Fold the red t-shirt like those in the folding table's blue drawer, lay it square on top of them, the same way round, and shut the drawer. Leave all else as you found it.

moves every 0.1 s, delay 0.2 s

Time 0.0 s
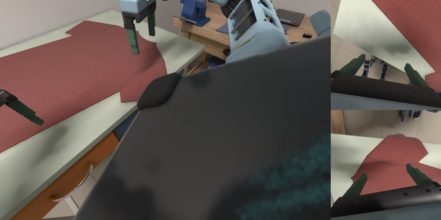C554 R483559356500600500465500406110e555532364 L429563270500600501536499593110e418520194 E431555

hold
E510497
E534489
E567477
E598467
E617461
E619460
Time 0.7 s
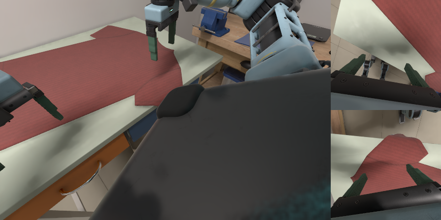C551 R505561356500600500450500414110e577533351 L437564281500600501551499586110e413521208 E441551

E604465
E573476
hold
hold
hold
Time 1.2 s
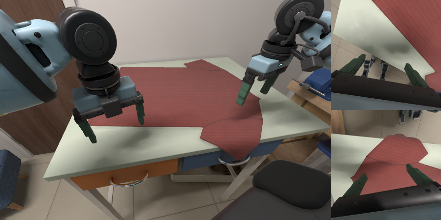C541 R571565333500600500412500453110e631537291 L474568304500600500589499546110e415525254 E472541

hold
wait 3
E506499
E522498
E548497
E576496
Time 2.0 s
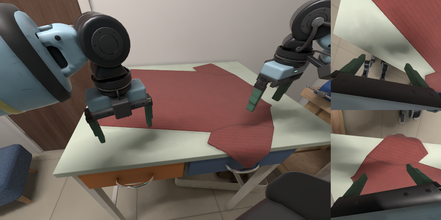C540 R576565329500600500410500457110e633538285 L477568305501600500591499542110e417525258 E475540

E604495
E628493
E647492
E660491
E666491
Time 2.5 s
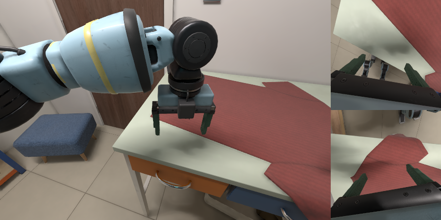C538 R616566281500600500400500505110e645538214 L518569307501600500600499494110e442526294 E503539

E666491
E658491
E644492
E623493
E597495
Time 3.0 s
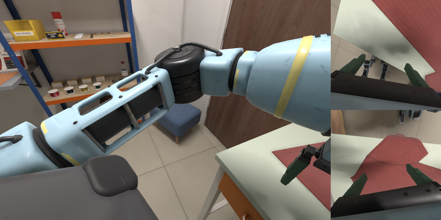C536 R616567171500600500440500580110e583539106 L574570263501600500559499419110e516527314 E554536

E567496
hold
hold
hold
hold
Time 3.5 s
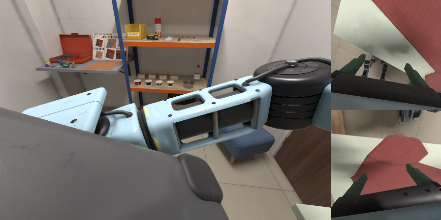C534 R582568127500600500480500598110e525540082 L583571229500600499519499402110e552528299 E579534

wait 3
E497501
E483502
E458503
E427505
E396506
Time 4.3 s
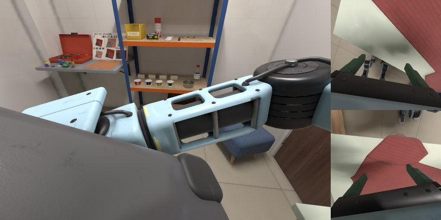C534 R585567129500600500477500597110e529540083 L583571231500600499521499402110e550528300 E577535

E371508
E353509
E343510
E342510
E350510
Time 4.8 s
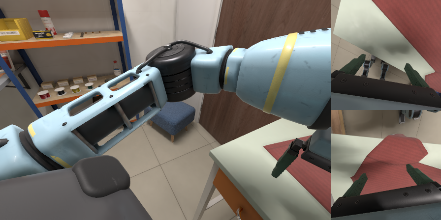C537 R625567197500600500425500566110e607539127 L564570278501600500575499433110e497527315 E542537

E365509
E388507
E417505
E450503
hold
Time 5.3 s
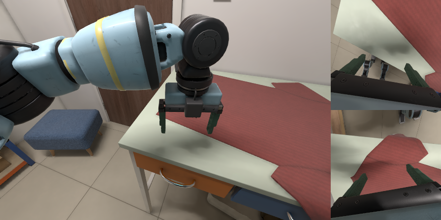C539 R611565290500600500400500496110e646538227 L511569308501600500600499502110e437526289 E498540

hold
hold
hold
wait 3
B495499497
B486498492
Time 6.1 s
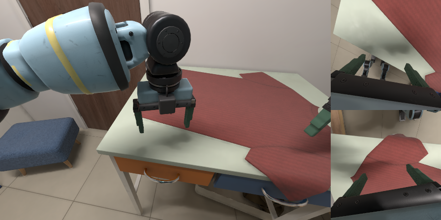C540 R602565303500600500401500484110e645538245 L501568309501600500599499515110e429526281 E491540

B475497487
B464496481
B455496476
B448495472
B442494468
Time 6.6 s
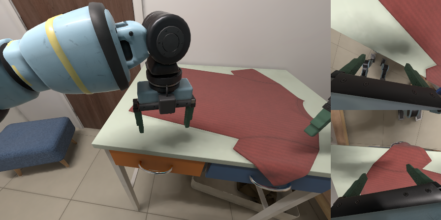C540 R602565303500600500401500484110e645537244 L501569309501600500599499515110e429525280 E491540

B437494466
B434494465
B434494464
B436495465
B439495467
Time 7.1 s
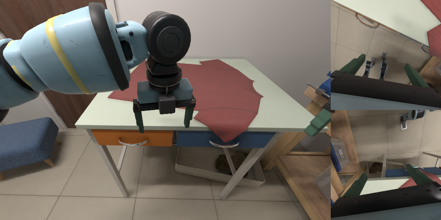C540 R602565303500600500401500484110e644538245 L501569309501600500599499515110e429526280 E491540

B443495469
B450495472
B458495477
B467496482
B477498488
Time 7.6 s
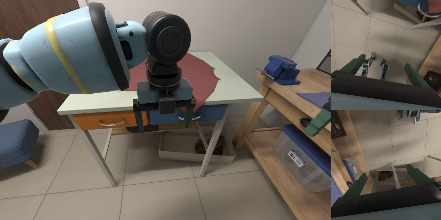C540 R602565304500600500401500484110e644538245 L501568309500600501599500515110e429526281 E491540

B488499494
hold
hold
hold
hold
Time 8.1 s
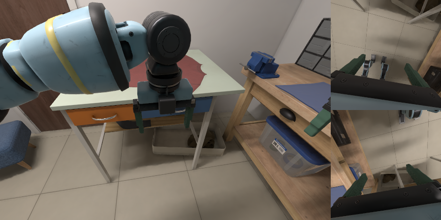C540 R602565304500600500401500484110e645538245 L501568309501600501599499515110e429526281 E491540

hold
hold
hold
L479499497
L457497493
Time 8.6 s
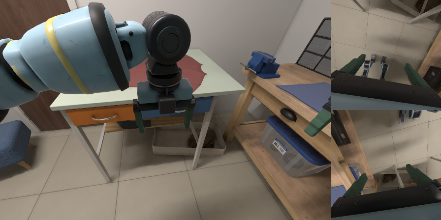C540 R602565303500600500401500484110e645538245 L501568309501600500599499515110e429526281 E491540

L448497492
L449497492e456499485
L451497493
L450496492
L450497492
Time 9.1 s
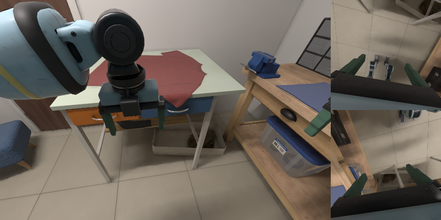C540 R602565303500600500401500484110e645538245 L481567306501600501599499515110e410526276 E491540

L449498492
L450497492499499501500
L450497492e467501472
L450497493
L450497493
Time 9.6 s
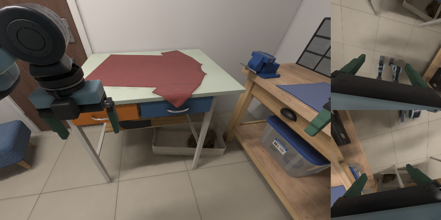C540 R602565303500600500401500484110e645538245 L453566302501600501599499515110e388529263 E491540

L450497492
L450497492
L450497492e478504468
L453497493e481502469
L471498496
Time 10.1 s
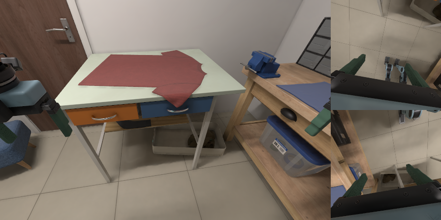C540 R602565303500600500401500484110e645537245 L426564297500600500599500515110e372532246 E491540

hold
L500500500
hold
hold
R499500500
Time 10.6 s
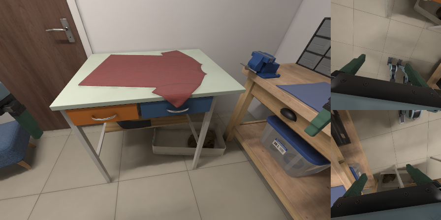C540 R602565303500600500401500484110e645537245 L412563296500600500599500516110e367532238 E491540

R497501502500501501500
R493502503501502503500
R489502505501503504500
R485502506501503505500
R480503507501504507500
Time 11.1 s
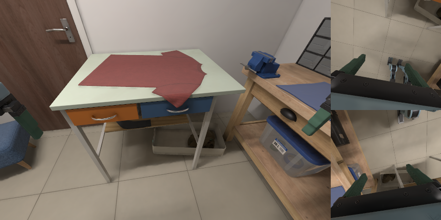C540 R601565304498600500401498485110e644537245 L413563295500600500599500516110e367532238 E491540

R477504508502506509500
R473504509501507510500
R469504510500508511500
R466503511500509513500
R463502510499511515500
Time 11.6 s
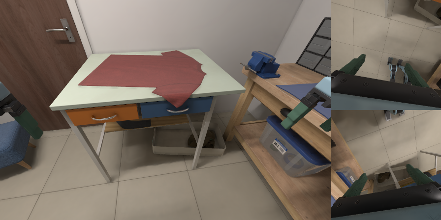C540 R589567308485599503401485495110e643536248 L413563296500600500599500516110e367532238 E491540

R459501510498512516500
R456500510497513517500
R454499510495514519500
R453497510492516521500e494497511
R452495510490517522500e493495512
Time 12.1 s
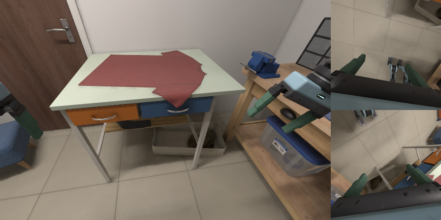C540 R568568314459591506410459516110e641536254 L413563296500600500599500516110e367532238 E491540

R452492510489518522500e494500512
R453491510486519523500e492502514
R454490512484520524500
R457488514482520524500
R459488514479520524500
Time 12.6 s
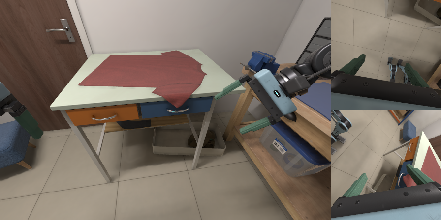C540 R542566319429570508443436552110e637535261 L413563296500600500599500516110e367532238 E491540

R462488516477521525500
R466489519475522525500
R471490521474522525500
R475493522473521525500
R479496524472521525500
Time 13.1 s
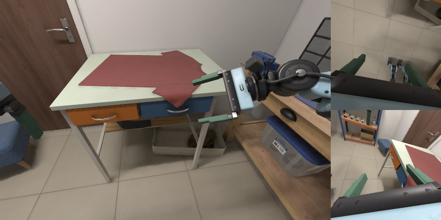C540 R520559327409538518498453588110e631537270 L413563296500600500599500516110e367532238 E491540

R484499526471522524500
R489504526471522524500
R493509526471521523500
R497513525472521523500e488511512
R500517524473521522500e487510512
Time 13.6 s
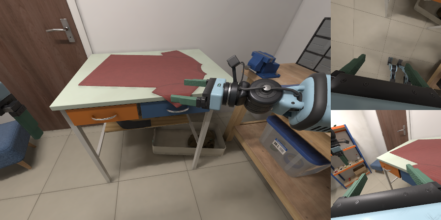C540 R510558340410512543544514589110e625541278 L413563296500600500599500516110e367532238 E491540

R503521521474521521500e487512511
R506525519476521520500e488512510
R508526516478521519500e489511509
R510529513479520518500e487512509
R511529510480520516500e490511507 L500500500
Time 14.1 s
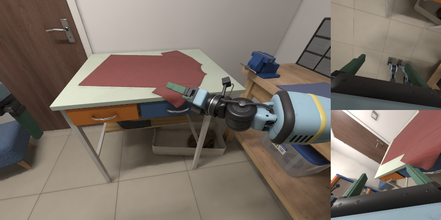C540 R510568353429508570554571546110e618547284 L413563296500600500599500516110e367532238 E491540

R512530507482519515500e489511507
R512529503484519513500e490511506
R513529501486518512500e491510505
R511526499488516510500e491508505
R511525498489515509500e492508504
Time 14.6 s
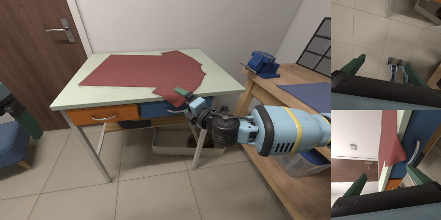C540 R516584358455520587536593497110e613554288 L413563296500600500599500516110e367532238 E491540

R510522496490514508500e491508504
R510520496492513506500e494507503
R509517495493511505500e495506502
R508514496495509504500e495505502
R506510496496507503500e497505501
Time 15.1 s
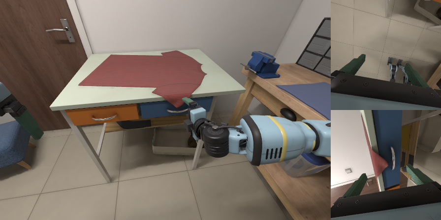C540 R522597356476532592516595471110e608558290 L413563296500600500599500516110e367533238 E491540

R504508497497505503500e497503501
R502505498498504502500
R501503499
hold
hold
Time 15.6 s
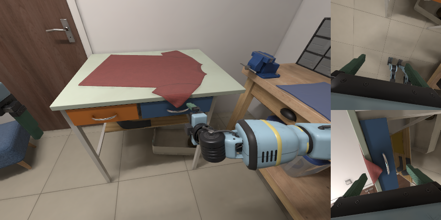C540 R525603354485537592506593463110e606560290 L413563296500600500599500516110e367533238 E491540

R499502507500500500460
R497505514500500500460
R496507517500500500460
R497506517500500500460
R497505517500500500462
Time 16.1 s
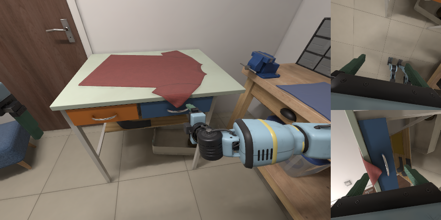C540 R525604357486538592506593463092e605561291 L413563296500600500599500516110e367533238 E491540

R497506517500500500474
R496506516
R496506516500499500496e490499505
R497506516
R497505515
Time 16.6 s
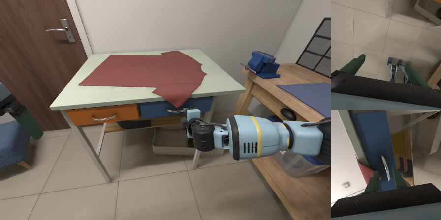C540 R522607366486538592506593463037e600563293 L413563296500600500599500516110e367533238 E491540

R498504509
R499501503
hold
hold
hold
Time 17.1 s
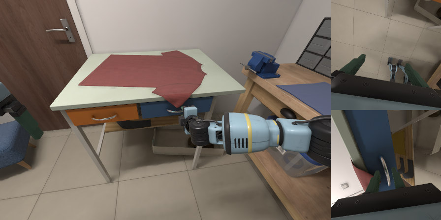C540 R521610372485538591506593463033e597563294 L413563296500600500599500516110e367533238 E491540

R500501502
R500502505
R499502505
R499502505
R500502505
R500502505
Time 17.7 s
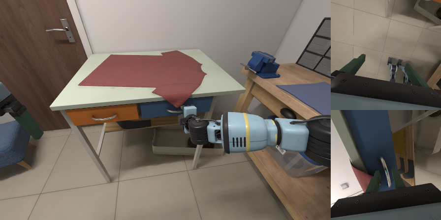C540 R521610374485538591506593463033e596563295 L413563296500600500599500516110e367533238 E491540

R499502505
R499503505
R499503505500501500500
R499502505
R499502505
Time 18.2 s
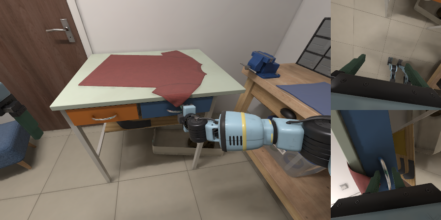C540 R521612377485538591506593463033e595564295 L413563296500600500599500516110e367533238 E491540

R499502505
R499502505
R499502505
R499502505
R500502505
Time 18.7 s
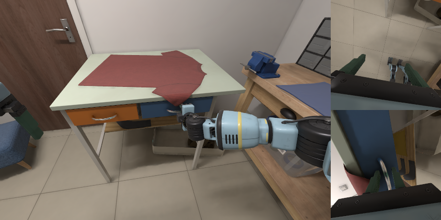C540 R520613380486538592506593463033e592565296 L413563296500600500599500516110e367533238 E491540

R500500500
hold
hold
hold
hold
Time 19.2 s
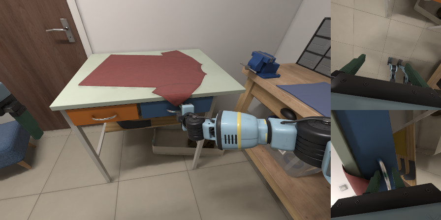C540 R520613380486538592506593463033e592565296 L413563296500600500599500516110e367533238 E491540

hold
hold
R500499500500500500467
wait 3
R500499501
hold
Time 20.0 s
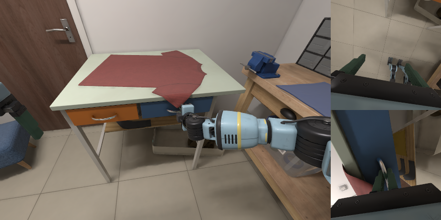C540 R520613380486538592506593463011e592565296 L413563296500600500599500516110e367533238 E491540

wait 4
R501499499
R501499496
R502499491
R502499486
R503499482
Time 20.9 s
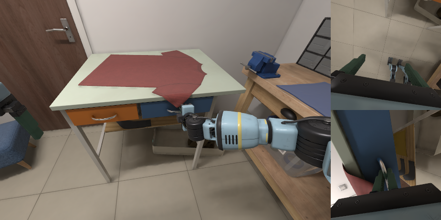C540 R520613379486537592507593463011e592565295 L413563295500600500599500516110e367532237 E491540

R504500479
R504500475
R505500472
R505500470
R505500470
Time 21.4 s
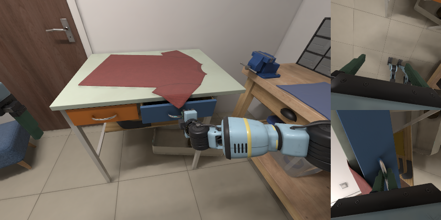C540 R522613369486537592507593464011e597566293 L413563296500600500599500516110e367532237 E491540

R504500470500500501500
R504500470
R504501471
R504501471
R504501470
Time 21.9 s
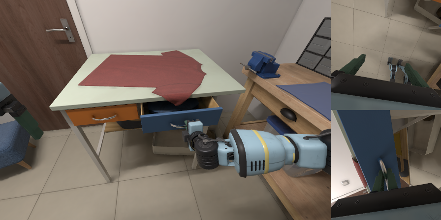C540 R524613353486536592507593464011e604569289 L413563296500600500599500516110e367533237 E491540

R504501470
R504501470
R504501470
R504501471
R503501473
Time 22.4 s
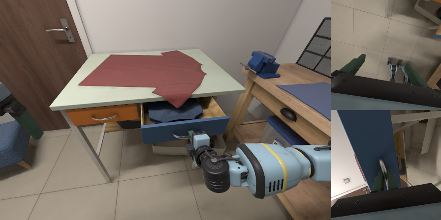C540 R527613338486536592507593464011e609571285 L413563296500600500599500516110e367533237 E491540

R503502475
R503502475
R502502476
R502502479
R501502482
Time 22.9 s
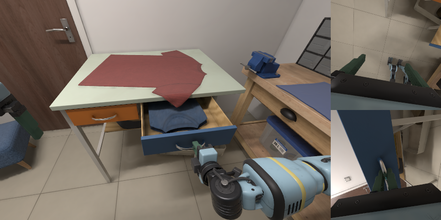C540 R529613325486536592507593465011e612575282 L413563296500600500599500516110e367533237 E491540

R501502484
R501502486499500500500
R500502489
R499502493
R499502495
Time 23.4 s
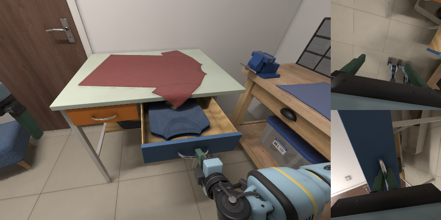C540 R530613317486536592508593465011e613577280 L413563296500600500599500516110e367533238 E491540

hold
hold
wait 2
B498500500
B496500500
B495500500
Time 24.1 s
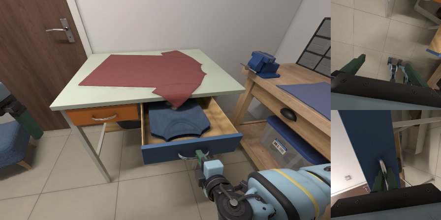C540 R530612317486536592508593465011e613578280 L413563296500600500599500516110e367532238 E491540

B493500500
B491500500
B490500500
B489500500
B487500500
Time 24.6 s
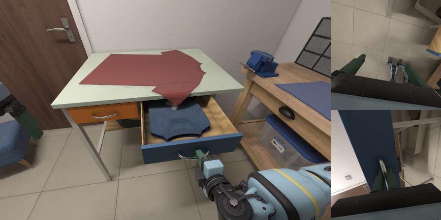C540 R530612317486536592508593465011e613578280 L413563296500600500599500516110e367532238 E491540

B486500500
B485500500
B484500500
B484500500
B484500500
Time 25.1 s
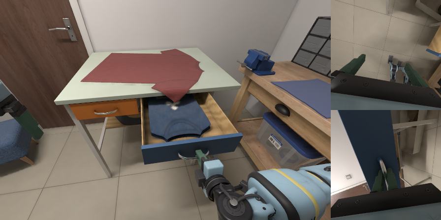C540 R530612317486536592508593465011e613578280 L413563296500600500599500516110e367533238 E491540

B484500500
B485500500
B485500500
B485500500
B486500500
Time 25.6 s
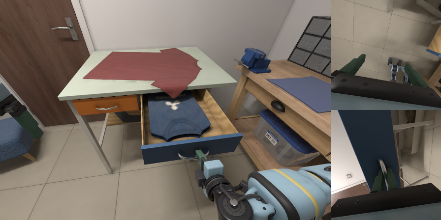C540 R530613317486536592508593465011e613578280 L413563296500600500599500516110e367533238 E491540

B487500500
B489500500
B490500500
B491500500
B493500500
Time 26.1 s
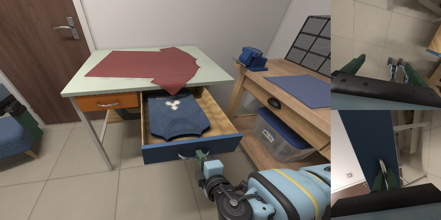C540 R530613317486536592508593465011e613578280 L413563296500600500599500516110e367533238 E491540

B495500500
hold
B499500500
hold
hold
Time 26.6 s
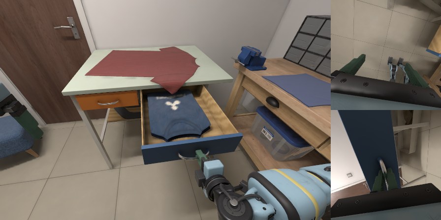C540 R530613317486536592508593465011e613578280 L413563296500600500599500516110e367533238 E491540

R500500500500500500500
hold
B498500500
B496500500
B495500500
B494500500
B492500500
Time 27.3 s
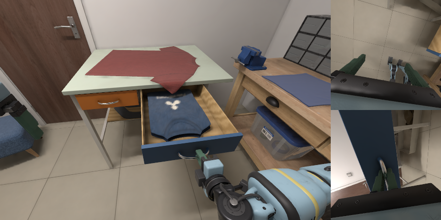C540 R530612317486536592509593465010e613577279 L413563295500600500599500516110e367532237 E491540

B491500500
B491500500
B491500500
B490500500
B489500499
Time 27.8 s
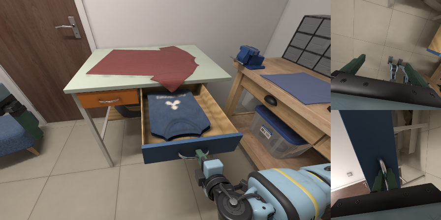C540 R530613317486536592509593465010e613578280 L413563296500600500599500516110e367533238 E491540

B490500499
B490500500
B491500500
B492500500
R500500499500500500500 B500500500
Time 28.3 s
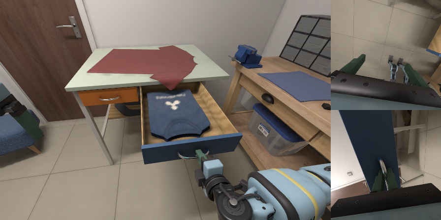C540 R530612317486535592509593465010e613578280 L413563296500600500599500516110e367533237 E491540

hold
hold
hold
hold
hold
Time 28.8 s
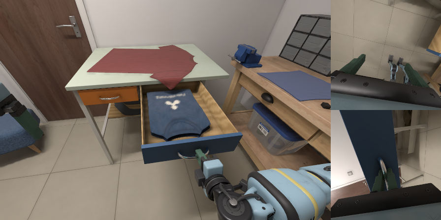C540 R530612317486535593510594466010e613578279 L413563295500600500599500516110e367532237 E491540

hold
hold
hold
hold
R500500500500500500500
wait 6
B502500500
B504500500
B505500500
B506500500
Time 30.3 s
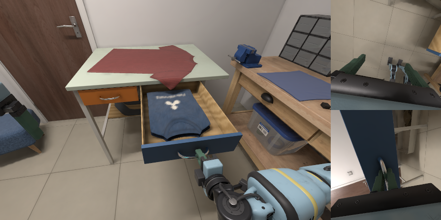C540 R530613317486535593510594466010e613578280 L413563296500600500599500516110e367533238 E491540

B507500500
B508500500
B509500500
B510500500
B510500500
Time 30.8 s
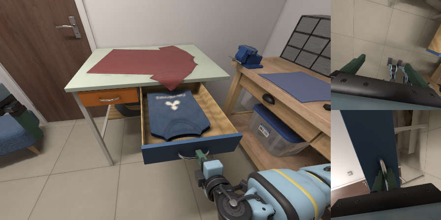C540 R530613317486535593510594466010e613578280 L413563296500600500599500516110e367533238 E491540

B510500500
B510500500
B510500500
B510500501
B509500501
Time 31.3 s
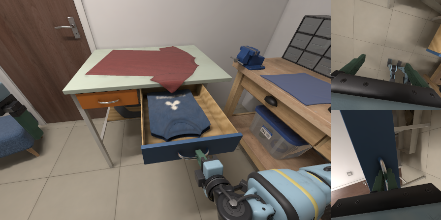C540 R530613317486535593510594466010e613578280 L413563296500600500599500516110e367533238 E491540

B507500500
B506501500
B505501500
B504500500
hold
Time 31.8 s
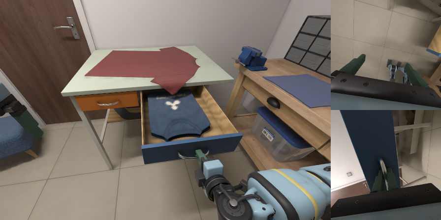C540 R530613317486535593510594466010e613578280 L413563296500600500599500516110e367533238 E491540

hold
B501500500
B503500500
B504500500
B506500500
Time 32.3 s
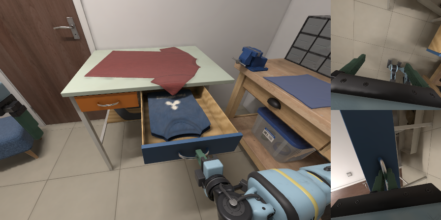C540 R530613317486535593510594466010e613578280 L413563296500600500599500516110e367533238 E491540

B507500500
B508500500
B509500500
B510500500
B510500500
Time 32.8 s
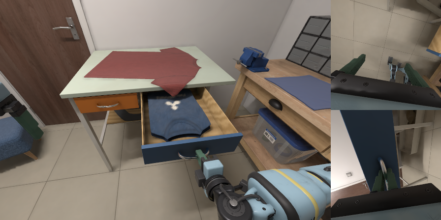C540 R530613317486535593510594466010e613578280 L413563296500600500599500516110e367533238 E491540

B510500500
B510500500
B510500500
B509500500
B508500500
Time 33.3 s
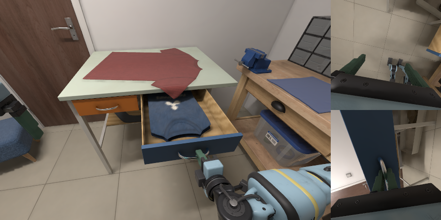C540 R530613317486535593510594466010e613578280 L413563296500600500599500516110e367533238 E491540

B507500500
B506500500
B505500500
B504500500
hold
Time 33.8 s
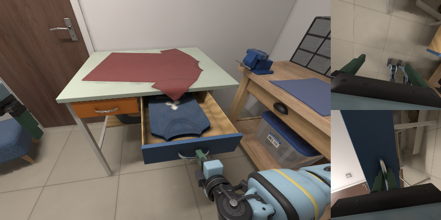C540 R530613317486535593510594466010e613578280 L413563296500600500599500516110e367533238 E491540

hold
B501500500
B503501500
B505501500
B506500500
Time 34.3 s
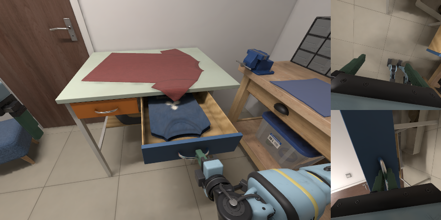C540 R530613317486535593510594466010e613578280 L413563296500600500599500516110e367533238 E491540

B507500501
B508500501
B509500500
B510500500
B510500500
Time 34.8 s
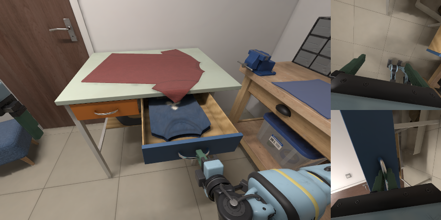C540 R531613317486535593510594466010e613578280 L413563296500600500599500516110e367533238 E491540

B510500500
B510500500
B510500500
B509500500
B508500500
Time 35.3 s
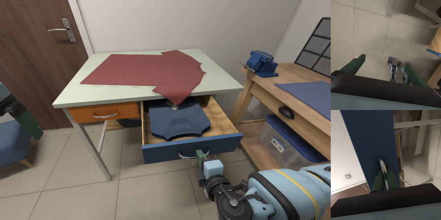C540 R531613317486535593510594466010e613578280 L413563296500600500599500516110e367533238 E491540

B507500500
B506500500
B505500500
B504500500
hold
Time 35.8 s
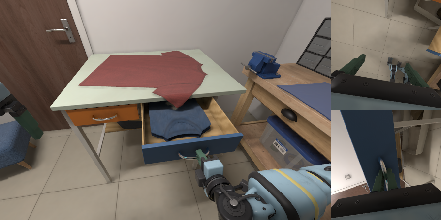C540 R531613317486535593510594466010e613578280 L413563296500600500599500516110e367533238 E491540

hold
B502500500
B504500500
B506500500
B507500500
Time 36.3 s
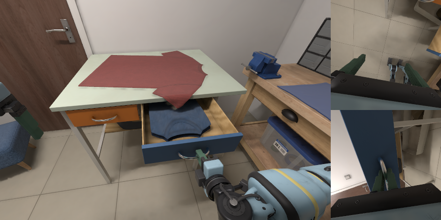C540 R531613317486535593510594466010e613578280 L413563296500600500599500516110e367533238 E491540

B509500500
B510500500
B510500500
B509500500
B508500500
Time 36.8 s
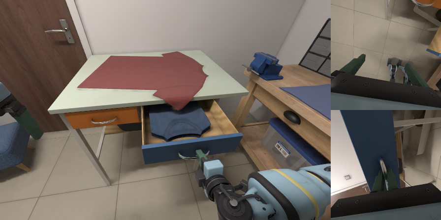C540 R531613317486535593510594466010e613578280 L413563296500600500599500516110e367533238 E491540

B508500500
B507501500
B505501500
hold
hold
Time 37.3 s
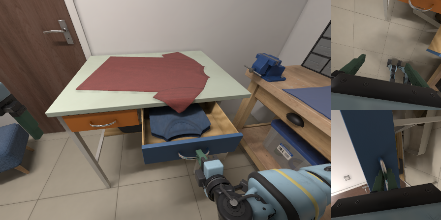C540 R530613317486535593510594466010e613578280 L412563296500600500599500516110e367533238 E491540

hold
hold
hold
R500500500500500500500
hold
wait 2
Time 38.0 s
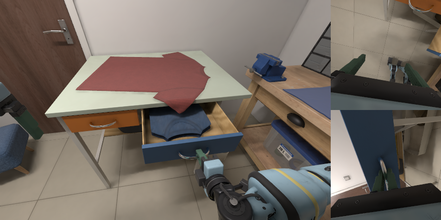C540 R531612317486535593510594466010e613577280 L413563296500600500599500516110e367533238 E491540

R499500500500500500523
hold
hold
hold
hold
hold
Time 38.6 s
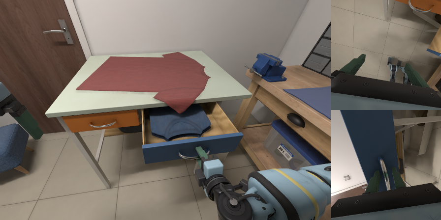C540 R531612317486535593510594466033e613578280 L413563296500600500599500516110e367533238 E491540

R502496489
R504489479499500500500
R503484484495500500500
R501488495495501500500
hold
hold
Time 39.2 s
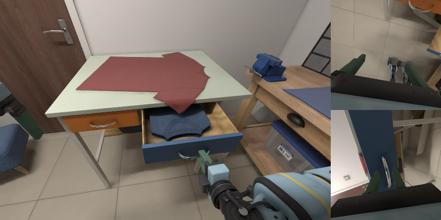C540 R532608312486538591510592463033e614577279 L413563296500600500599500516110e367533238 E491540

hold
hold
R497500500495502500500
R495499500490505501500
R494499500489507501500e484498513
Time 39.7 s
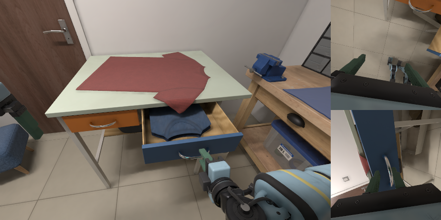C540 R532607311487540591510591461033e614577279 L413563296500600500599500516110e367533238 E491540

R494499500488507501500
R494499500488506501500
R494497500488506501500
R492489502487507500500
R490480503485507500500
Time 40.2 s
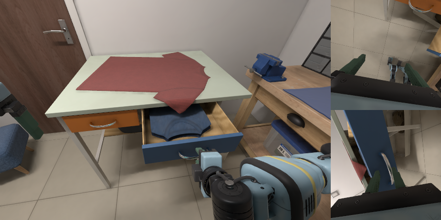C540 R528607311496559580503581441033e606576285 L413563296500600500599500516110e367533238 E491540

R488475503484507501500e478479519
R489474504486507501511e480467521
R491474514494504500500e488462517
R492475525502501499519e494460512
R492476531506500499500e497461508
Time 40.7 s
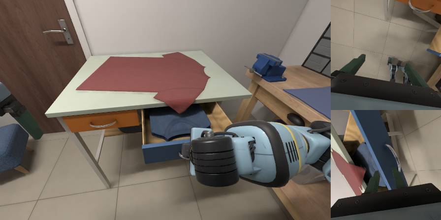C540 R523595314505577563493563423043e596567294 L413563296500600500599500516110e367532238 E491540

R493478533507500500512e497469505
R494485534510499500500e499485502
R495493535513498499512e499496501
R495497536515497499500
R495497536515497499511
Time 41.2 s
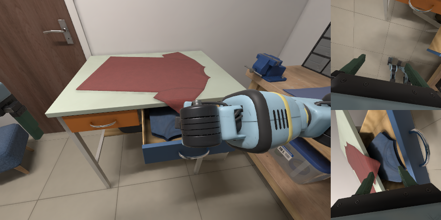C540 R519585331506568573495573432074e593551298 L413563296500600500599500516110e367533238 E491540

R496497536515497499500
R496497533514498499500
R497499520509498500500
R499500506503499500500
hold
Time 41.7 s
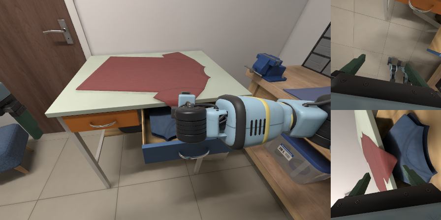C540 R516583350504547588498588453090e592552298 L413563296500600500599500516110e367532238 E491540

hold
R499509505500500500503e500502500
R499517511e498505500
R499520514e498508500
R499519513501500500500e497508500
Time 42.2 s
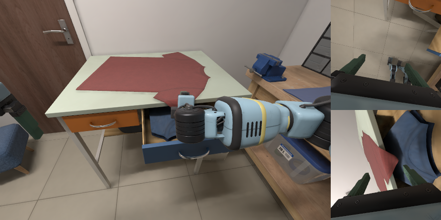C540 R516586352503546589499589454093e592553298 L413563296500600500599500516110e367533238 E491540

R500519513
R500517513
R500513515500500501503
R500508517
R500505517
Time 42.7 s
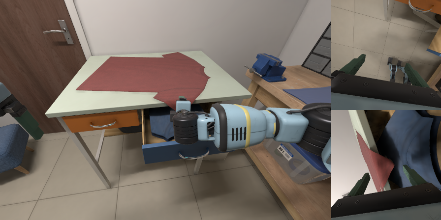C540 R516596360503545589498589455093e590557298 L413564296500600500599500516110e367533238 E491540

R501504517
R501502518
R501501518
R501500518
R501500517e496496502
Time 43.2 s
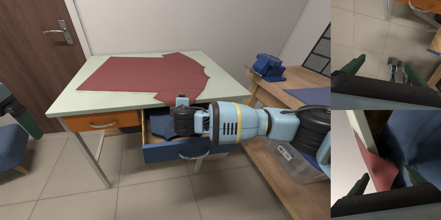C540 R516598369503545589498589455096e588559298 L413564296500600500599500516110e367533238 E491540

R500499511
hold
hold
hold
R501496499500500499492
R501492497500500499482
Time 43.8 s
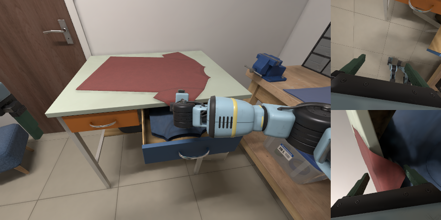C540 R516598375503545589498589455096e586558299 L413563296500600500599500516110e367533238 E491540

R501490496
R500491496500500500482
R499492495
R500492493500500500486
R500493493
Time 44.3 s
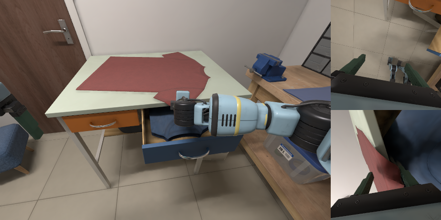C540 R517594374503545589499589455064e587556299 L413563296500600500599500516110e367533238 E491540

R500493493500500500485
R499493492
R499494492500500500486
R500495492
R500495492500500500490
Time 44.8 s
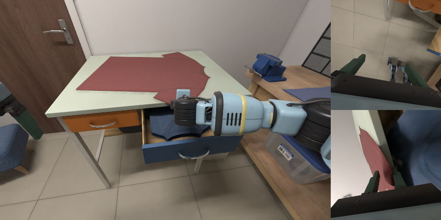C540 R516590370503545589499589455036e589554299 L413563296500600500599500516110e367533238 E491540

R500497493
R499498495500500500494
R499499497500500500494
R500500498
hold
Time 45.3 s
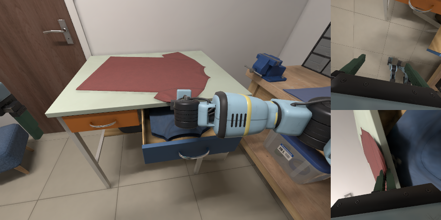C540 R516588366503545589499589455004e590554299 L413563296500600500599500516110e367533238 E491540

R500501499
hold
hold
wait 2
R500496502497500500500 L517510501505502500489
R500492503494501500500 L533519502510503501478
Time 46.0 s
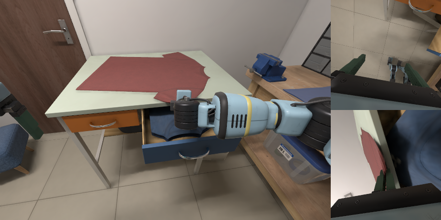C540 R516588365503545589499589455004e590554299 L413563296500600500599500516110e367533238 E491540

R501490504493501500500e497488502 L540523502512503501500
R501491504492500500500e500487501 L540522502513504501484
R500492503492500500500 L539522502513504501500
R500491503493500501500 L539522502512504500489
R500491504493500501500 L539522502512504500500
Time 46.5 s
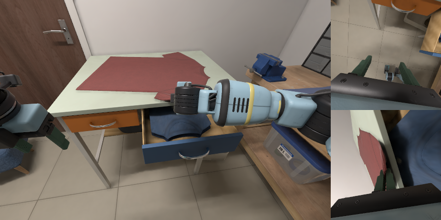C540 R517584367504555583498583445004e589549299 L430574296498598519600500510077e369535241 E491540

R500491504493500500500 L539522502513504501489e515506522
R500491503493500500500 L539521502512504501500e517505524
R501490503493500501500 L540521502512504500489
R500491503493500501500 L540521502512504500500
R500492503494500500500 L539522502512504500492
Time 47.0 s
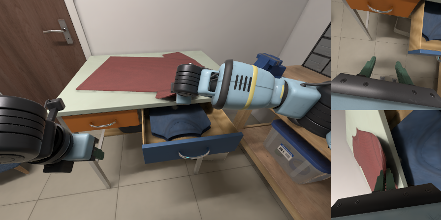C540 R517579369503566575498575434004e587545300 L452585297499591541600500502048e377539253 E491540

L534522505512503500500
R500498500499500500500 L531523509511503500492e526517521
R500500500 L530523511511503500500e526516519
L529524512511503499492
L529524511510503499500
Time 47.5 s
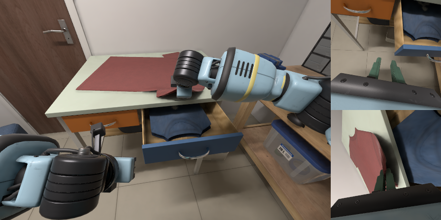C540 R516576370503571570498571429004e586543300 L471598300502580560600500496027e391548267 E491540

L529523511510503499491
L530523511511503500500
L528522511510503500500e527517509
L515513513506502500500
L502504515
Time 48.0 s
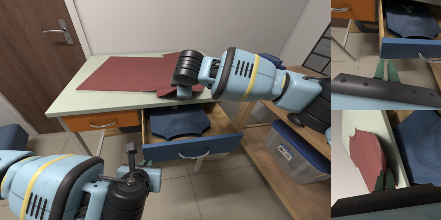C540 R516576370503571571497571429004e586543300 L488611306507567574600500491010e407560275 E491540

L498500510
hold
hold
hold
hold
hold
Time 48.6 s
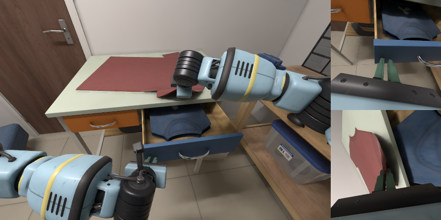C540 R516576370503571571497571429004e586543300 L490613311508564576599500490010e410562276 E491540

R500500499
R500500498 B502500500
R501500496 B504500500
R501500495 B506500500
R501501494 L499500503 B507500500
R501501493 B508500500
R501500492 B509500500
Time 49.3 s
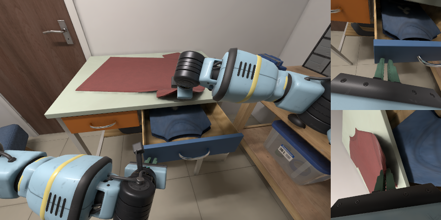C540 R517576368503571571498571429004e587543300 L490613311508565576599500489010e410562276 E491540

R501500491 B510500500
R501501491 B510500500
R501501491 B510500500
R501500491 B510500500
R502500491e503496499 B509500500
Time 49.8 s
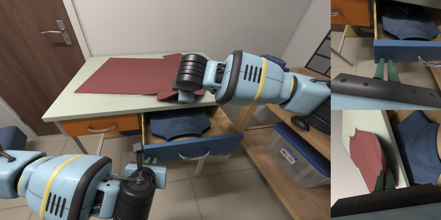C540 R518576363503571571497571429004e589543299 L490613311508565576599500489010e410562275 E491540

R501501491 B509500500
R501500492 B508500500
R501501494 B507500500
R501501495 B505500500
R501500496 B504500500
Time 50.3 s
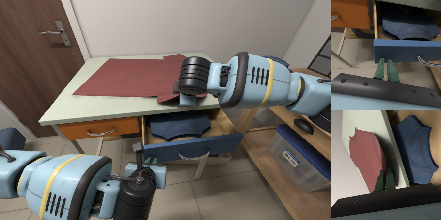C540 R518576358503571571497571429004e591542298 L490613311508565576599500489010e410562275 E491540

hold
R500500499 B501500500
B501500500
R500500498 B503500500
R500501496 B504500500
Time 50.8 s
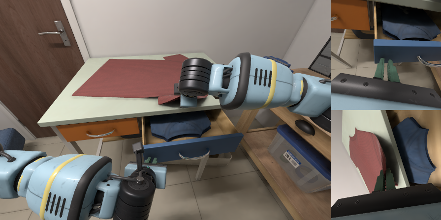C540 R519576357503571571497571429004e592542299 L490613311508565576599500489010e410562276 E491540

R501501495 B506500500
R501500494 B507500500
R501500493 B508500500
R501501492 B509500500
R502501491 B510500500
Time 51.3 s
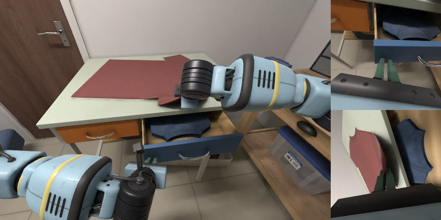C540 R519576354503571571497571429004e593542298 L490613311508565576599500489010e410562275 E491540

R502500491 B510500500
R501500491 B510500500
R501500490 B510500500
R501501491 B510500500
R501501492 B509500500
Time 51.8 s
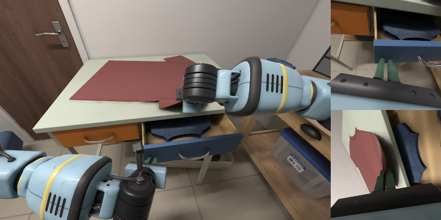C540 R520576349503571571498571429004e594543297 L490613311508565576599500489010e410562275 E491540

R501500493 B508500500
R501500494 B506500500
R501500495 B505500500
R501500496 B504500500
hold
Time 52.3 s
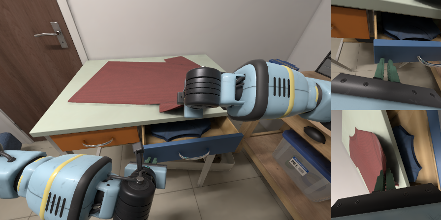C540 R520576345503571571497571429004e596543297 L490613311508565576599500489010e410562276 E491540

R500500499
R500500498 B501500500
R500500497 B503500500
R501501497 B505500500
R501501496 B506500500
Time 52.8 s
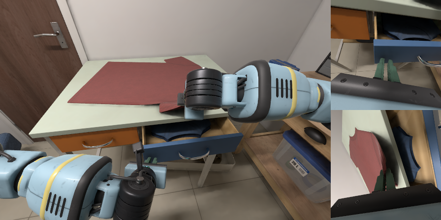C540 R521576343503571571497571429004e596543297 L490613311508565576599500489010e410562276 E491540

R501500494e502495499 B507500500
R501500492e502496499 B508500500
R501500492 B509500500
R501502491 B510500500
R501501491 B510500500
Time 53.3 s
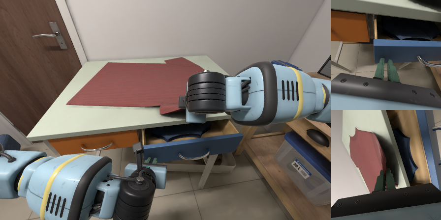C540 R521576340503571571497571429004e597542296 L490613311508565576599500489010e410562275 E491540

R502500490 B510500500
R502500490 B510500500
R501500491 B509500499
R501501493 B509500499
R501500493 B508500500
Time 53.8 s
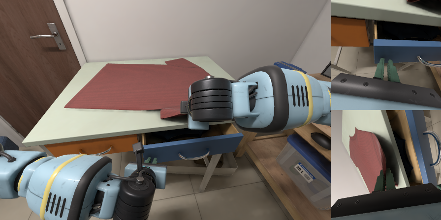C540 R522576334503571571498571429004e598542296 L490613311508565576599500490010e410562275 E491540

R501500494 B507500500
R501500495 B505500500
R501500497 B503500500
B502500500
R500500499
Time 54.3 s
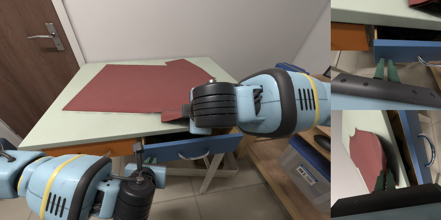C540 R523576331503571571497571429004e598543296 L490613311508565576599500490010e410562276 E491540

R500501498 B501500500
R500501497 B503500500
R501500496 B505500500
R501500496 B506500500
R501501494 B507500500
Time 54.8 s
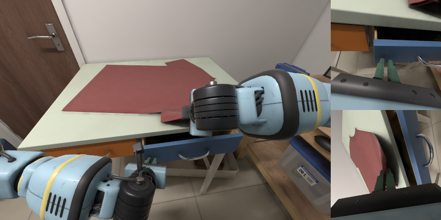C540 R523576330503571571497571429004e598543296 L490613311508565576599500490010e410562276 E491540

R501501492 B508500500
R501500492 B509500500
R502500491 B510500500
R502500490 B510500500
R501501491 B510500500
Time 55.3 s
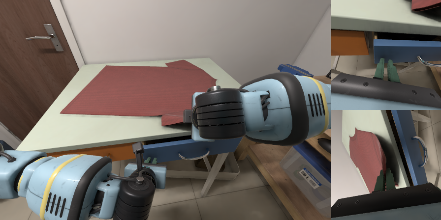C540 R523576325503571571497571429004e599543296 L490613311508565576599500490010e410562275 E491540

R501501491 B510500500
R501500492e500496500 B509500500
R502500492 B509500500
R501500493 B508500500
R501501494 B506501500
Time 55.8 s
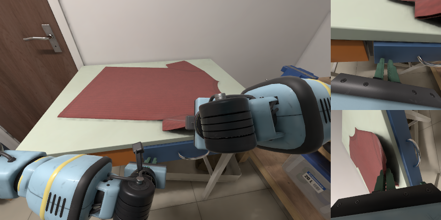C540 R524576320503571571497571429004e599542295 L490613311508565576599500490010e410562275 E491540

R501501495 B505500500
R500500497
R500500499 B502500500
R500500499
R500500497 B503500500
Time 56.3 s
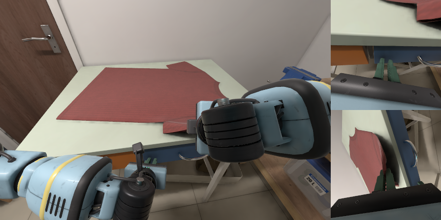C540 R525576318503571571497571429004e598542296 L490613310508565576599500490010e410562276 E491540

R501501495 B506500500
R500501502 L500501501500500500500 B500500500
hold
hold
hold
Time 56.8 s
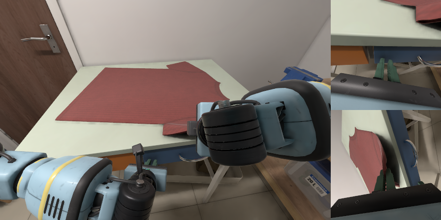C540 R525576317503571570497570429004e598542296 L490613309508565575599500490010e410562276 E491540

hold
hold
hold
hold
hold
hold
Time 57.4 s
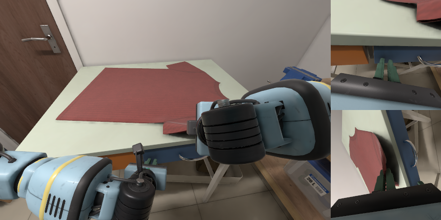C540 R525576317503571571497571429004e598542296 L490613310508565576599500490010e410563276 E491540

L500500500
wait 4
L495494492498496498506
L491487483496492497511
L489485480495490496500
L488484481495489496503
L483480487494487495500e492494498
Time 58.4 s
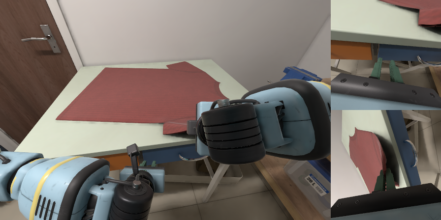C540 R525576317503571571497571429004e598542296 L487609305504568573600497497021e409563275 E491540

L478476493494486494503e487490496
L475473496493485494500e484489495
L474473497493485494503e483481495
L474473497493485494500e482469495
L475472496493485494500e481461493
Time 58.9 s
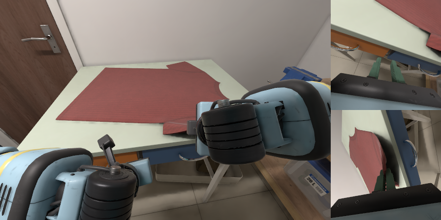C540 R525576317503571571497571429004e598542296 L476597299494576565596487523030e404559273 E491540

L475472496493485494500e481459490
L475475497493485494504e481462487
L474483505492485494500e479477485
L472491515493485494500
L471495519493486494500
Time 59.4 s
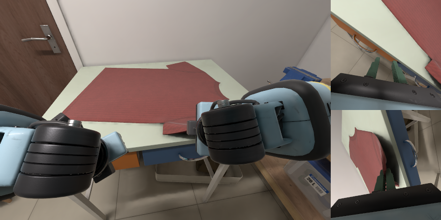C540 R525576317503571571497571429004e598542296 L462583298487585551584482551034e393540268 E491540

L471496519493486495503
L471496518493486495500
L471496518494486494500
L471495518494486494500
L472495518493487495503
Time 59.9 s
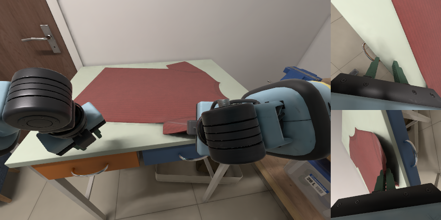C540 R525576317503571571497571429004e598542296 L446580308485592535565482574037e384539261 E491540

L472495519493486495500e494497494
L471496520494486494500e496496495
L469500524494487495500
L468505529494487495500
L468507532495487495500
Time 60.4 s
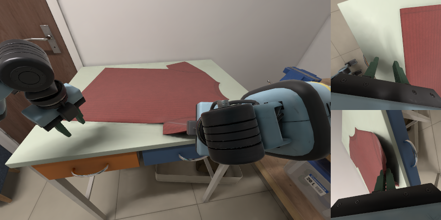C540 R525577317503571571497571429004e598543296 L431578319489597520541486590040e380540257 E491540

L468506532495488495500
L467506532495488496500
L468506532495488496500
L472505529495489496500
L475504526496491496500
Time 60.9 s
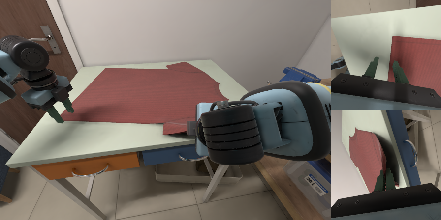C540 R525577317503571571497571429004e598543296 L413581336495600506518495598040e385541262 E491540

L480502521497492497500
L489501511
hold
hold
hold
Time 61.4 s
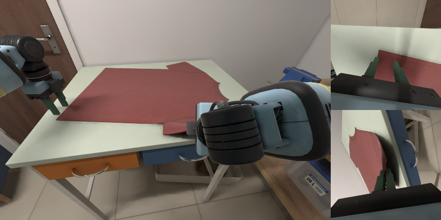C540 R525577317503571571497571429004e598542296 L402583346501600499504501600040e396541270 E491540

hold
L501510500500500501500
L501518500
L500514500
L500504500501500500500
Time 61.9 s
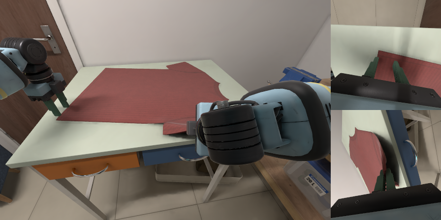C540 R525577317503571571497571429004e598543296 L403586346500600500504500600040e396542270 E491540

L501500500
hold
hold
hold
L500502500
L500505500
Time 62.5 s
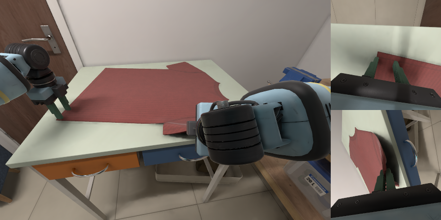C540 R525577317503571571497571429004e598543296 L403588346499600501504499600040e395543270 E491540

L500506500
L499505500
L500505500
L500506500
L500500500
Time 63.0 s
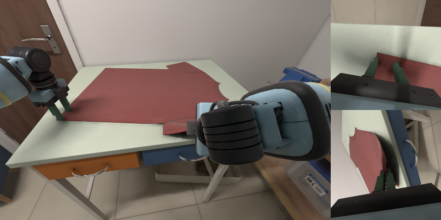C540 R525577317503571571497571429004e598543296 L403591346500600501504499600040e395545270 E491540

hold
hold
hold
hold
hold
hold
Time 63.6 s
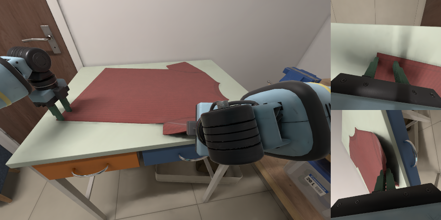C540 R525577317503571571497571429004e598543296 L403591347499600501504499600040e395545270 E491540

L500502500
hold
L500503500
L500503500499500500495
hold
L499504499
hold
L500504499500500500495
hold
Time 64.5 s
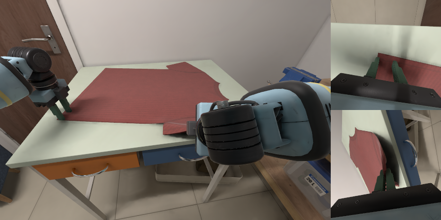C540 R525577317503571571497571429004e598543296 L403591347499600501504499600035e395545270 E491540

hold
L499504499499500500497
hold
hold
L499504499499500500497
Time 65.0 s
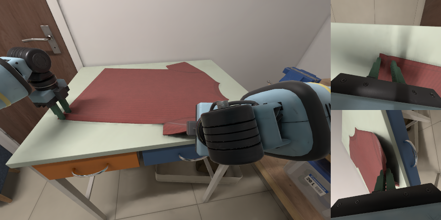C540 R525577317503571571497571429004e598543296 L403591347500600501504499600028e394545270 E491540

hold
L500504499499500500495
hold
L499504499499500500494
hold
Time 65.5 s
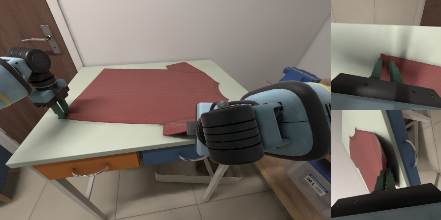C540 R525577317503571571497571429004e598543296 L403591347500600501504499600021e394545270 E491540

L499504499499500500495
hold
L500504500499500501497
hold
hold
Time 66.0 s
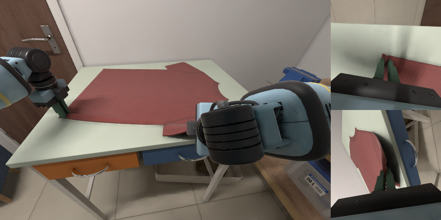C540 R525577317503571571497571429004e598543296 L403591347500600501504499600010e394545270 E491540

hold
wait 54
R504504501500498500500 L500500498499499499500
R508508501500496500500 L501496498499498499500
R510509501500495500500 L502493498499497499495
R510509501500495500500 L503492497500496499500
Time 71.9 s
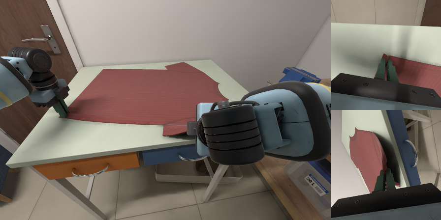C540 R525578317502571571498571429004e600543296 L403591346500600500504500600006e395545270 E491540

R510508501500495500500 L504494495500495500500
R510506502500495500500 L505497493500494500500
R511506502499495500500 L507498492500493500500
R511506501500495500500 L507499492500493500500
R511506501500494500500 L507499492499493500500
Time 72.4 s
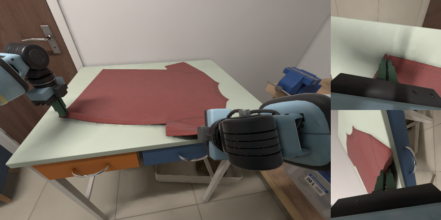C540 R531582318496571571505571430004e610546290 L405588344500600500496500600004e393544268 E491540

R510505501500495500500 L507499493499494500500
R506503501500497500500 L504499496500496500500
hold
hold
hold
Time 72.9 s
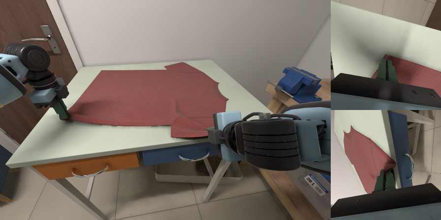C540 R536585319489571570511571430004e619547283 L408587340500600500484500599004e390545266 E491540

hold
hold
B499500500
B492500500
B479500500
B464500500
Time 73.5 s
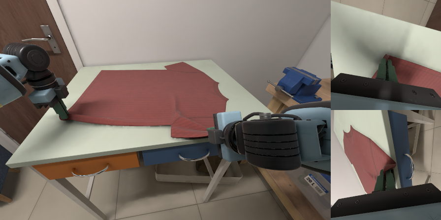C540 R536585319489571570511571430004e619547283 L408587340500600500484500599004e390545266 E491540

B452500500
B445500500
B442500501
B443500501
B449500500
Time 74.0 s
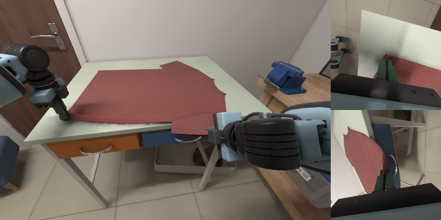C540 R536585319489571570511571430004e619547286 L408587340500600500484500599004e389545270 E491540

B459500500
L500502502 B471500500
B486500500
hold
hold
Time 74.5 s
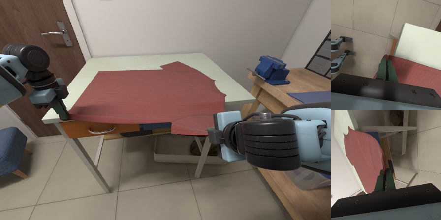C540 R536584319489571570511571430004e619547285 L408587341500600500484500599004e390545268 E491540

hold
hold
hold
hold
hold
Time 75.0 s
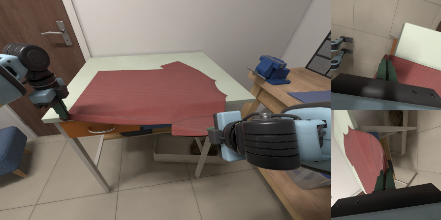C540 R536585319489571570511571430004e619547283 L408587340500600500484500599004e390545267 E491540

hold
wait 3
R500492503498501500500 L500499500500501500500
R499485506497501500500 L500498500
R499482507496501500500 L500498500500501500500
R499482507496502499500 L501498499500502500500
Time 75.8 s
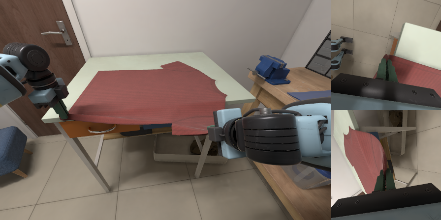C540 R536582320490572569511569429004e619546283 L408587340500600500485500599004e390545266 E491540

R499482507496502499500 L501498499
R499482508496502500500 L500498500500501500500
R499482511496501500500 L500498500500501500500
R499481515496501499500 L500498500500502500500
R499481517496502499500 L499498500
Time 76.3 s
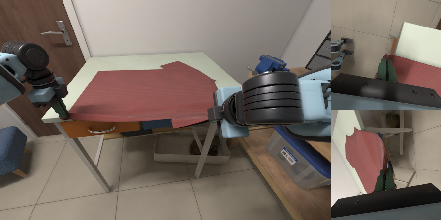C540 R535573324492577563509564424004e616541285 L408586340500600500488500599004e390545266 E491540

R498481517496502500500 L499497500500501500500
R498481517496502500500e491487505 L500497501500501500500
R499481517496501500500 L501498501500502500500
R499484518495501500500 L500498500
R499488520495501500500
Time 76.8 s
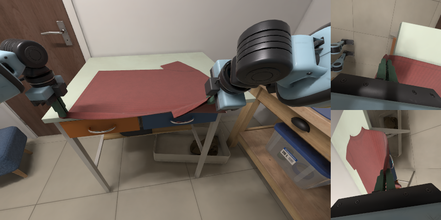C540 R534562333495582557507557418004e612535288 L408584340500600500491500600004e390544266 E491540

R498490521496501499500 L500498501500501500500
R498490521496501499500
R499489521496501500500 L500498501
R499489519496501500500 L499499501500501500500
R499493511
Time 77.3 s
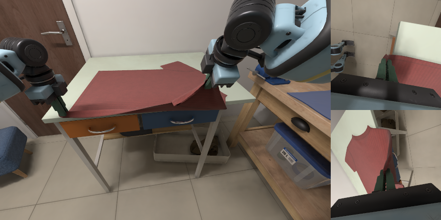C540 R533556344496587549506549413004e605532291 L408584341500600500493500600004e390544267 E491540

L500500500
hold
hold
hold
hold
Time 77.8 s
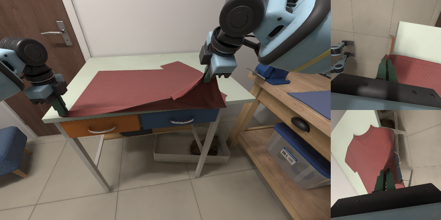C540 R533554348497588547506547412004e602530293 L408583341500600500494500600004e391543267 E491540

B502500500
B510499500
B524498500
B539497501
B548496501
R500502503499500500500 B549495501
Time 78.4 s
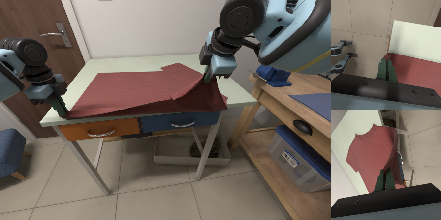C540 R533553348497588548506548412004e602530292 L408583341500600501494499600004e391544266 E491540

B542496500
B528497500
B511499500
hold
hold
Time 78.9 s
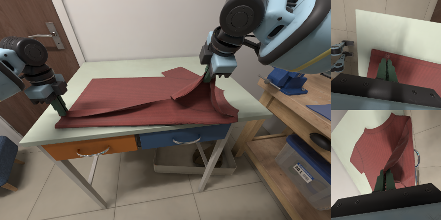C540 R533554348497589546506546412004e602530291 L408584340500600499494501600004e391543265 E491540

hold
hold
hold
hold
hold
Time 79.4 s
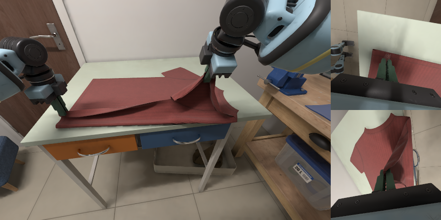C540 R533554348497588547506547412004e602530293 L408583341500600500494500600004e391543267 E491540

hold
hold
hold
hold
R500504509498500500500 L500501500
R499508517496500500500 L500502501
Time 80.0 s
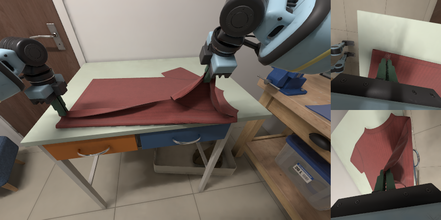C540 R533554348497588547506547412004e602530293 L408583341500600500494500600004e391543267 E491540

R499509521494500499500
R499508521495500499500 L500502501
R499508520495500500500
R499509520495500500500 L500502501
R500513519495500499500
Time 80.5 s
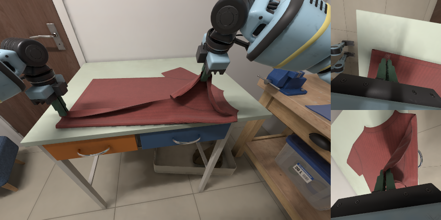C540 R533557356498592540506540409004e597531296 L408584341500600500494500600004e391544267 E491540

R500516517496500499500 L500502501
R500516517496500500500 L500502501
R500516517496501500500 L500502501
R499517517496500500500 L500502501
R499517517496500500500 L500502501
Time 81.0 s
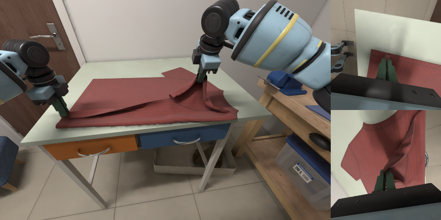C540 R532564367498595531506531405004e588534299 L408585342500600500494500600004e391544267 E491540

R500519516496500499500 L500503501
R500522515496500499500 L500503502
R499522514496500500500 L500504502
R499522514496500500500 L500504501
R500519510 L500503500
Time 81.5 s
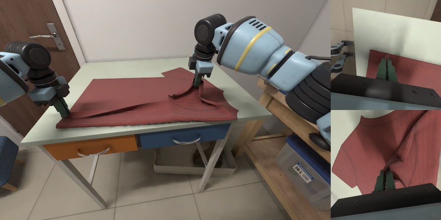C540 R532575376499597523506523403004e577537302 L408586342500600500494500600004e392545268 E491540

R500516506499500500500 L499503500
R501514505499500500500 L500503500
R500514505 L500503501
R499508504
hold
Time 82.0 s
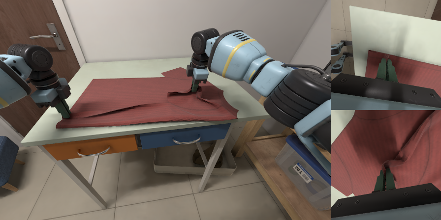C540 R532585381498598518506518402004e568541303 L408588343500600500494500600004e392546268 E491540

R500499500
hold
hold
hold
R500500502500501500516 L499500503500500500513
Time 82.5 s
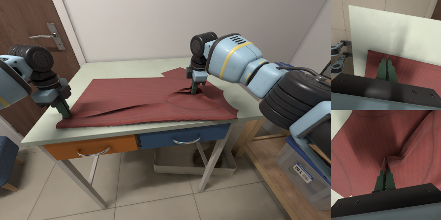C540 R532587381499598518506518402004e567542303 L408588343500600500494500600004e392546268 E491540

R500499503501501500532 L499500506500500500527
R500499503502500500500 L500501508
R500499503502500500532 L500500508500500500525
R500499503502500500500 L500499507
R499499503502500500520 L500500507500500500513
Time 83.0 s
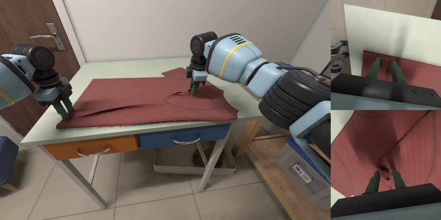C540 R532587382499598520506520402041e567542303 L408589346500600500494500600038e395545270 E491540

R500499504502500500500 L499500507
R500499504503500500518 L499500508500500500513
R500499503503500500500 L500500508
R500499503502500500500 L500499507
R500495503502500500500 L500495505
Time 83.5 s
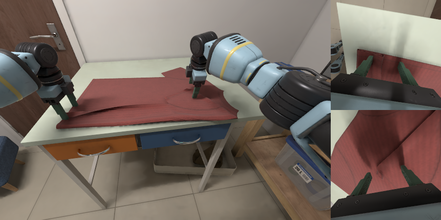C540 R531586384499597524506524403084e567542303 L408588350501600500494500600070e400544273 E491540

R499489503e499491499 L500490503
R500480502502500500500 L500482501
R500473501503500500500 L500474498
R500466501504500501500 L500465493
R500465501504500501500 L501465488e490482494
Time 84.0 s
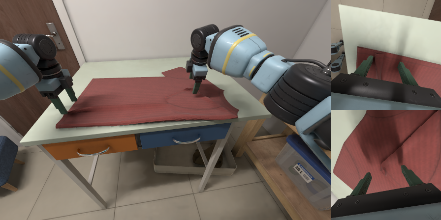C540 R531579385499596528506528404084e567538302 L408582351500600500494500600070e404541275 E491540

R500477500503500500500 L500478491
L500493497
hold
R500501501
hold
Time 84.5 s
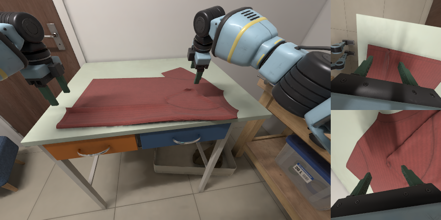C540 R531568386498595532506533406084e569532302 L408571348500600500494500600070e402535273 E491540

B505500500
B515501500
B527501500
B537502500
B546502500
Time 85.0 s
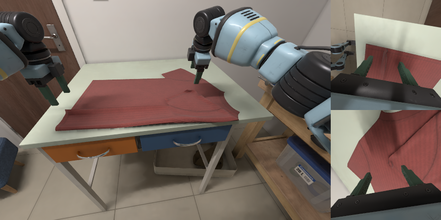C540 R531568386498594533505533406084e569533301 L408570348500600500494500600070e402535273 E491540

B553503500
B559503500
B563503500
B566503500
B566503500
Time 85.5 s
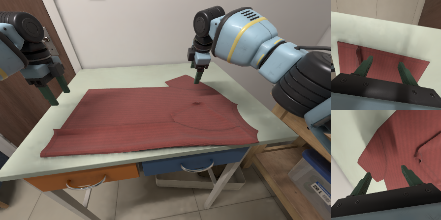C540 R531568386498595533506533406084e570532299 L408571348500600500494500600070e402535270 E491540

B565503500
B562503500
B556503500
B549503500
B541502500
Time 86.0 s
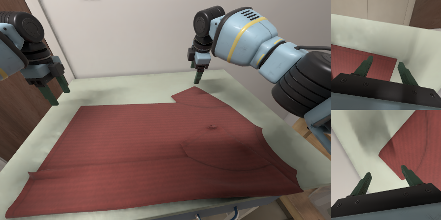C540 R531568386498595532506532406084e570532298 L408571348500600500494500600070e402535270 E491540

B532501500
B521501500
B511501500
hold
hold
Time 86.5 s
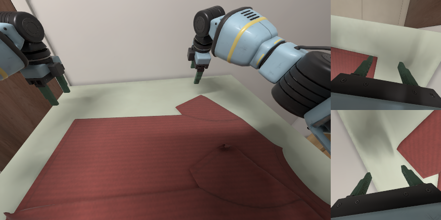C540 R531569386498595532505532405084e569532301 L408571348500600499494501600070e402535272 E491540

hold
hold
hold
hold
hold
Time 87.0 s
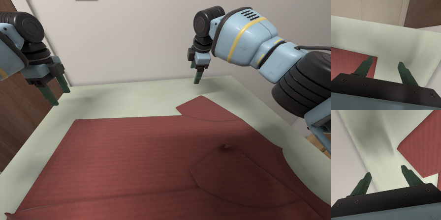C540 R531568386498595532506532406084e569532302 L408571348500600500494500600070e402535273 E491540

E502503
E509519
E519543
E526561
E526560
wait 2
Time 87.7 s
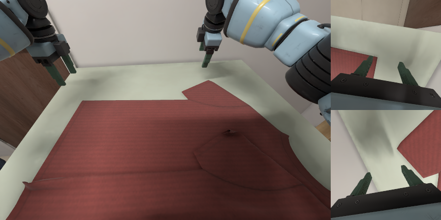C548 R541565385500595532500532405084e573529299 L416567355500600500500500600070e405531281 E495548

hold
hold
hold
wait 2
R506508490494500500484 L507506491500500500488
R512516480488500501468 L515513481500500500477
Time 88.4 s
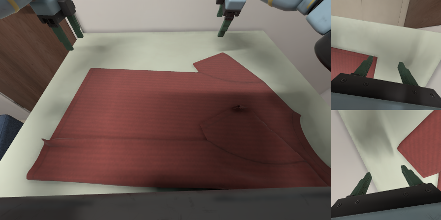C556 R551562384502595532494532406084e578526296 L423564362500600500506500600070e408528288 E498556

R515520477485500501500 L517515477
R515519477485499501469 L518514477500500500481
R514518476485499501500 L518515478
R514517478487500501500 L516514479
R509511487492500501500 L510509487
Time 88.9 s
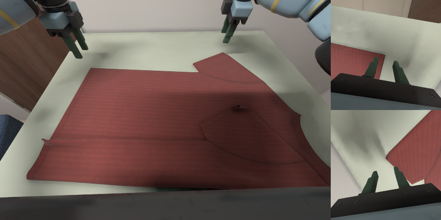C556 R557570375501599513494513401038e581529296 L430570353500600500506500600035e399535285 E498556

R503503495
R500500499499500500500
hold
hold
R499508501 L500507499
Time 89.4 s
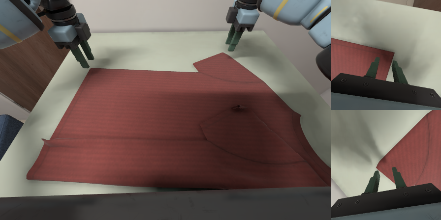C556 R561574369500600500494500400036e583532296 L435574347500600500506500600036e396538283 E498556

R499515502 L500515499
R499519502 L500519500
R500517502 L501517500e498504499
R501511501 L501511499
hold
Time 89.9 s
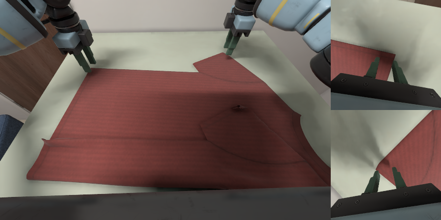C556 R560579370500600500494500400036e583534296 L435579347500600500506500600036e395541282 E498556

L500500500500499500500
hold
L500500500
hold
R500502500 L500502500
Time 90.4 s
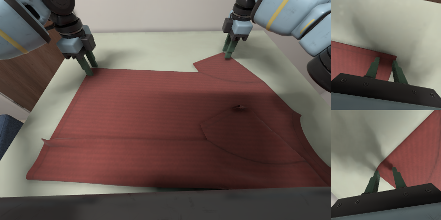C556 R561582370500600500494500400036e583536296 L435582347500600500505500600036e395541282 E498556

R500505500 L500505500
R500506500 L500506500
R500506500 L500506500
R500506500 L500505500
R500500500 L500500500
hold
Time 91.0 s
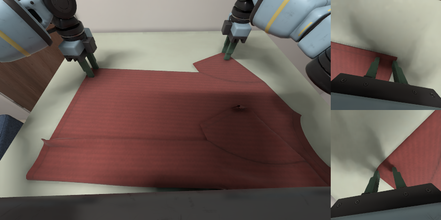C556 R560584370500600500494500400036e583537296 L435584346500600500505500600036e394542282 E498556

hold
hold
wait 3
R500501499 L500501500
R500502499 L500502500
R500503500
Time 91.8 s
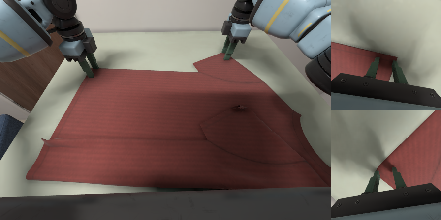C556 R560584370500600500494500400036e583537296 L435584346500600500505500600036e394542282 E498556

R500504501500500500494 L500503500500500500494
R500504500 L500503499
R500504498500500499492 L500503498500500500493
R500504497 L499504497
R500504497499500500494 L499504497500500500494
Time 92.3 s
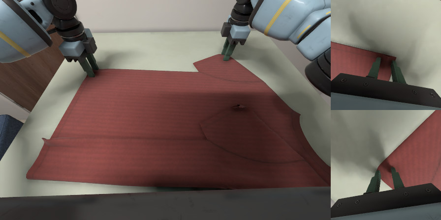C556 R560585370500600500494500400024e583538296 L435584346500600500505500600024e394542282 E498556

R500504497 L499504497
R500504497500500500494 L500504498500500500494
R500504497 L500504497
R500504497499501500496 L499504497499500500496
R500504497 L499504497
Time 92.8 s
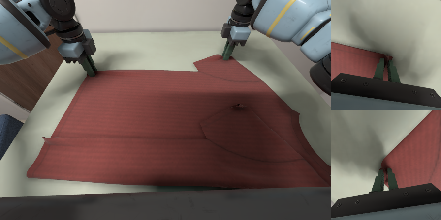C556 R560585368500600501495501400012e586538296 L435584345500600501505499600011e393543281 E498556

R500504497500500500495 L500504497500500500495
R501504497 L500504496
R501504497499500500500 L499504496
R500504497
hold
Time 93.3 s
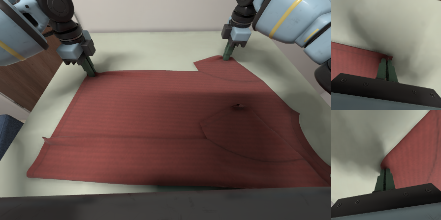C556 R560585367500600501494501400003e588539295 L435584343500600501506499600004e392543280 E498556

hold
R500505500
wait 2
R500494498500500500500 L500498499500500501500
R500483496501500500500 L500493499502500501500
R501478495502500500500 L500492499504500500500
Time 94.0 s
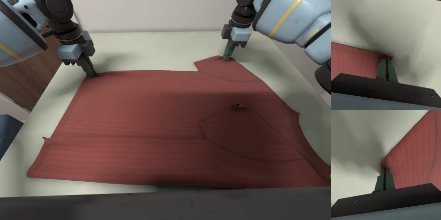C556 R560585366500600500494500400003e589539295 L435584343500600501506499600004e391543280 E498556

R500479493503500500500 L500494499504500500500
R499482493 L500496500504500500500
R500482494502500500500 L500497500504500500500
R500482494502500500500 L499497499504500499500
R500482493502500500500 L500497499504500499500
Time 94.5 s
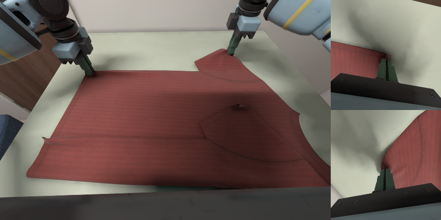C556 R560575363500600504494504400003e594535293 L435581342500600507506493600004e389542279 E498556

R499482489502500500500 L500497500504500500500
R498482486503500500500 L500498500504500500500
R499481484503500500500e516491491 L500498499505500500500
R499481483503500500500 L500498499505500500500
R498481484503499500500 L500497500505501500500
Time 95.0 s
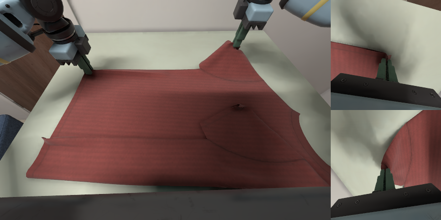C556 R560565357500600509494509401003e599533290 L435579342500599515505485599004e386542276 E498556

R498483484502499499500 L500498500504500499500
R498484482503500499500e513491491 L500498500505500499500
R498488480504500500500e517489489 L500498500506500500500
R499489478503500500500e516492488 L500497500506500500500
R499490479503500500500e513494490 L500498500505500500500
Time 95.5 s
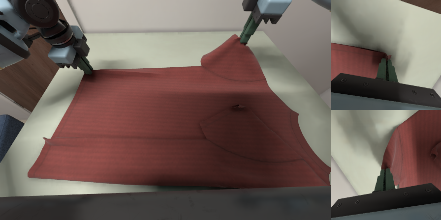C556 R559556348502599516495516401003e606529286 L435579342501597524506476597004e383543274 E498556

R498490480503500500500 L500498500505500500500
R498490480503500500500 L500498500505500500500
R499493487
L500500500501500499500
Le499498498
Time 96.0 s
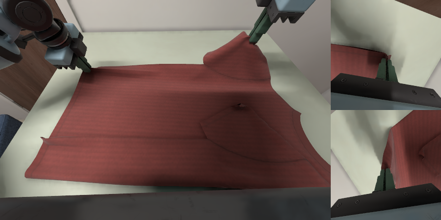C556 R558549336502598522495522403003e614524280 L435576341501595533506467594004e380543271 E498556

hold
hold
hold
R500500500501500500500
R500500500
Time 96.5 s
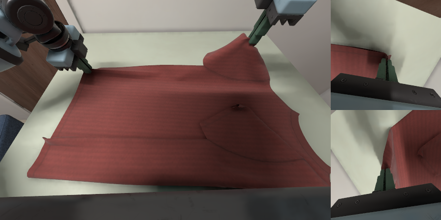C556 R558550336502598522495522403003e614524280 L435577342502594533505467594004e380543271 E498556

hold
hold
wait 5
B495500500
B482502500
B466503500
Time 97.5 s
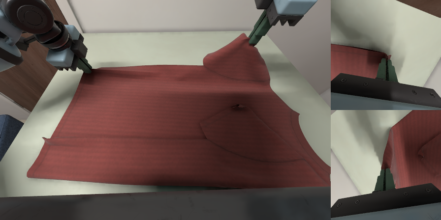C556 R558550336502597522495522403003e615524280 L435577342502594533505467594004e380543271 E498556

B454504500
B451504500
L500499499 B457504500
B469503500
B486501500
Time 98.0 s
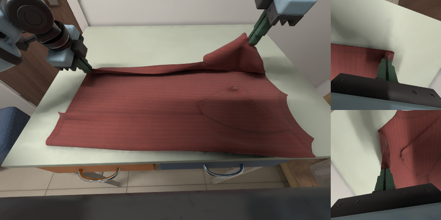C556 R558550336502597523495523403003e615524283 L435577342502594533505467594004e380543274 E498556

hold
hold
hold
hold
hold
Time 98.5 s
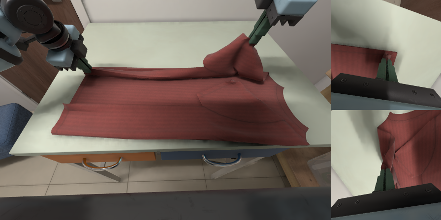C556 R558550336502598522495522403003e614524279 L435578341502595533505467594004e380543270 E498556

hold
hold
hold
hold
hold
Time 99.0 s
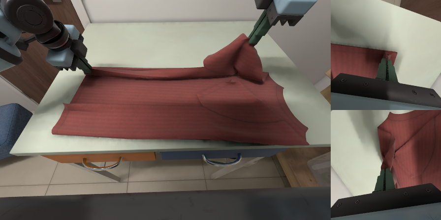C556 R558550336502597522495522403003e615524280 L435577342502594533505467594004e380543271 E498556

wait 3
R500500499
R499502492501500500500 L500500500503500500500
R499503484502500500500 L500500500505500500500
R499503480502500500500 L500500500506500499500
R499504480502500500500 L499500500506500499500
R498504481502500500500 L499500500506500500500
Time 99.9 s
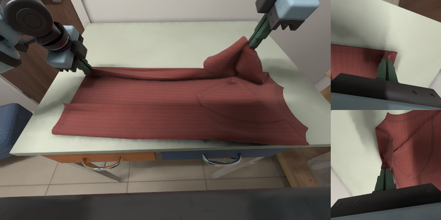C556 R558551333502597524495524403003e617525278 L435577342502593536505464593004e379544270 E498556

R498505481502500500500 L500500500506500500500
R499509481502500500500 L500501500506500500500
R499513483502500500500 L500502499505500500500
R499515484502500500500 L500502499505500500500
R500516484502500500500 L500501500505500499500
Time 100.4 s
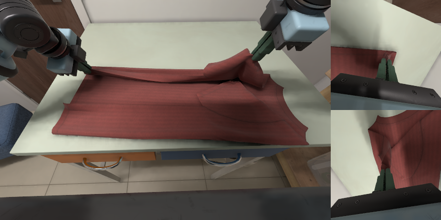C556 R557554322502596528494528404003e622527274 L435577342503589546505454588003e376545267 E498556

R500516483502500500500 L500501500505500499500
R499516483502500500500e508505492 L500502499505500500500
R499518485503500500500e507504492 L499503499505500500500
R500521487503500500500 L499502499505500500500
R500522488503499500500 L500502499506500500500
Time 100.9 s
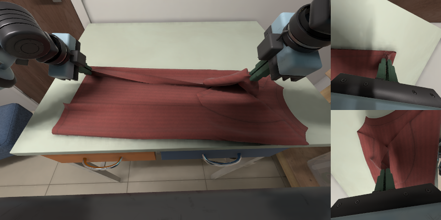C556 R557562313502595532494532406003e626531270 L435578341503584554505446584003e374547264 E498556

R500521488503499500500 L500502499506500500500
R500518491503500500500 L500503499505500499500
R500515494503500500500 L500502500505500499500
R499514496502500499500 L500502500505500500500
R499513496502500499500 L500502499504500500500
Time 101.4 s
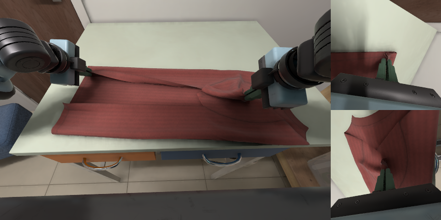C556 R557573306502593538495538408003e630535266 L435579340504578562504438578003e371549260 E498556

R500508497 L500502499503500500500
L500500500
R500500500
hold
hold
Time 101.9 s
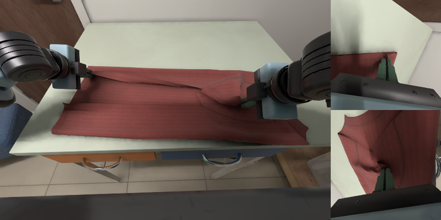C556 R557578305502591540495540409003e630538266 L435580340504574567504433574003e370550259 E498556

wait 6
R500501498499501501500 L500501500
R500502496497501501500 L500502500
R500503495496500501500
R500503496495500500510 L500501499500500500510
R500501496495500500500 L499499499500500500508
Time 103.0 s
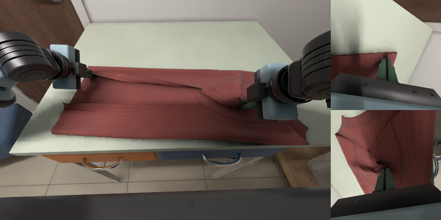C556 R557579303502593538494538408003e630538265 L435580340504574567504433574003e370550259 E498556

R499499497495500500515 L499497498500500500522
R499498496495500501500 L500495496e498494498
R499497495494500501514 L500495494500500500524
R500497494493500500500 L500494491499500500500
R500496493493500500510 L499494489498500500511
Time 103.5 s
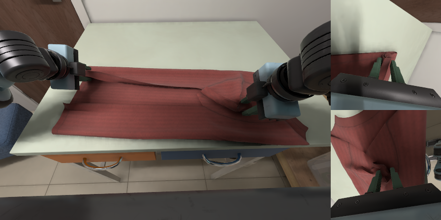C556 R556579301501596528494528404033e630538266 L434579339504574567504433574032e370549258 E498556

R500494493493500501500 L499492488497500500500
R500491493493500501500 L500490486496500500500
R499485495494500500500 L500485485494500500500
R499478497495500500500 L499480485493500500500
R500472500496500500500e496485504 L499473486492500500500
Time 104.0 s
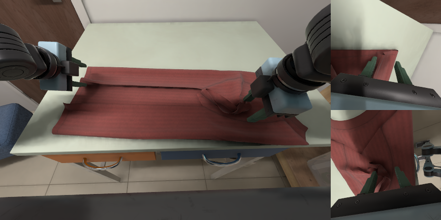C556 R556575298500599516494515401050e629536267 L434575332504578563504437578050e368547256 E498556

R501471502496500500500e496483504 L500470488492500501500
R500481501 L500480493494500501500
R500493501 L500493498498500500500
hold
hold
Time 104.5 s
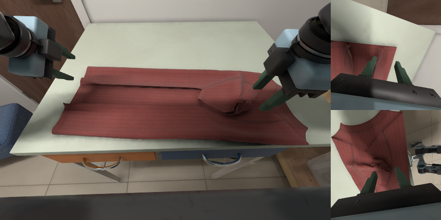C556 R556563298500600509494509401050e627529269 L434563326503585553505447585050e369540259 E498556

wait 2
L500501501
hold
R500501501 L500501501
hold
R500500500
hold
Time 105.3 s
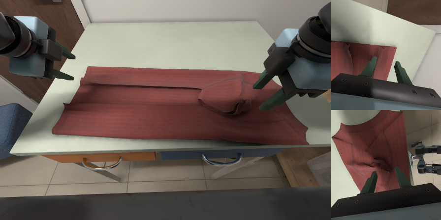C556 R556563298500600509494509401050e627529269 L434563327503585553505447585050e369540259 E498556

R497500501499503500500 L502500500499504501497
R492501504499509501500 L505501499498511503500
R489502506499512501497 L508502498497515504500e500497501
R487502505500513501500 L509503498497517505500e501497502
R487502505500514501500 L508502498497517505500e501498502
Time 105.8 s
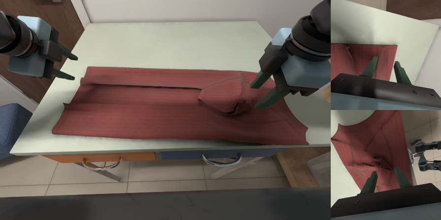C556 R554563299500600508485508401050e625529271 L435564326506586551515449584047e370540259 E498556

R487502506499514500500 L508502498497517505500
R488502506499514500500 L509503498497517505497
R488501506500514501500 L508503499497517505500
R487501505500513501497 L508503498497517505497
R487502505499513501500 L508503497497517505500
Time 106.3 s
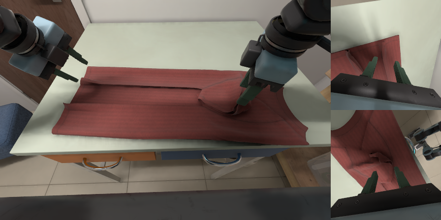C556 R547565302502600507460507409047e619528277 L440565325513589543547456577044e371539261 E498556

R487502506499513501500 L508503498497517504500
R487502505499513501500 L508503498497517504500
R488502505500514501497 L508502497497517505497
R488502505500514501500 L508502497497517505500
R487502506499513501500 L508502498497517505500
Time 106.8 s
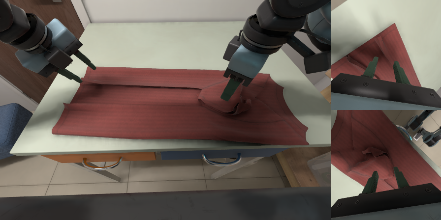C556 R540565305502600505438505422041e613528282 L444567324517593533573466559040e374540264 E498556

R487502506499513500500 L507503498497517505500e506497507
R488502506500514500497 L507503498497516505497e505496506
R488501505500514501500 L507502497497516505500
R487502505499513501500 L507502497497517505500
R487502505499513501500e489496506 L507503498497517505500
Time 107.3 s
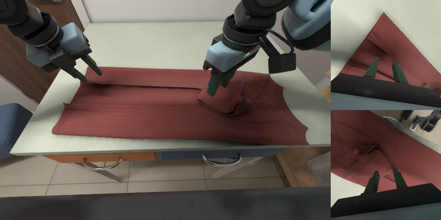C556 R533567308502600504420504441038e606527286 L448568323516596522591476534037e378539269 E498556

R487502506500513501500 L507503498497517505500
R487501506500514501500 L507502497497517505500
R487502505499514501496 L507502498497517505496
R487502505499513501500 L507503498497517505500
R487502506500513501500 L506503498497517505500
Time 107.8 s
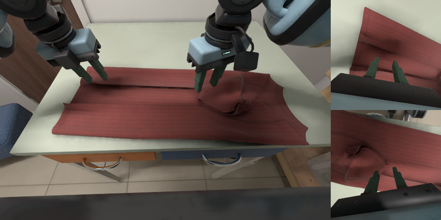C556 R526568311501600502407502463037e600526289 L452569321513598512599487504037e383538274 E498556

R487502506500514501500 L506502498497517505500
R488502506499514500500 L507502498497516504500
R487502505499513500500 L507502498498516504500e510494507
R487502505500513501496 L506502498498517505496e510493507
R487502506500514501500 L506502498497517505500e511489507
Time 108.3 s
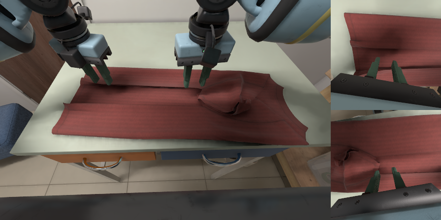C556 R519569314501600500401501488034e593526292 L456571320506600504596495473033e389538278 E498556

R490508504500510501500 L505508498497513504500e508493505
R495519502500505501500 L502515500499506502500e503500502
R499528500500501500500 L500523500e498508499
R501529500 L500524500
R500522500 L500518500
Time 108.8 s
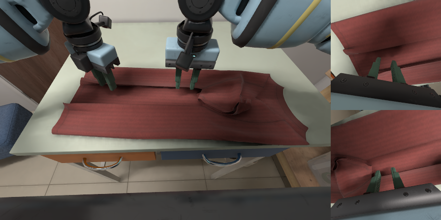C556 R514575316500600499400500506030e588528294 L458576319500600500588500453029e393535281 E498556

R500511500 L500509500
hold
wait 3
R500501500 L500501500
R500504500 L500503500
R500506500 L500505500
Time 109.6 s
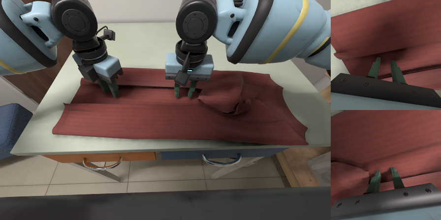C556 R514583316500600500400500506030e589533295 L458583320500600500588500453029e392538281 E498556

R500506500 L500506500
R500505500 L500506500
R501505500 L500506500
R500499500 L500500500
hold
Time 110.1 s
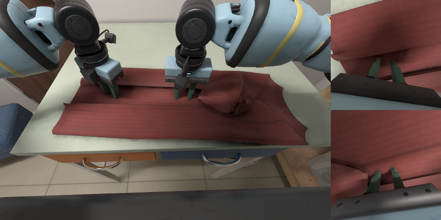C556 R514585316500600500400500506030e589534295 L458585320500600500588500453029e392540281 E498556

hold
hold
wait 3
R501501501
R501502502 L500501500
hold
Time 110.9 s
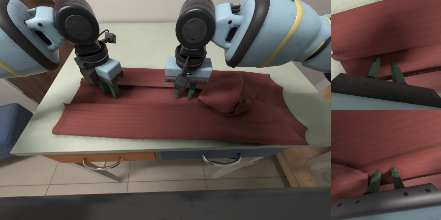C556 R514585316500600500400500506030e589534295 L458585320500600500588500453029e392540281 E498556

R500502500 L500502500
R500503500
hold
R500503501500499500500 L500501500500499500500
R501503503500498500500 L501501499500498500500
R502502505500497500500 L501502498500497500500
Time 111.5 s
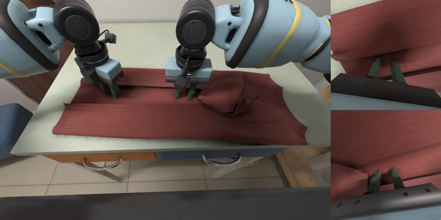C556 R514586317500600500400500506030e589535295 L458585320500600500588500453029e392540281 E498556

R503502506500496500500 L502502497500496500500
R503502508500495500500 L503501496500495500500
R503502509500494500500 L503502495500494500500
R504502510500493500500 L504502495500493500500
R504502511500492499500 L505501494500492500500
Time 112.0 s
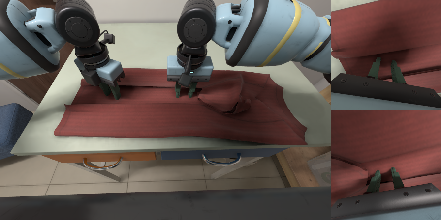C556 R515586319500600500400500499030e589535295 L459585318500600500591500459029e392540281 E498556

R505502512500491499500 L506502495499492500500
R504502513500491500500 L506502496499491500500
R504502514500492500500 L507501497500491500500
R505502515501491500500 L508502497500491500500
R505502516501491500500 L509502498500491500500
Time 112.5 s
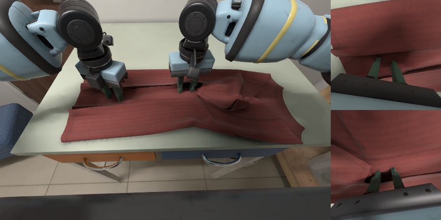C556 R517586324500600499401500484030e588535295 L461585316500600500596500473029e393540281 E498556

R505502516500491500500 L509501498500491500500
R504502517500491500500 L510502498500491500500
R504502517500490500500 L510502498500491500500
R505502517500490500500 L511501499499491500500
R505502517501491500500 L512502499499491500500
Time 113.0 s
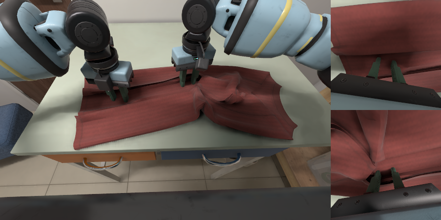C556 R519586333500600500405500468030e587536295 L466585315500600501599500489029e396540283 E498556

R504502515501492500500 L511502499500491500500
R504502513500493500500 L509501500500492500500
R502502508500495499500 L506502500
R501502504 L503502500500498500500
hold
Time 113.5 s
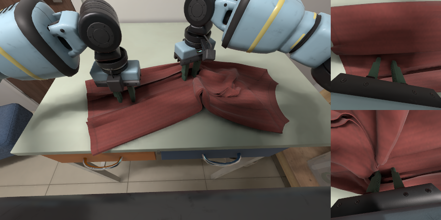C556 R521586340499600499412499453030e585536296 L471585314500600500600500505029e400541286 E498556

hold
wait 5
R501502501501501501500
R501502498501503501500 L499501501499502500500
R500502495500504500500 L496502501499504500500
R498502492500505500500 L493502501500505500500
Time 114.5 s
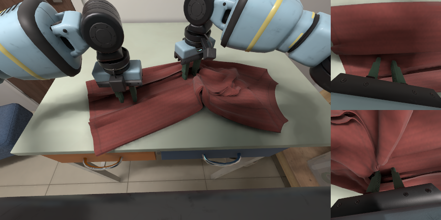C556 R521586341500600500412500452030e585536296 L472585314500600500600500507029e401541286 E498556

R496502489500506500500 L491501501500506500500
R496502488499507500500 L490502501500507500500
R496502488499507500500 L490502501500507501500
R496502487499507500500 L491502501499507501500
R497502487500507500500 L491502501499507500500
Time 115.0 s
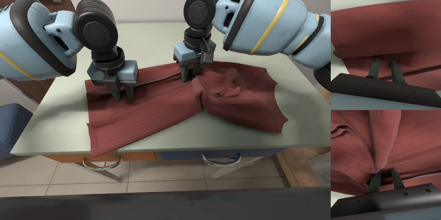C556 R520586337500600501408500461030e586537295 L469585314501600500600499497029e398541284 E498556

R497502488500507500500 L491502501500507500500
R496502488499507500500 L492502501500507500500
R496502489499506500500 L493502502500506501500
R497502491499505500500 L494502502500505501500
R498502493499504500500 L496502501500504500500
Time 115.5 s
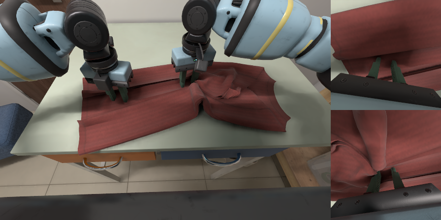C556 R519586330500600501404500474030e588537295 L465585315501600500599499484029e395541283 E498556

R498502495499503500500 L497502501500503500500
R499502496
hold
R500502499500500500500
hold
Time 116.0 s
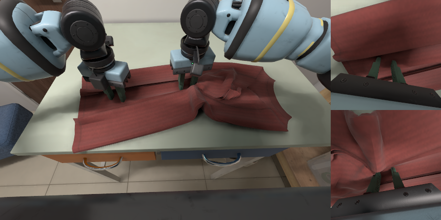C556 R518586327500600500402500480030e588537295 L463585315500600500597500477029e394541282 E498556

hold
R500499500e499505500 L499498501e501504500
R500491500e497508499 L499490500e503506499
R499482500e495504498 L499482500e505501499
R499475500501500500500e494499498 L500475500e506496499
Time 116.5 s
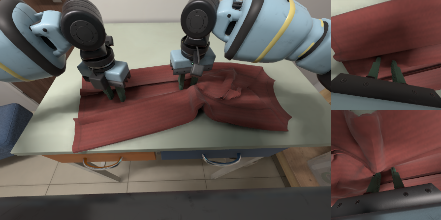C556 R518586327500600501402500480030e588538295 L463585315500600500597500477029e394542282 E498556

R500475499e494497498 L500475500e507494499
R501476500e495493497 L500476501e506491499
R500480500e495490497 L500480501e505489498
R500480500e494490497 L501480500e505488498
R500478500e494489497 L500478500e505488498
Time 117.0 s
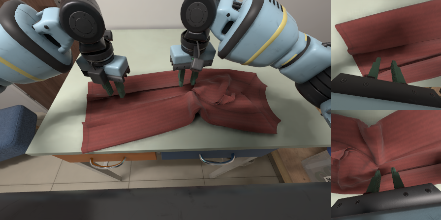C556 R518583330500600501402500480030e585548296 L462582318500600500597500477029e397550284 E498556

R500481500e494491497 L500480500e505489498
R500484500e493494496 L500484499e505492497
R500489500499500500500e493496495 L500489499e506495495
R500497500e494503496 L500497500e505502496
Re496506498 L500502500
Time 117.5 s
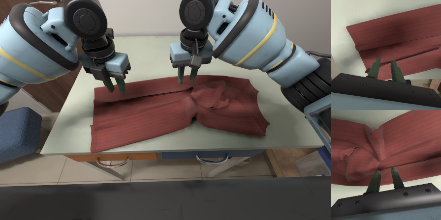C556 R518584333500600501402500480030e582554298 L462583322500600500597500477029e399556286 E498556

hold
L500498500500500500500
hold
hold
R500500500 B500498499
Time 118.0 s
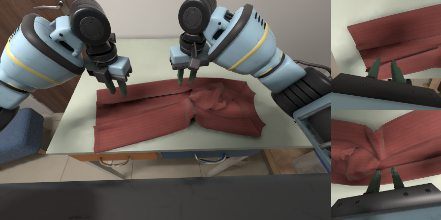C556 R518587334500600500402500480030e581559298 L462586323500600500597500477029e401560286 E498556

B501493498
B501488497
B501484497
B501480495
B502475494
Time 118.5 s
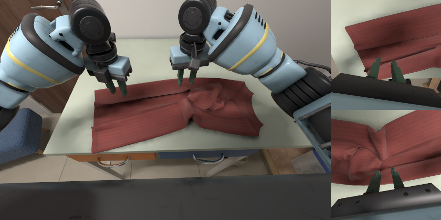C556 R518587334500600500402500480030e581559298 L463586323500600500597500477029e401560286 E498556

B502472493
B502469493
B503467492
B503465492
B503464491
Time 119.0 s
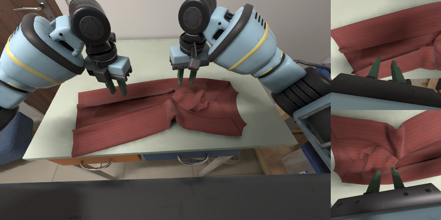C556 R518587334500600500402500480030e581559298 L462586323500600500597500477029e401560286 E498556

B502463491
B502463491
B503464491
B503465491
B503467492
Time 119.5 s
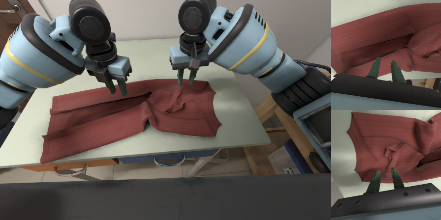C556 R518587334500600500402500480030e581559298 L462586323500600500597500477029e401560286 E498556

B502469493
B502472494
B502475494
B502479495
B501483496
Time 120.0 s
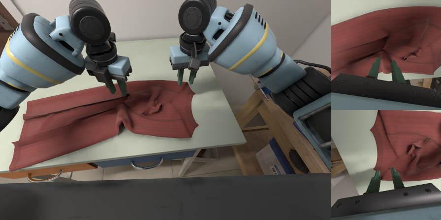C556 R518587334499600500402499480030e580559298 L462586323500600500597500477029e400560286 E498556

B501488497
B500493498
hold
hold
hold
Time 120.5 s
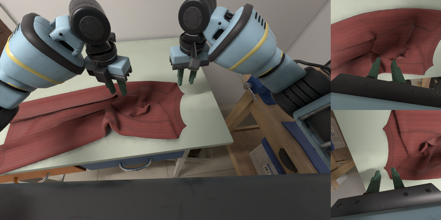C556 R517587334499600500402499480030e580559298 L462586323500600500597500477029e400560286 E498556

hold
hold
E500499
E503489
E506474
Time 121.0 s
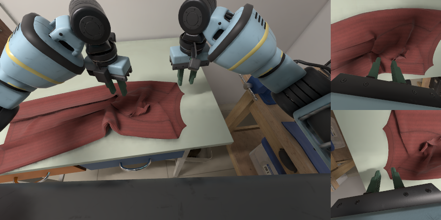C556 R518587334500600500402500480030e581559298 L462586323500600500597500477029e401560286 E498556

E507468
E506475
hold
hold
hold
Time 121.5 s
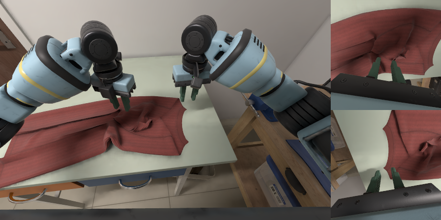C550 R520590332500600500402500483030e582562294 L465588322500600500597500475029e402563287 E500550

hold
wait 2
R502500492501493501500e510497498 L505501508499507501500e505492505
R505501485501487501503e519493496 L510501516499514501503e511483509
R507501482501485501500e522491495 L513501518499516502500e513480510
R506501482501484502500e522490495 L512501518499516502500e515480510
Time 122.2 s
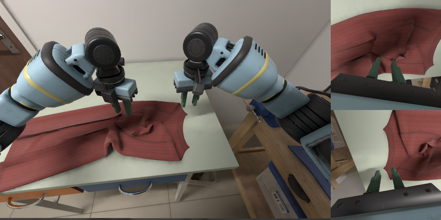C549 R521590330499600501402499479030e585561293 L466589323500600499596500470029e404562288 E500549

R505501482501484502500e521490494 L512502519499516501500e516481509
R506500482501484502500e520488494 L512501519499516501500e517481508
R506501482501485501500e519488494 L512501518499516502500e518482508
R506501481501485501504e518489494 L512502519499516502504e520483507
R505500481501484502500e516494493 L511501519499516501500e522488506
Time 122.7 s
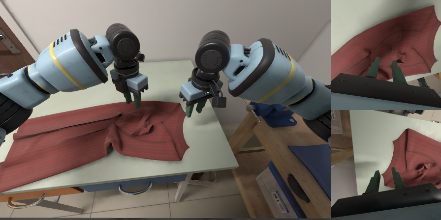C549 R524591321495600503413497451033e596556290 L473590334496600498582502443032e412551294 E500549

R504500483501484502500 L512501518499516501500
R497502485501485502500 L516503513499516502500
R489503487501485501500 L520503509499516502500
R485503488502485501500 L522502507499516501500
R484503488502485502503 L523502506499515501503
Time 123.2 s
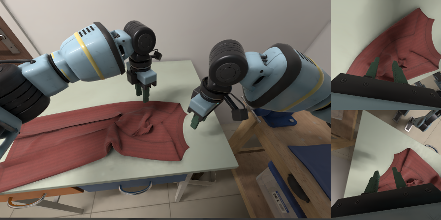C549 R526591311491600504431497428037e603554287 L480591343491600497561503421036e424546297 E500549

R485503488501485502500 L523503506500515502500
R486503489501485501500 L522503506500515502500
R485503489501485501500 L522503506499515502500
R484503488501486502500 L522503506499515501500
R485503488501485502500 L522503506499516501500
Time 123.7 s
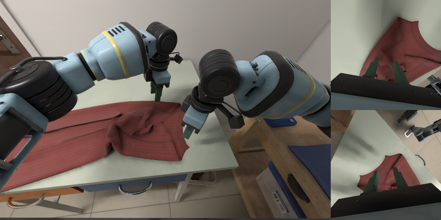C549 R518593305488599504455498411040e599556289 L492593347487599498535503406039e440545298 E500549

R486504489502485501503 L521504506499515502503
R487509493502487501500 L519509504499513502500
R487515497501489501500 L516514503500512501500
R488517499500490501500 L514517502500511501500
R489516499501491501500 L512516502499510501500
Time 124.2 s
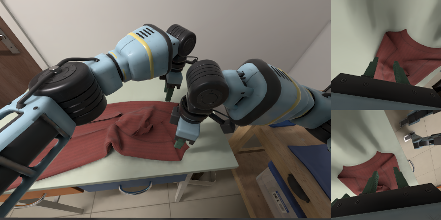C549 R510596299484599503480499402043e594558291 L504596349484599499507501400042e458545296 E500549

R494510499501494501500 L508509501
L503503500500502500500
hold
hold
hold
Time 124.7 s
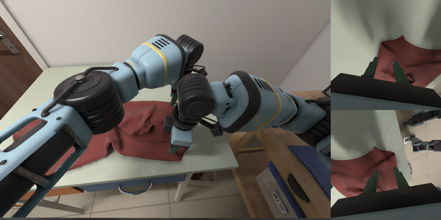C549 R506602298483598501493500400043e591562291 L509602350483598501493500400042e466547293 E500549

hold
hold
R499499499
hold
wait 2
R500506498500500500496e501500500 L499505500500500500496
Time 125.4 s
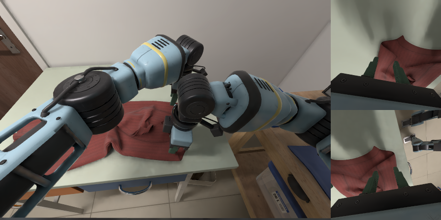C549 R505602298483598501493500400043e591562291 L509602350483599501493500400042e466547293 E500549

R499512496500500500493 L497511500501500500493
R498514496 L496514500
R497514496 L496514500
R499514497 L498513500
R500512499 L500512499
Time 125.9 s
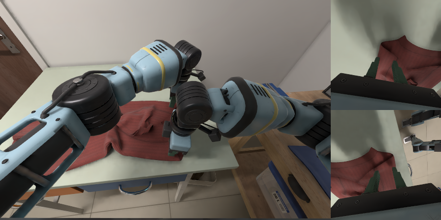C549 R505606297483598501493500400036e591563291 L508606350483599502493501400035e464549294 E500549

R501507500 L501507499
L500502500
R500500500
L500500500
hold
R500502500 L500503500
R500505500 L500505500
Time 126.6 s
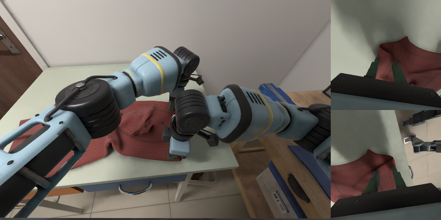C549 R505610296483598501493500400036e591566290 L508610350483599502493501400035e463552294 E500549

R500506500 L500506500
R500506500 L500506500
R500506500 L500506500
R500506500 L499506501
R500499500 L500500500
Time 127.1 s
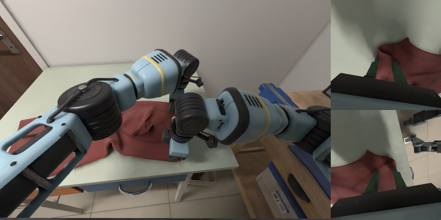C549 R505613296483598501493500400036e591567290 L508613350483598502493501400035e464553293 E500549

L500499500
hold
hold
hold
hold
L499501500
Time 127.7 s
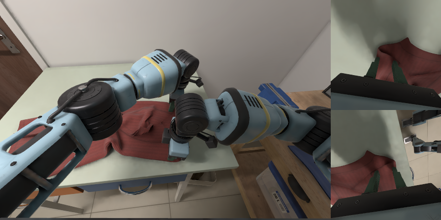C549 R505613296483598501493500400036e591567290 L508612350483599502493501400035e464553293 E500549

R499502501 L499502500
R499503500 L499503500
R499504500
R500504500500500500496 L499503500500500500496
R500503501
R500503502500500500492 L500503499499500500495
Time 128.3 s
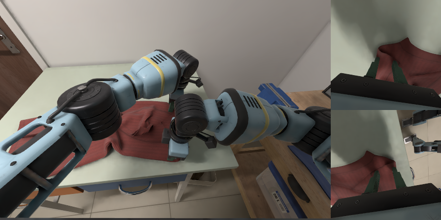C548 R504613296483598501493500400036e591568290 L507613350483599502493501400035e463553294 E500549

R500503503 L500503498
R500503503500500500496 L500504498499500501495
R500503504 L500504498
R500503504500500500495 L500503497500500500495
L499504497
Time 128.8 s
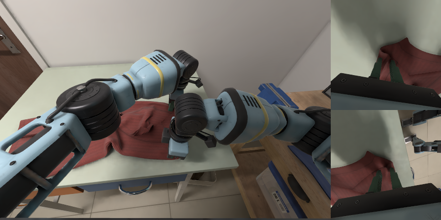C548 R504613297482598501493500400023e591568290 L507613350483598502494501400022e463554294 E500549

R501503503500500500495 L499504497499500500496
R501504503
R501503503500500499496 L500503497499500500495
R501503504 L500504497
R500504503500500500497 L500504497499500500497
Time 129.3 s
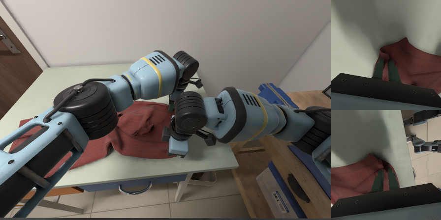C548 R504613298482598501494499400014e591568290 L507613349483598502494501400014e461554294 E500549

R501504503
R501503503 L500504497
R501504504 L500504497
L500504497
hold
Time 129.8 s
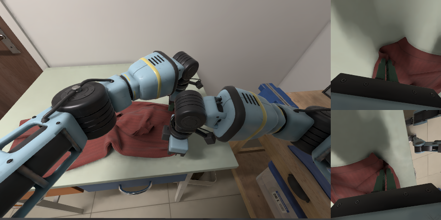C548 R504613299482598500494499400006e591568290 L507613348483599502494501400005e460554295 E500549

R501503502
hold
R501504502
L499503499
hold
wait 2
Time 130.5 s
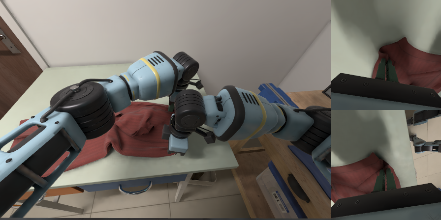C548 R504613299482598500494499400006e591568290 L507613347483599502494501400005e459554295 E500549

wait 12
R501497501501499499500 L500498500499499501500
R501491501 L499493500
R500485501501498498495 L497487500499498499500
R500482500501497497500 L495482500500497497500
R500481501500496497500 L495481501500496497500
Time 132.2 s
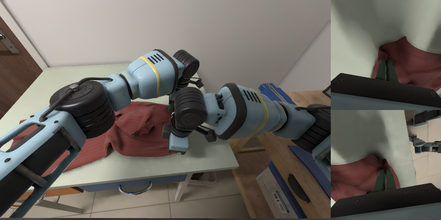C549 R505611299483599501495500400006e590566290 L507611347483598501495500400005e459554294 E500549

R500482501500496497500 L495482501500496497500
R501480501500496496500 L495481501500496496500
R501478500500496494500 L493478501500496495500
R500477500500495494500 L493477500500496494500
R500478500500495495500 L493478500500495494500
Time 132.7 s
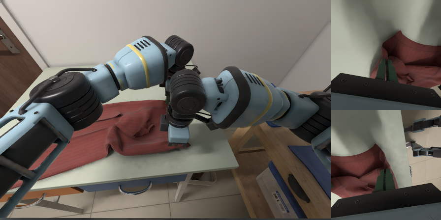C549 R505600300490600501502501400003e587560293 L504600347489599500502500400005e452550296 E500549

R500478501500495495500e492474505 L493478500500495495500
R500479501500496495500e492468505 L494479500500496495500
R500486500500498496500e495478503 L496487500
R500496499500499499500
hold
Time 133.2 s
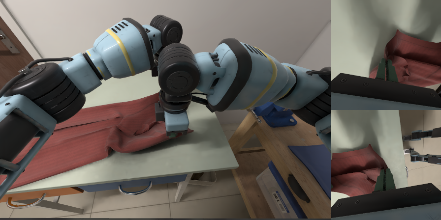C549 R505588300500600501510501401003e582547296 L500588347499600500510500401005e443546298 E500549

hold
L501500500
R500500500
hold
hold
hold
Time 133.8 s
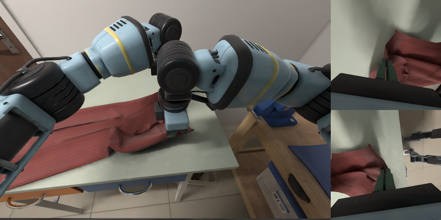C549 R505588300500600501511501401003e582545296 L500588347499600500510500401005e442545298 E500549

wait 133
R501491497501498499500 L496491504501497499500
R501483494502496498500e498480500 L491483508502495498500e491488500
R501479492503495498500e500470499 L489479509503495498500
R501479491502495498500e497475499 L490480509503496498500
R502480492502495498500e499476498 L491480509503495497500
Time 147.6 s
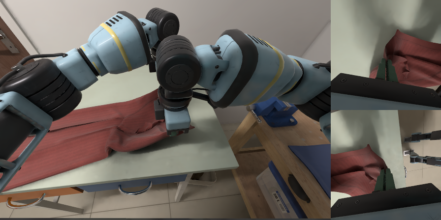C549 R505584299501600502513502401003e581542296 L498584349501600501514501401004e441543298 E500549

R502480494502495497500e498472497 L490480509503495497500
R501480498502495497500e497474497 L489480506503495497500
R500480501503494496500e497476496 L488481502503494497500
R501480504504493496500e496472494 L487481501504493496500
R501481504503493496500e496478495 L487481500504493496500
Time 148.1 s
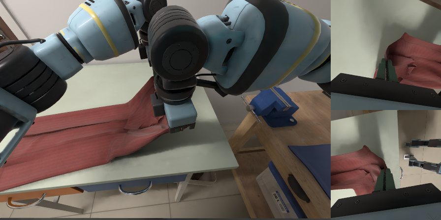C549 R506573295506600507523505403003e580527295 L493573353506600507523506403004e435538298 E500549

R500481504503493496500e496483496 L487481500503494496500
R500483504503494496500e496482495 L488483500503494497500
R501489503502496498500e498485495 L492489501502496498500
Re501495498
hold
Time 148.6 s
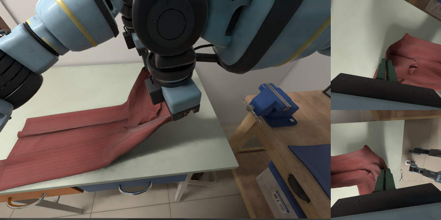C549 R507563297512598514535509407003e577515292 L486563353511598515535510407004e425535297 E500549

hold
R500499500
hold
L500499499
R500496500501500500500e498503502 L501495499e502501500
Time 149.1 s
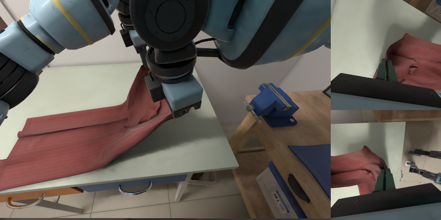C549 R507562298512598515536510407003e578514291 L485562354512598515536510407004e425535297 E500549

R500488500e497504503 L500487500501500500500e505499499
R500481499e497498502 L500479500e508492498
R500475499501500500500e496492500 L501473499501500500500e509485496
R500471499e496488498 L501470499e511481495
R500473500e497485496 L500472499e509479494
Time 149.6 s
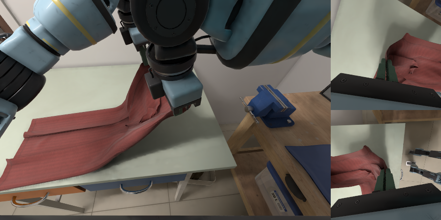C549 R507561299512598516536511407003e577519294 L485561355512598516536511408004e427538298 E500549

R500478500501499499500e498484495 L500477499e507480493
R500480500e499485494 L500480500501500500500e507481493
R500479499501500500500e500484492 L500479500e508479491
R500478499e500482490 L500477499e510476489
R500479500e499482489 L500478499e512475488
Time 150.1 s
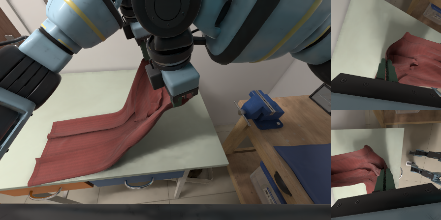C549 R507561306513598518537512408003e575524299 L485560362512598517537512408004e431540302 E500549

R500482500e499485488 L500483500e514477487
R500486500499500500500e499489487 L500488501e517479485
R500491501e499493485 L500494501499500500500e521478482
R501500502498499500500e498503491 L500504501498500500500e518489488
R501505502e499508499 L500509501498500500500e509501497
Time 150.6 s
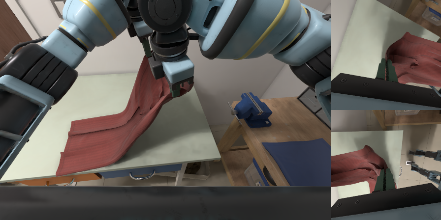C549 R507564318512598517536512407003e575529305 L485563374512598518536512408004e438541307 E500549

hold
R499496501501500500500
hold
hold
L501499500
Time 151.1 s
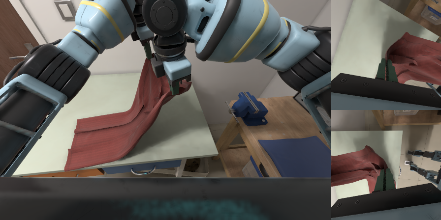C549 R507568324512598515536510407004e574534307 L485568379512598515536510407004e443542308 E500549

hold
R500499500
hold
hold
hold
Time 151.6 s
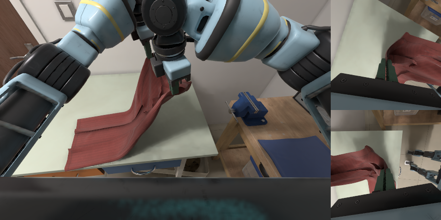C549 R507568324512598515536510407004e574534307 L485568380512598515536510407004e443542309 E500549

hold
hold
hold
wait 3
R500492500502498498500e499487498 L496492498502498498500
R500485501504496496500e497475496 L491486497504496496500
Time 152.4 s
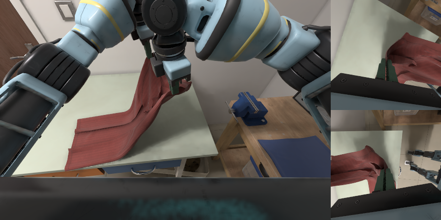C549 R507568324512598515536510407004e574534308 L485568380512598515536510407004e443542309 E500549

R499482500505495495500e496470494 L487483496505495495500
R499484500504495495500e496471493 L488484496505495495500
R500483501504495495500e496470492 L490483496505495495500
R500483502505495495500e496471491 L490483496505495495500
R499483501505495495500e495472490 L489484496504495495500
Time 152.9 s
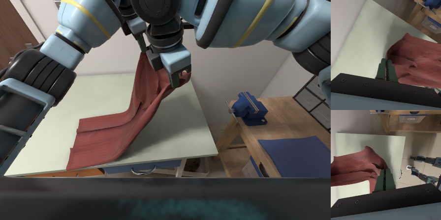C549 R507560324518595523544513411004e573522305 L480560378518595524544514411004e434545309 E500549

R499482501505495495500e495473488 L489483497505495495500
R499484502504495495500e495477489 L490485497504495495500
R500486503503495495500e495482491 L490486496503495495500
R500488503503495495500e495485493 L489489496503495495500e483502498
R499487503504494495500e495484492 L490487496504495495500e480498497
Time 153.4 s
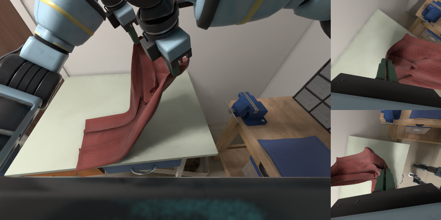C548 R506551326525591533553516417004e570508300 L474551376524591534554517418004e425547308 E500549

R499487503503494495500e495485491 L490487496503495495500e483498496
R499487503503495495500e495486491 L490487496503495495500
R500486504504495496500e495486491 L489487496503495495500
R500487504504495495500e495486491 L489488496503495495500
R499487503503495495500e494487491 L489488496503495495500
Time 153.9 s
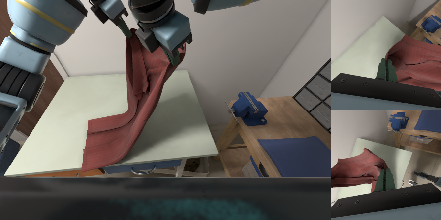C549 R506545328529586541563515424004e567500295 L469544374529586542563516424004e416548306 E500549

R498487503503495495500e495487490 L490486496503495495500
R499486504504494495500e495486489 L490485495504495495500
R500488505503494495500e497488490 L491489495503494496500
R500487506503494496500e499490491 L491488495503494496500
R500486506504493496500e499489490 L491486495504494496500
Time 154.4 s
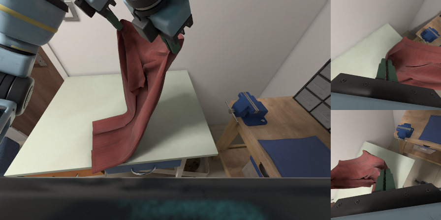C549 R506538330533580550572513431003e564492290 L463538371532580550572514432004e410549304 E500549

R500487506504493495500e498489490 L490488495504494496500
R499488505503494495500e496490491 L490489495503494495500
R499486505504494496500 L490486495504494495500
R499486505504494496500 L490486495504494496500
R500487506504493496500 L492486494503493496500e491495493
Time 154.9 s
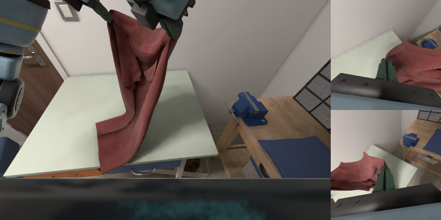C549 R505530332533574558580511441003e563486284 L458530368532574559580511442004e405550302 E500549

R501490508503493496500 L493490494502493496500e490494493
R501491509503493497500 L493491495503493497500e489495494
R500493509502493497500 L493494495502493497500e490497495
R500490509503493496500 L492490495503493497500e492496496
R500489507503493496500 L493489494503494497500
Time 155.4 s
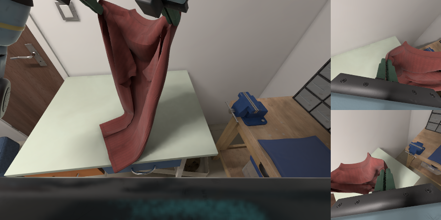C548 R505525337529568567588509452003e564485283 L453525365529568567588509453004e400549300 E500549

R501495504 L496495497501496498500
hold
R500500501500499500500 L500500500
hold
hold
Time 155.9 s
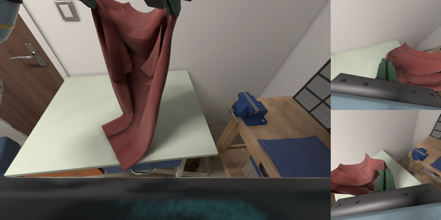C549 R505522340527565571591506460003e566484282 L451522364526565571591507460004e397547299 E500549

hold
hold
hold
hold
hold
hold
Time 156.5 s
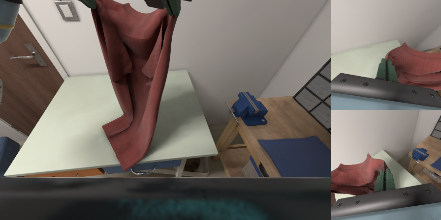C549 R505522340527565571591506460003e566484282 L451522364526565571591507460004e397547299 E500549

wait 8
R500498503500497499500 L498498498501497499500
R500497507501494498500 L495497495501493498500
R499497508501493498500 L494497493501492498500e494497497
R499498508501493498500 L494497493501493498500e492495495
R499497508501492499500 L494497494501493498500e492494495
R499496508501492499500 L494497494501493498500e492493495
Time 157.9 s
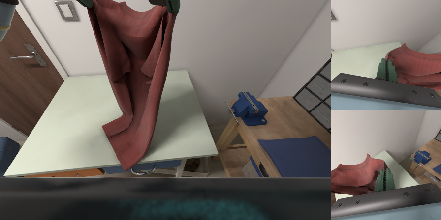C549 R505521342522564573595504468003e568485282 L449521361521564574595505469004e396547298 E500549

R500497508501493498500 L495498494501493499500e492494496
R500497508502493498500 L494497494501493499500e493493496
R498497507501493499500 L495498493501493499500e494493496
R498497507500493499500 L496497493500493499500e495492496
R498498507500493499500 L497498494500493499500e496491497
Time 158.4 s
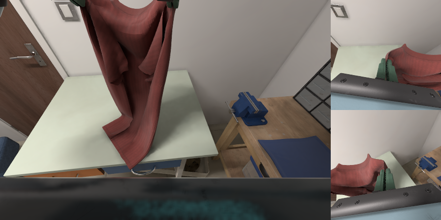C549 R505519347514562577598502481003e572486283 L446519358513562578598502482004e391544295 E500549

R499499507501493500500 L498498494500494499500e497491497
R499499508500494500500 L498499494500494500495e497492497
R498498507500494499500 L497498493500494500500e497491496
R498499507500493499500 L496499494500494499500e497491497
R498499507501493500500 L497499494500493499500e498491497
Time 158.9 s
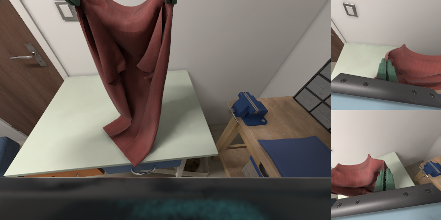C549 R504518351505562578600501493003e575488285 L444518355504561579600501494002e389539293 E500549

R498499507500494500500 L498499494500493500500e499491498
R498497506500494499500 L498497493500494500500e499490497
R498500507500493499500 L498500493500493500500e498491498
R496499508502492500500 L498498493501493500500e499490498
R496500509501492501500 L498499493501492500500e500491498
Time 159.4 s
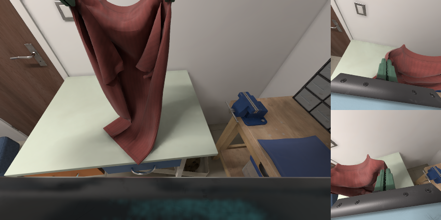C549 R502518355496562578600500505003e577490286 L443518351495561579600500506002e388534292 E500549

R496498508501493501500 L498498493502492500500e500490498
R496499508502493500500 L499499493501492500500e501490498
R496500508502492500500 L498500493501493500500e501491499
R496497508502492500500 L498498492501493500500e501490498
R496501508500493500500 L498501493500492500500e502491499
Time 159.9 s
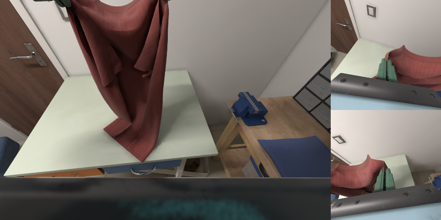C549 R500518359484560579598500519003e580493288 L442517347484559579598500520002e388529291 E500549

R495498507501493500500 L500498493501493500500e502486497
R495500507500493500500 L500500493500493500500e500483494
R495501507500493500500 L500500494500493500500e501481493
R494498507501493501500 L500498494500493500500e501480493
R494501507500493500500 L500500494500493500500e502481493
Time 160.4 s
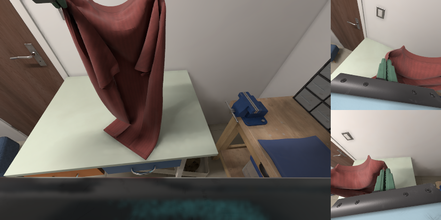C549 R497517363474559576595500533003e582496290 L441517344473559576594500534002e389522289 E500549

R495501507500493500500 L500501494500493500500e502483494
R494497506501492500500 L500498493500493500500e502481492
R496502506500493500500 L499501493499494500500e503485494
R497499504 L500498496500496500500e502489495
hold
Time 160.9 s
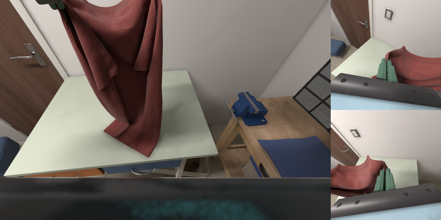C549 R494518367464559572589500545003e582500293 L441517340463559572589500545002e390512285 E500549

R499500500 L500500500
hold
hold
hold
hold
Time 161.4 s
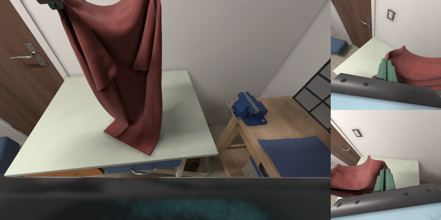C549 R494518368462559572588500547003e582501294 L441517340462559571588500547002e390509284 E500549

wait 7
R500500508500499500500 L499500508e501496498
R499499516 L499500516501500500500e503492497
R498500519 L499499519e503490496
R499500520501500500500 L499499519501500501500e503490496
R499498519 L498498519e504490496
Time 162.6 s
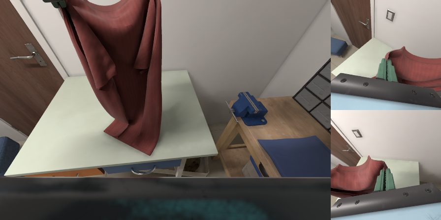C549 R493517372462559571588500547003e580502295 L441517344462558571588500548002e391508283 E500549

R500498518 L499499519e503491496
R500500518501500501500 L499500519501501500500e504496500
R500502518502501501500 L499501520502502501500e503502504
R501500518 L499501521e502503504
R501501517502501500500 L499501520501501501500
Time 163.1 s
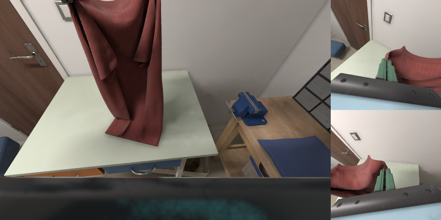C549 R493517383461557572588500547003e575505298 L440517355462557573588500547002e393503282 E500549

R501499517502502501500 L499499519502501501500
R501501517502502501500 L499501520502502501500
R501502516501502501500 L498502520502502500500
R500502515501503500500 L498502520501503500500
R500502514501503500500 L498503520501503500500
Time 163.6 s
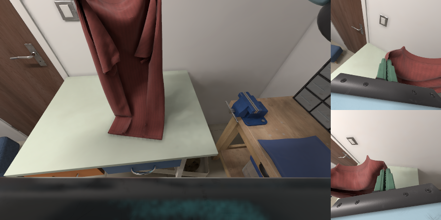C549 R494518392463555575590500544003e569508300 L440518366463554575590500544002e395505285 E500549

R500503514501503500500 L497503519501503500500
R500503514501503501500 L497503519501503501500
R500502513501503501500 L498503518501503501500
R501501508 L499502511
R500501502
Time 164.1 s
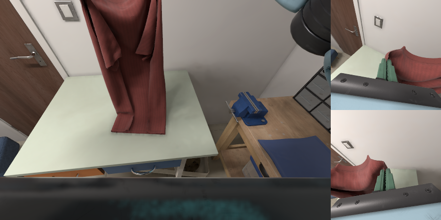C549 R493519400467554578592500539003e562511301 L438519377467553578592500539002e397508288 E500549

L500499500
hold
hold
hold
hold
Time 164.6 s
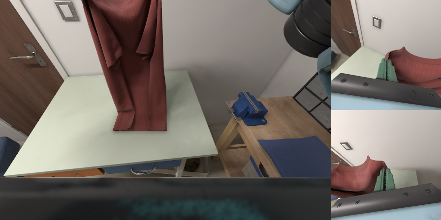C549 R493520401468553578592500538003e560512302 L438519379468553579592500538002e397509289 E500549

hold
hold
hold
hold
hold
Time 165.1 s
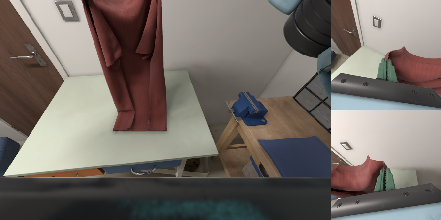C549 R494520401468553578592500538003e560512302 L438519379468553579592500538002e397509289 E500549

hold
hold
hold
hold
hold
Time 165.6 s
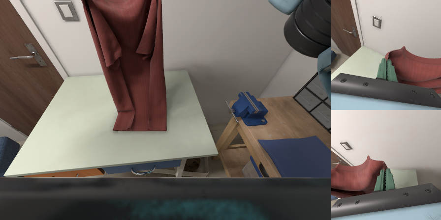C549 R494520401468553578592500538003e560512302 L438519379468553579592500538002e397509289 E500549

hold
hold
hold
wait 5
R500503500501503500500 L498504505500503500500
R500507500501505500500 L496508510500506500500
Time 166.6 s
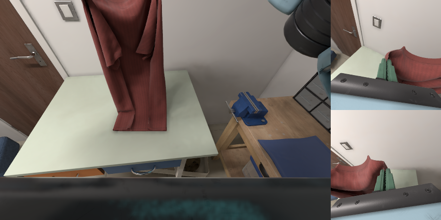C549 R494520401468553578592500538003e560512302 L438519379468553578592500538002e397509289 E500549

R499509501501506500500 L495510512501506500500
R499508501501507500500 L495508512501506500500
R499508500501507500500 L496509512501507500500
R500508500501506500500 L495509512501507500500
R498511500501506500500e495498499 L494511513501506500500
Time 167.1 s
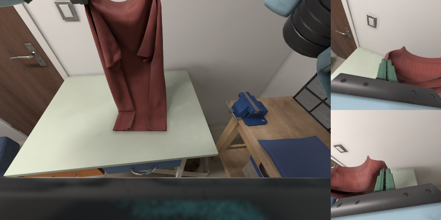C549 R493523401476552582596500528003e559511302 L436524384476552582596500529002e394513289 E500549

R497514501501507500500e492499499 L494514515501506500500
R497515502501507500500 L494515516501507500500
R498512502501507500500 L494513514502507500500
R498509501501504500500 L497509509
hold
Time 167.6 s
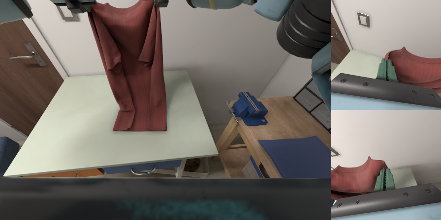C549 R492530402486550585599499517003e556512301 L433530392486551585599500517002e391519289 E500549

hold
hold
hold
hold
hold
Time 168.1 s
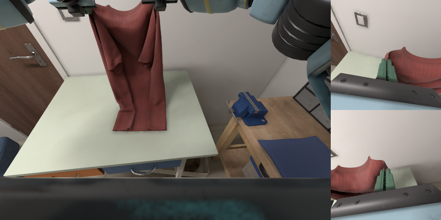C549 R492532402488550586599499514003e554512302 L432532393487550586599500515002e390520289 E500549

hold
B506501500
B520502500
B535504500
L499505508499501500500 B543505500
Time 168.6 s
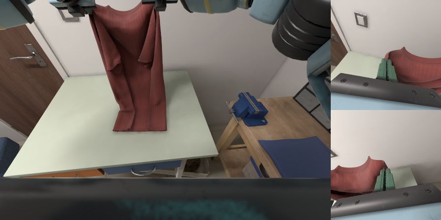C548 R492531402488549586599499514003e554513302 L432531393487550586599500515002e390521290 E500549

B542505500
L499499500500500500500 B532503500
B515501500
hold
R501496492
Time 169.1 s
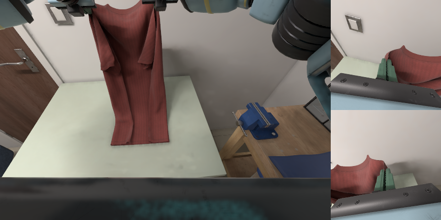C549 R492533402488550586599499514003e555512298 L432533393488551585599500514002e390520286 E500549

hold
hold
L500503504
hold
hold
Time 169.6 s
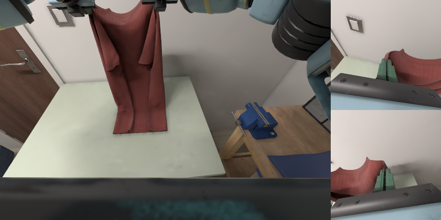C549 R492532402488550586599499514003e555512301 L432532393488550586599500514002e390520289 E500549

hold
hold
R500501501 L500501501
hold
R500499500
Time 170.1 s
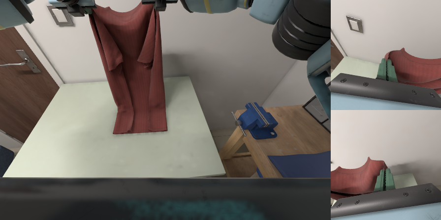C549 R492532402488550586599499514003e555512301 L433532393488550586599500514002e390520289 E500549

R500509502499500500500e503513508 L500509502499500500500e499518508
R500524504498500500500e510530519 L500523504498500500500e496543518
R500536506498500500500e515542526 L500535506e495560523
R500530504e515542524 L500530504499500500500e496561521
R500518499e511535518 L499520499e498551516
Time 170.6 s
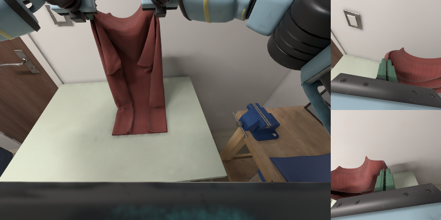C548 R492537399488552584599500515003e556516301 L433537390488553584599500514002e389526289 E500549

R500513496e507529514 L500514496e499541513
R500513497e505528512 L501512497502500501500e501538513
R500515499e504530512 L501515499e504541513
R500511499501501500500e503528510 L500512500501500500500e506539513
R500507498502501500500e501527509 L500508498e508537514
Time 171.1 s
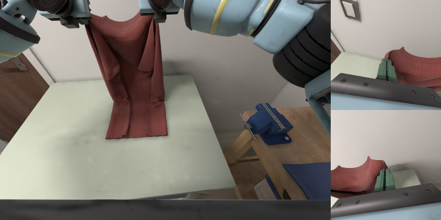C548 R492536387487552585599500515003e562523300 L433535378488552585599500514002e388541286 E500549

R499501497e499523507 L501503497502500500500e512534514
R500496497501500500500e498512503 L500496497e510520509
R500495498501500500500e499502501 Le505506503
hold
R500504501
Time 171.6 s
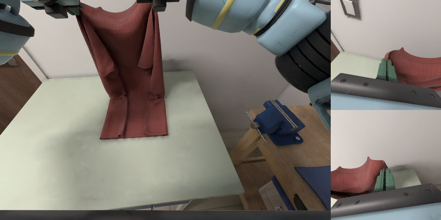C549 R492527380488550586599500514003e563526298 L432527371488550586599500514002e393549287 E500549

hold
hold
hold
hold
hold
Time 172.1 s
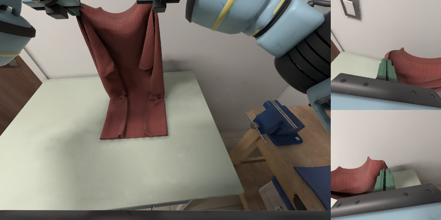C549 R492527380488550586599500514003e563526298 L432527371488550586599500514002e393550287 E500549

hold
hold
hold
hold
hold
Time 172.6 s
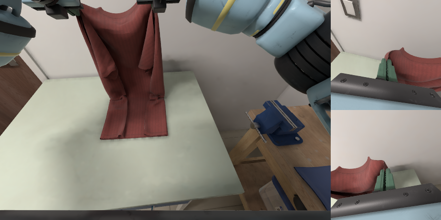C549 R492527380488550586599500514003e563526298 L432528371488550586599500514002e393550287 E500549

hold
hold
hold
hold
hold
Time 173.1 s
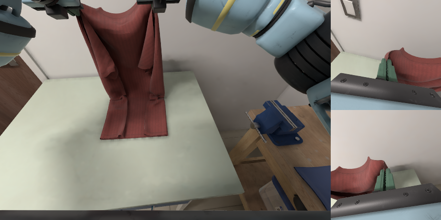C549 R492527380488550586599500514003e563526298 L432528371488550586599500514002e393550287 E500549

hold
hold
hold
hold
hold
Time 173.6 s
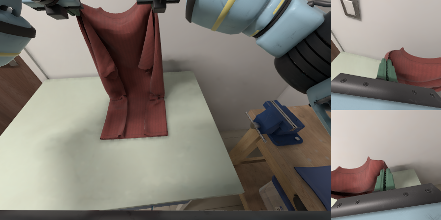C549 R492527380488550586599500514003e563526298 L432528371488550586599500514002e393550287 E500549

hold
hold
R500504505501501500500 L500504507501501500500
R500508510502502500500 L499508514502502500500
R499511513503503500500 L499511518503502501500
R499509513503503501500 L499509517504502501500
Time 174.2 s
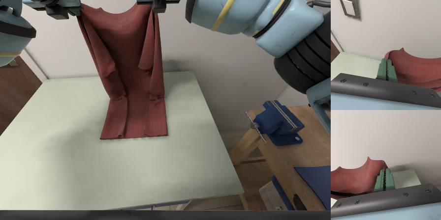C549 R492528381488549586599500514003e562526298 L432528373488549586599500514002e393550287 E500549

R499509511503502501500 L499509516503502500500
R500509511503502500500 L499509516503502500500
R500512513503502500500 L499511516504502501500
R499513514503501500500 L498513515504501501500
R498514514504500500500 L498515515503501500500
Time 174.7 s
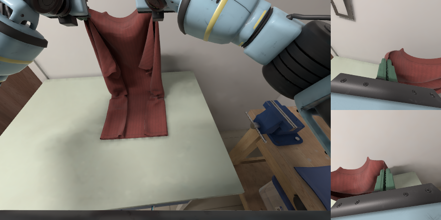C549 R492533388492545589600500509003e559530299 L432533382491545589599500510002e394554287 E500549

R498513514504500501500 L498514515503501500500
R499515515503501501500 L498514515503500500500
R499514515503501500500 L499514516503500500500
R498516517503500500500 L498516517503500501500
R498518519504500500500 L498518518504501501500
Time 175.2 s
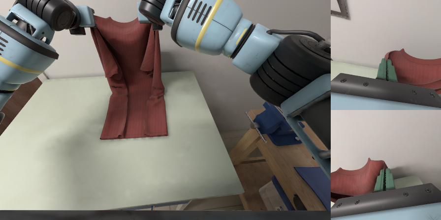C549 R491541396492539592600500508003e555535299 L431541390492539592600500509002e395559287 E500549

R498518519504500500500 L498519519504501500500
R498518517503500500500 L498518517503500500500e505506501
R499512503 L500513503e498505497
R501507488 L501506488
R504505481 L502505481
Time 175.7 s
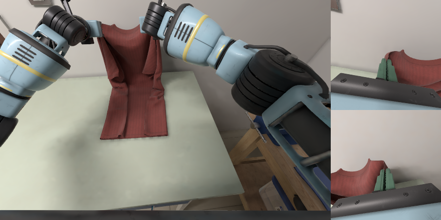C549 R490550405492534594600500508003e547540298 L430551400492534594600500508002e399563288 E500549

R503506481 L502505481
R502506482499500500500 L501505482499500500500
R501506482 L502505482
R502505480498501500500 L502505480499500500500
R502505479 L502505479
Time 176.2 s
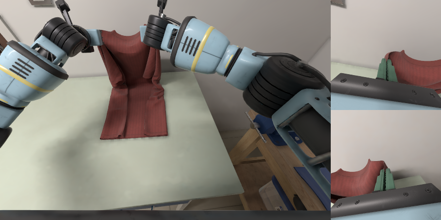C549 R491554397492533594600500509003e557543300 L431554392492534594600500509002e393567283 E500549

R502505478499500500500 L502504478499500500500
R502506479499500500500 L503506479498500500500
R502505479 L502506479e489501491
R502505479498500500500 L502506479499500500500
R502507479e511500499 L502507479499500500500
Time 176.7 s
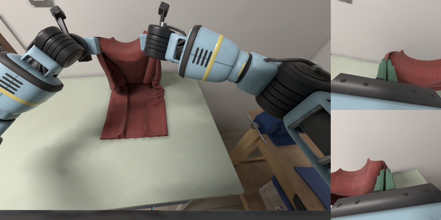C549 R492557385492535593600500508003e565546300 L432557380492535593600500509002e388570278 E500549

R502509480 L502508480499500499500
R502510481499501500500 L502509480498500500500
R501511480 L502510480
R502509480499500499500 L502509480499500500500
R502510480498500499500 L502509481
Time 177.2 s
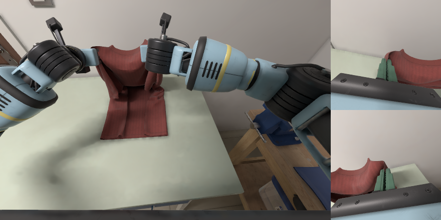C549 R493561374492537592600500508003e571548300 L433561369492538592600500509002e383572273 E500549

R502511481 L502511481499500500500
R502513483 L502513482498500500500
R501513483499500500500 L502513483
R501513483498500500500 L502513483499500500500
R502514483 L502513483499501500500
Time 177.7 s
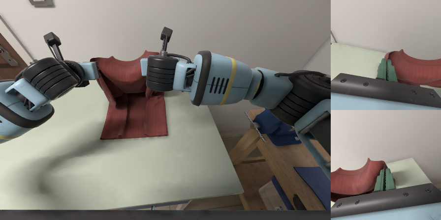C549 R494567363493539592600500508003e574551299 L434567358492539592600500509002e380575268 E500549

R502514483 L502514483
R502514484499501500500 L501515484499500500500e493502490
R501516485498500500500 L501516485498500500500
R501517486 L501516486
R501517486499500500500 L501516486499500500500
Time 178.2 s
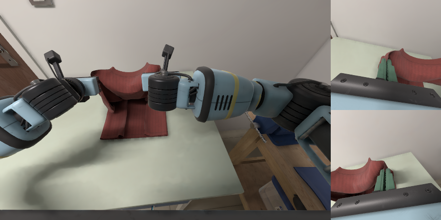C549 R495574354493541591600500508003e576555298 L435574349492541591600500508002e376578262 E500549

R501516486499501500500 L502517485499500500500
R501515487499501500500 L502515486
R501510492 L501509492499500500500
R500503497
hold
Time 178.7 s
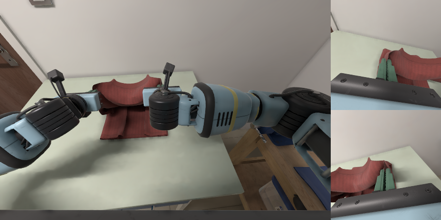C549 R496583346493543590600500508003e577561297 L436583341492543590600500508002e374580257 E500549

hold
hold
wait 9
R502502498501500500500 L499502498501500500500
R503504497 L497504496502500500500
R504505496502500500500 L497505495502500500500
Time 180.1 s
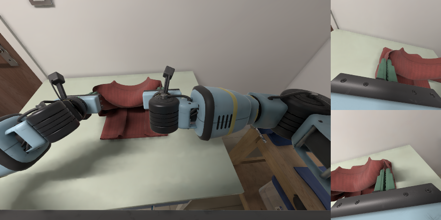C549 R496584345493543590600500508003e577561297 L436584341492544590600500508002e374581256 E500549

R504505496502500500500 L497505495502501500500
R504505496502500500500 L497505495502501500500
R504505496502500500500 L496505495503500500500
R504505497502500500500 L497505496
R504506497502500500500 L497506496502500500500
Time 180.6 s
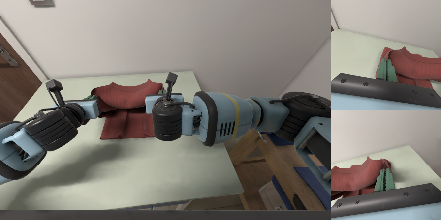C549 R497586343492540591600500509003e579563296 L434586338493540591600500508002e372581252 E500549

R504506497503500500500 L497506496503500500500
R504506496 L497506496
R504506496502501500500 L497505496502500500500
R504505497502501500500 L497505496502500501500
R503503498502500500500
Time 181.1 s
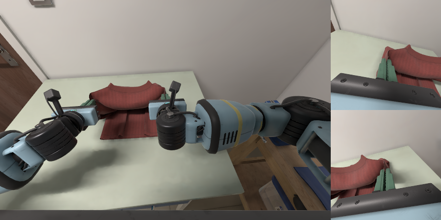C549 R499589342492536593600500509003e581565295 L433589336492536593600499508002e370581248 E500549

L500501499501500500500
L500501500
hold
hold
hold
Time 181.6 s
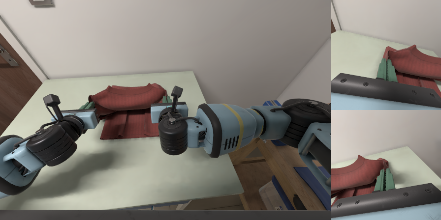C549 R501591341492534594600500509003e582566295 L432591335492534594600500508002e369582246 E500549

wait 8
R500506497499500500500 L500505497498500500500
R500512494498501500500 L500511494495500500500
R501514493 L501514493494500500500
R501514493499500500500 L501514493494500499500e498497499
R501514493498500500500 L501513493495500499500
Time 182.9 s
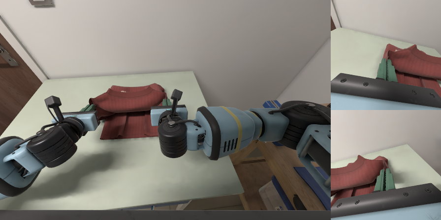C549 R501594339493536593600500508003e582568294 L432594333492538592600500509002e369582245 E500549

R500513493 L500512493495500500500
R500514494498501500500 L500514494494501500500
R501513495497500500500 L500514495495501500500
R501513496497500500500e500502500 L500514495495500499500
R501514495 L501513495495500499500
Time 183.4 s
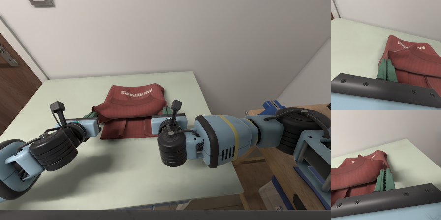C549 R501602336493539592600500508003e582572293 L432601330493547588600500508002e369582245 E500549

R500513495498500500500 L501513496496500500500
R500513495497500499500 L500513496496500500500
R501514496497500499500 L500514496495500500500
R500514497497500500500 L501514497495500500500
R500514498497501500500 L502514497495500499500
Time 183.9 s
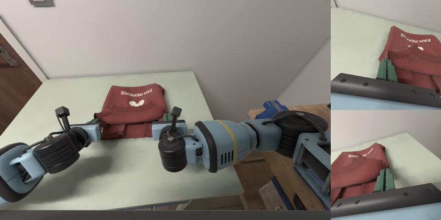C549 R501609333493543590600500508003e582574292 L432609327493555584600500508002e369583243 E500549

R500513497497501500500 L501513497496500499500
R500508498498500500500 L500508498
L500503499499500500500
hold
hold
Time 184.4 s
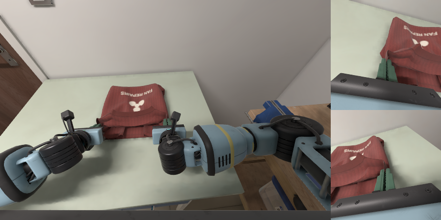C549 R501615332493547588600500508003e581577291 L433615326494560580600500508002e370584243 E500549

hold
R500500500
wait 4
R499501500501500500510 L501501500500500500510
R499503499501500500519 L502502499500500501519
R499504498 L502503498
R499503498500500500506 L502502498500500500506
R499501497 L502501497
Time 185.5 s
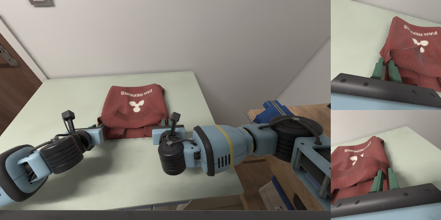C549 R501615332493546588600500508022e581577291 L433615326493560580600500509021e370585243 E500549

R499500495 L502501496
R499500493 L502500494
R499500492498500499500 L503500492e499497500
R498500491497500499500 L504500491499500500500e499498501
R497500491496500500500 L505500492498500500500
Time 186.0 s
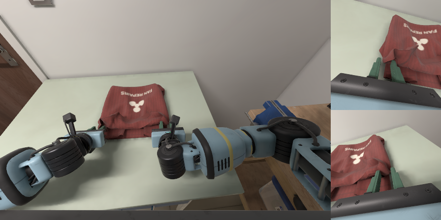C549 R500616329493546588600500508028e581578290 L434616324493560580600500508027e370586243 E500549

R498501494
hold
L500500500
hold
hold
hold
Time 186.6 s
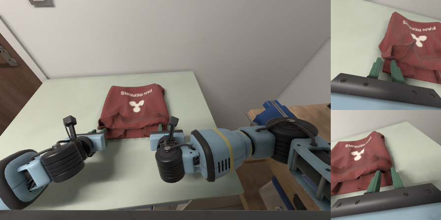C549 R500616326493550586600500508028e580579291 L436616321493562579600501509027e371586243 E500549

R498500499494500499497 L502500499495501499500
R498501499487500499496 L504501498491501499497
R498501499485500499500 L504501497489500499500
R498501498485501499500 L504501497489500499500
R498500498486501499500 L503500497489500499500
R498501498486500499496 L503501497489500499496
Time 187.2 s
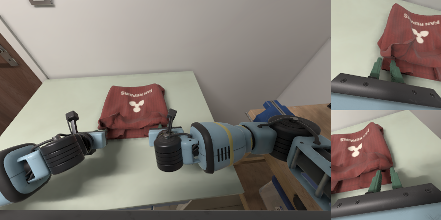C549 R499616325494565576600500508024e579577291 L437616320495571570600500508024e371585246 E500549

R498501498485500499500 L504501497489500499500
R498500498485500499500 L504500498489500499500
R498500498485500499500 L504500497489499499500
R498500497485500499497 L503501497488500499496
R499501498486500499500 L502501499487500499500
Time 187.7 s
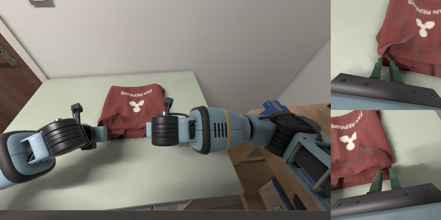C549 R498617324496583555600500508020e577575293 L439616318496584554600500508020e374585252 E500549

R500502500486500499500 L500502500486500499500
R500502500486500499500 L500502500486500499500
R500501500486500499497 L500502500486500499497
R500502500485500499500 L500501500486499499500
R500502500485500499500 L500501500486500499500e508495514
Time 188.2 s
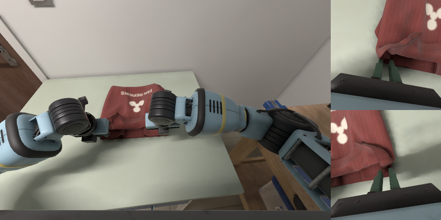C549 R497617323498595531600500508014e575573294 L440617318498595531600500507013e378585259 E500549

R500501500486500499500 L500501500486500499500e506490515
R500501501487500499500 L500502501486500499500e505487515
R500504505489500499500 L499504506489500499497e504487514
R499506509492501500497 L499506510492500499508e504489512
R499505507 L499505507e502494507
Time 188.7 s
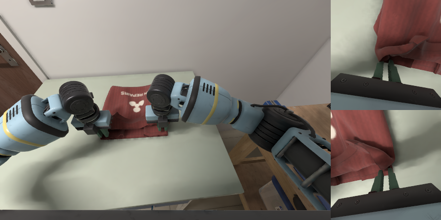C549 R497618324500600505600500508014e570573295 L440618318499600505600500507010e382581266 E500549

hold
hold
hold
hold
hold
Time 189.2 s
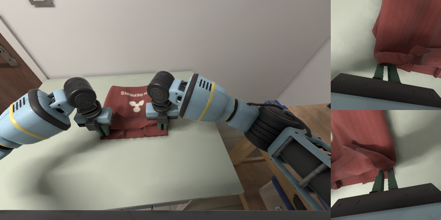C549 R497620326500600500600500507011e567572295 L440620321500600500600500507011e383578270 E500549

hold
R500501500 L500501500
R500504500 L500504500
R500506500 L500506500
R500506500 L500506500
R500506500 L500505500
R500506500 L500506500
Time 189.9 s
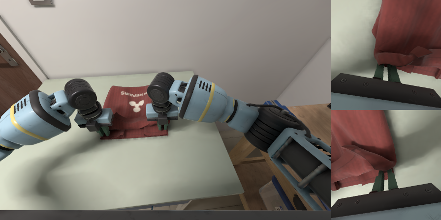C549 R497621326500600500600500507011e567573295 L440621321500600500600500507011e383579269 E500549

R500500500 L500500500
hold
hold
hold
hold
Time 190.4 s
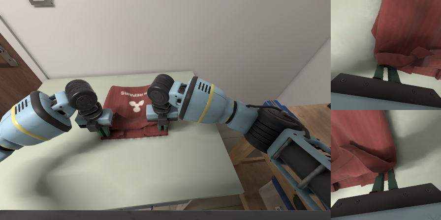C549 R497622326500600500600500507011e567573294 L440622321500600501600500507011e383579269 E500549

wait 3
L500501500
R500502500
L500502500
R500503500
hold
R500502501 L500502500
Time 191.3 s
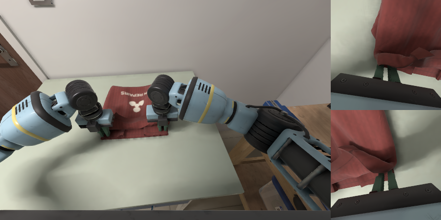C549 R497623326500600500600500507011e567574294 L440622321500600501600500507011e383579269 E500549

hold
R500502500
hold
hold
hold
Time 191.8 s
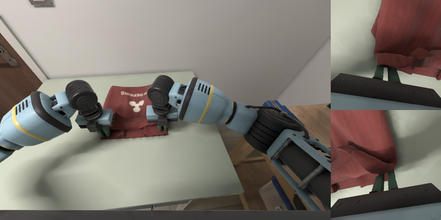C549 R497623326500600500600500507011e567574294 L440622321500600501600500507011e383579269 E500549

B496500500
B485499500
B472497500
R501500496500499499500 B459496500
B449496500
R500500497500500500500 B442495500
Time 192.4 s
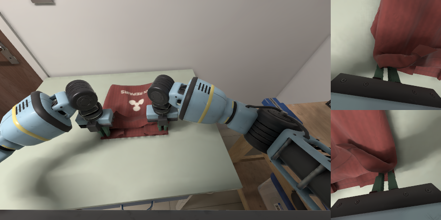C549 R497623326500600500600500507011e568574293 L440622320500600500600500508011e383579268 E500549

B439494500
B440495500
B442495500
B448495500
B457496500
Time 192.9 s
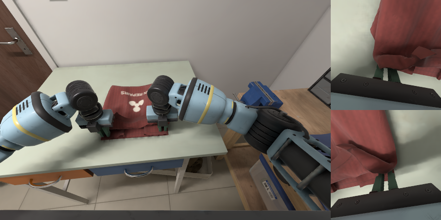C548 R497623326500600500600500508011e567574295 L440622321500600501600500507011e383579269 E500549

B467497500
B480498500
B492500500
hold
hold
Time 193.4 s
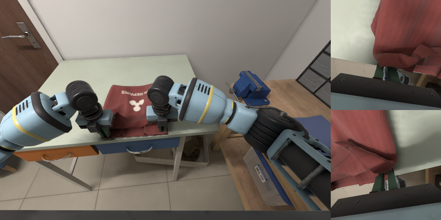C548 R497623327500600500600500508011e567574295 L440622321500600501600500507011e383579270 E500549

hold
hold
hold
L500501500
hold
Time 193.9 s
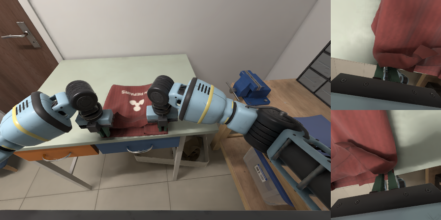C548 R497623326500600500600500508011e567574294 L440622321500600500600500507011e383579269 E500549

hold
R500499500 L500499500
R500494500 L501496501
R500489501 L501492503
R499489505 L500492508500499500500
R499493508 L499494513
R499498511 L498499515
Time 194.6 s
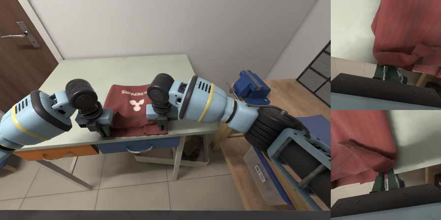C549 R497621326500600500600500508011e567573295 L440621321500600500600500507011e383579270 E500549

R499502511 L498502515
R499505507 L499505510
R500506503 L500506504
R500505501
hold
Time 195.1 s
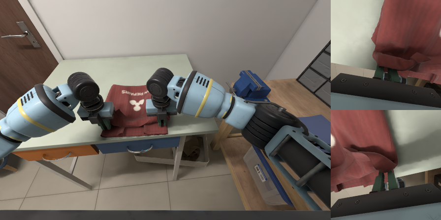C549 R496620331500600500600500508011e565571295 L439620328500600500600500508011e386578273 E500549

hold
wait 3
L499501501
R500501500 L499502501499500500500
R499502500
R499503500 L500502500
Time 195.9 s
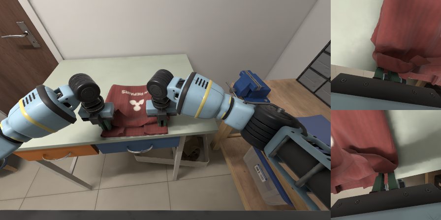C549 R496621331500600500600500508011e565572295 L439621328500600500600500508011e386579273 E500549

R500503500 L500503500
R500503500
hold
R500502500 L500502500
R500503500
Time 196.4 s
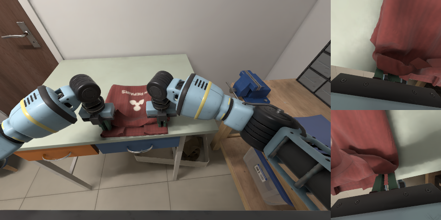C549 R496623331500600500600500508011e564572295 L439622328500600500600500508011e387579273 E500549

R500503501
R500503501
L500502500
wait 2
R500503500 L500502501
hold
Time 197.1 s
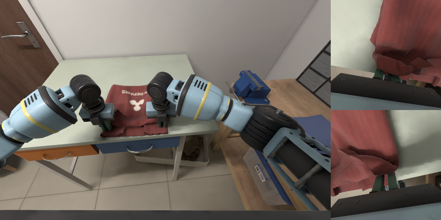C548 R496624331500600500600500508011e564573295 L439623328500600500600500508011e387579273 E500549

R500502500 L500503499
R501502499500499500500 L500502498
R501502497 L500502496
R501503495500500500500 L501502494
R501503493 L501502492
R501502492 L501502491
R501503492 L501502490
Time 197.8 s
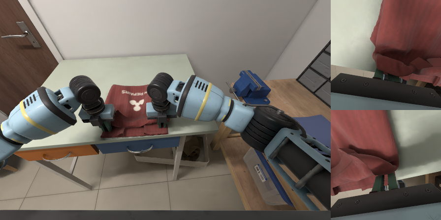C549 R496624330500600501600500509011e565573295 L439623327500600500600500508011e386579272 E500549

R501503492 L501502490
R501502491 L501502490
R502503491 L501502490
R502503492 L500502490
R501502493 L500502491
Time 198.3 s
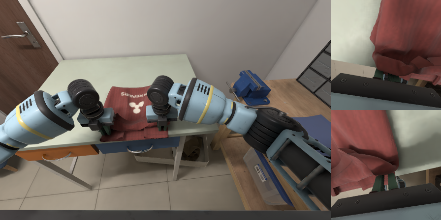C549 R497624326500600501600500508011e567574294 L440623322500600500600500508011e384580270 E500549

R501503494 L500502493
R501503495 L501502494
R501503496
L500502498
hold
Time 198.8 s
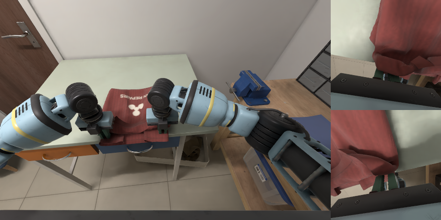C549 R497624323500600501600500508011e569575294 L440623318500600500600500508011e383580268 E500549

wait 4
L500502499
hold
R501500498 L500500498
R501490496 L500491496
R501478494499501500497 L500480495499501500497e496487504
R500471497 L501473498500501500500e494476509
R498470502499500500497e497481507 L502471500500500500497e495473510
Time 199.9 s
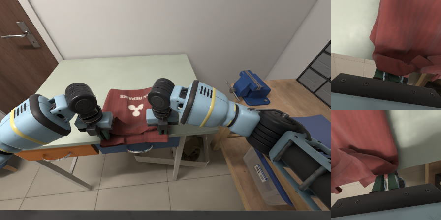C549 R497622322500600500600500508011e569575294 L440621317500600500600500508011e382580268 E500549

R497472504e496475508 L503472501e498476510
R496473506500500500506e497470508 L502473504500500500506e499476510
R495480514502500500500e494476506 L501480513502500500500e503482510
R494485524504500500495 L501485524503500500495e508489512
R494489528504500500500 L502489529504500500500
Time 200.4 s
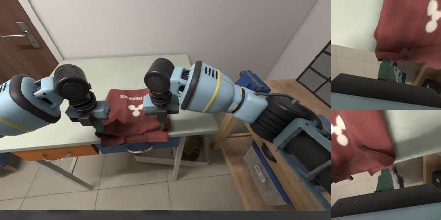C549 R496607323500600500600500508002e568564297 L441606317500600500600500507002e380567273 E500549

R493490528504500501500 L502491529505500501500
R494494527504500501500 L501494527504500501500
R495499525504500500500 L500499525503500500500
R496502524504500500500 L499503525504500500500
R496502524504500500500 L499503525504500500500
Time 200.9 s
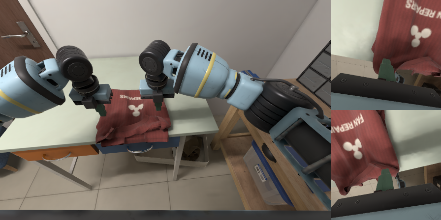C549 R493600337499600506600500508000e562557299 L442600331499600507600500508000e385563279 E500549

R496502524504500500500 L499502524503500500500
R496502523 L500502523503500500500
R498501514502500501500 L500502514
hold
R500500500501500500500
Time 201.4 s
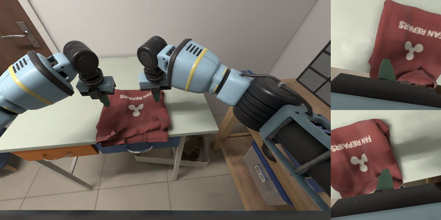C549 R490602350499599512600500508000e554554299 L442601345499599512600500508000e390563283 E500549

hold
L499500500
R500501500499500500510 L500501500
R497506499497500500500 L502504497498500500500
R494512497495500500515 L503508493496500500500
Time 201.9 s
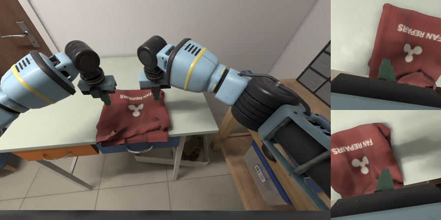C549 R490602351499599514600500508000e553554299 L442601346499599513600500508000e391563283 E500549

R493515497495500499500 L503511491494500500500
R493514497495500499509 L504511491494500500500
R494514497494500500500 L504510491494500500500
R494514496494500500500 L504510491495500499500
R496514497495500499500 L503511490495500499500
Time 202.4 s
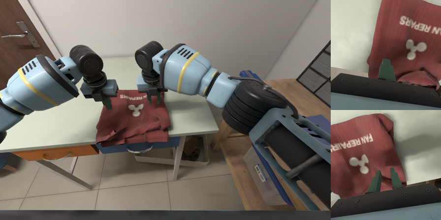C549 R488607350500600506600500508027e547556297 L443606342499600505600501508000e392565283 E500549

R499515498495500499500 L501511489495500500500
R501516498496500500500 L501511489495500500500
R500515497496500500500 L501511489496500500500e497502497
R501510493 L501509490
R500505489 L500506491499500500500
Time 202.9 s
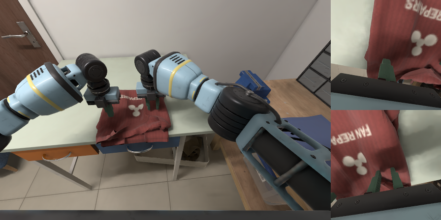C549 R486615348501600495600500508027e539558295 L445612337500600496600501508000e393568283 E500549

R502505487 L501506491
R502504486 L502504492
R502502487e517504503 L501503491501500500500
R501500487501500500500 L500502491
R501500487 L501502491501500500500
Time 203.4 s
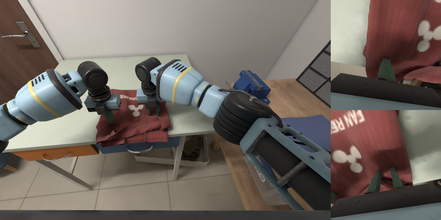C549 R487619343501600494600500508027e545563295 L445615332500600493600501508000e391569281 E500549

R502500487501500500500 L502501491502500500500
R502500487501500500500 L501502490
R501499486501500500500 L500502490501500500500
R501499485501500500500 L501502490501500500500
R501499485501500500500 L502501489502500500500
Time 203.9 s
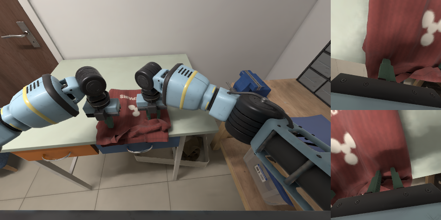C549 R487619335501600496600500508027e552565296 L446616326500600496600501508000e388570278 E500549

R502500485501500500500 L501501489
R502500485501500500500 L501502489501500500500
R502500485502500500500 L501502489501500500500
R501499485 L501502488502500500500
R501500486502500501500 L501502488502500500500
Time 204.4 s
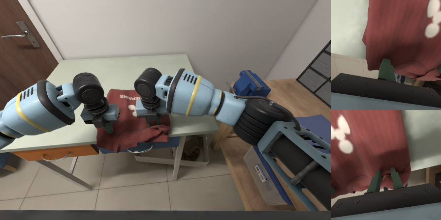C549 R488618327501600499600499508027e559567296 L446617321500600499600500508000e385571275 E500549

R501501487502500501500 L502502489502500500500
R501502486502500500500 L502502489503500500500
R502502487503500500500 L501502489503500500500
R502502487503500500500 L500503489503500500500
R501501488503500500500 L501503490503500500500
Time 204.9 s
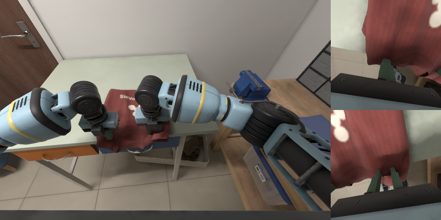C549 R489619319500600503600500508027e563570296 L447618314500600504600500508000e382572272 E500549

R500501492 L501501493
hold
hold
hold
hold
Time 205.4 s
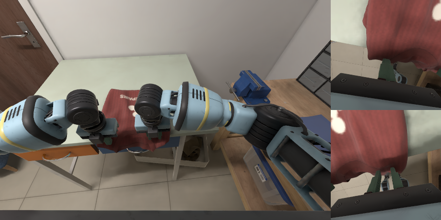C549 R489619315500600507600500508027e565571295 L447619310500600508600500508000e380573269 E500549

hold
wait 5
R501483494500500500495 L501484495500500501522
R501469490 L501469490e498486505
R501476492 L501476492e497487503
hold
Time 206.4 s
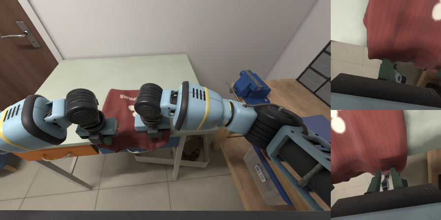C549 R490617313500600507600500508023e566570295 L447616309499600507600500508003e380572269 E500549

R500500500
R500500501
hold
hold
hold
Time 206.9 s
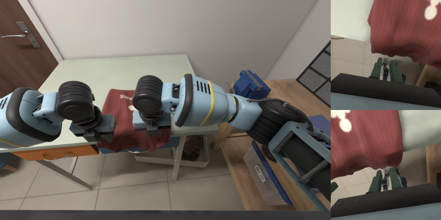C549 R490611312500600507600500508022e566568296 L448611307499600507600501508022e379569271 E500549

L500500500
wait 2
B495502501
B485505503
B473509506
B462513508
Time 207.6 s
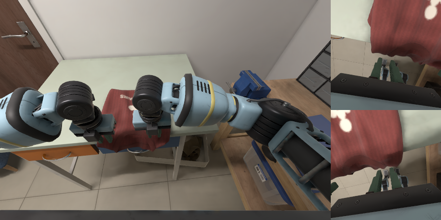C549 R490611311500600507600500508022e566567296 L448611307499600507600501508022e379569270 E500549

B454516509
B447518511
B442520512
B439521513
B439521513
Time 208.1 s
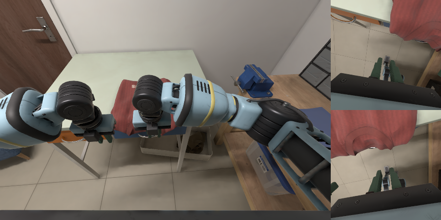C549 R490611311500600507600500508022e566568296 L448611307499600507600501508022e379569270 E500549

B440520513
B443519512
B448518511
B455515509
B463512507
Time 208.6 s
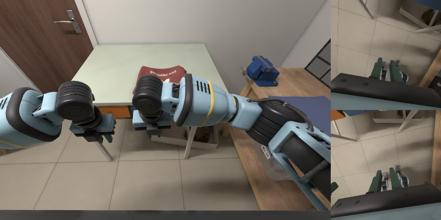C548 R490611312500600507600500508022e566568297 L448611307499600508600501508022e380569271 E500549

B474509505
B485506504
hold
hold
hold
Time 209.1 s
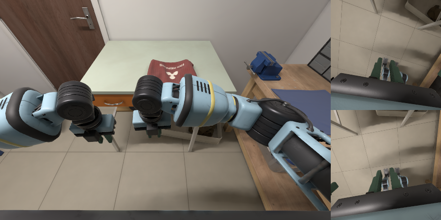C548 R490611312500600507600500508022e566568297 L448610308499600508600501508022e380569272 E500549

hold
hold
hold
hold
R502504507503505504500 L500499506503505503503
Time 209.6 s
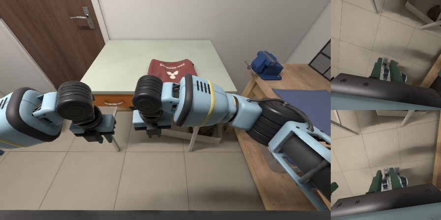C548 R490611312500600507600500508022e566568297 L448611307499600508600501508022e379569271 E500549

R504508513507510508500 L500498511505511507506
R506510515508512510500 L501498513506513508500
R506510515508511510503 L501498514506512508503
R505509515509511510500 L501498514506512508500
R505509515509512510500 L500498513506513508503
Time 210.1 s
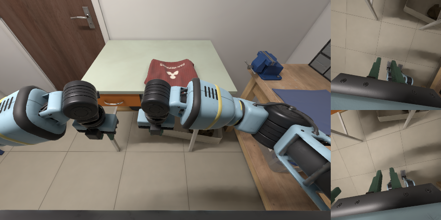C549 R491614316492598515600509496022e571571295 L448610311492599514600508495028e382569273 E500549

R506509515508512510500 L500498513506513508500
R506509516508511509500 L501498514507513508503
R506509516508511509500 L501498514507513507500
R506509515508512510500 L501498513506512507500
R506508515509512510500 L502497513506512508500
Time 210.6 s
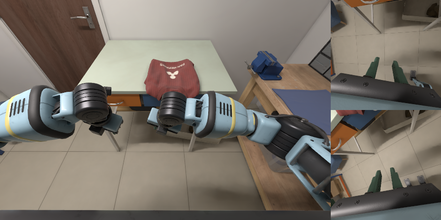C549 R494618325479592534593529478025e581578291 L448609319483594529593525474037e385567277 E500549

R507509515509511509503 L502497514506513508506
R506508515508511509500 L501497514506513508500
R506508515508512510500 L501498514507512508500
R507508515509512510500 L502498514507512507500
R508509515509511509500 L502497514506513507505
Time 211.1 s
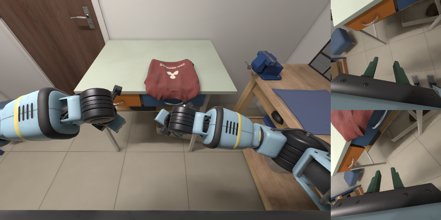C549 R498623333473581552579549465028e587585285 L449607326478587544580542457043e387565279 E500549

R508508516508511509500 L502496514506513508500e500492502
R507508515508512510500 L502497513506512508503e500492502
R507508515509512510500 L502497513507513508500
R507508514509511510503 L502498513506513508503
R508507515508512510500 L503497514506512507500
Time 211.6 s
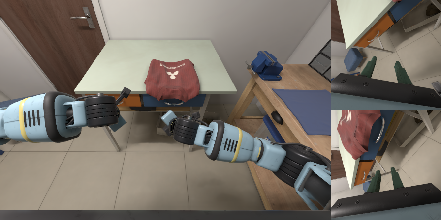C549 R502628342473566570560568458028e589594278 L450606334478577560561559446051e387562281 E500549

R508508515508512509500 L503497514506512507503
R508508515509512509500 L502497513506513508500
R508508514509511510500 L503497513507513508503
R509508514508511510500 L503497513507513508500
R509507514508512509500 L503497513506513507503
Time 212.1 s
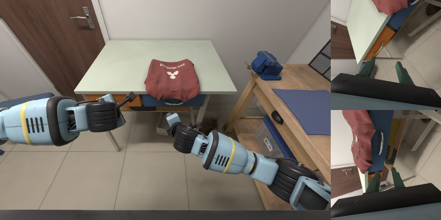C549 R506632350480550584536584459031e587603271 L451605341484567573537573442057e386561280 E500549

R508507514509512509500 L503497512506512507500
R509508513509512509500 L503497513506512508503
R509508513508511510500 L504497513506513508500e497494499
R508507512507511509500 L504497512506512507500e496494499
R506504507505507505500 L502499507504507504500
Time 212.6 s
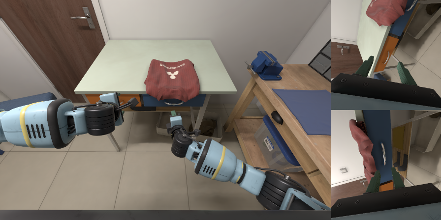C549 R511636358493533594512594468031e580610264 L453603348493555583512583446066e385559279 E500549

R502501502
hold
R500501500
R499501502
R499503511
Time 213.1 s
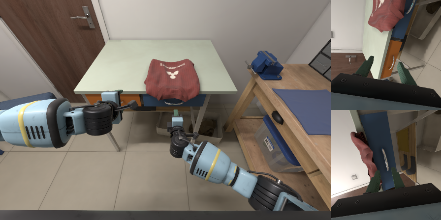C549 R513638361500526597500597474031e575612263 L454602351499550587500587450066e383557279 E500549

R500506521
R500507525 L500500500
R500507525e486489515
R500507525
R499507526
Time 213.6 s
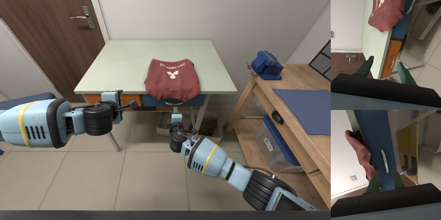C549 R513640369500526597500597474031e571610266 L454602351499550587501587450066e383557279 E500549

R499508526
R500506524
R500504514
hold
hold
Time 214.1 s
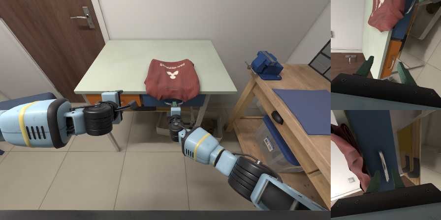C549 R512644383500526597501597474031e560604274 L454602351499550587501587450066e384558279 E500549

hold
R501501500
R501501503
R500501505
R499501505500500501500
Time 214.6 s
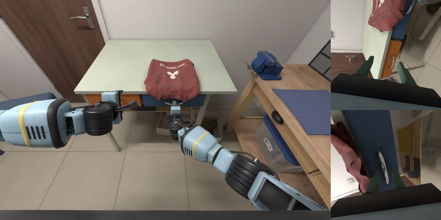C549 R512645384500526597500597474031e559603275 L454602351499550587501587450066e384558279 E500549

R500502505
R500501506
R500501506
R501501505
R501502505
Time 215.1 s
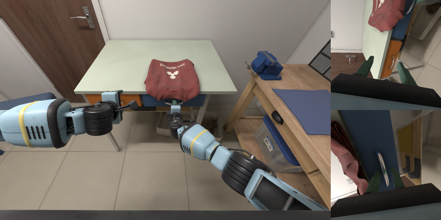C549 R513646387499526597500597474031e555601277 L454602351499550587501587450066e384558279 E500549

R500501505
R500501505
hold
hold
R500500500
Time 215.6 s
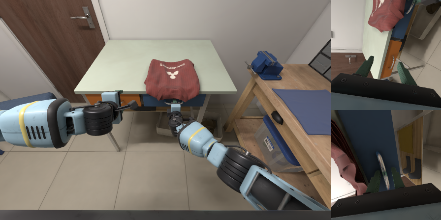C549 R513646389499526597500597474031e552598278 L454602351499550587501587450066e384558279 E500549

hold
R500500500500500500469
R500500500
R500499500
hold
hold
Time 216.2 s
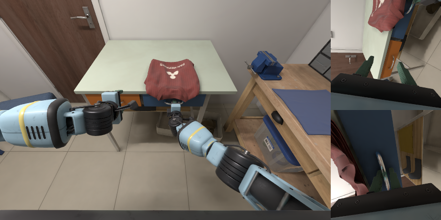C549 R513646390499526597500597474013e551598279 L454602351499550587501587450066e384558279 E500549

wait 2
R500500498
R500500495
R500500491
R500500488
R500500486
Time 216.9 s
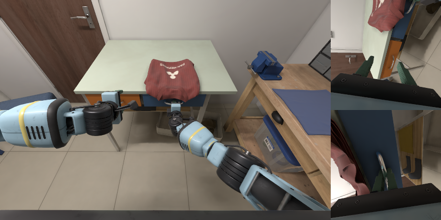C549 R513646389499526597500597474010e552599278 L454602351499550587501587450066e384557278 E500549

R500500484
R500500481500500500500
R500500479
R500501477
R500501475
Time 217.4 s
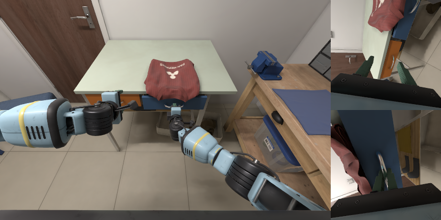C549 R513646382500526596500596474010e560604274 L454602351499550587501587450066e384557278 E500549

R500501472
R500501470
R499501468
R499501465
R499501463
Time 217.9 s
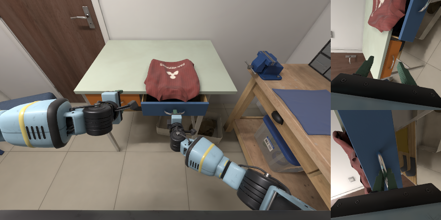C549 R513646369500526596500596474010e568611266 L454602351499550587501587450066e384557278 E500549

R499501463
R499501463
R499501463
R499501462
R499501463
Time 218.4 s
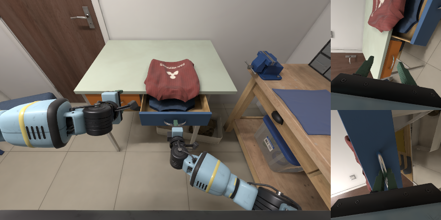C549 R513646351500526596499596474010e576617255 L454602351499550587501587450066e384557278 E500549

R499501463
R499501463
R499501462
R499501462
R499501462
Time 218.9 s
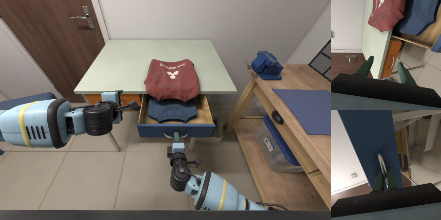C549 R513646332500526596499596474010e581621243 L454602351499550587501587450066e384557278 E500549

R499501463
R499501464
R499501466
R499501467
R499501468
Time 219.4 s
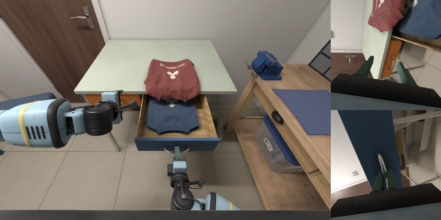C549 R513645314500526597499597474010e584623231 L454602351499550587501587450066e384557278 E500549

R499501469
R499502471
R499502474
R499502477
R499502480
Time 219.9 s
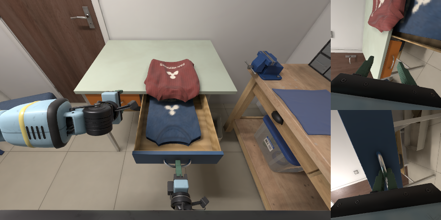C549 R513645299500526597499597474010e586624222 L454602351499550587501587450066e384557279 E500549

R499502483
R499502487
R499502492
hold
hold
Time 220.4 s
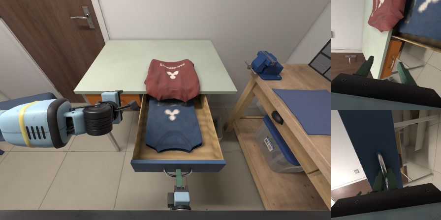C549 R513645291500526597499597474010e587624217 L454602351499550587501587450066e384558279 E500549

R499502495
R499502493
R499502491
R499502490
R499502490
R499502490
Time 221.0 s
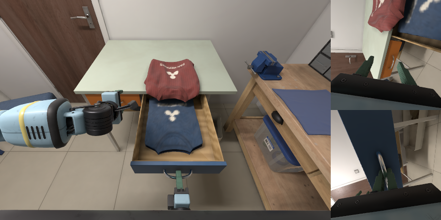C549 R513645289500526597499597474010e587624216 L454602351499550587501587450066e384558279 E500549

R499502490
R499502490
R499502491
R499502491
R499502490
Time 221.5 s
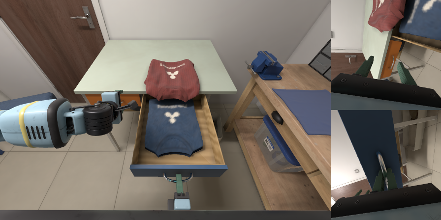C549 R513645286500526597499597474010e588624214 L454602351499550587501587450066e384558279 E500549

R499502490
R499502489
R500500499500500500500
R500501499
hold
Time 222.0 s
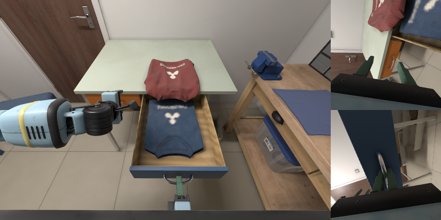C549 R513645284500525597499597475010e588623212 L454602351499550587501587450066e384557278 E500549

hold
hold
hold
R500500500
hold
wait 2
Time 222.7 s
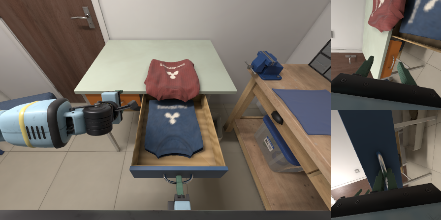C549 R513645285500525597499597475010e588624213 L454602351499550587501587450066e384558279 E500549

R500500500500500500523
hold
hold
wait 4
Re503499509
R500500500499499500500e505499517
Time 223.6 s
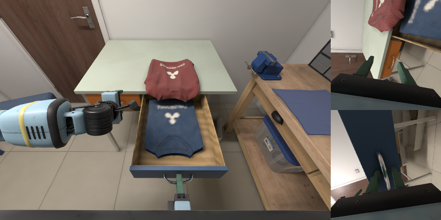C549 R513645285500525597499597475033e588624213 L454602351499550587501587450066e384557279 E500549

R500500500e505499518
R500497486e504499505
R500492467e503499488
R500493469e502499490
R500497486e501499505
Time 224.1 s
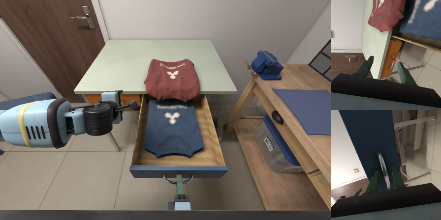C549 R513645282499526596500596474033e590623218 L454602351499550587501587450066e384557278 E500549

Re500499516
R501497501500500500503e501499516
R503484501498500499500e504498510
R505476500497500499500e505498507
R503484500e503498513 L500500500
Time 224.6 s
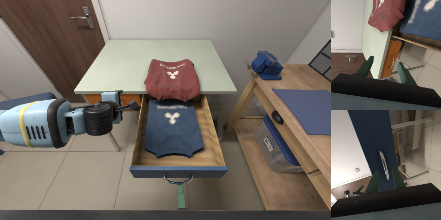C549 R513642274499526596499596474036e591622220 L454602351499550587501587450066e384558278 E500549

R501495500e500498522
Re498497525
Re497497525
R500497501499500500503e498497521
R503484501498500500500e502498508
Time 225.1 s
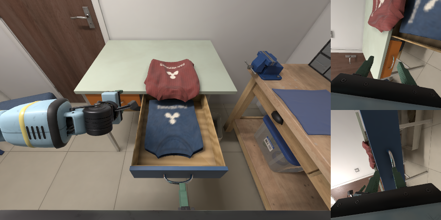C549 R515636274499529596500596471036e592621229 L454602352499550587501587450066e384558279 E500549

R506473502497500500509e505499493
R509472509496500500500e508499486
R512473517496500500508e509498495
R513474520496500500500
R513476523496500500507e507495508
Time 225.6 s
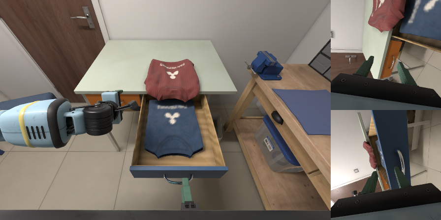C549 R517627277499533594500594467047e594620231 L454602352499550587501587450066e384558279 E500549

R515484531
R516492538500500500508
R517495542
R517495542500500500507
R517495542
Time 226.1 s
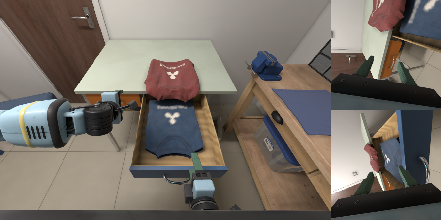C549 R525616292499538592501592462070e600616237 L454602352499550587501587450066e384558279 E500549

R516495542500500500505e514483520 L502501501500500500508
R512498543e509485521 L510504505502500500500
R507500543500500500506e503489519 L517507510503500500513
R505501543e500491518 L520508511503500500500
R505501543500500500505e498491518 L520508511504500500508
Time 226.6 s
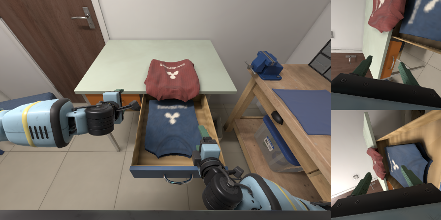C548 R533614315499538592501592462082e608608247 L456603353499549587501587451074e385558280 E500549

R505502543e497491517 L520509511504500500500
R505501543500500500506e496491517 L521508511504500500507
R505501543e495492517 L521508511504501500500
R505501543500500500505e493493518 L520509511504501500508
R505501543e492492518 L520508511504500500500
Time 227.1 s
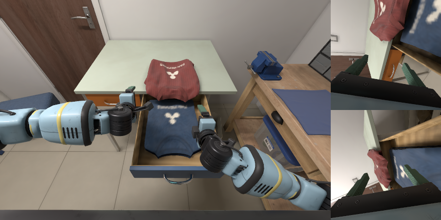C549 R536615339500538592501592462099e606603257 L467607359499543590501590457096e397564286 E500549

R504503542 L520510512503500500500
R502510541 L518517519
R500517540 L515524526
R499519539 L515527528
R499517535 L514524525
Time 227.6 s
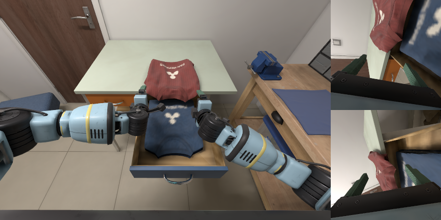C549 R538617363500538593500593462104e601599267 L478614367500538593500593462104e409570291 E500549

R500511520 L508515514
hold
R499500499
hold
R499501503 L500500504
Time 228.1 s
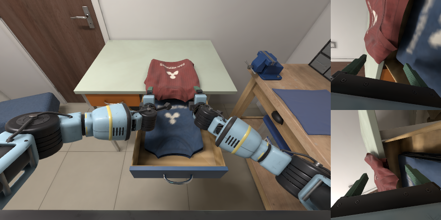C549 R538624377500538592500592462104e593599272 L483623376500538593501593462104e420575292 E500549

R500500513 L501500515e508496504
R501498523 L501499524e515495505
R502498528 L501498528500500501500e517496504
R502497529500500501500 L501498529e519497504
R502498528 L501500528e521499504
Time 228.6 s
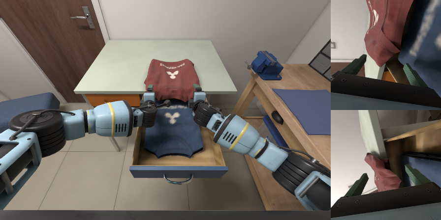C549 R538624382500538592501592462104e591597275 L484623382500538593500593462104e423574293 E500549

R502497525 L500498526e520498503
R501499514 L500499515
L500499504
hold
hold
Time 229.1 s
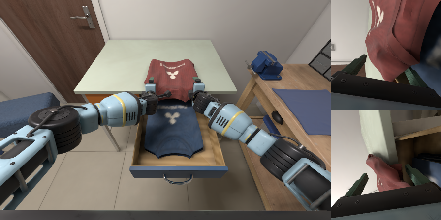C549 R539623395499538592500592462104e583592281 L484622396499538593500593462104e433573294 E500549

R500500500501500500491 L500500500501500500491
R500497500 L500499499
R500495499501500500486 L500497498500500500489
R501495499 L500495498
R501497498500500500491 L500496499500500500490
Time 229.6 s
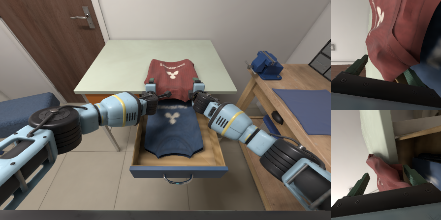C549 R539622395499537593500593463095e583592281 L484622395500537593500593463095e433573294 E500549

R501495498 L500496499
R500499499500500500490 L500499499500500500491
L500501499
hold
hold
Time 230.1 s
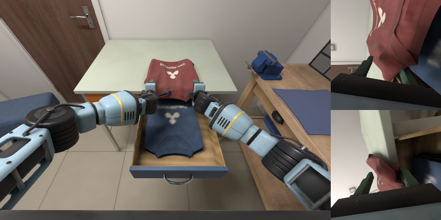C549 R539622394499538593500593462069e584593281 L484621394500537593500593463067e431572295 E500549

hold
hold
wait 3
R500502501500500500497
R500501500 L500499499
R501498499501500499495 L501498498500500499493
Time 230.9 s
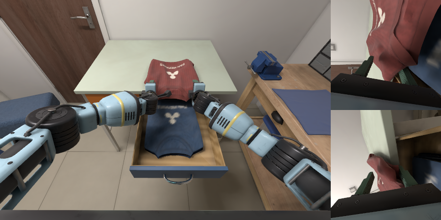C549 R539622394499538593500593462068e584592281 L484621395500537593500593463067e432572295 E500549

R501496497 L500497497
R501495498 L500496497
R500496498500500500495 L500495498500500500494
R500496498 L499494499
R500495499500500500494 L499494499500500500495
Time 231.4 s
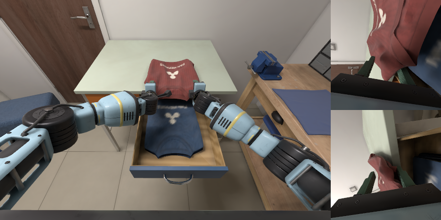C549 R539620394500537593501593463061e585592281 L484620393500537593501593463060e430572295 E500549

R499495499 L500495500
R500495500 L500496501
hold
hold
hold
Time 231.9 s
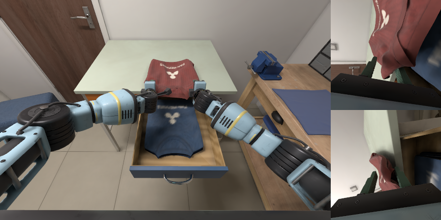C549 R539618393499537593501593463050e586592281 L484617393500537593501593463049e429570295 E500549

hold
R500500500500500500488 L501500499500500500488
R499499499 L501500498
R499499498500501501476 L500501497500500501484
L500502498
R500502499500500500464 L500503499500500500490
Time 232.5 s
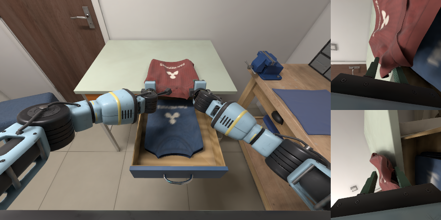C549 R539617393500537593500593463050e586592281 L484617393500537593500593463030e428570295 E500549

R500504499 L500504499500500500490
R500505499499500500460 L499504499500500500492
R500505498 L500504498500500500492
R500504498500500500500 L500504498500500500495
R500503499 L500503499
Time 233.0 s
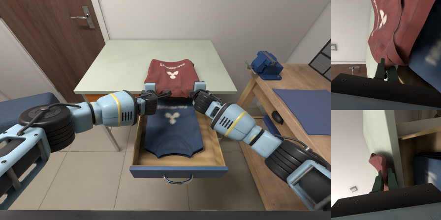C549 R539619392500538593500593462008e586592280 L484618392500537593500593463007e428571295 E500549

hold
hold
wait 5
R500500492 L500501492499500500500
R500501483499500500500 L500501484
R500501480498500500500 L499501481498499500500
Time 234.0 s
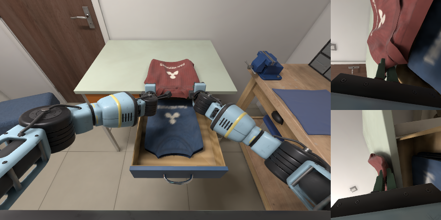C549 R539620391500537593500593463007e586593280 L484619391500537593500593463006e428572294 E500549

R499501481498500500500 L500501481
R500501481498500500500 L499502481498500500500e489498499
R500502481498500500500 L500503481498500499500e489497499
R500503482498500500500 L499502482498500499500
R499503482497500500500 L500503482497500500500
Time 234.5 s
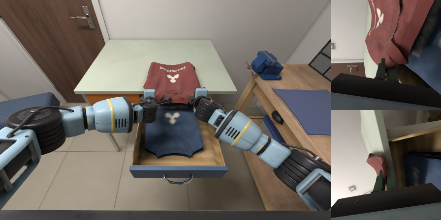C549 R539620381500540592500592460007e592596275 L484620381500540592500592460006e422572293 E500549

R499503482497500500500 L500503482497500500500
R500504482497500500500 L500503482497500500500
R500504482497500500500 L500504482497500500500
R500504482497500500500e508500495 L500504482497499500500
R499503482497500500500 L500504481497499500500
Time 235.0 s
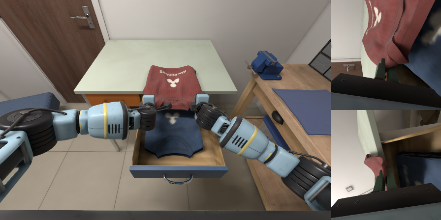C549 R539622371500544590500590456007e597598271 L484621371500545589500589455006e417572292 E500549

R499503482497500500500 L500503482497500500500
R500504482497500500500 L500503482497500500500
R500504483497500500500 L500503483497500500500
R500502490 L501502490
L500501497
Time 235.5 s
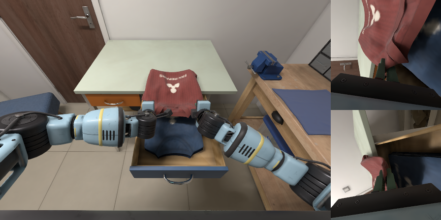C549 R539624361500549587500587451007e601599267 L484623361499549587501587451006e414573291 E500549

Le501497501
R500500500
hold
hold
hold
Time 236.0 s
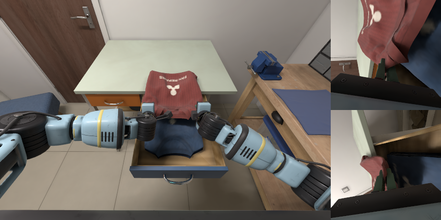C549 R539624359500550587500587450007e601599266 L484624359500550587500587450006e413573291 E500549

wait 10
R500501499 L500500499
R500502494498500500500 L500502494499500500500
R500504488497500500500 L500505488497500500500
R500505486496500500500 L500505486496500500500
R500506486496500500500 L500505486496500500500
R500505486496500500500 L500505486497500500500
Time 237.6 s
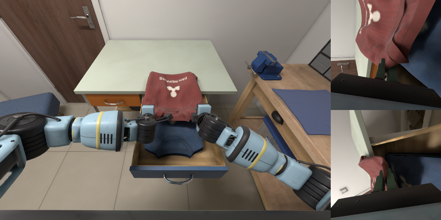C549 R539625356500552585500585448007e602600265 L484625356500553585500585447006e413574290 E500549

R500506485496500501500 L499506486497500500500
R500505486496500500500 L499506485496500500500
R500505486496500500500 L500506485496500500500e498500500
R500505486496500500500 L501505486496500500500
R500506486496500500500 L500505486496500500500
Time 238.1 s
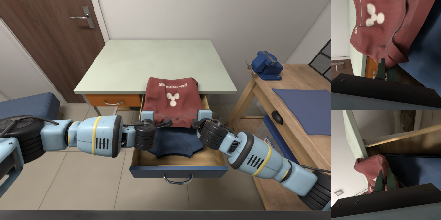C549 R539628348499558582500582442007e604600262 L484628348500558582500582442006e411575289 E500549

R500505486496500500500 L500504486496499500500
R500505485496500500500 L500505486497499500500
R500506485496501500500 L500506486497500500500
R500507486496501500500e504499497 L500507485496500500500
R500507486496500500500 L500507485495500500500
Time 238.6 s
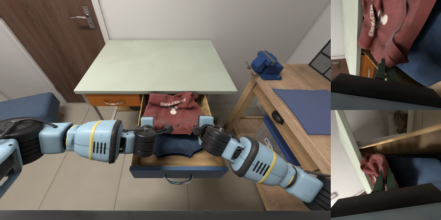C549 R539630340499563577500577437007e606601260 L484631340499563578501578437006e410576288 E500549

R501507486496500500500 L500507486495500500500
R500508485495500500500 L500507486496500500500
R500507485495500500500 L500507485496500500500
R500507485496500500500 L500508485495500500500e500501499
R500507486496500500500 L500507486496500500500e500501500
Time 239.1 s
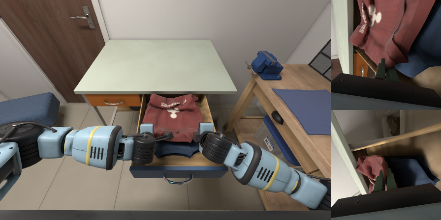C549 R539635332500569572500572431007e607602257 L484635332500568573500573432006e409578287 E500549

R500504492 L501504492498500500500
L500502497
R500500500
hold
hold
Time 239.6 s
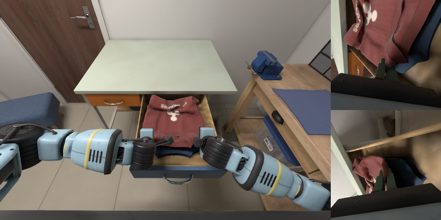C549 R539637328500572570500570428007e608602255 L484637327500572570500570428006e409579286 E500549

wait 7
R500503498498500500500 L500503498498500500500
R499505497496500500500 L500505496496500500500
R499507497496500500500 L499506496496500500500
R500506497496500500500 L499506497496500500500
R500504497 L499504498
hold
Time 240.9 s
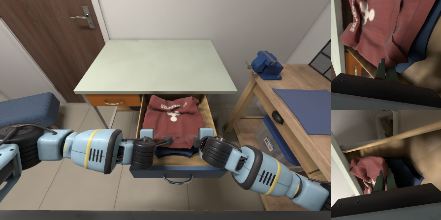C549 R539638327500574567500567426007e608603256 L484638326500574567500567426006e409579286 E500549

L500500499
hold
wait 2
R500501500499499500511 L500500501499500500511
R500501501499499500524 L499499501499500500524
hold
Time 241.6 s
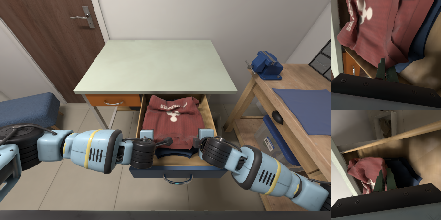C549 R539639326500575566500566425007e608603256 L484639326500576566500566424008e409580286 E500549

L500499501
hold
R500499500 L500499499
R500496496 L500496496
R500492492 L500493492
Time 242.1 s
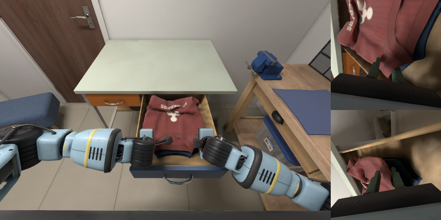C549 R539640326499576565501565424031e608602256 L484639326500576565500565424030e409579286 E500549

R500490489 L500490489
R500490487 L500490488
R500489487 L500489487
R500488487 L500488486
R500487485 L500487485
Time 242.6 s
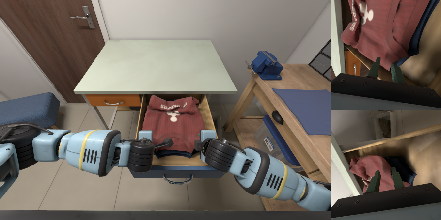C549 R539635321499576565501565424031e609602255 L484635321500576565500565424030e408579286 E500549

R500485484 L500485484e501495503
R500482484 L501482485e502493504
R500481486 L501481486
R500488491 L500488491
hold
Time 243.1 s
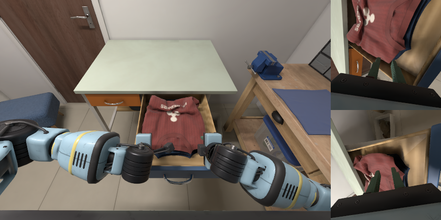C549 R539626313499576565501565424031e611601254 L484626313500576565500565424030e407577287 E500549

hold
hold
hold
R497496518499500500494 L502497518499499500494
R495492536498500500487 L504493536498499500487
R495491544497501500500 L505492544497500500500
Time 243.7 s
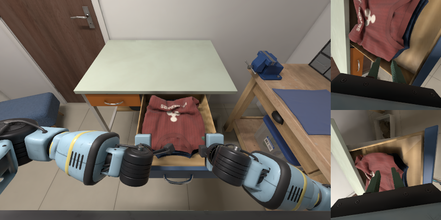C549 R539624311499576565501565424031e611601254 L484624311500576565500565424030e408576287 E500549

R495492543497501500493 L505492543497501500494e504485507
R495491542497500500500 L505491541498500500500e506485508
R495491541497500500500 L505491541498500499500e508488507
R495494539498500500500 L504495540498500499500e510492506
R494498537499500500497 L504498539498500500497
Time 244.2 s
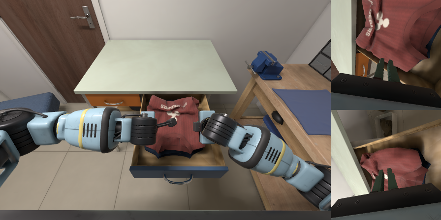C549 R536620333500579561500561421011e603598267 L486620333499579562501562421011e410569291 E500549

R495500536499500500500 L505500538
R495499536499500500500 L506500537499500500500
R495499536499500500500 L505500537499500500500
R495501535499500500500 L505501538499500500500
R497510533 L503509536
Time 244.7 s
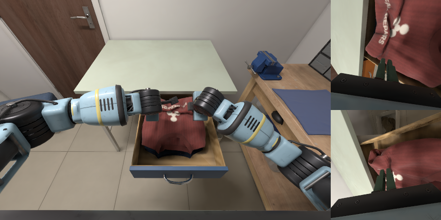C549 R533619354500581558500558419005e593593277 L489619354499581559501559419006e418566294 E500549

R499517529500500501504 L500516531500500500503
R500513517500500500504 L499514519500501500503
R500504505501500500504
R500500500501500500504
R501500499500500500504
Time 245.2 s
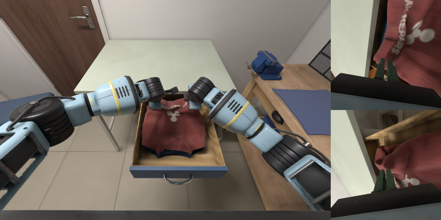C549 R531624370500582557500557418005e584589283 L490624371499582557501557418009e428567296 E500549

hold
L500501500500499500503
L500500500500500500503
R500500500 L500500500500500500495
R500500500500500500503 Le499496501
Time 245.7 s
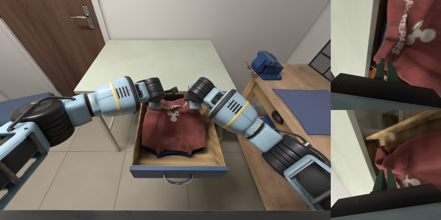C549 R532624370500582557500557418009e584590283 L490624372499582557501557418011e428568296 E500549

R500500500500500500503
R500500500500500500495
hold
hold
hold
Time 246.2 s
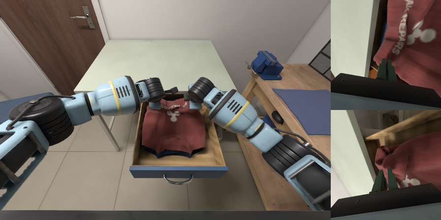C549 R532624370500582557500557418006e584590283 L490624372499582558501558418003e428566296 E500549

R500502502 L500501501
R500504503 L501503503
R500504504 L501505503
R500504504 L500505503
R500504504 L500505503
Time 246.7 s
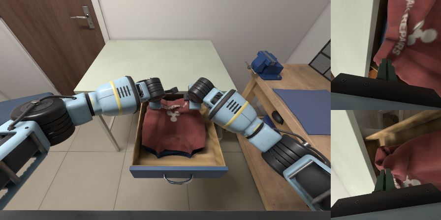C549 R532625371500582557500557418004e584590283 L490625372499582557501557418003e429567296 E500549

R500504503 L501504503
R500504503 L501504503
R500504504501500501500 L500504503
R500504504 L500505504500501499500
R501505504500500500500 L500505504
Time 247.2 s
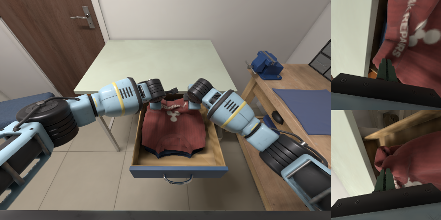C549 R531627373500582557500557418004e582590283 L491627374499582557501557418003e431568296 E500549

R500504504 L500504503500500500500
R500504504 L500504503
R500504503 L501504503
R500504503 L501504503
R500504504 L500504503
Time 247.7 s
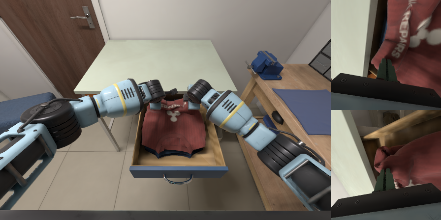C549 R532630375500582557500557418004e581590284 L490630376500582557501557418003e432569296 E500549

R500504504 L499504504
R500504504 L499504504
R500504504 L501504503
R500504504 L501504503
R500504504 L500504504
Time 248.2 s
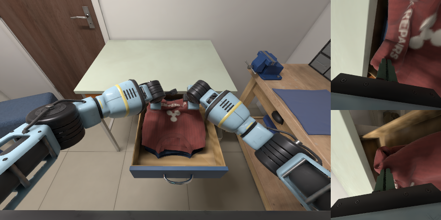C549 R532632377500582557500557418004e579590284 L490632378500582557501557418003e434570296 E500549

R500504504 L499504504
R500504504 L500504503
R500504504 L500504503
R500504504 L500504504
R500504505 L500504504
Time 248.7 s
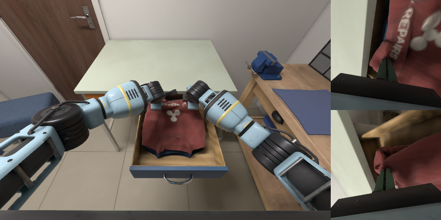C549 R532634379500582557500557418004e577589285 L491634380500582557501557418003e437571295 E500549

R500504505 L500504504
R500503504 L500503504
R500502505 L500502504
R500502505 L500502504
R500502505 L500502505
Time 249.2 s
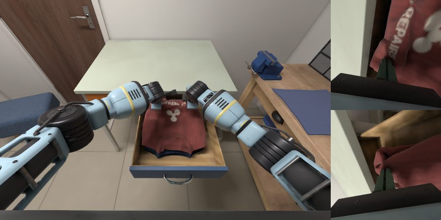C549 R532636381500582557500557418004e575589286 L491636382500582557501557418003e440572295 E500549

R500502506 L500502505
R500502506 L500502504
R500503505 L501503504
R500503505 L500503505
R500502506 L500502505
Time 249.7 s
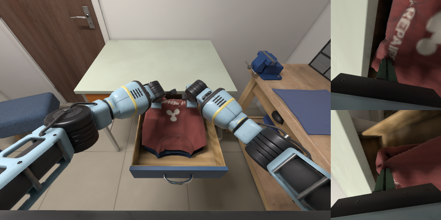C549 R532637384500582557500557418004e572587287 L490637384500582557501557418003e443572295 E500549

R500502506 L500502505
R500502505 L500502505
R500502505 L500502504
hold
hold
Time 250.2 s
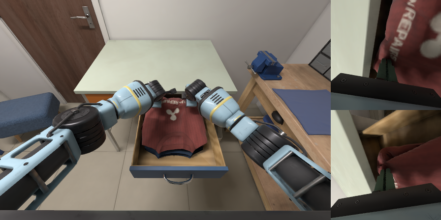C549 R531638387500582557500557418004e569586288 L491638387500582557501557418003e448572294 E500549

L500500501
hold
hold
L500500500
hold
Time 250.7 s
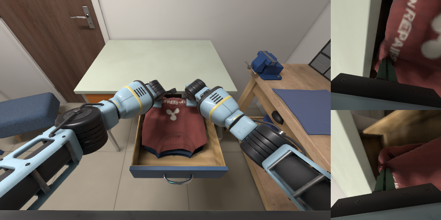C549 R531638388500582557500557418004e568585289 L491638388500582557501557418003e450572294 E500549

R501501500 L499501500
R503502501 L498502501
R505503501 L497503501
R505504501 L497504501
R505504501 L497504502
R505503501 L497502501
R507502500 L497501500
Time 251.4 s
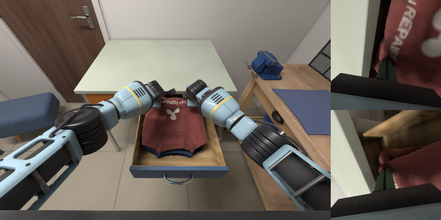C549 R533639388500582557500557418003e569585289 L489639388500582558501558418003e450573294 E500549

R507502500 L496502501
R506502500 L497502501
R505502500 L497501500
R505501500 L496501500
R504501501
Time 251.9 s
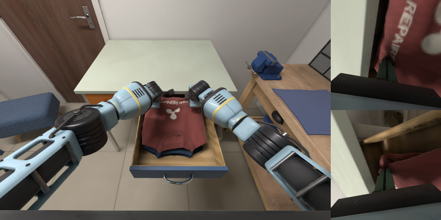C549 R536640388500582557500557418003e571586288 L488640388500582558501558418003e449573294 E500549

hold
hold
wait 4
R500499500 L500499500
R500489497 L500489497499500501500
R501478493 L499479494
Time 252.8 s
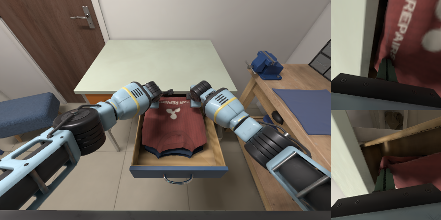C549 R537640388500582557500557418003e572586288 L487640388500582558501558418002e448573294 E500549

R501474489501500500500e522498497 L498474489501501500500
R501476485502500500500e524500495 L497476485502500500500e465488504
R502477483502500500500e522502493 L496477484502500500500
R503479482502500500504 L496479482502500500505
R505483477503500500500 L492483477503500500500
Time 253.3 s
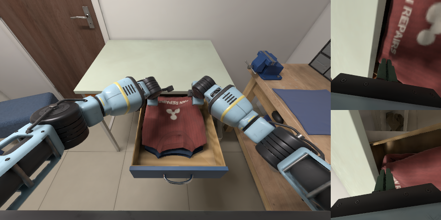C549 R538630383500581559500559419004e580586286 L486630383499581558500558419003e435569296 E500549

R507488472504500500504 L487487472504500500503
R509489470505500500500 L484488469504500500500
R509489469505499500503 L485489469504500500503
R509489469504499500500 L485489469504500500500
R509489469504500500500 L485489469504500500500
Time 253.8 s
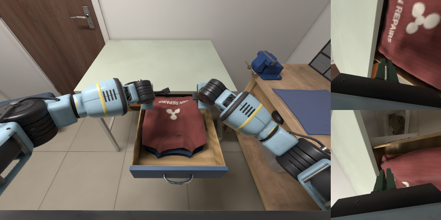C549 R541621370500577564500564423007e594590279 L481621370499577564500564423006e416566294 E500549

R509489469504500500500 L485489469504500500500
R508490471504500500500 L486490471504500500500
R505494483 L491494483e486496494
R501499495501500500505 L497499495501500500505
hold
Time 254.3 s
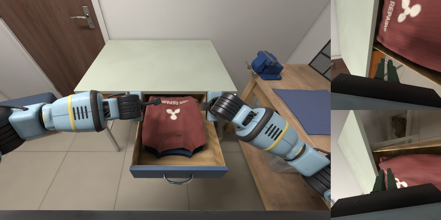C549 R546615353499571570501570429009e607592269 L472615353500572570500570428009e401566288 E500549

R500501501500500500497
L501500500500500500497
hold
hold
hold
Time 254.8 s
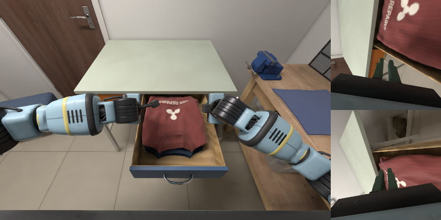C549 R547615352499570571501571430011e608592268 L472614352500571571500571429010e399565288 E500549

R495500485503500500503 L491497495502500500511
R489500469506500500507 L482495489504500500522
R487500462507500500500 L479494486504500500500
R487499462508500500503 L479493487504500500519
R488500463508501500500 L480493488505500500500
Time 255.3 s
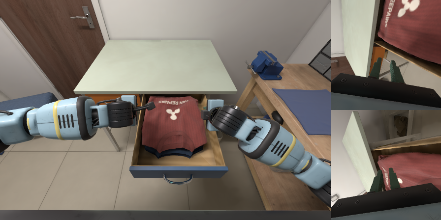C549 R544614343499566575501575434018e609595265 L467613349500568573500573432032e395565285 E500549

R487500464507501500503 L480494488505500500511
R486499464507500500500e498511487 L479494487504500500500
R487499463508500499503 L479494487504500500511
R488500463508500499500 L480494488505500500500
R487501463507500500500 L481495488505500500505
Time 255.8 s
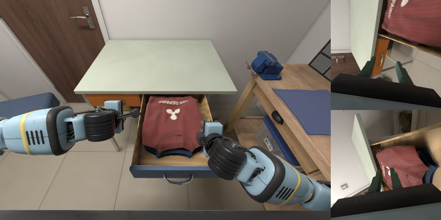C549 R537614323500554584500584446027e609602256 L455609342500562579500579438062e384564277 E500549

R487502465506500500500 L485496490
R486504467505500500503 L489497493502500501506e490495491
R486505469504500500500 L492498495502500501500e493495494
R487505469504500500500 L492498496502500500505
R486504468504500500500e487512487 L492498495
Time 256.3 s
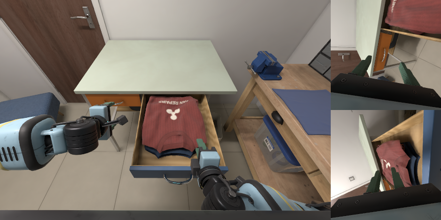C549 R530615303500544590500590456030e605610247 L447607336500557582500582443077e375563269 E500549

R486505468504500500503e486512485 L491499494501500500506
R486505468504500500500e485516473 L491499495502500500500
R486506469504500500500e485515469 L492499495502500500500
R486514473504500499500 L495498496
R487522479505500500500 L498499499
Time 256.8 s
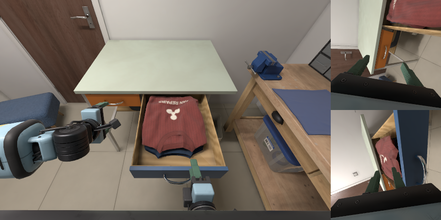C549 R523617286500538593500593462033e598617236 L443606333500554584500584446088e371561264 E500549

R488526483505500500500e495504492
R488527484504499500500e493503503
R491527491503500500500e494502505
R494528498502500500500e496501501
R495529500502500500500e496501499
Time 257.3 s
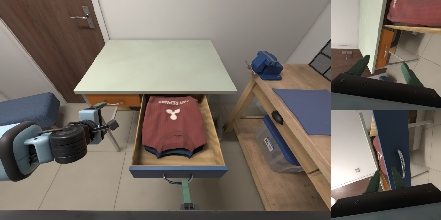C549 R516629275500529596500596471033e593621229 L442606333500554584500584446088e370561262 E500549

R495528500502500500500
R497520505
R499511510
R500505508
hold
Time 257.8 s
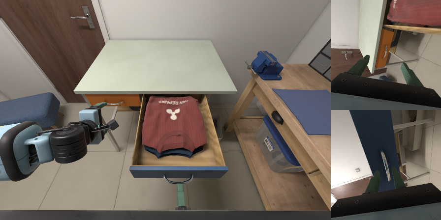C549 R513642276500526597500597474033e590622229 L442606333500553585500585447088e370561262 E500549

hold
hold
R500502507
R500504515
R500504518
R500503515500499500500
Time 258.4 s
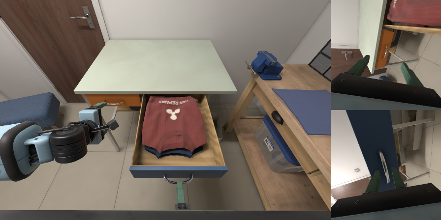C549 R513644279500526597500597474033e590622231 L442606333500553585500585447088e370561262 E500549

R500502509
R500501503
hold
hold
R500500500500500500467
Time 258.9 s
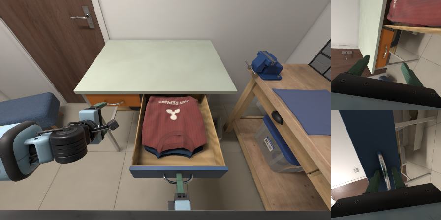C549 R513645285499526597501597474033e591621233 L442606333500553585500585447088e370561262 E500549

hold
hold
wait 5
R500499503
R500499507
R500499515
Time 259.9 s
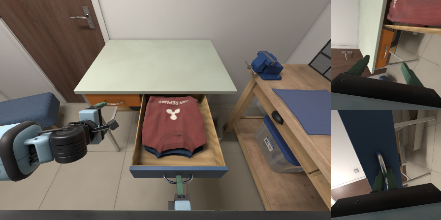C549 R513645285499526597500597474010e590621233 L442606333500553585500585447088e370561262 E500549

R500499522
R500499528
R500499533
R500499536
R500499537
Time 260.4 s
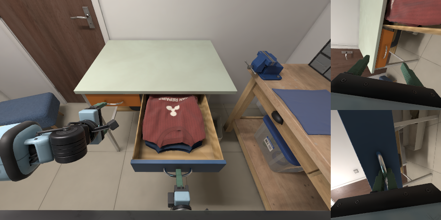C549 R513645293499526596500596474010e590620237 L442606333500553585500585447088e370561262 E500549

R500499537
R500499537
R499499537
R499499537
R499499536
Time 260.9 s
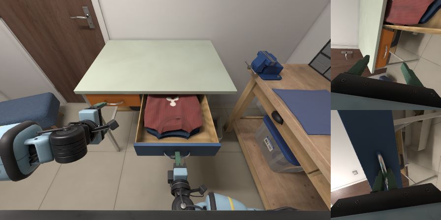C549 R513645311499527596500596473010e589618245 L442606333500553585500585447088e370561262 E500549

R499499535
R499499535
R499499536
R499499536
R499499535
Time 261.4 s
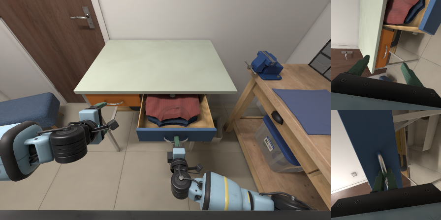C549 R513646330499526596500596474010e585616253 L442606333500553585500585447088e370561262 E500549

R499499535
R499499535
R499499535
R499499535
R499499535
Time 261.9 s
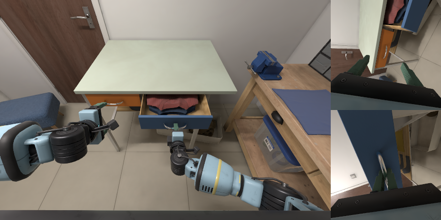C549 R513646349499526597500597474010e580612261 L442606333500553585500585447088e370561262 E500549

R499499535
R499499537
R499499540
R499499537
R499499528
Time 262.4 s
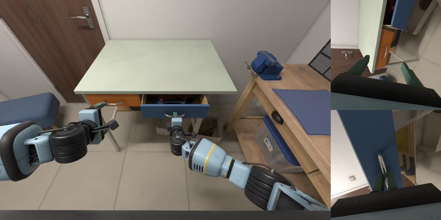C549 R513646369499526597500597474010e571608270 L442606333500553585500585447088e370561263 E500549

R499499519
R499499515
R499499512
R499499509
R499499506
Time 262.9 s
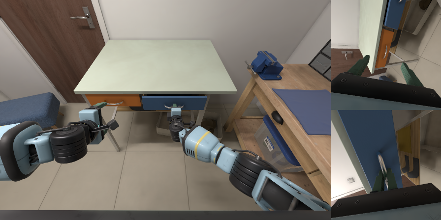C549 R513646383499526597500597474010e560602276 L442606333500553585500585447088e370561262 E500549

hold
hold
hold
R499499502
R499499504
R499499505
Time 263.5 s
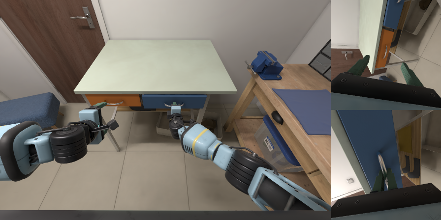C549 R513646385499526597500597474010e558600278 L442606333500553585500585447088e370561262 E500549

R499499506
R499499505
R499499505
R499499504
R499499503
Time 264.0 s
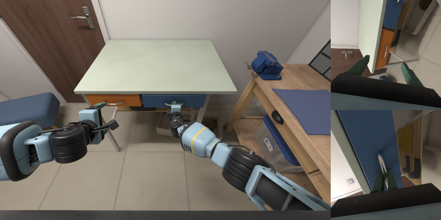C549 R513646387499526597500597474010e556599279 L442606333500553585500585447088e370561262 E500549

R499499503
R499499504
hold
R499499502
R499499502
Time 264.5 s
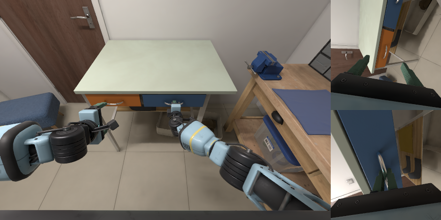C549 R513646389499526597500597474010e553598279 L442606333500553585500585447088e370561262 E500549

R499499503
hold
R499499502
hold
R499499503
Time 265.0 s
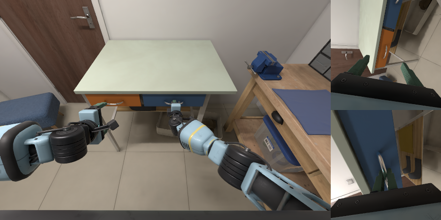C549 R513646390499526597500597474010e552597280 L442606333500553585500585447088e370561262 E500549

R499499504
R500500500500500500500
R499499500
hold
hold
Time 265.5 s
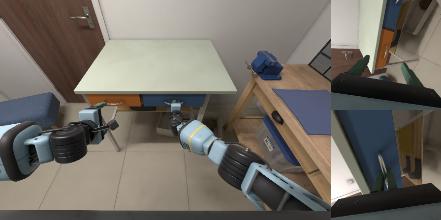C549 R513646390499526596500596474010e552597280 L442606333500553584500584447088e370561262 E500549

hold
hold
R500500500
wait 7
R500500500500500500523
hold
hold
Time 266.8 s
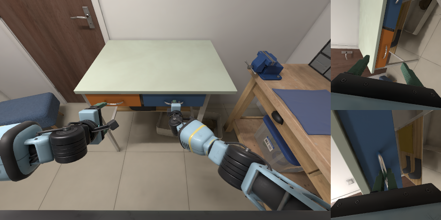C549 R513646390499526596500596474010e553597280 L442606333500553584500584447088e370561262 E500549

hold
hold
hold
hold
R500498491
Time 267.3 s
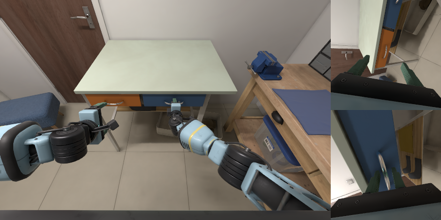C549 R513646390499526596500596474033e552597280 L442606333500553584500584447088e370561262 E500549

R499494480
R500492471
R501490466500500499511
R507488468499500499500
R513486473498501500520
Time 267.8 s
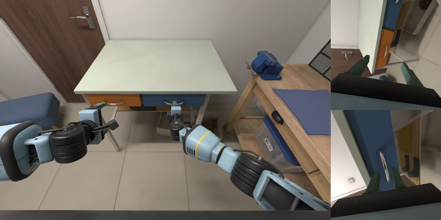C549 R513643380499527596500596473033e562602276 L442606333500553585500585447088e370561262 E500549

R517486477497501500500
R517487478496500500511e531500492
R517487478497500500500e530498493
R518486477497501500505
R520485476496501500500
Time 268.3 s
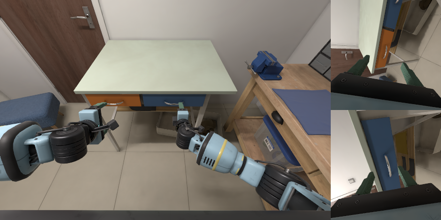C549 R520636366499532595500595468066e580607269 L442606333500553585500585447088e370561262 E500549

R524483475496500500506
R526483475496500500500
R526483475495500500505
R525482475495500500500
R525482475496501500506
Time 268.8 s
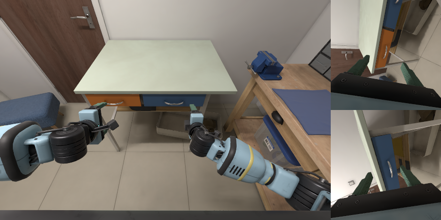C549 R533627352500539592500592461082e597604262 L442606333500553585500585447088e370561262 E500549

R526483475496501500500
R525484477496500500500e528483490
R515490487497500500500
R505497497
hold
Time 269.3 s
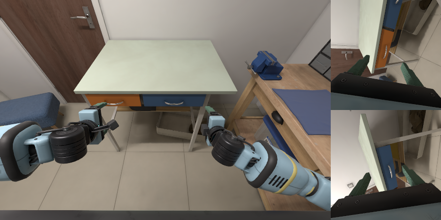C549 R546618338500546589501589454088e614598256 L442606333500553585500585447088e370561262 E500549

R500500501
hold
hold
hold
hold
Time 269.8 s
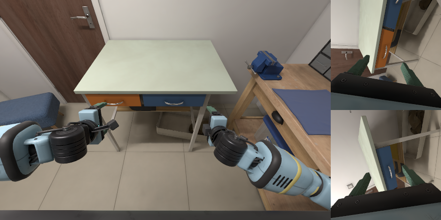C549 R546618338500547588500588453088e615597255 L442606333500553585500585447088e370561262 E500549

hold
hold
hold
hold
hold
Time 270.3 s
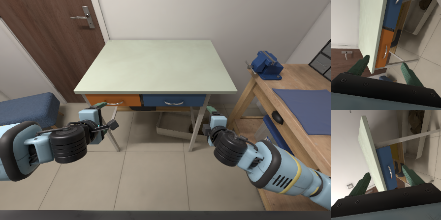C549 R546618338500547588500588453088e615597255 L442606333500553585500585447088e370561262 E500549

done
